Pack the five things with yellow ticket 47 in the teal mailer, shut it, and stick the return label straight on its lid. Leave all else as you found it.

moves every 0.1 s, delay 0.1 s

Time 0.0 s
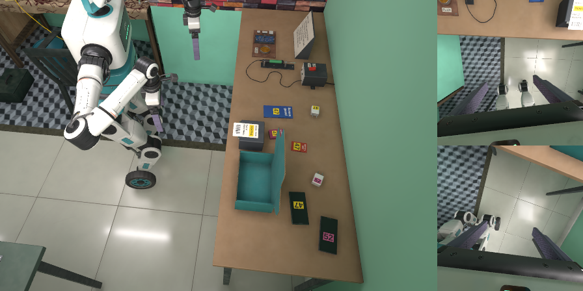C557 R436734434500600500508500400128e389684379 L471716520500600500508500400128e437652587

hold
B500500497
B500500490
B500500481
L500500499 B500500471
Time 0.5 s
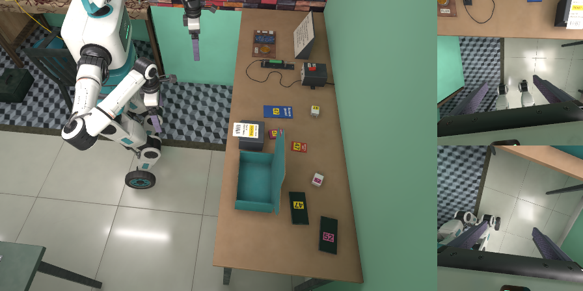C557 R433734432500600500505500400128e385684378 L471716517500600500505500400128e439652585

B500500461
R499500499 B500500452
B500500445
L500500499 B500500439
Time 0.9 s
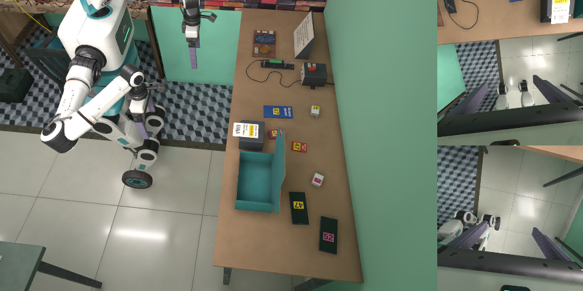C557 R421734423500600500491500400128e365685376 L470716501500600500491500400128e448652573

B500500433
B500500428
B500500424
B500500422
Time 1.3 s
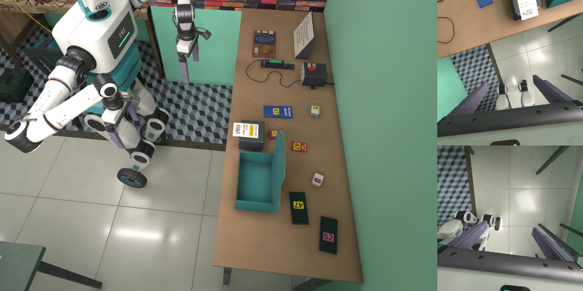C557 R400734412500600500469500405128e335685378 L464716478500600500469500405128e458652553

R499500500 B500500421
B500500421
B500500422
R500500500 B500500425
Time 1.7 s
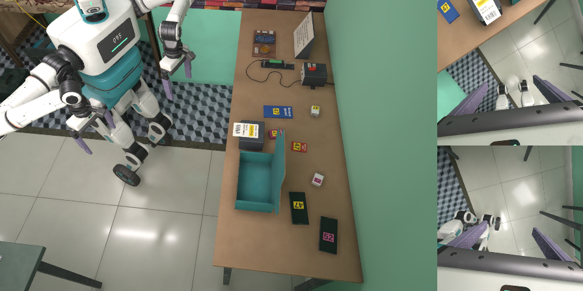C557 R373734405500600500447500415128e302685388 L452716454500600500447500415128e465652528

B500500429
B500500434
B500500440
B500500448
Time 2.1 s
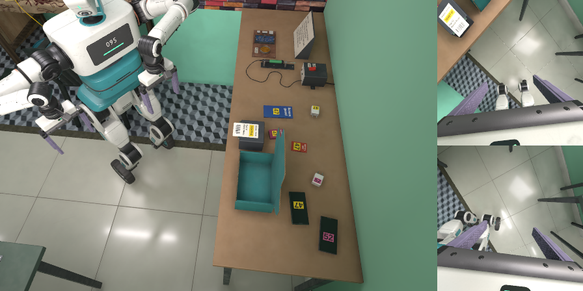C557 R351734405500600500431500428128e278685403 L438716436500600500431500428128e465652506

R501500500 B500500455
B500500464
B500500473
L501500501 B500500482
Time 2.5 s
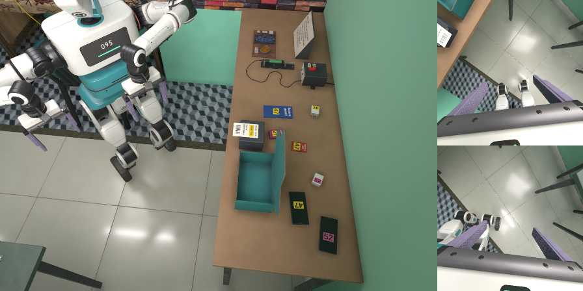C557 R338734407500600500423500436128e266685413 L428716428500600500423500436128e463652494

R501500500 B500500492
B503500499
B510500501
B519500500
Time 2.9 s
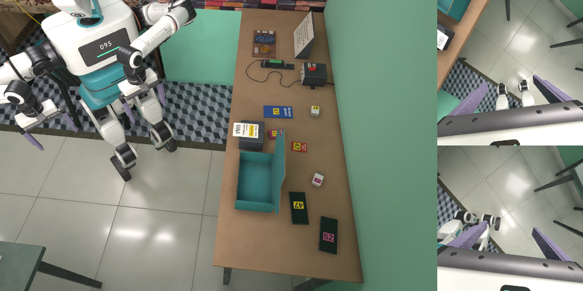C557 R338734406500600500422500437128e265684413 L428716426500600500422500437128e465652492

B528500499
B536500499
B543500500
B549500500
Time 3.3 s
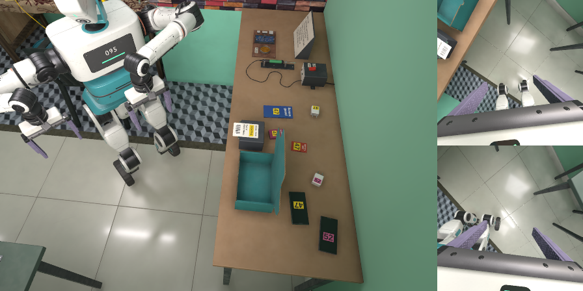C557 R347734394500600500422500437128e275684402 L438716414500600500422500437128e474652480

B554500500
B559500500
B563500500
B567500499
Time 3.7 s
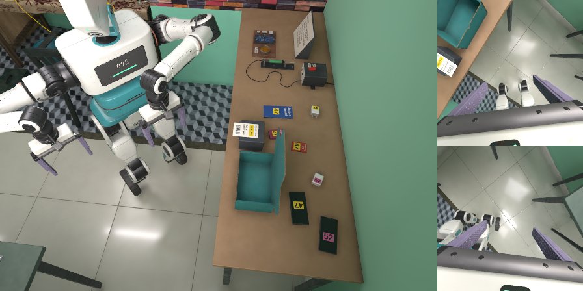C557 R364734374500600500422500437128e291684381 L454716394500600500422500437128e490652460

B569500499
B569500500
B568500500
B567500500
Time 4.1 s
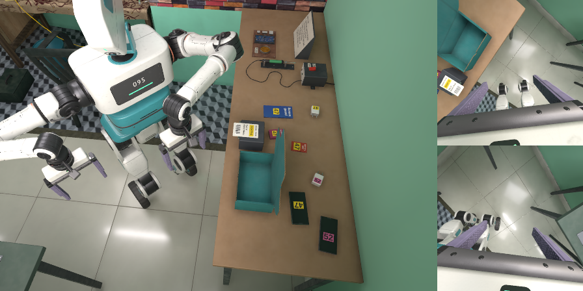C557 R383734350500600500422500437128e310684358 L473716370500600500422500437128e509652436

B566500499
B562500499
B558500500
B552500500
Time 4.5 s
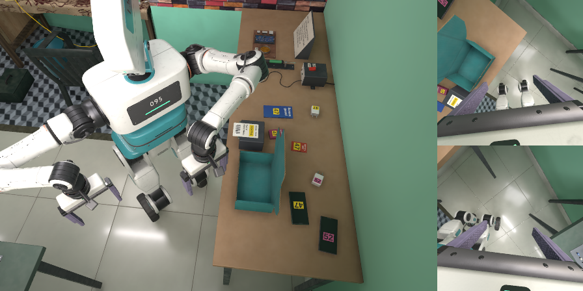C557 R400734329500600500422500437128e327684336 L490716348500600500422500437128e527652414

B546500500
B539500500
B532500500
B525500500
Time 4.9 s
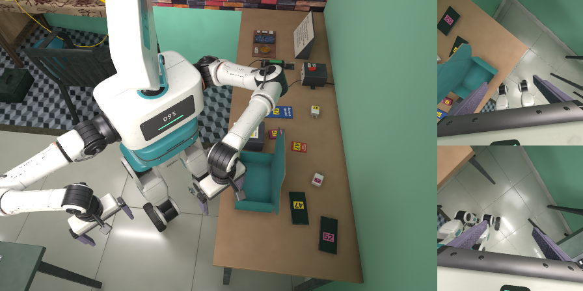C557 R411734314500600500422500437128e338684322 L502716334500600500422500437128e538652400

B516500500
B507500500
B502500502
B500500509
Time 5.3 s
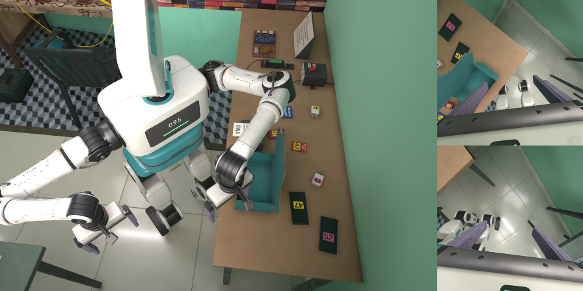C557 R414734311500600500422500437128e341684319 L504716331500600500422500437128e541652397

B500500517
B500500526
R501500500 L501500501 B500500534
B500500541
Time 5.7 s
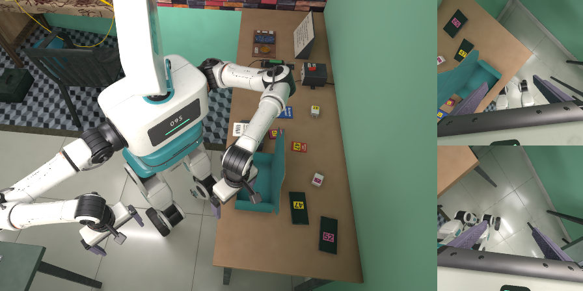C557 R422734310500600500427500432128e349684312 L511716336500600500427500432128e542652405

B500500548
B500500555
B500500561
R501499500 B500500566
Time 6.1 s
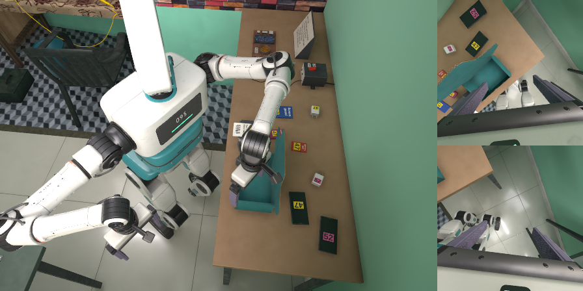C557 R440734309500600500439500421128e368684299 L523716350500600500439500421128e543652422

B500500570
L500500501 B500500574
B500500577
B500500580
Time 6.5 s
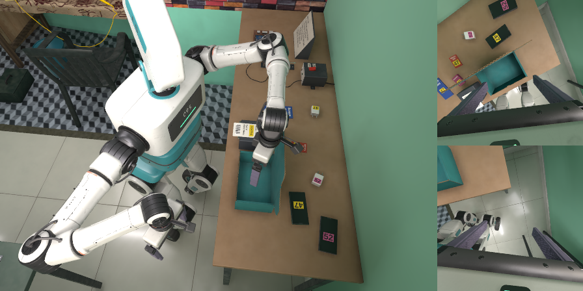C557 R465734312500600500459500409128e397683286 L537716371500600500459500409128e540652446

B500500581
B500500581
L500500500 B500500581
B500500580
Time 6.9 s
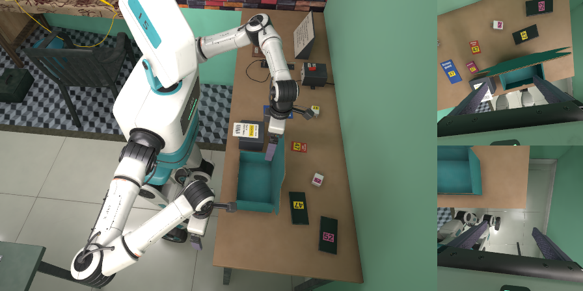C557 R491734322500600500483500402128e431683280 L546716397500600500483500402128e530652471

B500500578
B500500575
B500500572
B500500567
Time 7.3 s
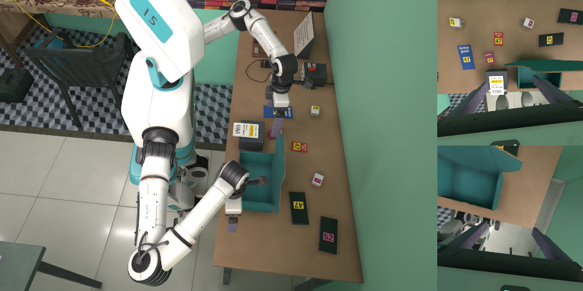C557 R512734337500600500506500400128e463683282 L548716423500600500506500400128e515652490

B500500562
B500500556
B500499550
B500499543
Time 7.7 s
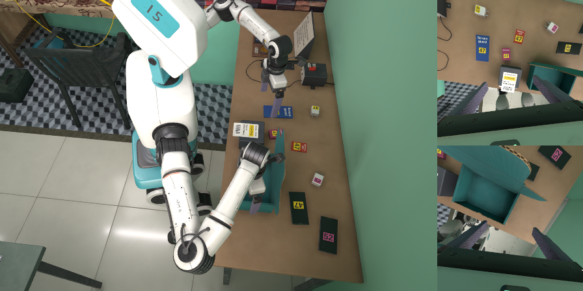C557 R525734351500600500523500403128e487683289 L545716442500600500523500403128e501652503

L500500499 B500500535
B500501527
R499500499 B500500520
B500500512
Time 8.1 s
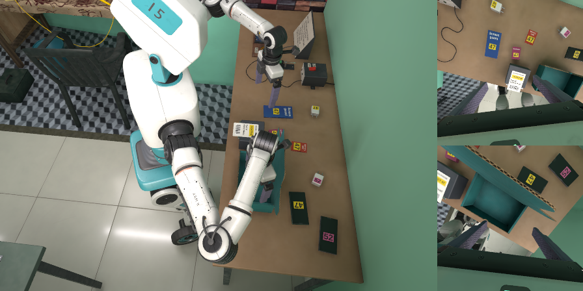C557 R530734360500600500532500405128e498683294 L543716452500600500532500405128e494652508

L501500498
hold
L500500500
hold
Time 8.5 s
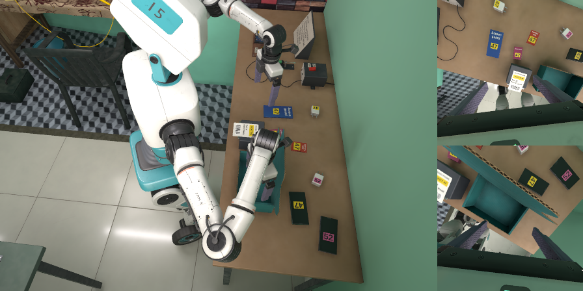C557 R531734360500600500533500405128e499684294 L543716452500600500533500405128e493652508

hold
R499502492500504500500 L500500500
R499503484500507500496
R499504479500509500500
R498505478500510500500e486533499
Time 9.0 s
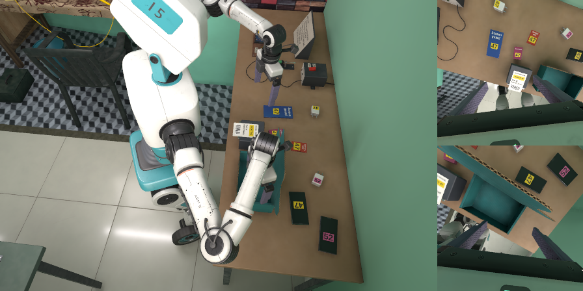C557 R530734355500600500526500403128e496696293 L543716452500600500533500405128e493652508

R498505477500511500500e479518496
R498505476499511501496e477507494
R498506471499513500500e473505495
R497507464499516500500e465507494
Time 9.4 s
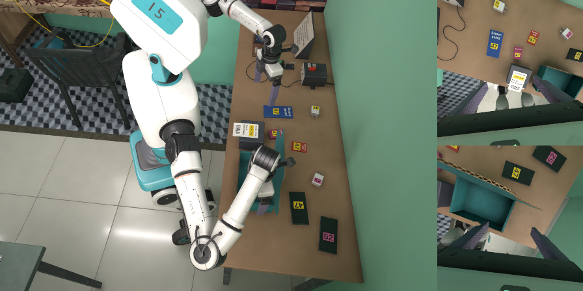C557 R530737345500600501509501400120e485702291 L543716452500600500533500405128e493652508

R497508457499519500496e461505495
R500508452499523500500e462505497
R504509449499526500496e470506500
R512508452499528500500e486503501
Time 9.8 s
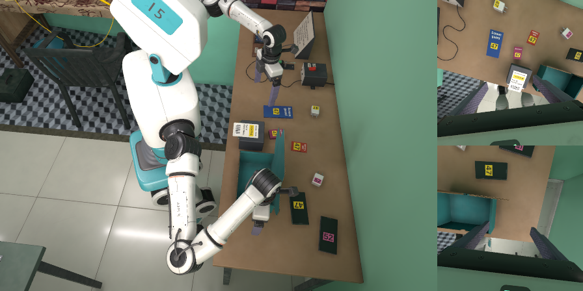C557 R529740325500600501477501403112e469705290 L543716452500600500533500405128e493652508

R522506459499529500497e501496499
R537503474499527500500
R549500491499525500496
R554499507499523500500e548479502
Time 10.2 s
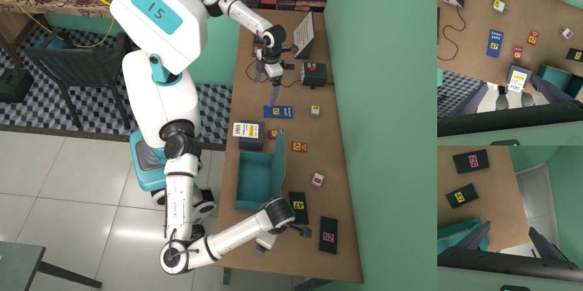C557 R541742310499600501440500420105e477700289 L543716452500600500533500405128e493652508

R554501520499523499497e549477506
R549505531499524498500e544474509
R542510539500525499496
R534515545500526499500
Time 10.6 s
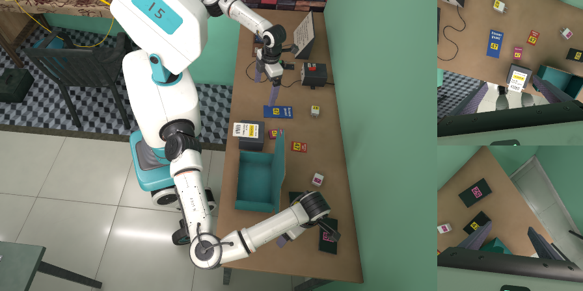C557 R562744320499600500415499447098e497688293 L543716452500600500533500405128e493652508

R527519549500526499496
R522521550500526499500e535466522
R520524549500525499500e537466528
R518527543501521498500e534471530
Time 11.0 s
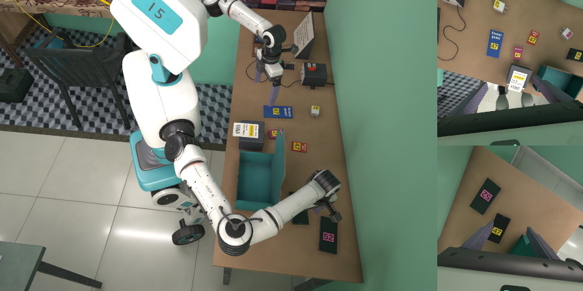C557 R574753340499600499401499483094e513674303 L543716452500600500533500405128e493652508

R513531536501517499500e530479530
R508527520501510499500e520487522
R503520507501504499497
R501510501501501499497
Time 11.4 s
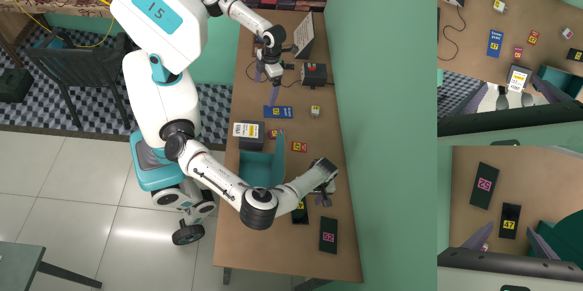C557 R578765352499600500400499504094e523668313 L543716452500600500533500405128e493652508

R500503500500500499497
R500500500500499499497
hold
R500500500500500500500
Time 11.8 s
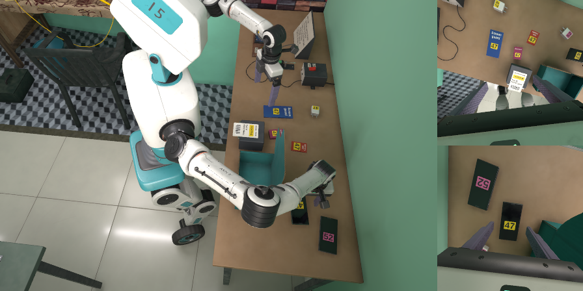C557 R578767352500600500400500504091e522668313 L543716452500600500533500405128e493652508

hold
hold
R500508500500500500497e504497505
R500517500500500500495e507496509
R500525501e511500512
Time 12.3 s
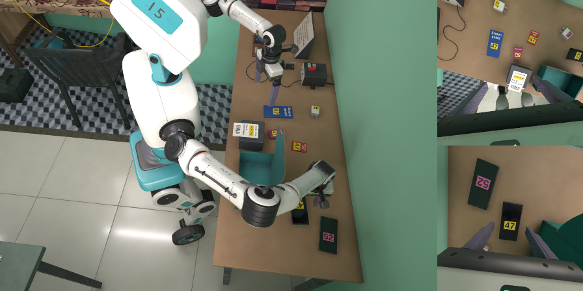C557 R578769352500600500400500504086e524667315 L543716452500600500533500405128e493652508

R500529501500500501495e512500514
R500524500
R500516500
R500508500
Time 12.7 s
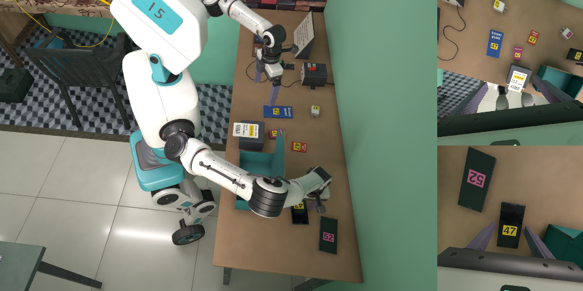C557 R578780353499600500400499504081e529668319 L543716452500600500533500405128e493652508

R500503500500500499500e501496503
hold
hold
hold
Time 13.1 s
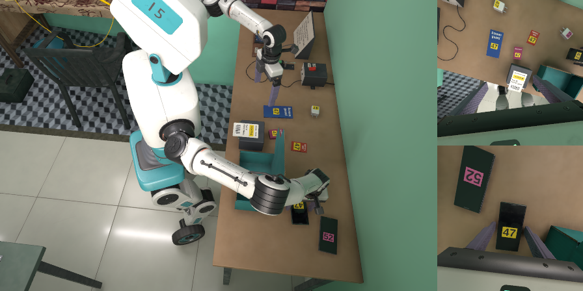C557 R578781353500600500400500504081e529667320 L543716452500600500533500405128e493652508

R500500499500500500482
hold
R500500500
hold
hold
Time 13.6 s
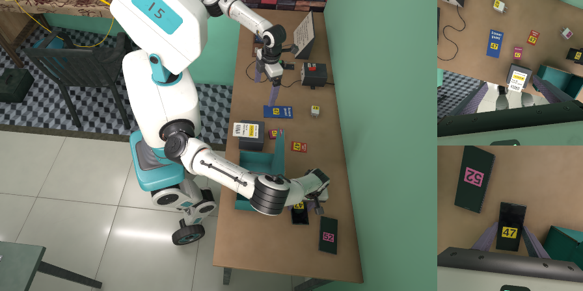C557 R578781352500600500400500504068e529667320 L543716452500600500533500405128e493652508

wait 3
R500491500
R500480499
R499464496
R496451490
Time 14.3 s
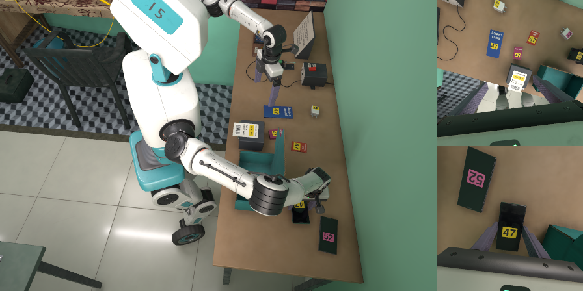C557 R578775352500600500400500504068e525664317 L543716452500600500533500405128e493652508

R492448480500501501500
R488453468
R485461458499502501500
R483469454e462521467
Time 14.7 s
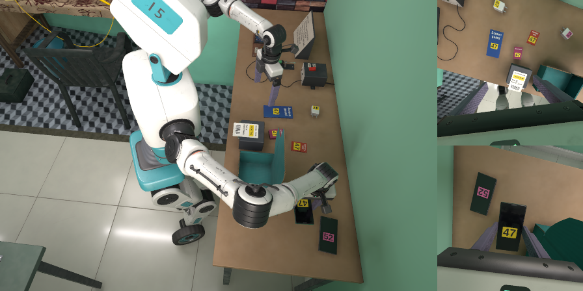C557 R575754341500600500400500505068e510662305 L543716452500600500533500405128e493652508

R486480464e471528474
R490490477500501501500
R493494482
R493494482499501500500
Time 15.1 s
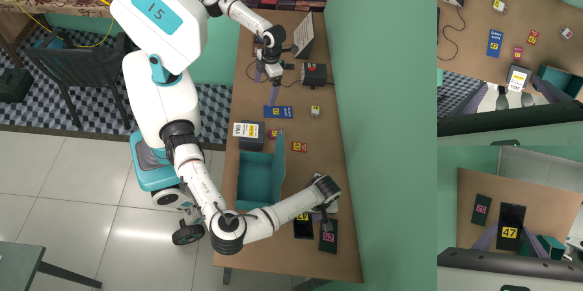C557 R569746328500600501400500507068e501674296 L543716452500600500533500405128e493652508

R493493483e490516493
R493494484e489496496
R486490479e481467499
R477485472499502500500e471454501
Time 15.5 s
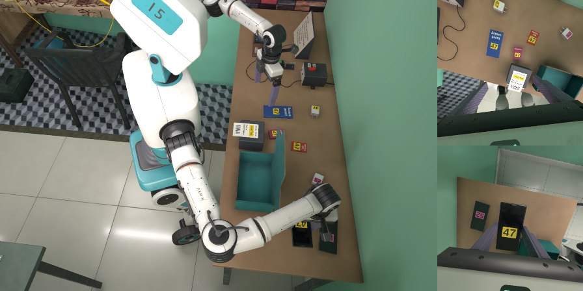C557 R566744320500600500400500507068e494672294 L543716452500600500533500405128e493652508

R470481469e464456502
R460478477500502501500e457463503
R451476488e451471504
R447477504500501501500
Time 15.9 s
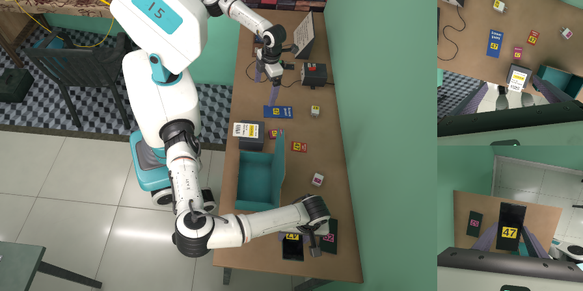C557 R551735309500600500401500510068e475655295 L543716452500600500533500405128e493652508

R448479517
R452481529
R458483539e466494508
R468486548e483505501
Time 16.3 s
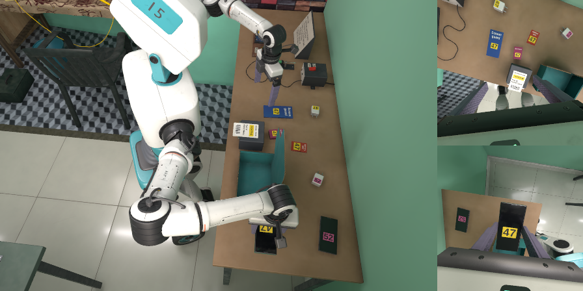C557 R529726318501600500401501511068e456648300 L543716452500600500533500405128e493652508

R479489554e504510494
R493492557e527502494
R504495559e543490500
R511499557e553486505
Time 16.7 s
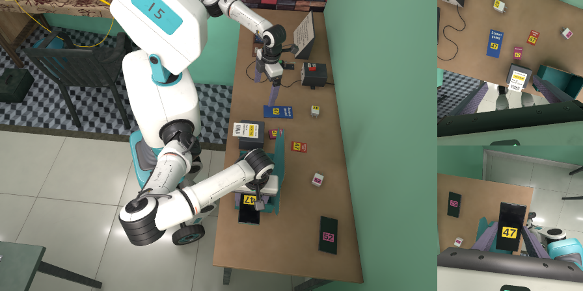C557 R522722341500600499401500511068e464648299 L543716452500600500533500405128e493652508

R515503553501500500500e556487510
R517510550e557490514
R517518548e554487522
R515529543e549484529
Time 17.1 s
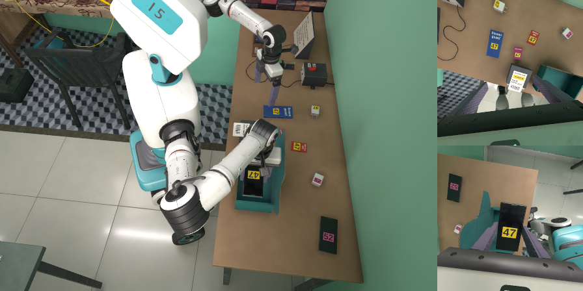C557 R528725363499600498401500511068e488641307 L543716452500600500533500405128e493652508

R512541537e548487532
R509549528e546495531
R506553519e543509522
R503547511e536519511
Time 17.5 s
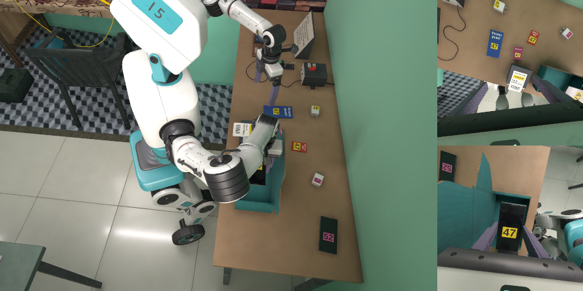C557 R533743377499600498401500511068e509638321 L543716452500600500533500405128e493652508

R501534505
R500519503
R500507501
R500501501
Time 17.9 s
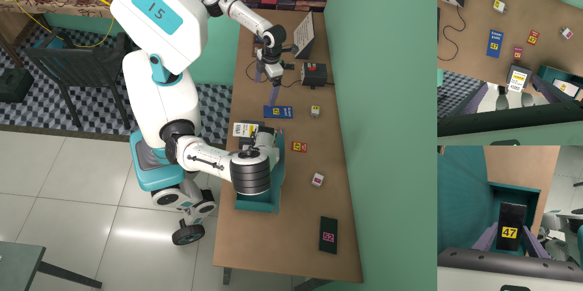C557 R533756379500600499401500511068e515642323 L543716452500600500533500405128e493652508

hold
hold
R500508500
R500519500e513513500
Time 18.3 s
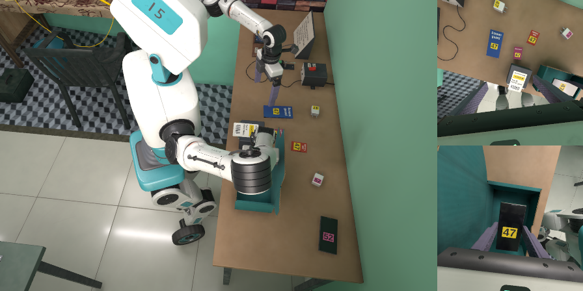C557 R533758379500600500401500511068e517642324 L543716452500600500533500405128e493652508

R501533499e521524502
R501543499
R500540500
R500530500501500499500
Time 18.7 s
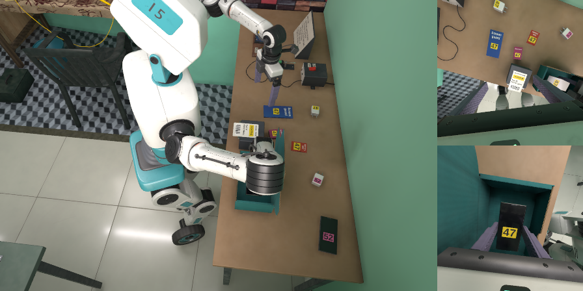C557 R533774378499600499401499511068e527652328 L543716452500600500533500405128e493652508

R500520500
R499512500
R500505500
R500501500500500500510
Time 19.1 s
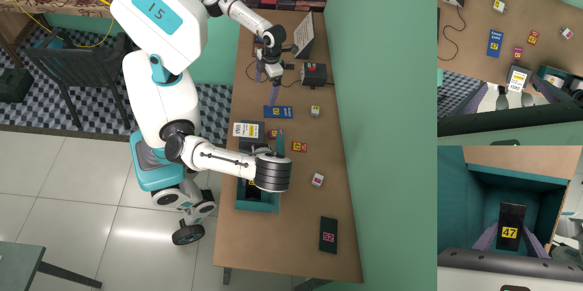C557 R533781378500600500401500511068e530656330 L543716452500600500533500405128e493652508

hold
hold
hold
R500500500
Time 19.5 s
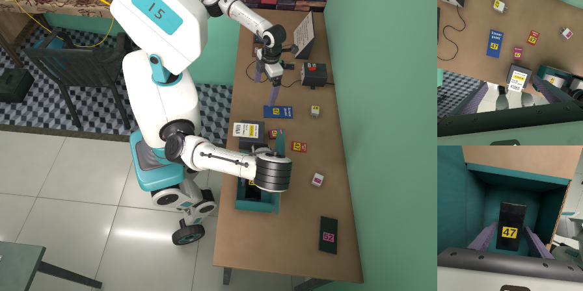C557 R533780379500600500401500511078e530656330 L543716452500600500533500405128e493652508

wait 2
R500494500 L498504507
R500485500 L494509515500499500496
R500473500 L490516528
R499462500 L486522539500499500492
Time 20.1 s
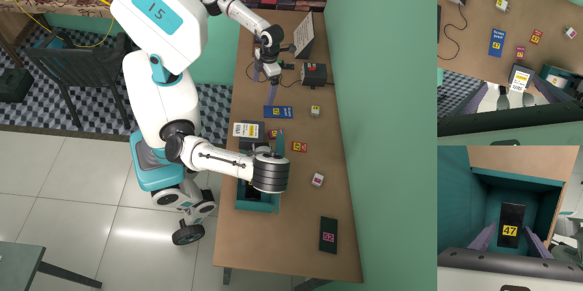C557 R534774378500600501401500511078e526652327 L540720458500600500533500406128e491654515

R499454500 L484526545500498500500
R497452499 L483527548500498500496e476512539
R488461495 L483527548500498500500e473511536
R478473490 L483527548500498501497
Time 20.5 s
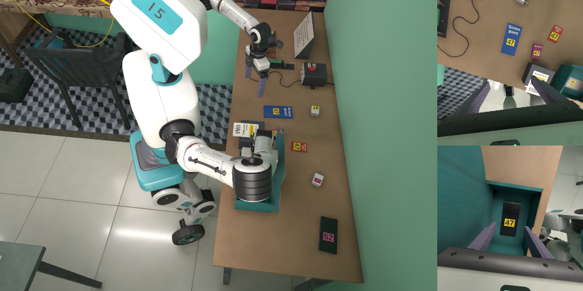C557 R531755378501600501401501511078e513645318 L533732479501600499536499407116e480659532

R479485490 L483527547501498501500
R486493493499500501500 L483528547501498500496
R493498496 L484528548500498500500
L483528549500498500496e466515523
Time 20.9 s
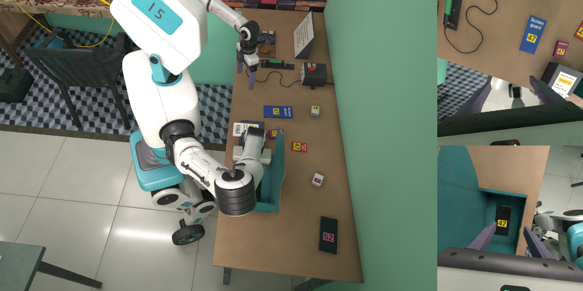C557 R525750374500600500401500511078e506645312 L525744500500600499539499408109e466668546

L483527548501498500500
L483526547501498500496
L484526546501498500500
L486524543501498500500
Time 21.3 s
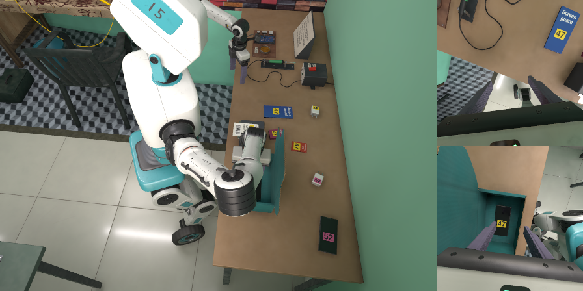C557 R525750374500600500401500511078e506645312 L518756521501600500542499409101e451675553

L489518531500498501500
L493511519
L497505510
hold
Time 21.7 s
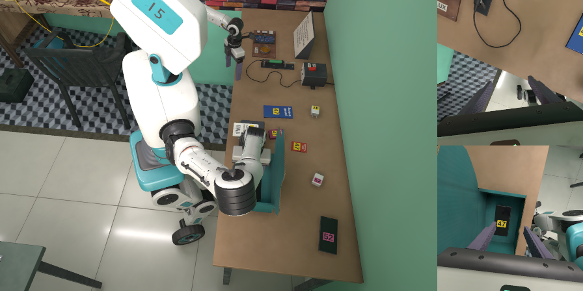C557 R525750374500600500401500511078e506645312 L514762530500600499543499410101e445678555

L500500500
hold
hold
hold
B501500496
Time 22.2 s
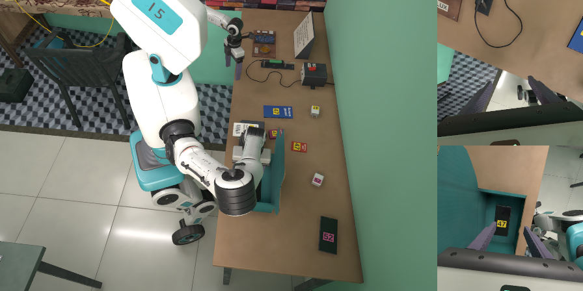C557 R525750374500600500401500511078e506645312 L514762531500600500543500410101e445678555

B502500486
B505500472
R500501499 L501500499 B508500458
B510499446
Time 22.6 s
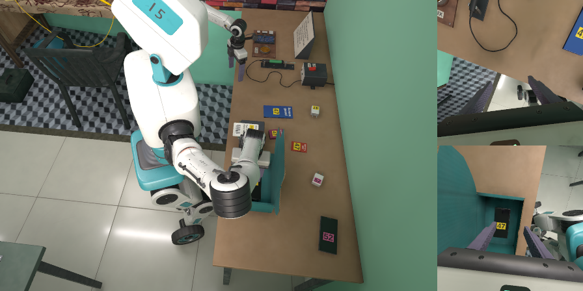C557 R523750370500600500401500517078e500645308 L522762526500600500538500407101e458678555

L501500499 B511499437
R500500499 B512499431
R500499499500501501500 B512499429
B512499430
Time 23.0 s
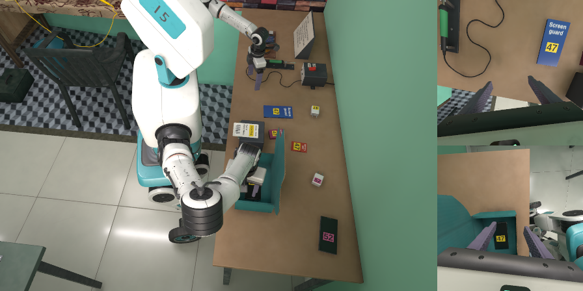C557 R517750355500600500407500536078e480645298 L547762508499600500519500402101e491678549

R500500500500500500500 B512500434
L500500500500500499500 B511500441
B509500451
B506499463
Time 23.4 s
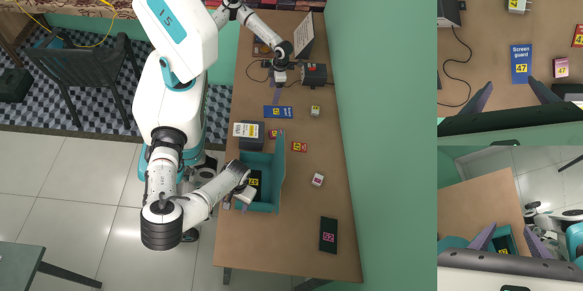C557 R508750342499600501416499554078e462645294 L567762487500600500499500400101e518678538

B503500477
R500500501 L499500501
L499500502
hold
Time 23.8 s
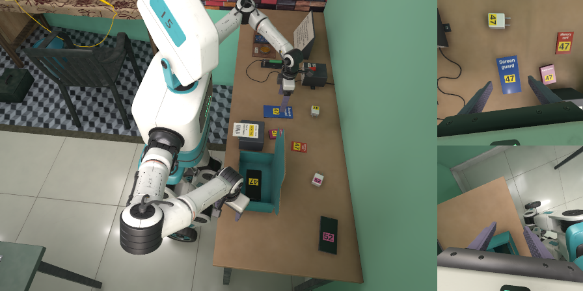C557 R505750339499600500419499559078e458645293 L572762480500600500494500400101e523678535

hold
L500501500500500500497
L500510500
L500521500
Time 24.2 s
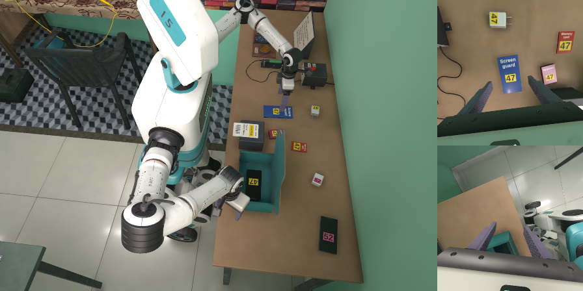C557 R505750339499600500419499558078e459645293 L572762480500600500494500400101e523679535

L500533500
L499540500500499500491
L499534500
L500522499
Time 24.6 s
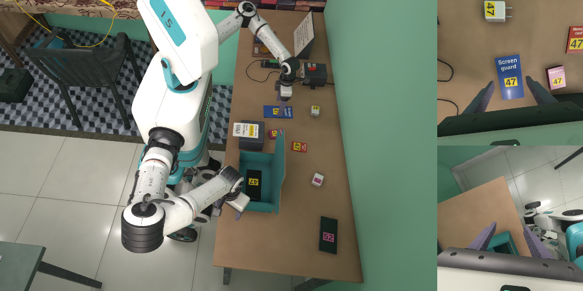C557 R505750339499600500419499558078e459645293 L571777480499600500495500400089e526684533

L500510500
L500503500
hold
hold
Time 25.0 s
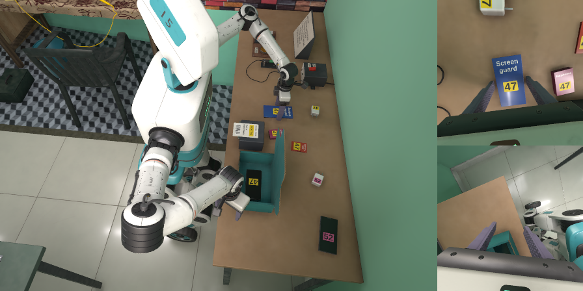C557 R505750339499600500419499558078e459645293 L571781480500600500495500400089e527685533

L500500500500500500483
hold
hold
hold
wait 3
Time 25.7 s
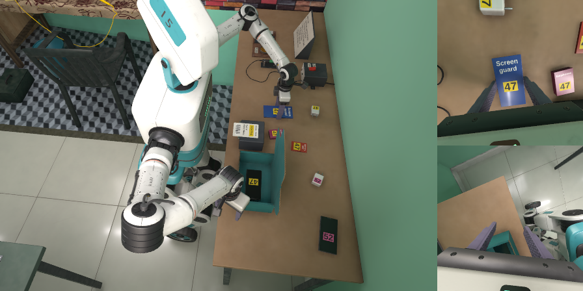C557 R505750339499600500419499558078e459645293 L571781480500600500495500400075e527685533

hold
R500500494500496500500 L500492500
R499500487500491500500 L500482499
R498501477500484500500 L496468493500496500500e496486503
R498501468500478500500 L491458485500491500500
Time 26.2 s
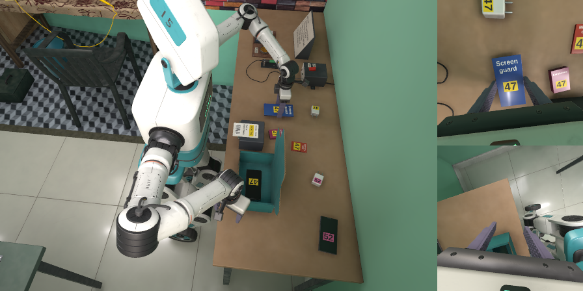C557 R504750333499600500412499547078e453649290 L571774479500600500497500400075e525682534

R497502463500474500500 L485459474500485500500
R497502460499472500500 L478465464500479501500
R497502459499472500500 L475472458500475501500
R497501458499472500500 L474477455500473500500e518483476
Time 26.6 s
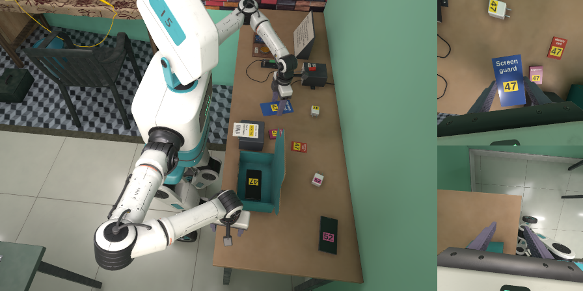C557 R503751316500600501400500508078e439657288 L562758464500600500526500404075e529676530

R497501458499472500500 L472482453500472500500e520481470
R497501459499471500500 L471484452500471501500
R497501459499471500500 L472486452499471501500
R497501460499472500500 L473487451499471500500
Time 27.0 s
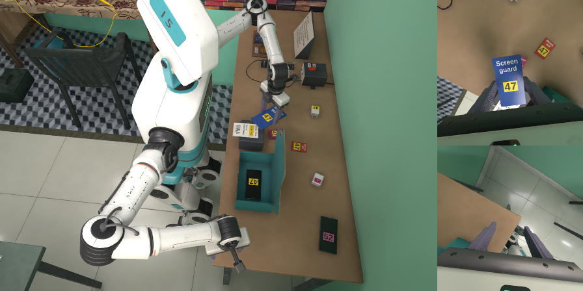C557 R502752296500600500408500460078e433656289 L548750441500600500568500427075e538668516

R497502462500473500500 L473489450499472500500e517483454
R498502465500475500500 L474490450499472501500e514482450
R499501473499481500500 L476491449499473501500
R499501484499488500500 L478492447499475500500
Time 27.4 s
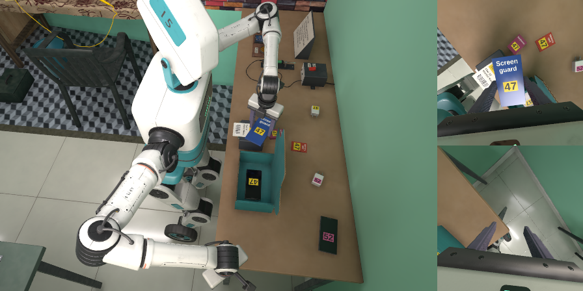C557 R501753283500600501424500435078e432658289 L539746421500600500590500456075e544661494

R499500493499494500500 L481495446500478500500
L485497445499481500500
L492503445499486500500
L499509445499491500500e495506447
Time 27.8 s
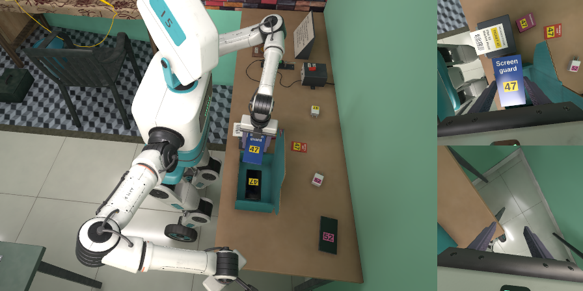C557 R501753281500600500428500431078e431658289 L532745397500600501599500483075e545659468

L503518449499495500500
L505524457499497500500
L504524474
L503519490
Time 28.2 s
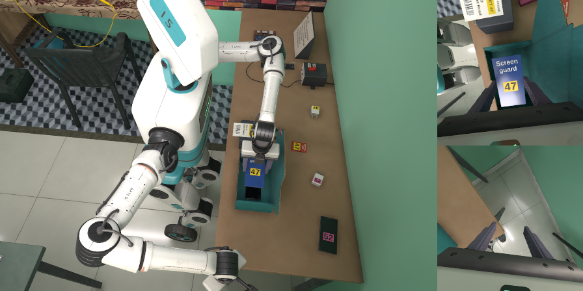C557 R501753281500600500428500431078e431658289 L533754379499600501599501489075e543666450

R500500500 L503511498499500499500
hold
hold
hold
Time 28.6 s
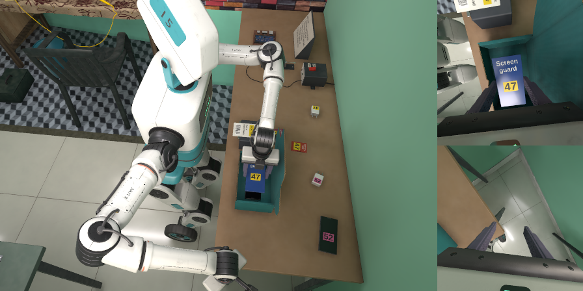C557 R501753281500600500428500431078e431658289 L533756378500600500599500489075e543668449

hold
hold
L500507500
L500517501
L499531501
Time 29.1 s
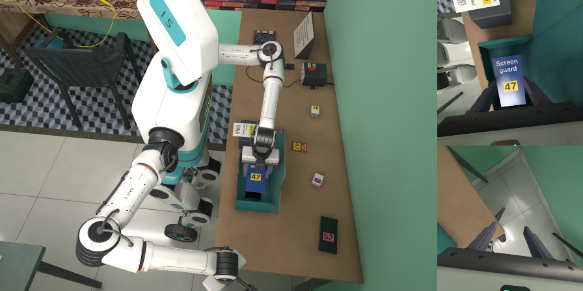C557 R501753281500600500428500431078e431658289 L534759378500600500599500489075e543669449

L499540500
L500536500
L500527500
L500517500
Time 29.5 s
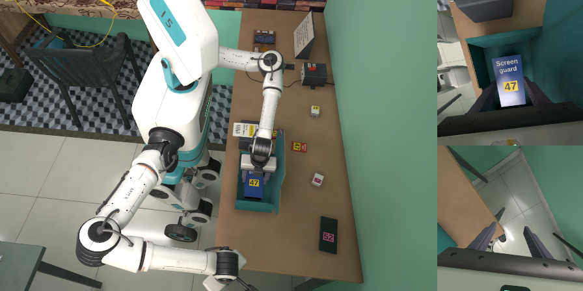C557 R501753281500600500428500431078e431658289 L534774378500600500599500489075e544678446

L500510501499500500511
L500505500
L500502500
L500501500
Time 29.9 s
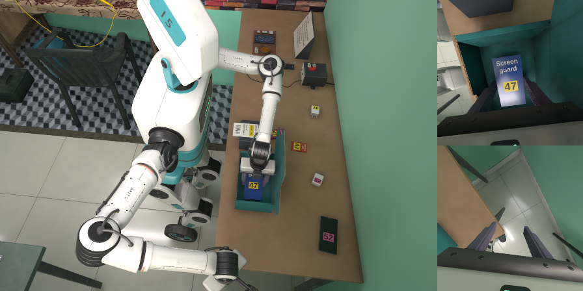C557 R501753281500600500428500431078e431658289 L533778378500600499599500489086e544680446

hold
hold
hold
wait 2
L500490500
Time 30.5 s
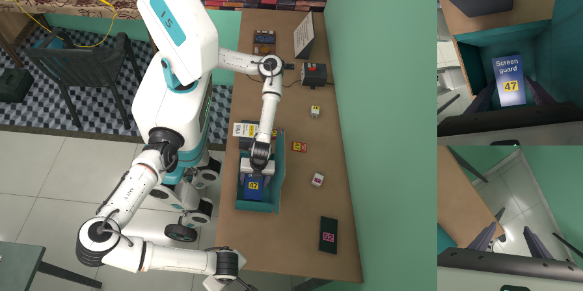C557 R501753281500600500428500431078e431658289 L533778379500600499599500489086e544680446

L500478500
L500463500
L500451501
L500451507
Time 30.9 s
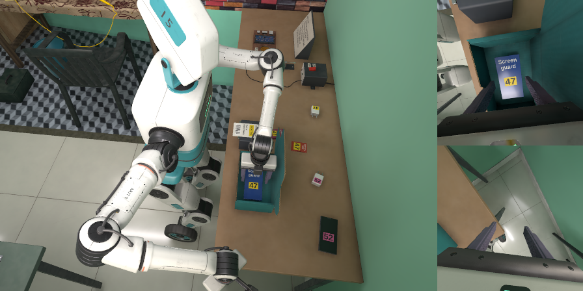C557 R501753281500600500428500431078e431658289 L533763379500600499599500489086e544671450

L499459517501500500503e499472519
L498470535501501500500
L497480551501501500504
L497488559500501501500
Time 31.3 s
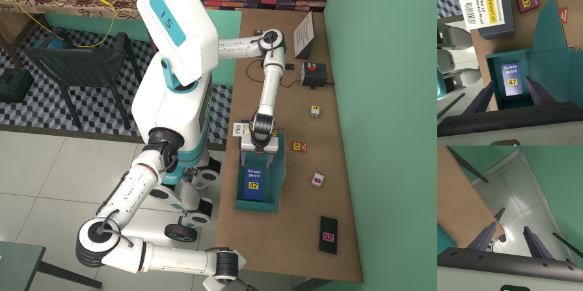C557 R501753281500600500428500431078e431658289 L533749393501600500599499488090e545660464

L498493561500502501500
L501497562
L507500561501501500504e492498560
L521502555502502500500
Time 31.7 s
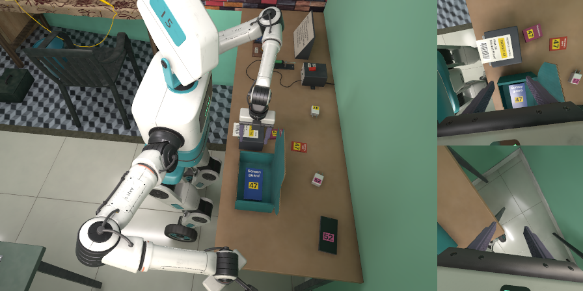C557 R501753281500600500428500431078e431658289 L533746420501600499599499486094e544658492

L535504545
L548507529501501501500
L557509514501501501500
L561510501e508512490
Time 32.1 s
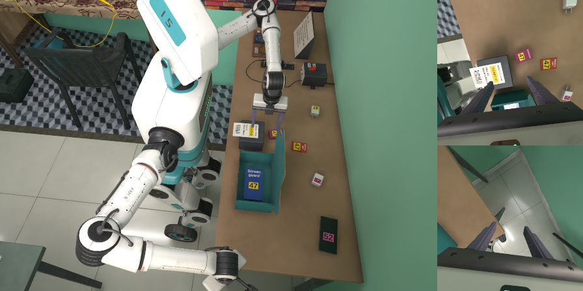C557 R501753281500600500428500431078e431658289 L553749433499600499599501484094e542664506

L561510492501501499503e511509478
L561512489e512511473
L559517489
L551524490
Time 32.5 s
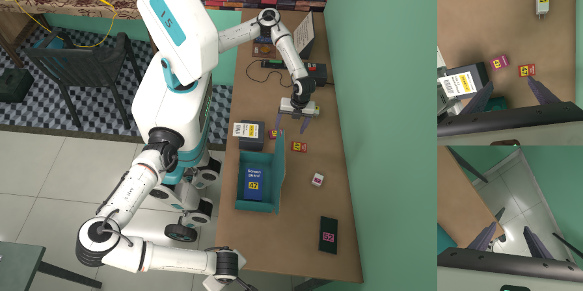C557 R501753281500600500428500431078e431658289 L579754430499600500599501483097e547670495

L540529491
L524528494
L509523497
L501513499
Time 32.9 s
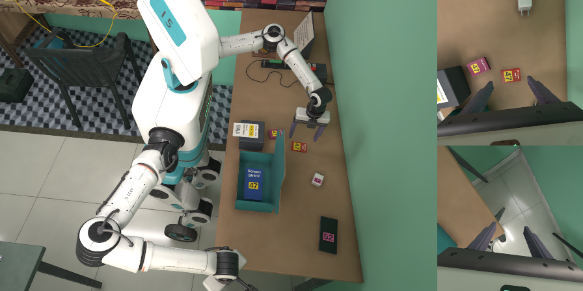C557 R501753281500600500428500431078e431658289 L590765428499600500599501483097e550678487

L500504499
hold
hold
L500508499500501500497
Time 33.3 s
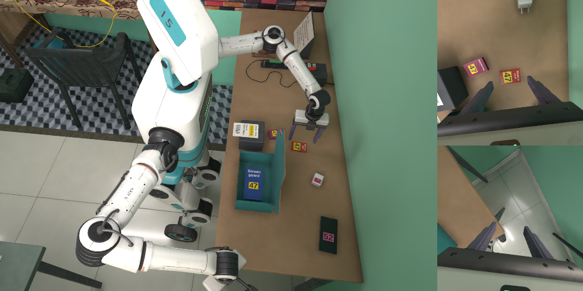C557 R501753281500600500428500431078e431658289 L590766427500600500599500483097e550678487

L500516499500501500494
L500526499
L501531499500500500488
L501527500
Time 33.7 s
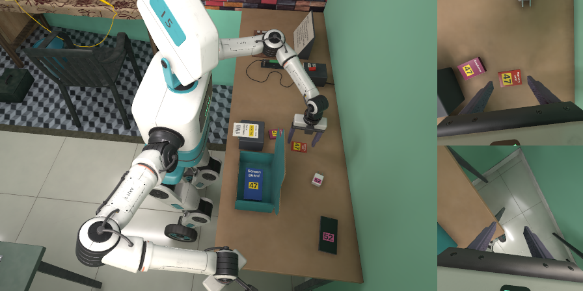C557 R501753281500600500428500431078e431658289 L590777427500600500598500482097e550684485

L500517500
L500508500
L500503500
hold
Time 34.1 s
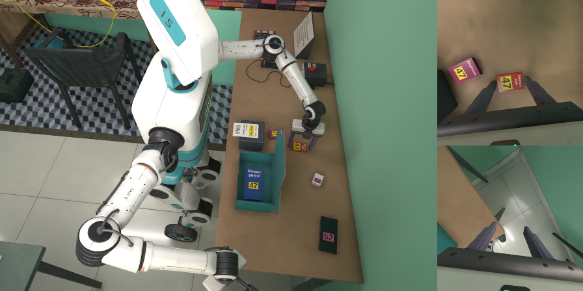C557 R501753281500600500428500431078e431658289 L590781427500600500598500482085e550687484

L500500500499500500483
hold
hold
hold
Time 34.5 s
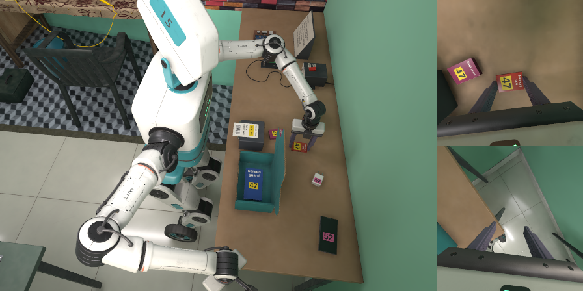C557 R501753281500600500428500431078e431658289 L590781427500600500598500482071e550687485

L500500500500500500496
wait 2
L500491500
L498480500500501500500
L488469504501506500500
L475464508501513500500e494471522
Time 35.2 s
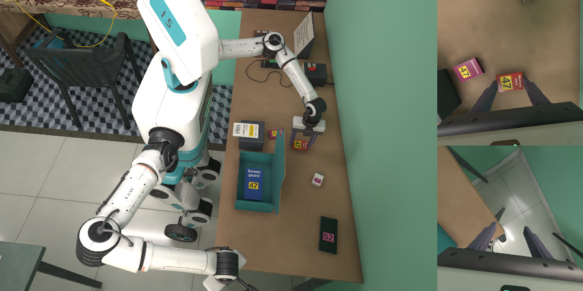C557 R501753281500600500428500431078e431658289 L588774428500600500598500478071e550682488

L461466512500519500500
L450473515500523501500
L445478516500526501500
L444480514501528501500
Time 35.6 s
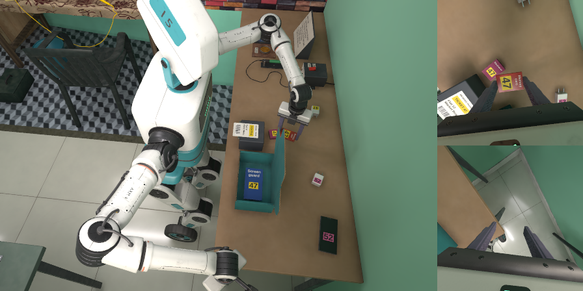C557 R501753281500600500428500431078e431658289 L568761433501600499585498447071e545672502

L444482508501530501500
L446483499501531502500e494487507
L452484485501531502500e501487489
L460485470501531501500e508489472
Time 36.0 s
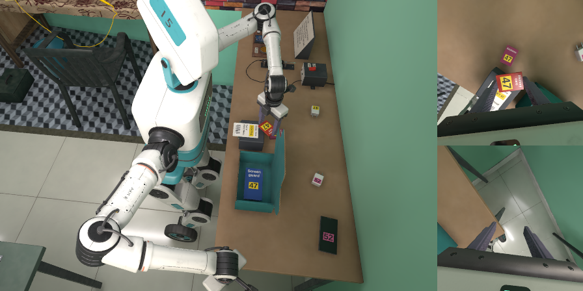C557 R501753281500600500428500431078e431658289 L545753433501600500552499415071e542666505

L471488456500529501500e512493455
L481491446500526501500e512495445
L488495440500524501500e509500440
L492498439499522500500e505505441
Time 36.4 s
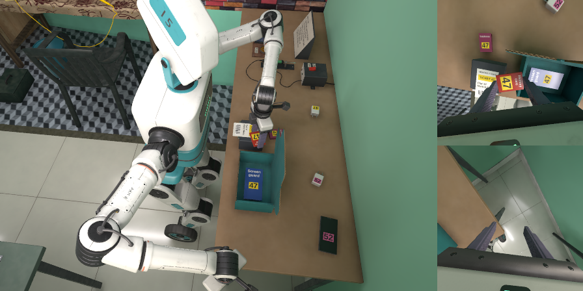C557 R501753281500600500428500431078e431658289 L536749410500600501514501401071e547664482

L494506443499519500500e502511446
L495514451499516500500e499513453
L498519469499510500500
L500519486498505499500
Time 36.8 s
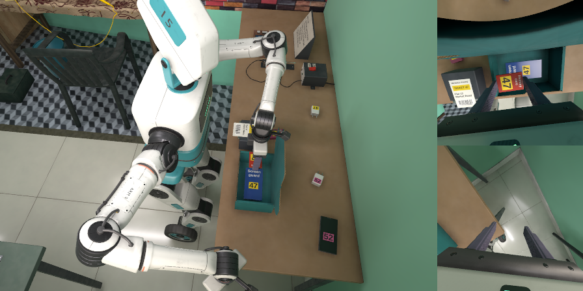C557 R501753281500600500428500431078e431658289 L533754390499600501490501401071e547669461

L501512497
L501504500
hold
hold
L500507500
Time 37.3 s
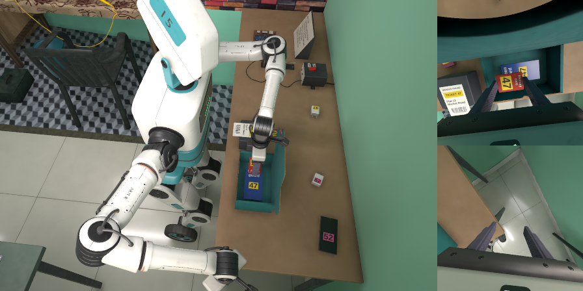C557 R501753281500600500428500431078e431658289 L534757389500600500488500401071e547671461

L500516500
L501528500501499500500
L501536501
L501533500
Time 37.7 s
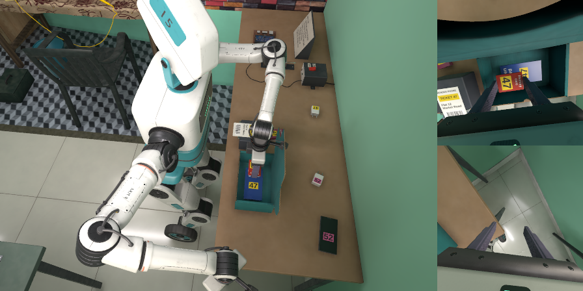C557 R501753281500600500428500431078e431658289 L534766389500600501489501401071e548677459

L500524500
L500516500
L501510500500500500511
L500505500
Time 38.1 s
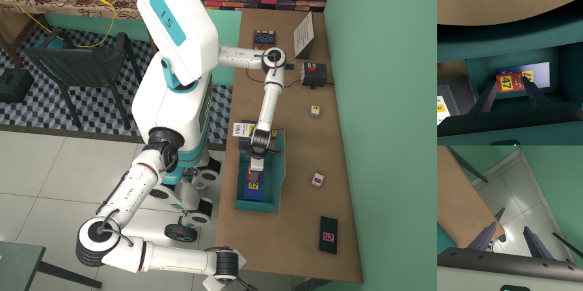C557 R501753281500600500428500431078e431658289 L534776389500600501489501401071e548682457

L500502500
hold
hold
hold
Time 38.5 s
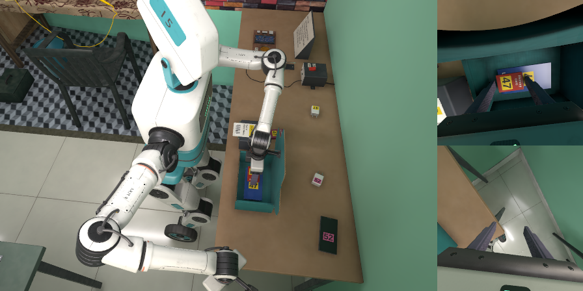C557 R501753281500600500428500431078e431658289 L534777389500600501489501401082e548682457

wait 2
L500491500
L500480500
L500465500
L500452501
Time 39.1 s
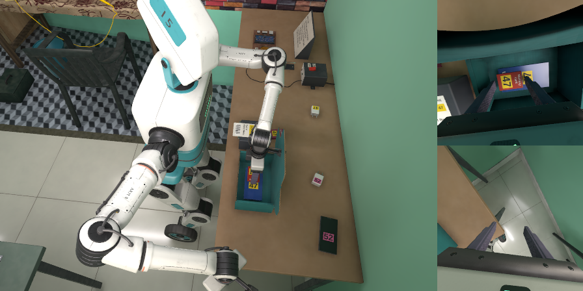C557 R501753281500600500428500431078e431658289 L534771389500600501489501401082e548677459

L500444501e496468508
L501442502
L501442504
L503442506500499500500
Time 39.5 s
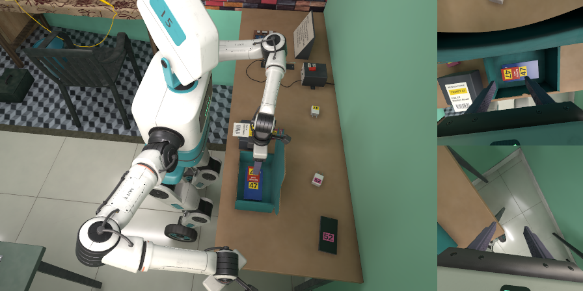C557 R501753281500600500428500431078e431658289 L534746390500600500489500401082e546664463

L506443510
L508445514501498500497
L512448521e492477521
L516453528500498501500e492480528
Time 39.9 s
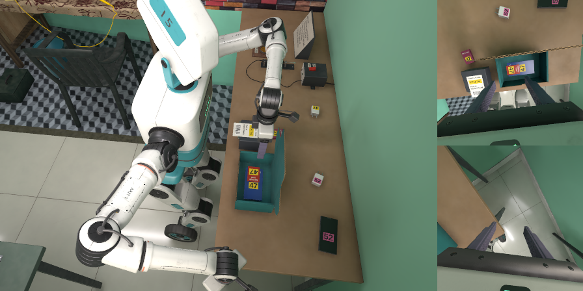C557 R501753281500600500428500431078e431658289 L537721395501600500491500400082e543653471

L521464537500496501496
L525477544500496500497
L527491548500496500500
L528504550501495500500
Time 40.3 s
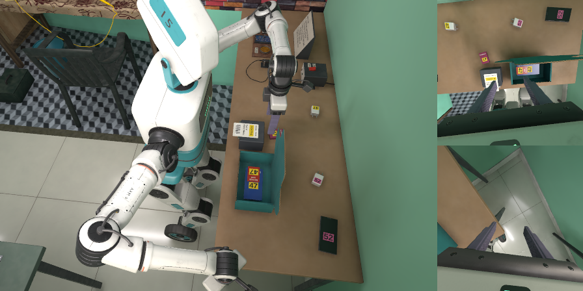C557 R501753281500600500428500431078e431658289 L547707412500600499496499400076e541652489

L528517548501495500500
L526527544501496500497e496518539
L522537538501497500500e496520533
L518545531500497499500e497524528
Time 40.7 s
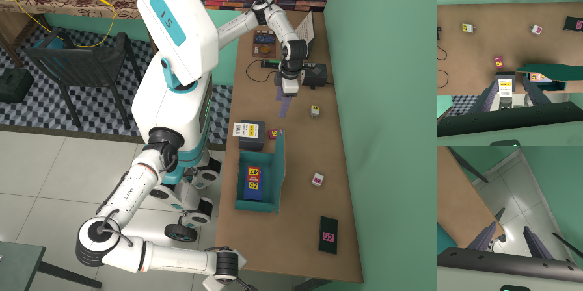C557 R501753281500600500428500431078e431658289 L558716433500600500503500400073e540660506

L514551524e498525522
L511554518500498500500
L508556513
L505557509
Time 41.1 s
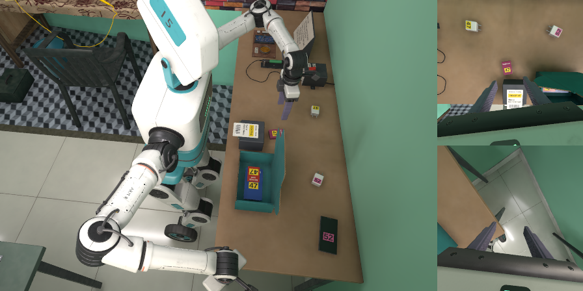C557 R501753281500600500428500431078e431658289 L564739443500600499506499400073e539672514

L503555505
L501550502e503519500
L501538501
L500525500
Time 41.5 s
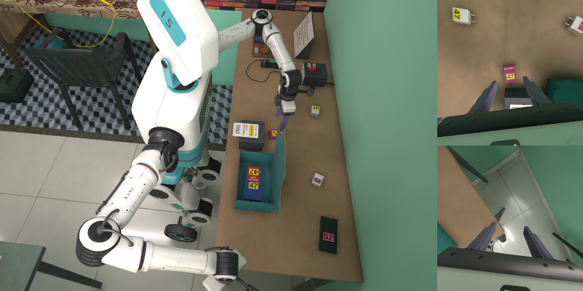C557 R501753281500600500428500431078e431658289 L565762445499600500506500400073e541681514

L500512500
hold
hold
hold
L500508500501499500495
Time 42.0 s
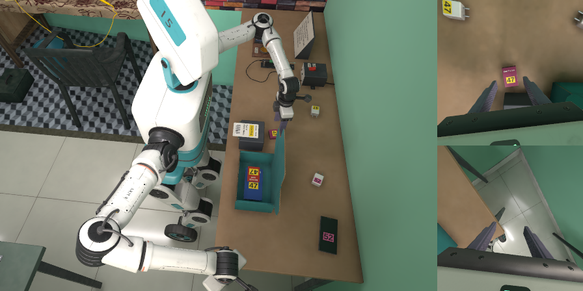C557 R501753281500600500428500431078e431658289 L565766445500600499506499400073e541682514

L500518500501499500491
L500525500
L501527500500500499491
L500523500
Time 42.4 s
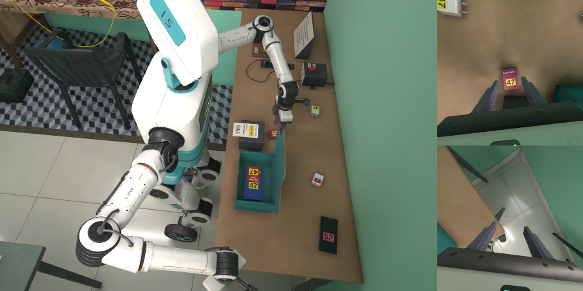C557 R501753281500600500428500431078e431658289 L565775445500600501507501400061e542687513

L500517500
L500509500
hold
hold
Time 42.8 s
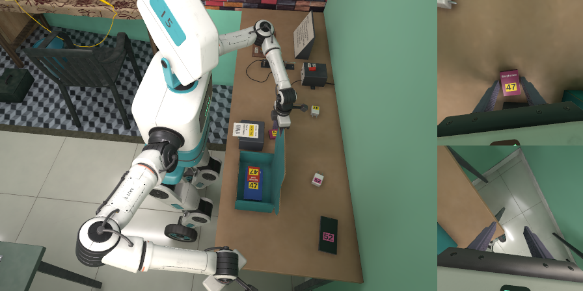C557 R501753281500600500428500431078e431658289 L565781445501600501507500400061e542689512

L500499500500500500482
hold
hold
hold
hold
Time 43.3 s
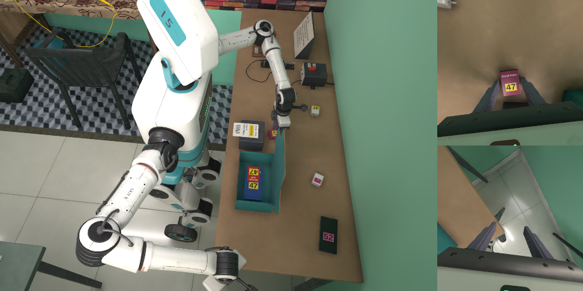C557 R501753281500600500428500431078e431658289 L565781445501600500507500400047e542689512

hold
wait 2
L500491500
L500480499
L497464497e498480503
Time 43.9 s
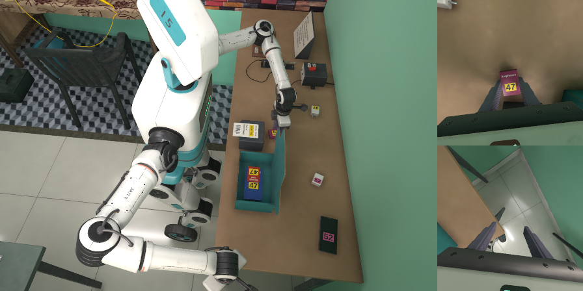C557 R501753281500600500428500431078e431658289 L565778445501600500507500400047e542687513

L492453494500501501500
L482451486500504501500
L472456477500505500500
L463469469501506500500
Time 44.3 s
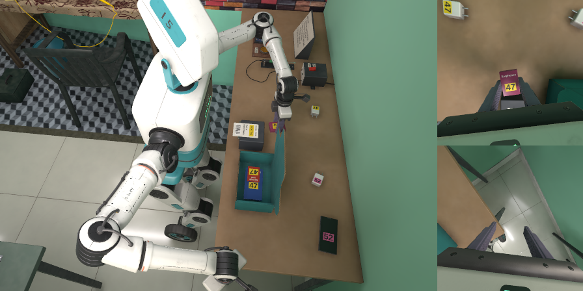C557 R501753281500600500428500431078e431659289 L560758440501600500504500400047e542677511

L458481463500507501500
L460489457500507501500e513488460
L466491453500506501500
L472492447499504501500
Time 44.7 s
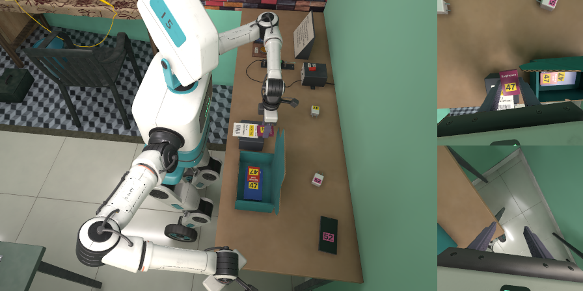C557 R501752281500600500428500431078e431658289 L543750423501600501494501400047e547672493

L479494443499503500500
L486494442
L491495441499501500500
L494497440
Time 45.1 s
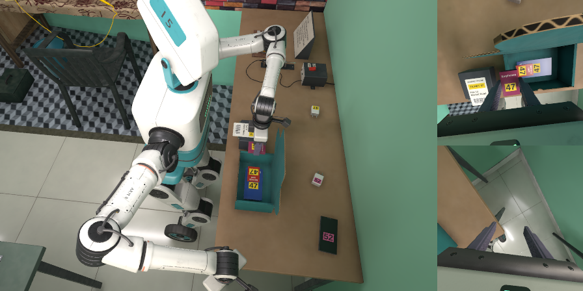C557 R501753281500600500428500431078e431658289 L534747398500600501490501401047e549671467

L495501440e488502445
L497510445
L498518453
L500521471
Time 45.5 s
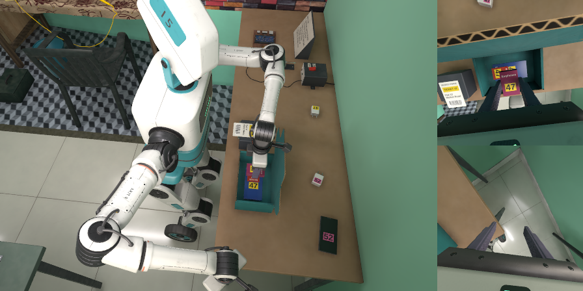C557 R501753281500600500428500431078e431658289 L532750373500600501490501401047e542675444

L501520488
L502512498
L502504500
hold
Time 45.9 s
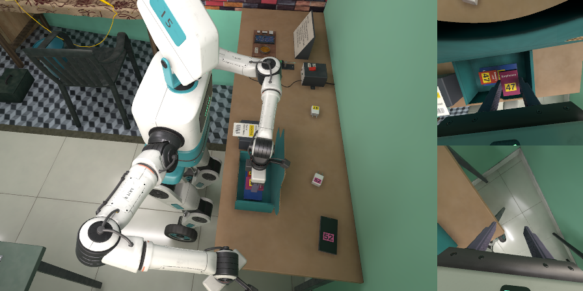C557 R501753281500600500428500431078e431658289 L532756368500600500490500401047e542678441

hold
hold
hold
L500507500
L500515501
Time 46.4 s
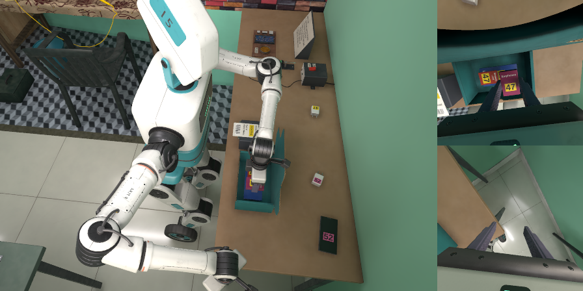C557 R501753281500600500428500431078e431658289 L532756368500600500490500401047e542679441

L500527501
L500535501
L499533501
L500524500
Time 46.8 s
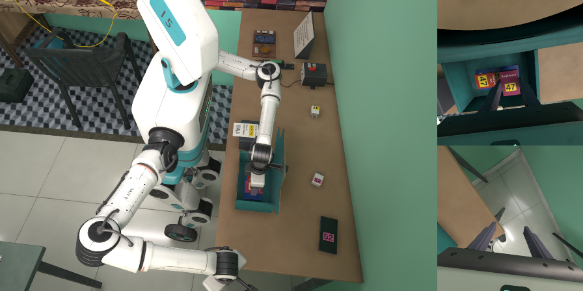C557 R501753281500600500428500431078e431658289 L532769368500600500490501401047e542686441

L500516499
L500510500500501501511
L499505500
L500502500500500500500
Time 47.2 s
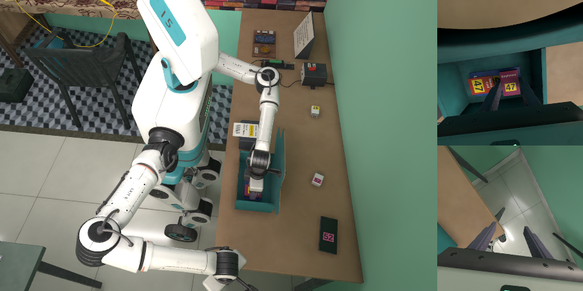C557 R501753281500600500428500431078e431658289 L532776368499600500489500401047e542689440

hold
hold
hold
hold
L500491500
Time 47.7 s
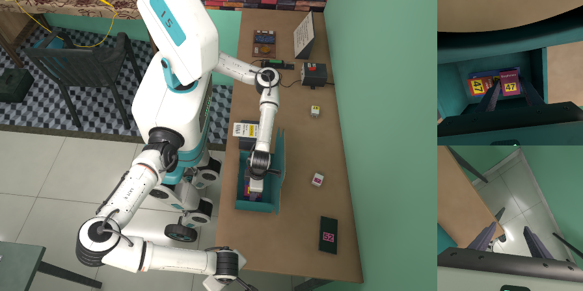C557 R501753281500600500428500431078e431658289 L532776368500600500489500401058e541689440

L500481500
L500467500
L500457502
L500462510
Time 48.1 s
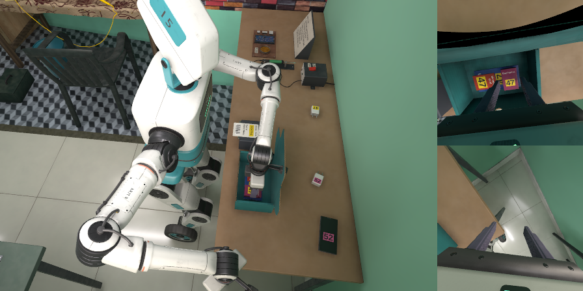C557 R501753281500600500428500431078e431658289 L532762368500600500489500401058e542681442

L499473521
L499481536500499500500
L499485550
L499488557e512485554
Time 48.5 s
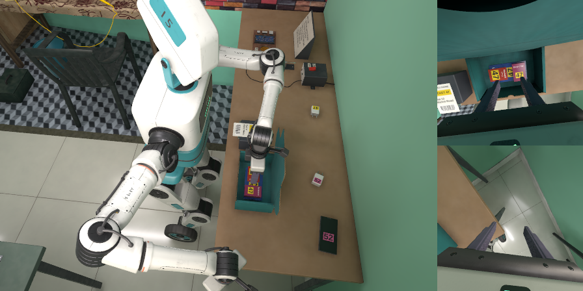C557 R501753281500600500428500431078e431658289 L531753383501600500490500401058e547674456

L499490559501499501500
L502491558501497501500
L507492558501495501500
L515495557501492501500
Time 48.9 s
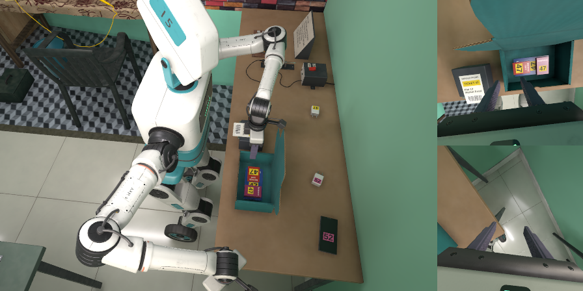C557 R501753281500600500428500431078e431658289 L532748409500600499494499400058e549670482

L523498554501489500500
L530500551501485500500e487502552
L535502547501483501500e485503546
L539504544501481501500e485506539
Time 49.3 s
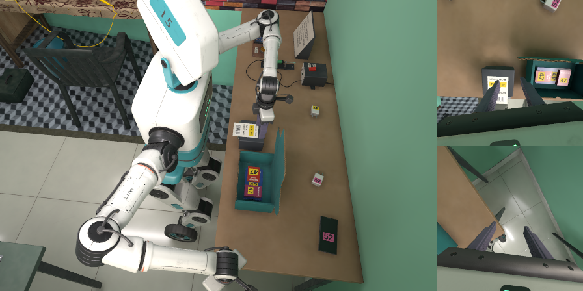C557 R501753281500600500428500431078e431658289 L545748431500600499515499401058e543671506

L543505541501480500503e486506531
L545506538501479499500
L547507535501479499500
L548508533501478500500
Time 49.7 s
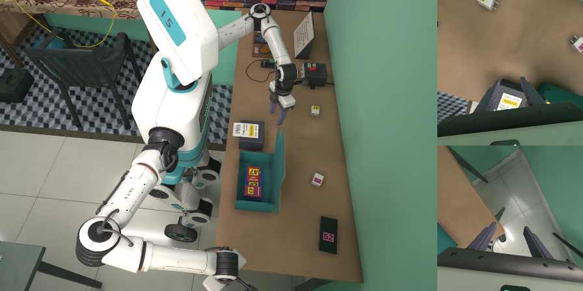C557 R501753281500600500428500431078e431658289 L564750448500600500545500411061e538675518

L549508531500477500500
L550509530500477499500
L550509529500477499500
L550509528501477499500
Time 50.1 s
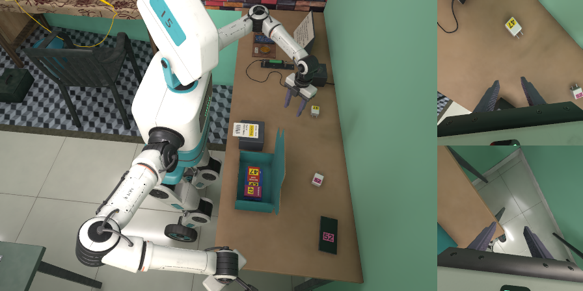C557 R501753281500600500428500431078e431658289 L586754462499600499573500432061e538678519

L551509528501477499500e509505486
L551511528500477499500e510504482
L550511528500478498500e513507477
L544512525501480498500
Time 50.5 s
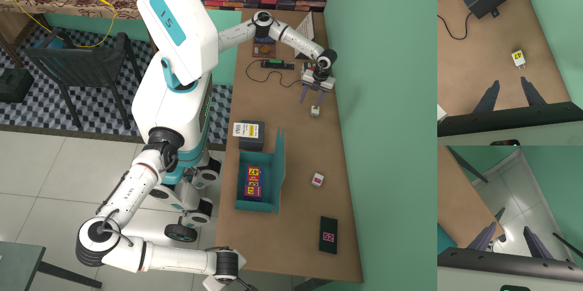C557 R501753281500600500428500431078e431659289 L608759475499600499592501461061e543681511

L537513519501484499500
L522515510500491499500
L508516502
L502510499
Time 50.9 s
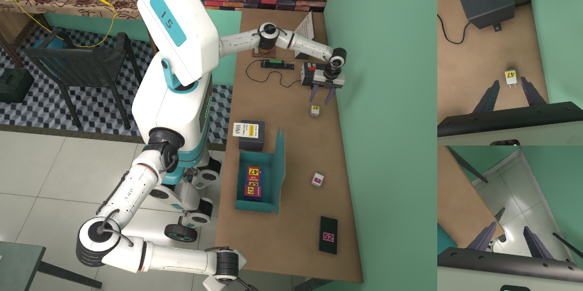C557 R501753281500600500428500431078e431658289 L618765481499600499597500476061e547687502

hold
hold
hold
L501509499500499500496
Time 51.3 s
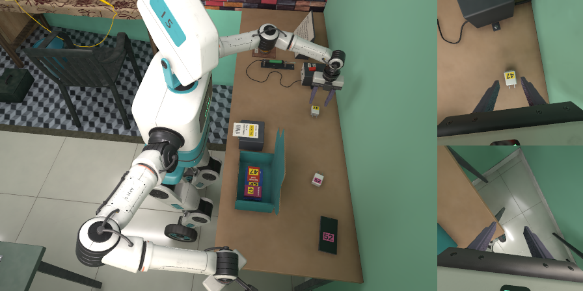C557 R501753281500600500428500431078e431659289 L618766481500600500597500476061e547687502

L501519498500499500493
L501525498
L500525500501500500491
L500522500
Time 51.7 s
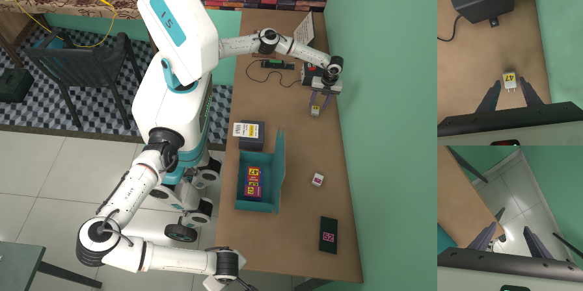C557 R501753281500600500428500431078e431659289 L618775480500600500597500477051e547692499

L500517499
L500510499
hold
hold
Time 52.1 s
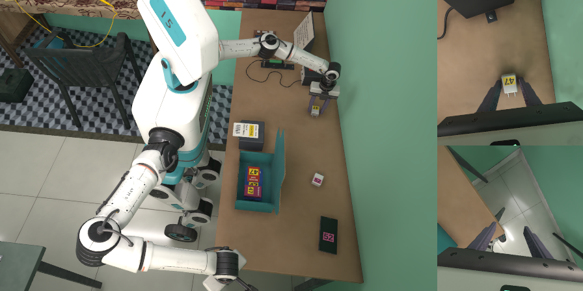C557 R501753281500600500428500431078e431659289 L618780480500600500597500477051e547695498

L500500500500499500483
hold
hold
hold
hold
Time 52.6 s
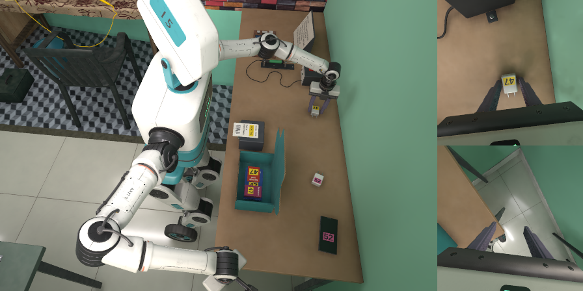C557 R501753281500600500428500431078e431659289 L618780480500600500597500478038e547695498

hold
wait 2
L500492501
L498484499
L489480492
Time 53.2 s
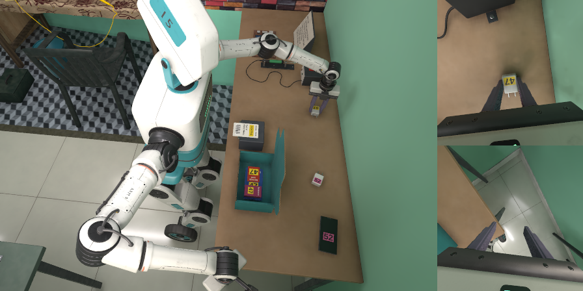C557 R501753281500600500428500431078e431659289 L618778480500600501597500478037e547693500

L478480484
L466480477
L458481471499499500500
L454482468
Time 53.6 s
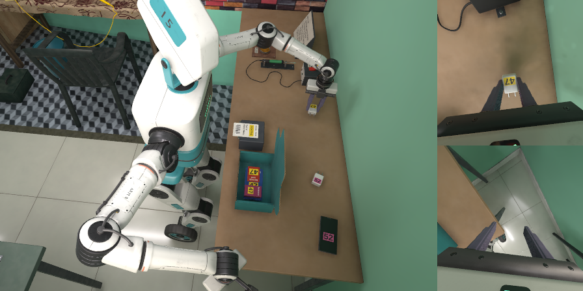C557 R501753281500600500428500431078e431659289 L607769472501600501597499478037e543685511

L453483467499499501500
L453484467500499502500
L453484468500499502500e497487503
L453484467500499501500e499486499
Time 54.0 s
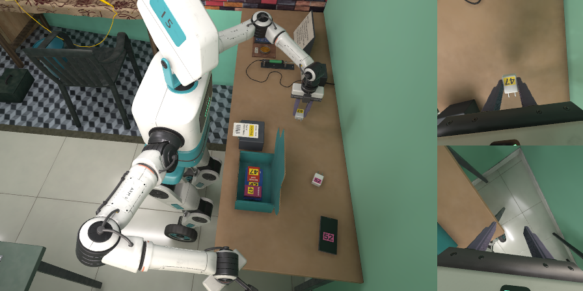C557 R501753281500600500428500431078e431658289 L586762458501600501598499479037e540679516

L453485466499498501500e501488495
L453485466
L454485466500499501500
L455485465
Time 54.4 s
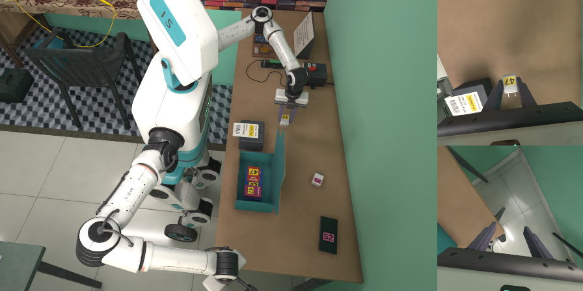C557 R501753281500600500428500431078e431659289 L566755443501600500598499482037e541674512

L456486463500499501500
L458487461
L459489460499498501500e510488463
L462490457e509488457
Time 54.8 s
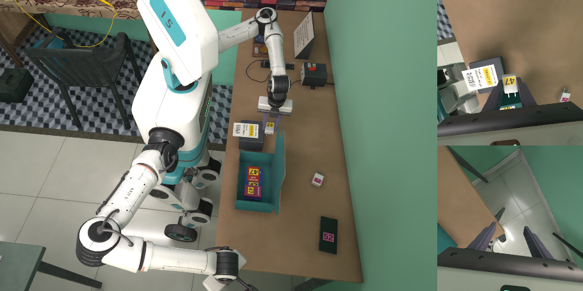C557 R501753281500600500428500431078e431658289 L547749427501600501599500483037e545669499

L467492454500498500500e508490451
L477497449500497500500e505494444
L487502445
L495510446499498501500
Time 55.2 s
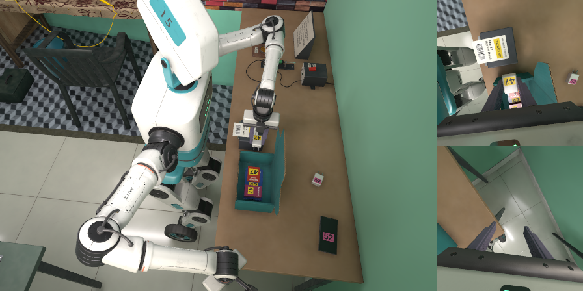C557 R501753281500600500428500431078e431658289 L535747406501600501599499487037e548666474

L500517453499498500500
L502519470
L502518487498499500500
L502511497
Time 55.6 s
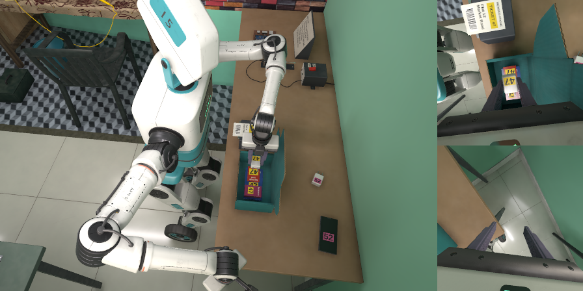C557 R501753281500600500428500431078e431658289 L534754389500600501599500489037e547672460

hold
hold
hold
L500506500
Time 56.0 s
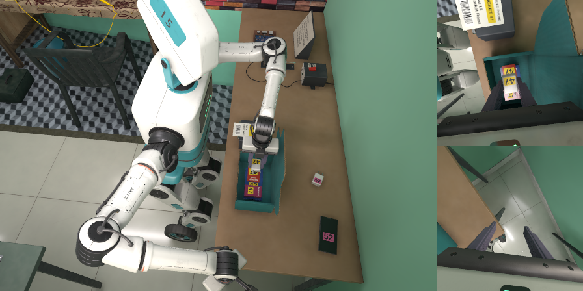C557 R501753281500600500428500431078e431658289 L534756388500600500599500490037e548672461

L500515500
L500526501
L500534501501501499500
L500530501
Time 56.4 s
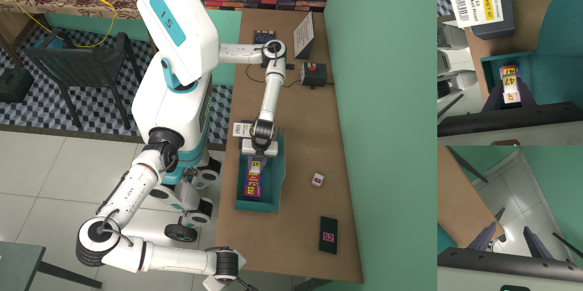C557 R501753281500600500428500431078e431658289 L534764389500600500599500489037e548678459

L499522501
L500515501
L500509500500500500511
L500505500
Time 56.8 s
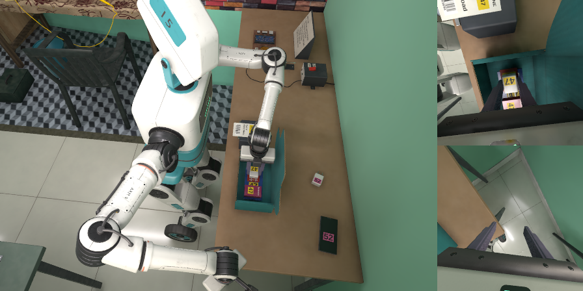C557 R501753281500600500428500431078e431658289 L534773389501600501599499489037e548682458

hold
hold
L500500500
hold
hold
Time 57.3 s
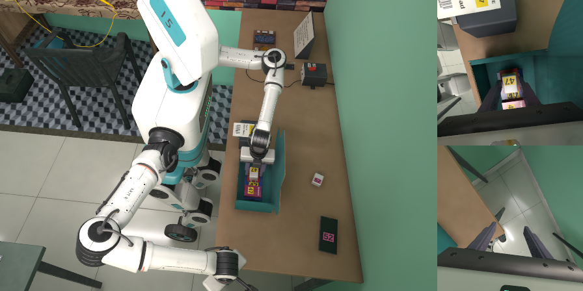C557 R501753281500600500428500431078e431658289 L534774389501600501599499489048e548682458

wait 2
R512502503500505500500 L500492500
R525505506500509500500 L500484500
R530506507500511500500 L501475500
R531505507500512500500 L500469500
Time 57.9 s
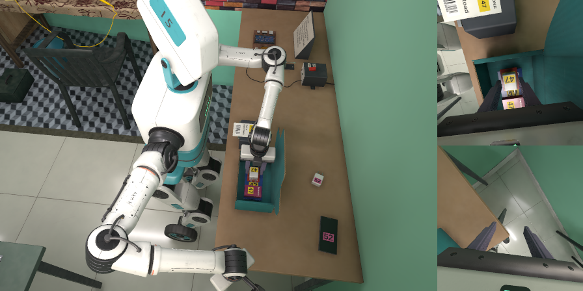C557 R510754284500600500421500439078e437667285 L534768389501600501599499489048e548678459

R529503507500513500500 L500467500
R524501506500512500500e519577492 L499473501
R522498505500511499500e523570500 L499478502
R523495507500510499500e529550504 L498480503
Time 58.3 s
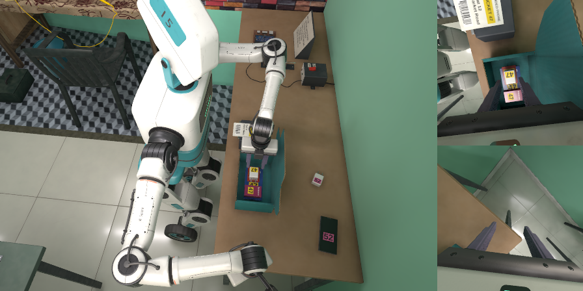C557 R521755286500600501411500455078e447696281 L534755389501600501599499489048e548672461

R521495507499510500500e528533505 L498480503
R522494507499511500500 L498479503
R526483509500517500500 L496469506
R531469513500524500500e543502506 L493457511e495475514
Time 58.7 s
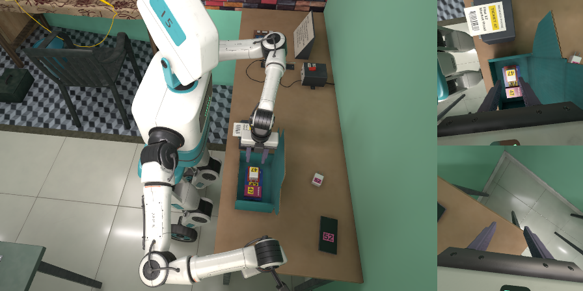C557 R531750290499600501403500474078e461709284 L533744391501600501599499489048e547666464

R525458514499524500500e534479500 L491454514e494473517
R514455511499521499500e518464496 L491458515e494478515
R504460506500516499500e506463495 L491467512e495484512
R500468504501511499500e500470496 L493476508e496488509
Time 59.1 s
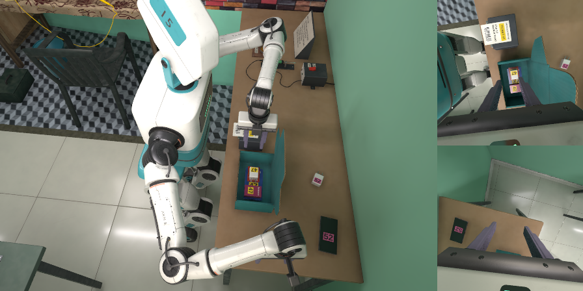C557 R538731295499600500400499508078e471696284 L528725398501600500599499489048e544656470

R500481502501506499500e499482498 L497487505
R500493501 L499495502
hold
hold
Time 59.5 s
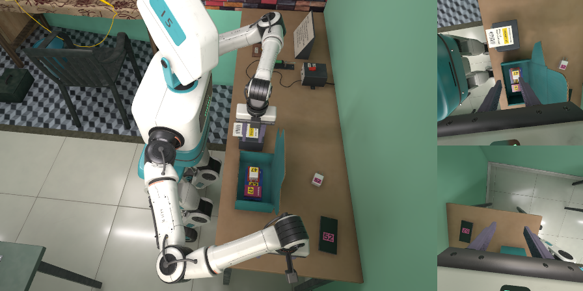C557 R538728295500600500401500511078e471692283 L528722398501600501599499489048e543654471

hold
B495500501
B485500504
B473500507
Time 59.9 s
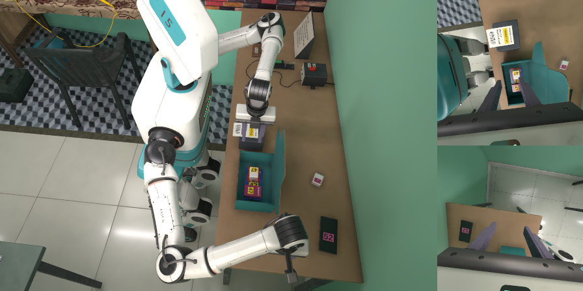C557 R536728296500600501401500511078e469692284 L526723399500600501599500489048e541654472

B462500510
B452499512
B444499514
L499500500 B439499515
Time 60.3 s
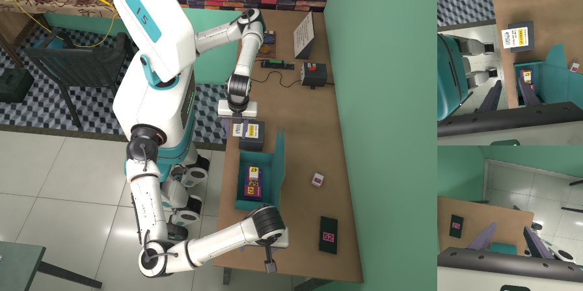C557 R520728302500600501400500507078e454692287 L506723405500600501600500493048e519654478

B437499516
B436499516
B438499515
B443500514
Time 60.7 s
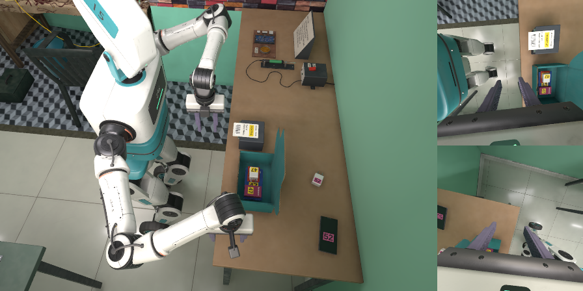C557 R498728310500600500400500502078e432692292 L479723412501600501600499498048e488655486

B450500513
B458499511
B468499508
B480500505
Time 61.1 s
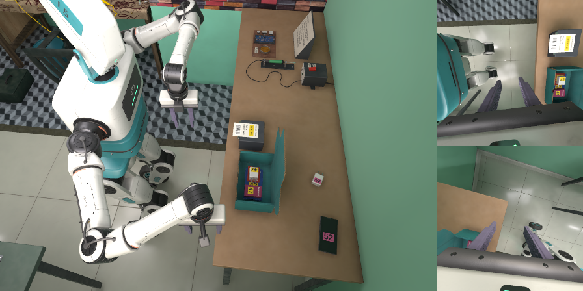C557 R482727315500600500400500499078e418692294 L460723416501600501600499501048e467654490

B492500502
hold
hold
hold
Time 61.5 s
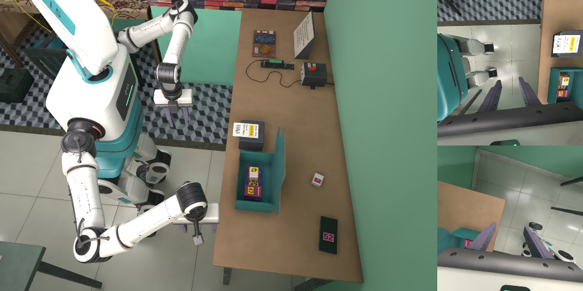C557 R481728315500600501400500498078e416692295 L459723416501600501600499501048e465654491

hold
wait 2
R500501500 L500501500
R500505500e500505500 L500505500e500505500
R500510500e500511500 L500510500e500511500
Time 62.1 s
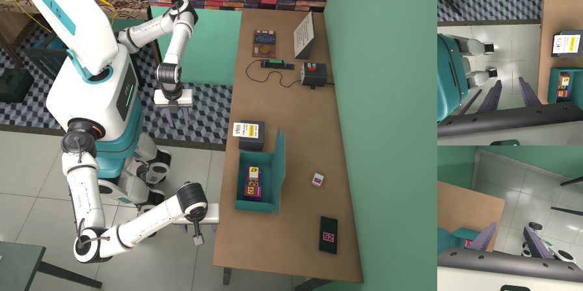C557 R481728315500600501400500498078e416693295 L458723416501600501600499501048e465655491

R500516500e500516500 L500516500e500516500
R500520500e500519500 L500520500e500519500
R500525500e499521500 L500525500e501522500
R500524500e498521499 L500524500e501522500
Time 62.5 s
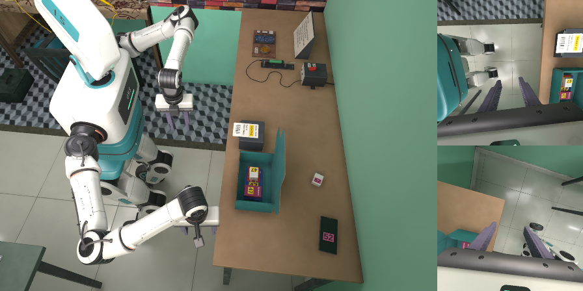C557 R481736315500600501400500498078e416701295 L458731416501600501600499501048e465664491

R500521500e499520500 L500521500e500520500
R500519500e500520500 L500519500e500520500
R500519500e500520500 L500520500e500520500
R500521500e500520500 L500521500e500520500
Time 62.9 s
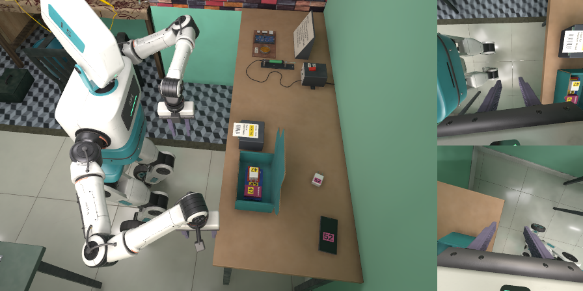C557 R481746315500600501400500498078e415710295 L458741416501600501600499501048e465673491

R500520500e500520500 L500519500e500520500
R500519500e500520500 L500519500e500520500
R500520500e500520500 L500520500e500520500
R500519500e500520500 L500519500e500519500
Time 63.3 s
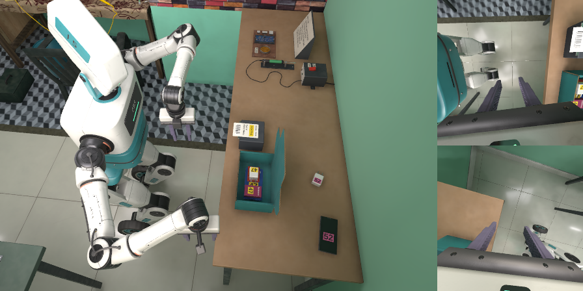C557 R481756315500600501400500498078e415719295 L458751416501600501600499501048e465682491

R500519500e500519500 L500519500e500519500
R500519500e500519500 L500519500e500519500
R500519500e500519500 L500519500e500519500
R500519500e500519500 L500519500e500519500
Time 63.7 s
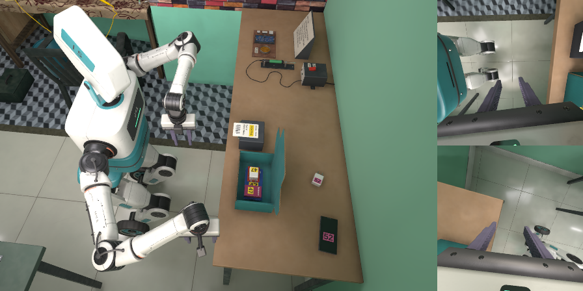C557 R481763315500600501400500498078e415727295 L458758416501600501600499501048e465690491

R500518500e500519500 L500518500e500519500
R500518500e500519500 L500518500e500519500
R500518500e500519500 L500518500e499518500
R500515500e502519501 L500515500e499518500
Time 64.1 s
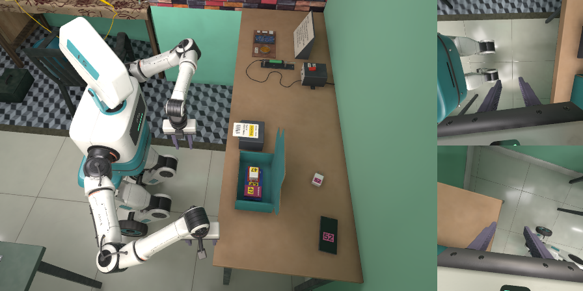C557 R481771315500600501400500498078e416736295 L458766416501600501600499501048e465698491

R500509500e502514501 L500509500e499513500
R500503500
L500501500
R500501500
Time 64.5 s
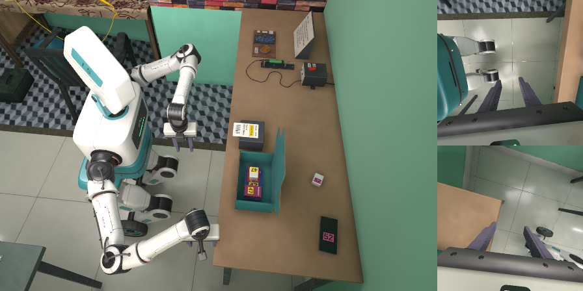C557 R481775315500600501400500498078e416739295 L458770416501600501600499501048e465702491

hold
hold
R506495502502503499500 L508496501498498499500
R513487504504508498497 L519489502496495498503
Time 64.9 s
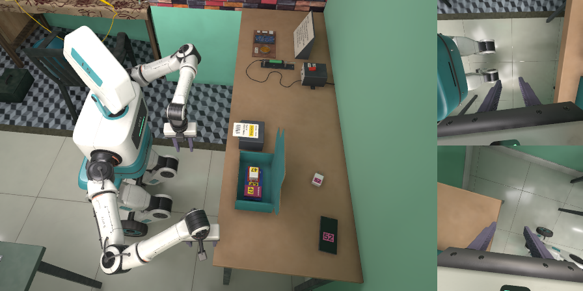C557 R481775315500600501400500499078e417739295 L459770416501600501600499502048e465702492

R523477508506514496500e516491506 L534481503494491497500
R532468511509519495500e519482507 L546474504492487497500
R539462513511521493500e519475510 L552471505490485496500e498499512
R541460513511523493500e517472510 L555470506490485495500e495497517
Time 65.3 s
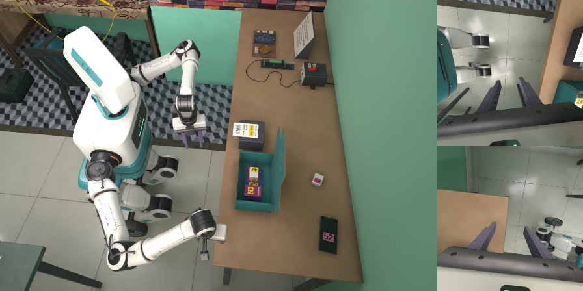C557 R495761320509599514404505527075e425732299 L478759418507599489598495521051e463701499

R541460512511524493493e517471512 L555469506490485495500
R542459512511524492490e518478514 L555468506489485495504
R543460512511524492500e519482516 L556469505489485495500
R545462513511524492497 L557470505490485494500
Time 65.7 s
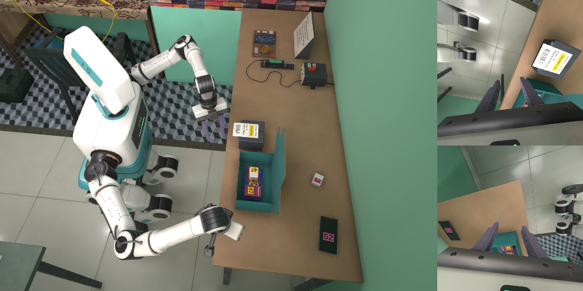C557 R511745325524594523418507557065e434721305 L499746421516596478591494540055e462700504

R547464514511524492500 L557470504490485494500
R548470514511523492500 L557472504490485495503
R545484514509519493500 L559475503490485495500
R538499512507514495500 L560480501490485494500
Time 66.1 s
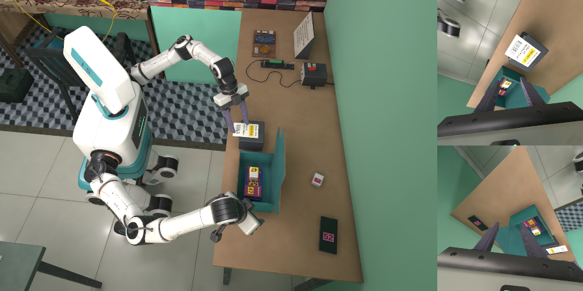C557 R531730331542587527443502582062e442715315 L525733423529590468579496561058e463699499

R526510509504508497500 L557490497491487495500
R515513505 L551501494493489496500
R506509502 L534510491496493497500
L517515491
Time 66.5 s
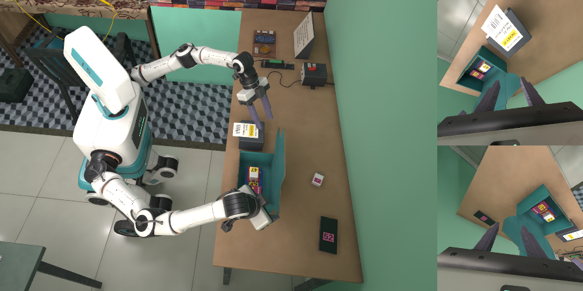C557 R541734335547584527452499588062e445717317 L548731422539585464567501575058e465702486

L506510494
L502504498
hold
hold
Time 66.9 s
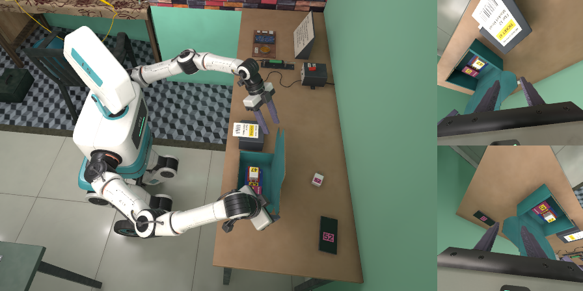C557 R541734335548584527452500588062e445717317 L551734420541584464566500575058e466704485

R504507503 L503507495
R508515507 L507515491
R512522510 L510522487
R511522511 L509523486500500499500
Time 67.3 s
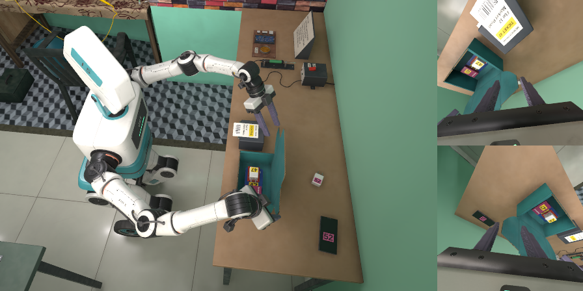C557 R544739337548584527452500588062e446720318 L553738418541584464566500575058e467707481

R499514512 L497514488
R484504512499501500494 L482505492500500500497
R478499512500502500500 L475499493499499500500
R479500514501503500474 L476499491499497500500
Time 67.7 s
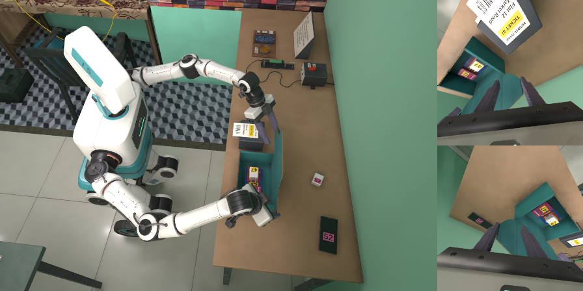C557 R541744341548584524453501588062e443723313 L550744414542584465565499576059e467707487

R483500514501508500500 L480500490499492501500
R487499513501514500460 L483499488499487501467
R491499514501517501500 L487499488499483500500
R494500513500518501491 L489500487499482500480
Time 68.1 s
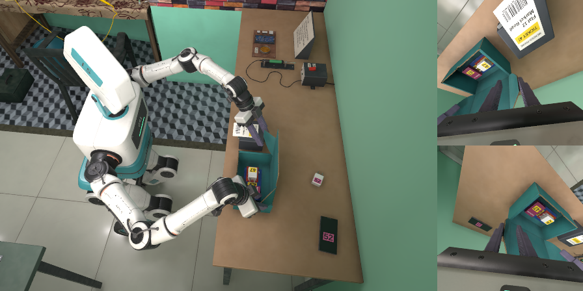C557 R535744346552584517468501595022e440724310 L542744410547584472552500585025e465703487

R496500511500518500500 L493500489500482500500
R498499509500518500495 L496500491500482500495
R500499509500517500500 L497499491500482500500
R501500510500516500500 L498499492500483500500
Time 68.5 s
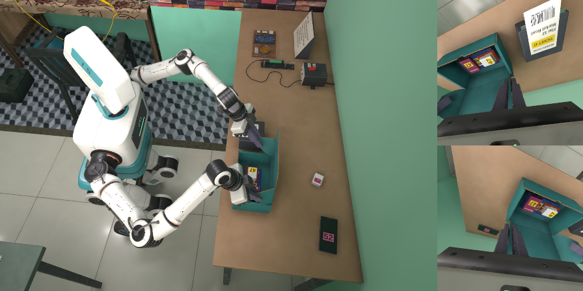C557 R533744351554584502495501600011e442722313 L539744406553583485527500596010e463700476

R500500507501512500500 L499499493500488500500
R500500504501508500489 L499500496500493500490
R500500503 L500500498500496500500
hold
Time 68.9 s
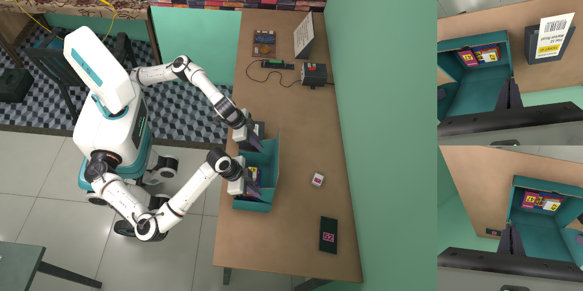C557 R533744353554584493513500599002e445721316 L539744404555584495510500599002e461700469

hold
R500500503
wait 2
R499502503500498498500 L498502499499502497500
R497504502499498494500 L496504500499502494500e500492516
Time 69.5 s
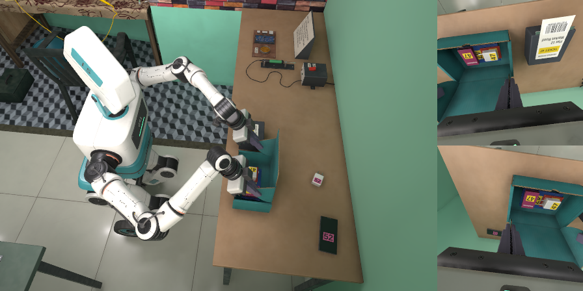C557 R533744353554584492513500599002e444721315 L539744404555583495509500600002e462699470

R494506501498498490500 L494506501499501490500
R492509501498499487500 L492509501498501486500
R491511501498499484500 L491511502498501484500
R491512501497499484500e477514480 L491512501498501483500
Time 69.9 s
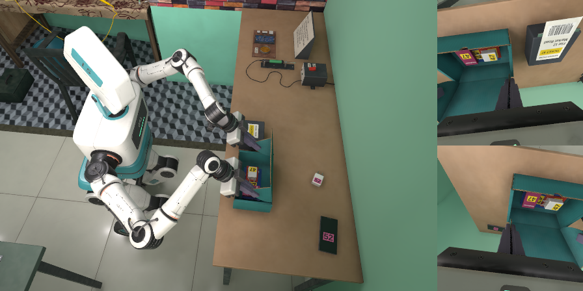C557 R531747353569572491513500599002e436728306 L537747404570571493510501600002e461695480

R493513501497499484500e478512483 L492513501498500483500
R494513501497500484500 L493514501498500484500
R494513500498500484500 L494514500499500484500
R495513500498500486500 L495513500499500486500
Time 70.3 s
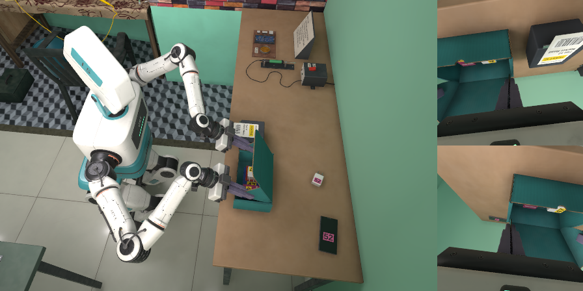C557 R528752354586550489512500599002e427734300 L533752405586550491510501599002e460694480

R497510501498500490500 L497510500499500490500
R498507501498500494500 L498507500499500494500
R499504501499499498500 L499504499500500498500
hold
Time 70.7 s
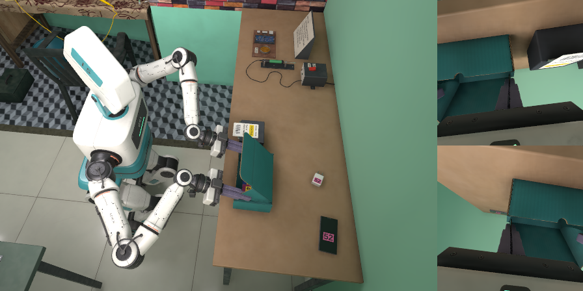C557 R526755354593536488512500599002e424738298 L532756405593536490510501599002e461696478

hold
L500501500500501501511
hold
L500501499
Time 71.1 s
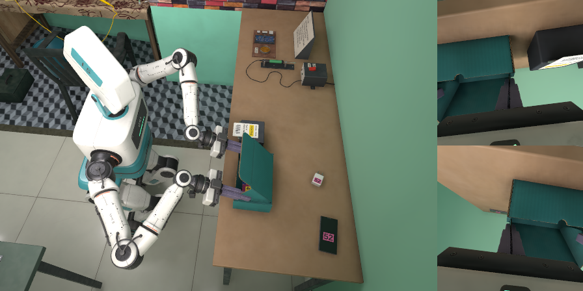C557 R526755354593536489512500599002e424738298 L532756405593535489511502599002e461696478

L500501499
hold
L501501501500500499500
L502502501500501497500e499500497
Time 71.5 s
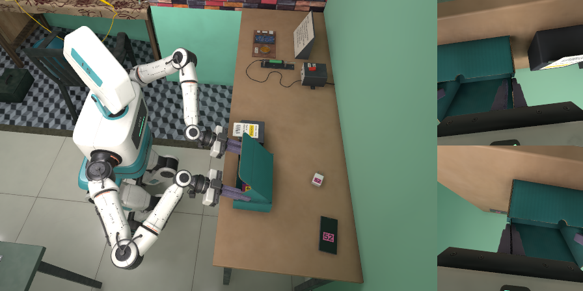C557 R526755354593536489512500599002e424738298 L532756405593535489511501599013e461696478

L502503501501501496500
L501502500500501496500
L501502500
hold
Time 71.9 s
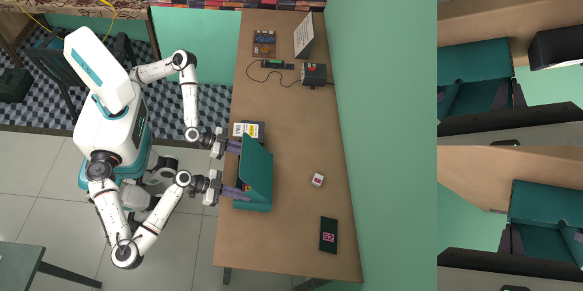C557 R526755354593536489512500599002e424738298 L533757405594531488513501599013e461697477

L501500501
L501500501500500500487
hold
L500500500
hold
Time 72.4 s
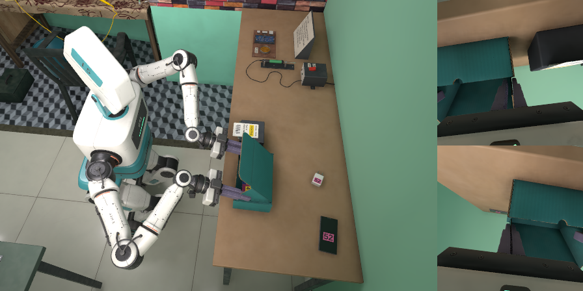C557 R526755354593536489512500599002e424738298 L533757405594531488513501599003e461697477

hold
hold
R501501500500500501514
hold
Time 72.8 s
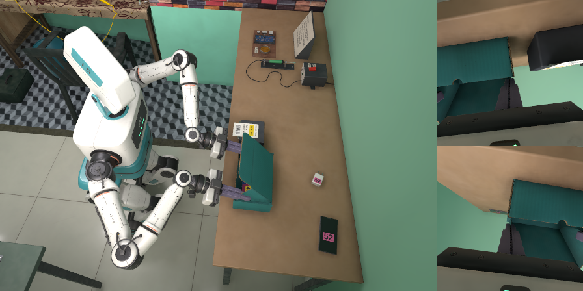C557 R526755354593536489512500599002e424738298 L533757405594531488512500599002e461697477

hold
hold
R496499500
R488499501
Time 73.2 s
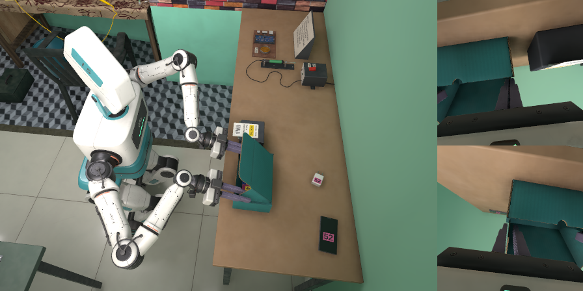C557 R526755354592537489512501599016e424738298 L533757405594531488512500599002e461697477

R479495502498498501500
R473489502494496502500
R478480498488492502507
R492469491482486504500
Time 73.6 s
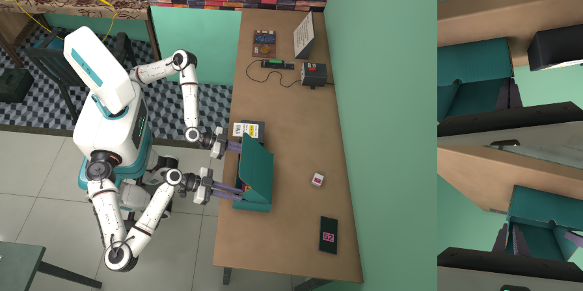C557 R516750354592537492505510599016e417736295 L533757405594531488512500599002e461697477

R503461484478483505512
R508457480477482505500
R510456478476482505517
R510455479476482505500e501483502
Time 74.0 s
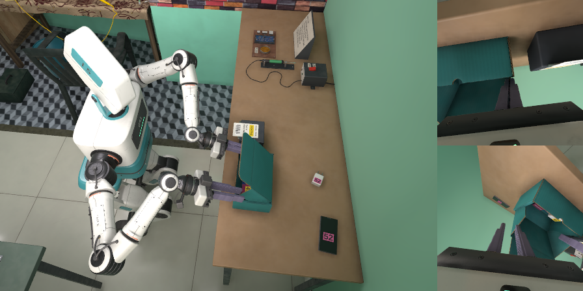C557 R519730345590544503475546585033e410729293 L533757405594531488512500599002e461697477

R510458488477482505505e511483505
R510463497476482505500e520482509
R511470509476482505505e526480513
R511476523476482505500
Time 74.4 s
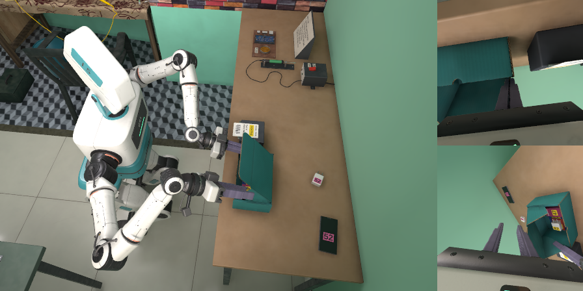C557 R523715344585552509453566559043e418721297 L533757405594531488512500599002e461697477

R511483536476482504504
R511489547477483504500
R511493552478484504505
R511496555479484504500
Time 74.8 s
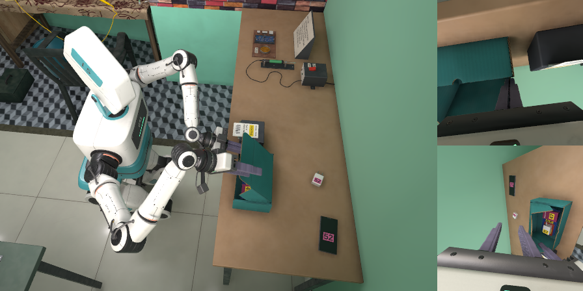C557 R528710364578562511437576518052e434710309 L533757405594531488512500599002e461697477

R508502549482486503500
R503508539487490502500
R497515524492494502500
R489521511496497503500e499500499
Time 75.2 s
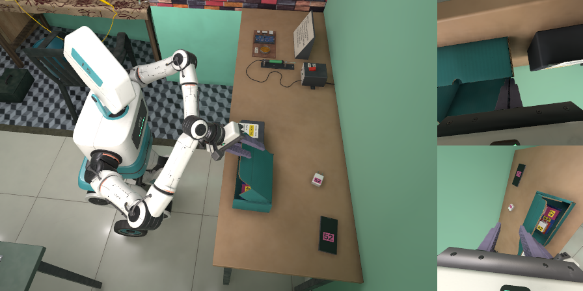C557 R529713381573567509433574492052e443705321 L533757405594531488513500599002e461697477

R484527504499499505503e497504494
R486531502499500509500
R493536501499500513503 L500500499500500500500
R500539500498500515500
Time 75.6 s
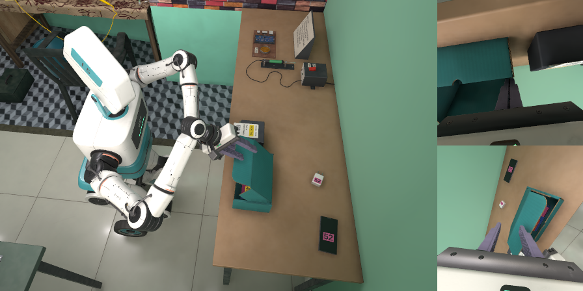C557 R523725382565576508425565490052e443707320 L533757405595530488512500599002e462697476

R508538499498500516500
R513534498498500516500
R514528498498501514500
R513524497499501511500
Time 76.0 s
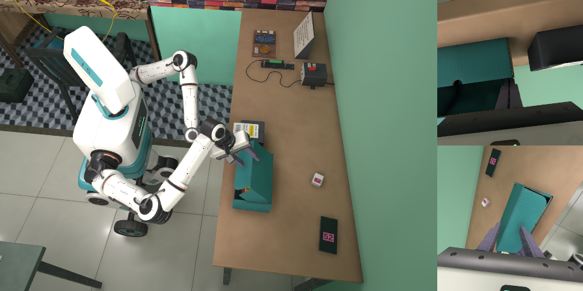C557 R528737382546589506412546488054e450708328 L533757405595530488512500599002e462697476

R510518498500500507500
R506509498500500502500
hold
hold
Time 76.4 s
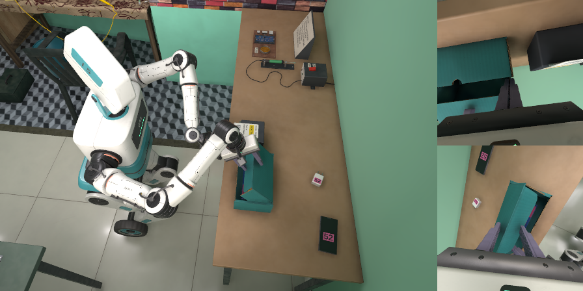C557 R530742381540591505409541488055e452709331 L533757405594531489512499599002e461697476

L499500500499501500512
hold
hold
hold
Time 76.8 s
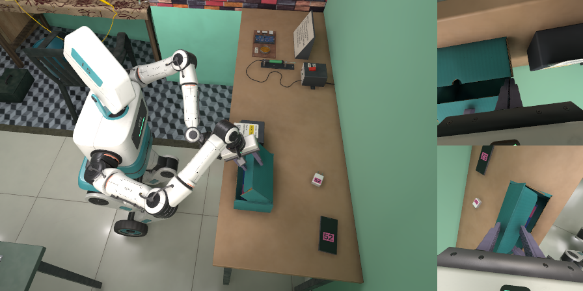C557 R530742381541591505410541488055e452709331 L533757405594531488512500599014e461697477

hold
hold
R501501500500500500497 L499501500
R501501500500500500496 L492500501
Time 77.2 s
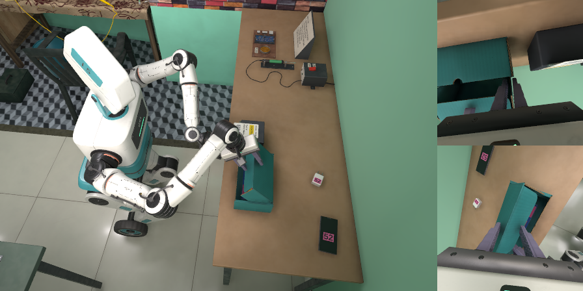C557 R530742381541591505410541488055e452710331 L533757405594531488513500599014e461697477

R501502500500500499509 L484499502
R498504499500499498500 L476499506
R495507499500498495500 L473499512
R493511499501498491500 L481499523e495489516
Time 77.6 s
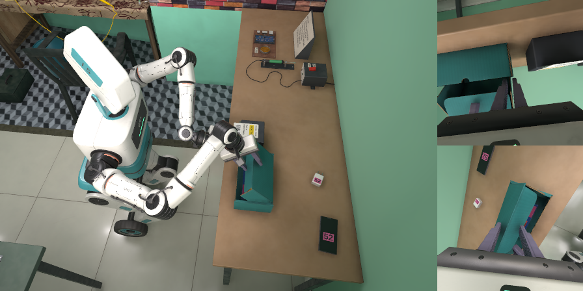C557 R529743381544589506412545487054e451711328 L523756408594531488513500599014e460694479

R492514499502499487500 L493498533e495489527
R492516499502500484500 L503492538497500501500e494490540
R492518500502500484500 L510483537493500503503e491491550
R492517500502500487500 L519471529489500506500e487492553
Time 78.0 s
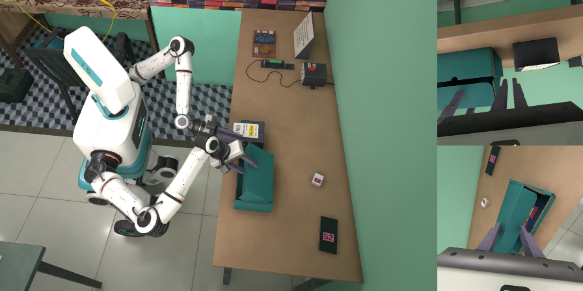C557 R525750381566575509426566488055e443718315 L524751425593533485513508599014e457690496

R492514500502500492500 L528462518486500508505e485495548
R490509500500500502500 L531459509483500509500e487498538
R489506501498500511500 L528462504480501509503e490502530
R490505501497500516500 L516473505477501510500e492508530
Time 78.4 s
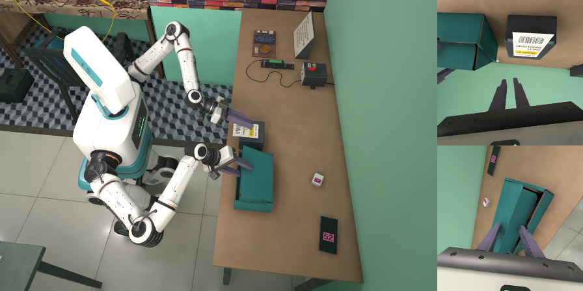C557 R522753381564577509424564489055e442720313 L535736429589539476511533594022e452689513

R490508501497499517500 L502487507475501512503e493514533
R491511501498499515500 L490501508474501512500e493520537
R492514501498500512500 L480512508473501512503e492526539
R494516501499500508500 L472520509473502513500
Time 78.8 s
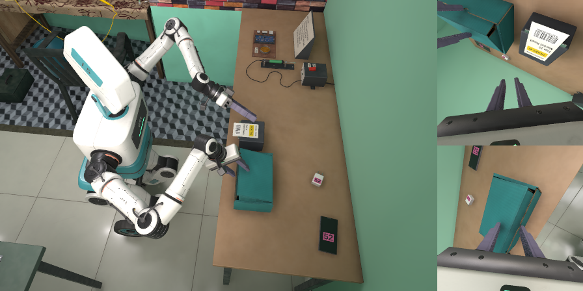C557 R518757382545589506412546487054e446717318 L532735432581541458503568573028e448697529

R496516501 L467525510473502513503
R497515500500500502500 L463529511473501513500
R497513500 L461532511474501513503
R499508500 L462532510474502512500e474555534
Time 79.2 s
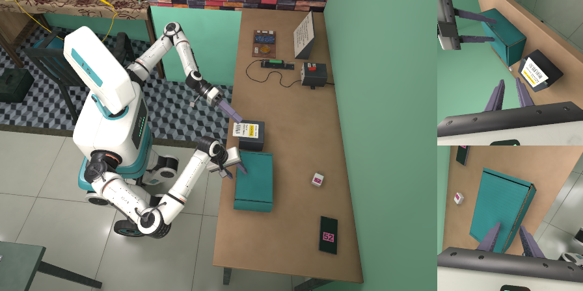C557 R517763382542591506410542487054e446720318 L516747437572535441488591540034e441717547

R499503500 L464530510474502512500e468553530
R498495500e500500500 L469527510477501511500e467546523
R497488500e499491501 L477523508481501510500e471537516
R497483500 L491516504488501506500e483524508
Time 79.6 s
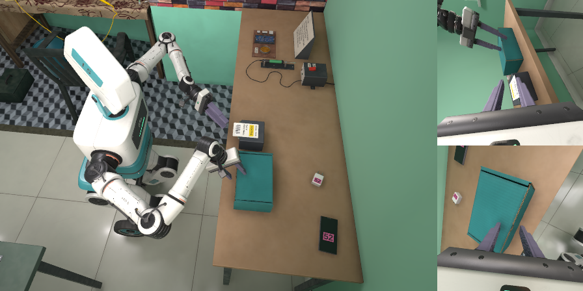C557 R516761382542591506410542487054e446719318 L502758441567524429474596507034e427738558

R496484500 L505509501e498512500
R497490500 L508504499499500501500e503505499
L504501499e503502498
L501500500
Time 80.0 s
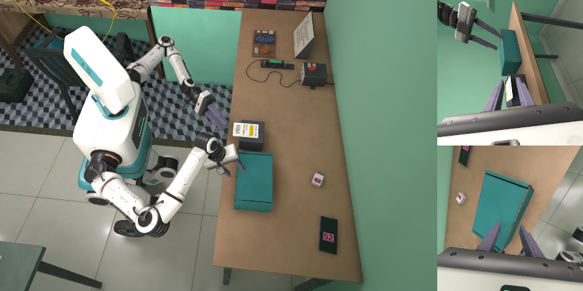C557 R514757382542591506410542487054e446716318 L504760441566522428471596503034e427741557

hold
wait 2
R501498499502502501497 L507501499
R502496496505506501489 L514502498501500500500e509504495
R503492492510511502500 L519503498e510509494
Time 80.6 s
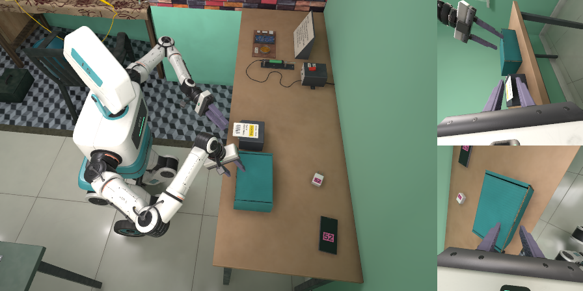C557 R515756382541591507410542490053e445716318 L506760441566522428471596503034e429742556

R504488490514516503490 L521502498e511508493
R510488488516519504500 L519501498e511504493
R516490486517520505490 L514501499500500500466e507503496
R522492484518521505500 L508501499e504504497
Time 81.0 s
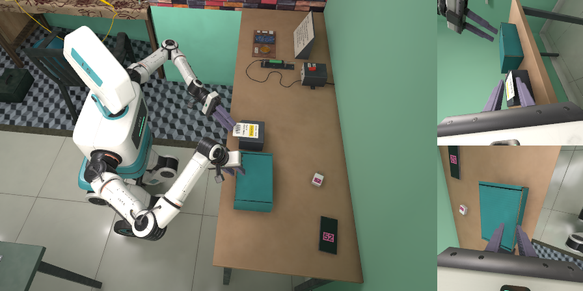C557 R518752377539590517409536521025e443718315 L514761440566523428471596504034e433744554

R527493484518521504491 Le502503498
R531495483518520504500
R533496483517520504494 L500500500
R532496484516520503500
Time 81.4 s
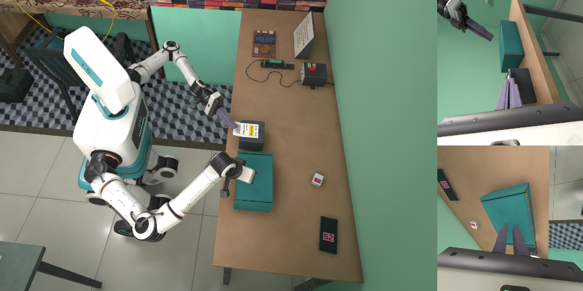C557 R532749369540587530421515560008e445720316 L516761440566522428472596504000e434745553

R530496485515518503500
R522497488511513502500
R514498493506508501500
R507499497503504500500
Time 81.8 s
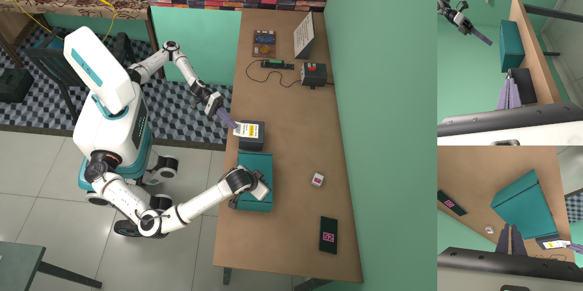C557 R541747364543583536434501575008e447721318 L516761440566522428472596503000e434745553

R502500499501501500503
R500500500500500500503
R500500500499500499503
R500500500499500499503
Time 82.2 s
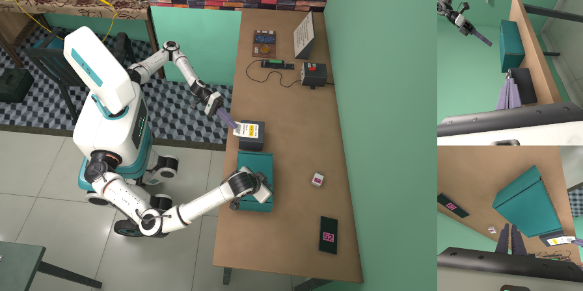C557 R543747363544582537436500577008e447721318 L516761440566522428472596503000e434745553

R500500500500500500496
hold
hold
hold
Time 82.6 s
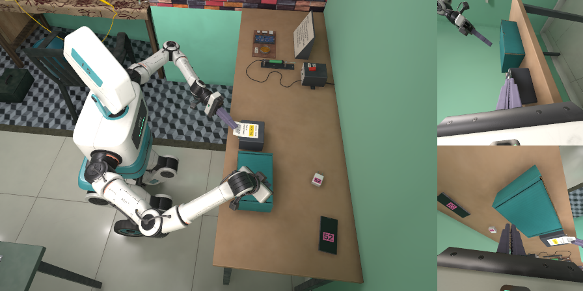C557 R543747363544582536436500577004e447721318 L516761440566522428472596503000e434745553

L499493500e500498500
L497485500e499497501
L493477501e497498502
L490475502
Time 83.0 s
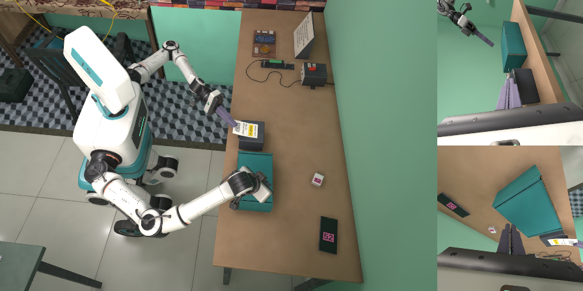C557 R543747364544582536436500577004e447721318 L514755440566522428471596504000e433745554

L486476502
L485476501
L487479498
L492482493
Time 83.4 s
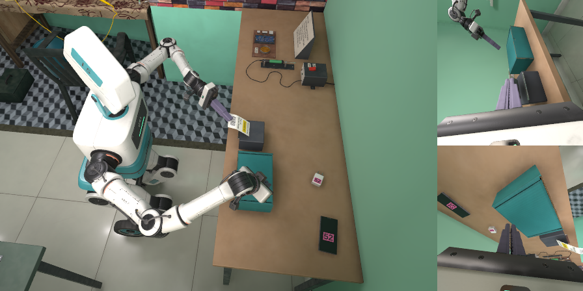C557 R543747363544582536436500577004e447721318 L508745440566523428471596504000e431741555

L501483479
L509483464e540498473
L514481454e548497463
L515481449e549497454
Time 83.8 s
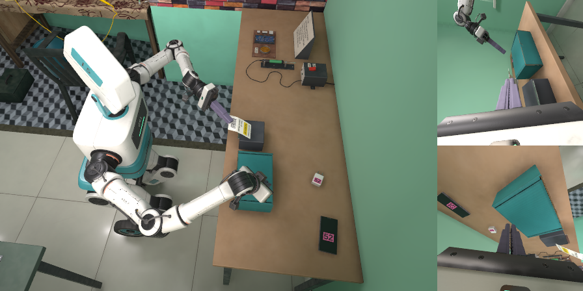C557 R543747364544582536436500577004e447721318 L511738426566523428471596504000e446740545

L516486445e546500447
L517493444e540510442
L517502445500499500500
L517511446e524521442
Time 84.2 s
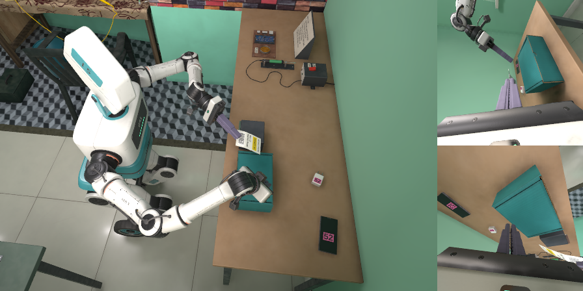C557 R543747364544582536436500577004e447721318 L518734402566523428471596504000e464742521

L516516448e516525445
L515518453499499500500e510520451
L511515465e505513465
L507510478500499499500e503506477
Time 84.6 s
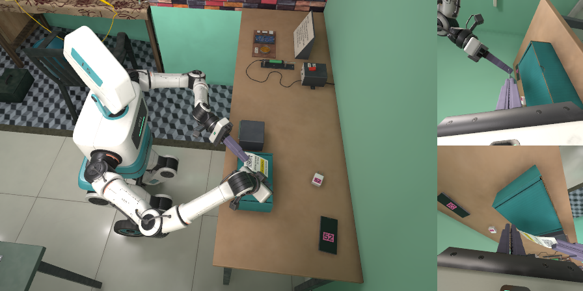C557 R543747363544582536436500577004e447721318 L524741382566523429470595504000e469750500

L504505491
L501502498
hold
hold
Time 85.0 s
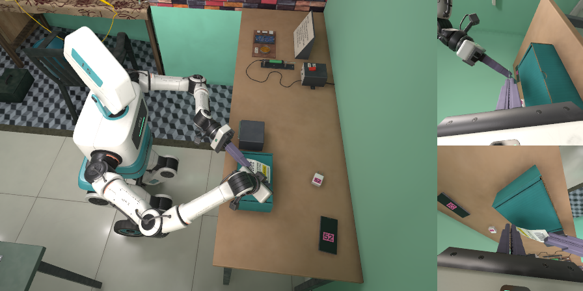C557 R543747364544582536436500577004e447721318 L525742379567523429471596504000e469751497

hold
hold
L501500500
hold
L501500500
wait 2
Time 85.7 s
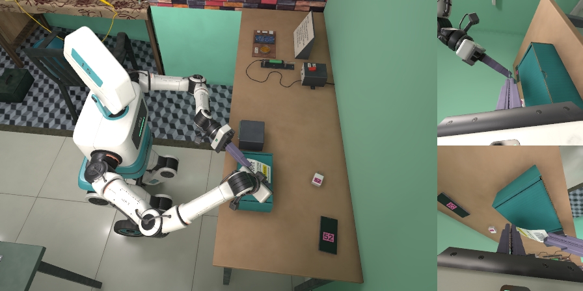C557 R543747364544582536436500577004e447721318 L526742379567523429471596504000e469751497

hold
L498506500
R500500501 L496512501499500500500e496516498
R501502508 L495517501e493525498
R502504516 L494518500
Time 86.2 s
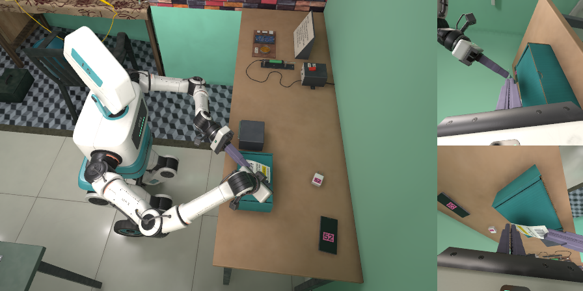C557 R543747365544582537436500577004e447721319 L524747380567522429471596503000e468757497

R503507527 L495518500
R503510533500501500500 L496519501e493520499
R502514531 L497518501e491524496
R502517523 L497514500
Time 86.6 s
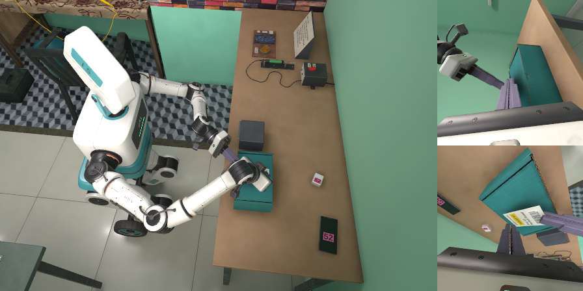C557 R544752377544582536436500577004e451722323 L522755380567522429471596503000e465766497

R501516513 L498507499
R500515504
R500512499
R500510499 L500500500500500501500
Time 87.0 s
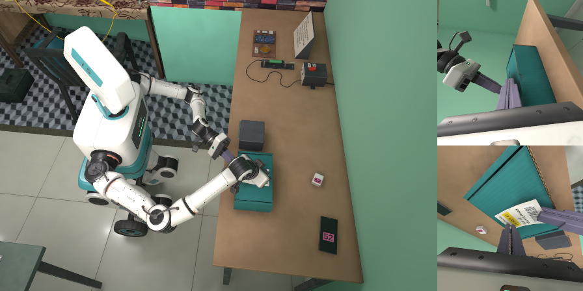C557 R544758381544582536437500577004e451725323 L522757380567522429471596503000e464768497

R500506500
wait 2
L500500500500500500510
L500500500500500500509
hold
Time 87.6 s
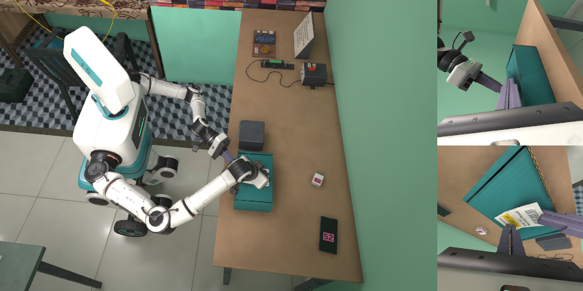C557 R544759381545582536437500577004e451726322 L522757380567523429471596503000e464767497

hold
hold
hold
L496500502
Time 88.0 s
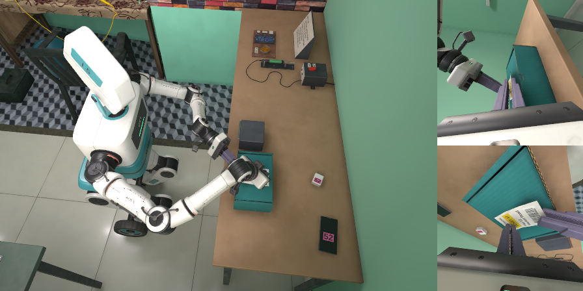C557 R544759381545582536437501577004e451726322 L522756380567523429471596503008e464768497

L489500504e493513499
L486499512e489520502
L487497522e490514514
L495497530500499499500e493504526
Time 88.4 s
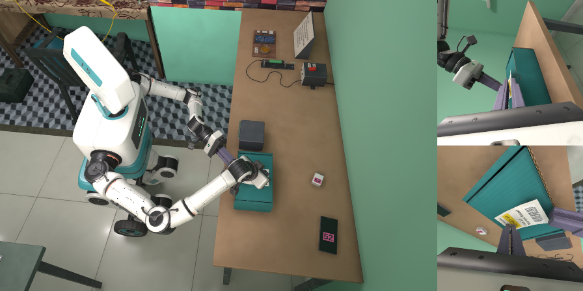C557 R544759381545582536437501577004e451726322 L516755387567523429471596503008e460773500

L506498532e494497531
L512502528e494496528
L511506520e494498520
L507509511e495502512
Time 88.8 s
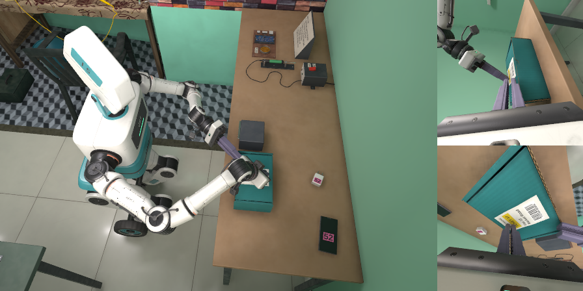C557 R544759381545582536437501577004e451726322 L519756397567522430471596503008e457772511

L503511504
R496505500 L501509500
R487505501 L501507500500500501500
R478506502
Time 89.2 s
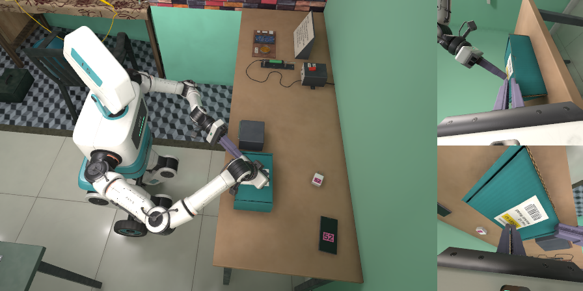C557 R542759381546581536437501577004e449726320 L520758398567521429472596502007e456774512

R472506503
R469506504
R468506503
R471506506
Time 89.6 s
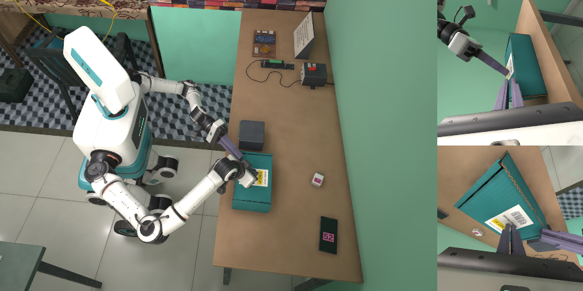C557 R530759382546581536437502577004e443727313 L520758398567520429472596501007e456774513

R478506513
R489505517
R501505517
R515504512e512497513 L502507499
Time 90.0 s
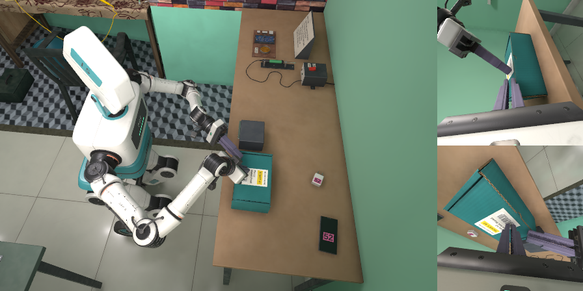C557 R525759387545582536437501578004e443726313 L520758398568520429472596502007e456774513

R526504504e513496515
R532504499
R535503497
R533504496
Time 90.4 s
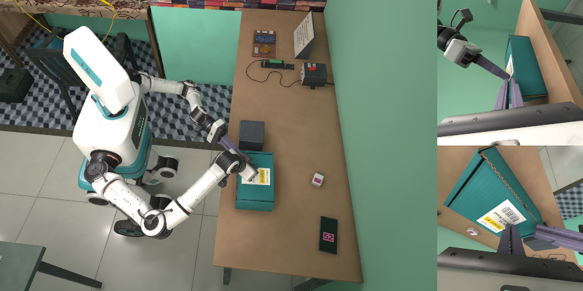C557 R537759388544582536436500577003e450725321 L520757398568520429473596501007e456774512

R527504493
R520504486
R512504476
R503504470
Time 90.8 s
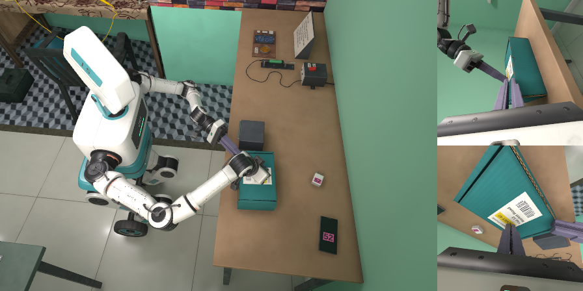C557 R545759383544582537436500577003e452725324 L520758398568520429473596501007e456774512

R494505470
R485505478
R477505490
R471506499
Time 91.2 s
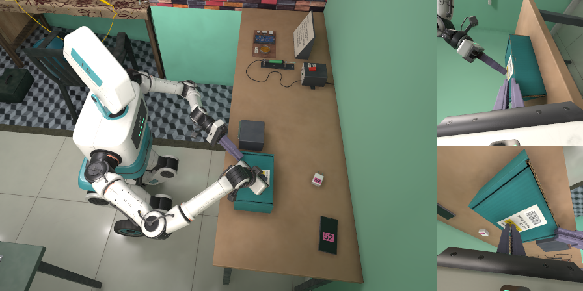C557 R539759375545581537437501577004e446727316 L520758398567520429473596501007e456774512

R468506503
R467506504
R468506504
R475506503
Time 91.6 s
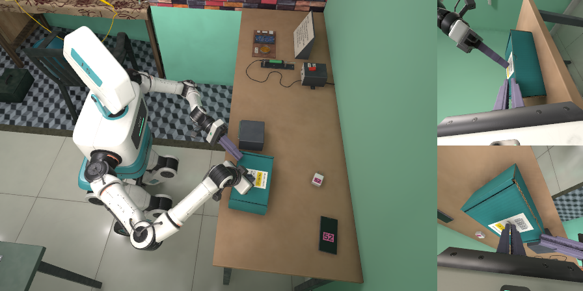C557 R526759376546581536437502577004e439728308 L519758398567520429473596501007e456774513

hold
R495505501
hold
R498505500
R499501500 L501502500
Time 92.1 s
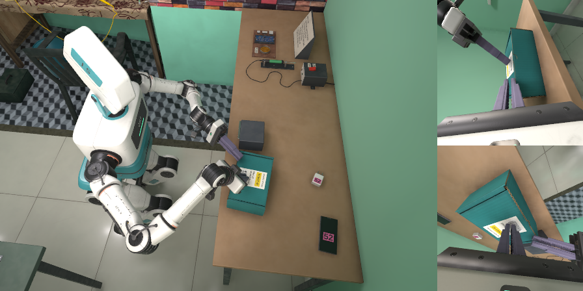C557 R523759376545581536437501577004e437728307 L519758398567520429472596501007e456774512

R499493500 L500495500
R497482494500500501516 L497485506502500502515
R493472485 L494475516503500503500e509475512
R488472474500500500540 L492474527506500505538e508466521
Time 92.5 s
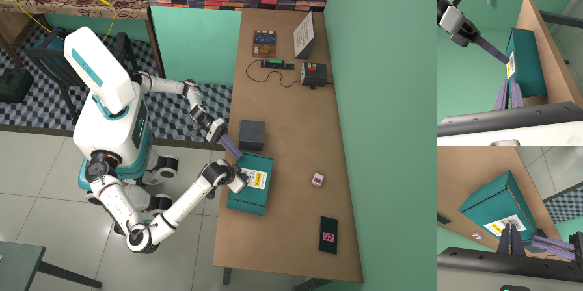C557 R522754375544582536437500577004e436725307 L519753400567524429470595503008e458768515

R485475465500500500540 L492478537508500507500e503465527
R483479462500500500540 L492482541508500508534e498467529
R484481464 L493485539507500508500e495471527
R487485468500500500514 L494487534507500506513
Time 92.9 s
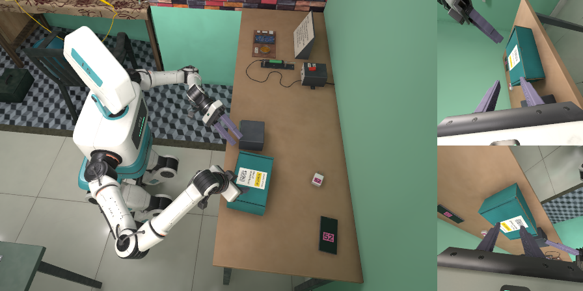C557 R516743360545582536437501577067e427723301 L515744416564538433460591513068e458754527

R489489474 L495491528506500505500
R492494483 L497495519504500504500
R497498493 L499497508
L500500501
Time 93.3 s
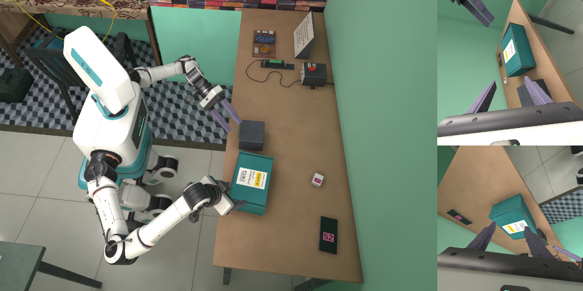C557 R512739350545582536437500577080e423723299 L513740427561547436455587520080e456749531

hold
hold
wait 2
R501500500
hold
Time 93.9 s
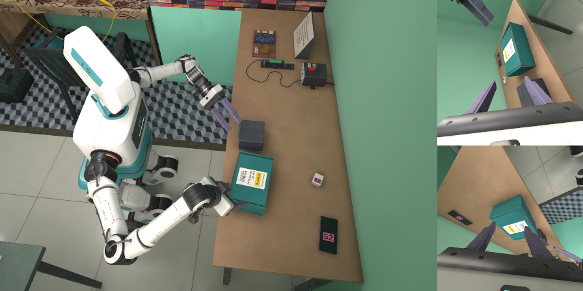C557 R512739350545582536437500577080e423723299 L513740427561547436454587520080e456749531

hold
hold
hold
hold
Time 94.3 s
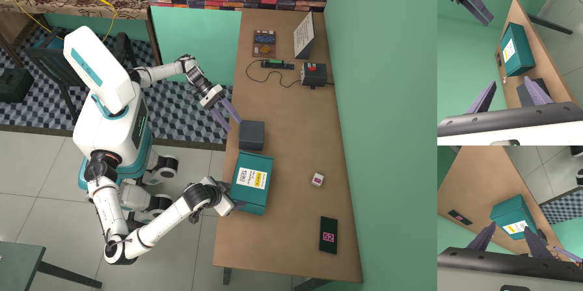C557 R512739350545582536437500577080e424723299 L513740427561547436454587520080e456749531

hold
hold
hold
hold
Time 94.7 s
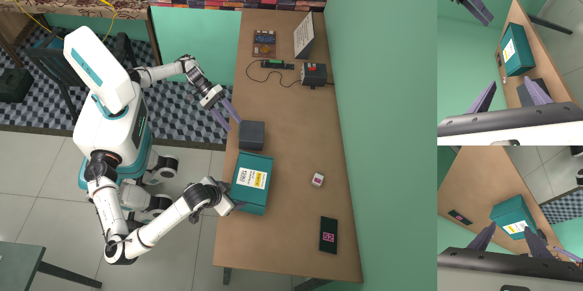C557 R512739350545582536437500577080e424723299 L513740427561547436454587520080e456749531

done
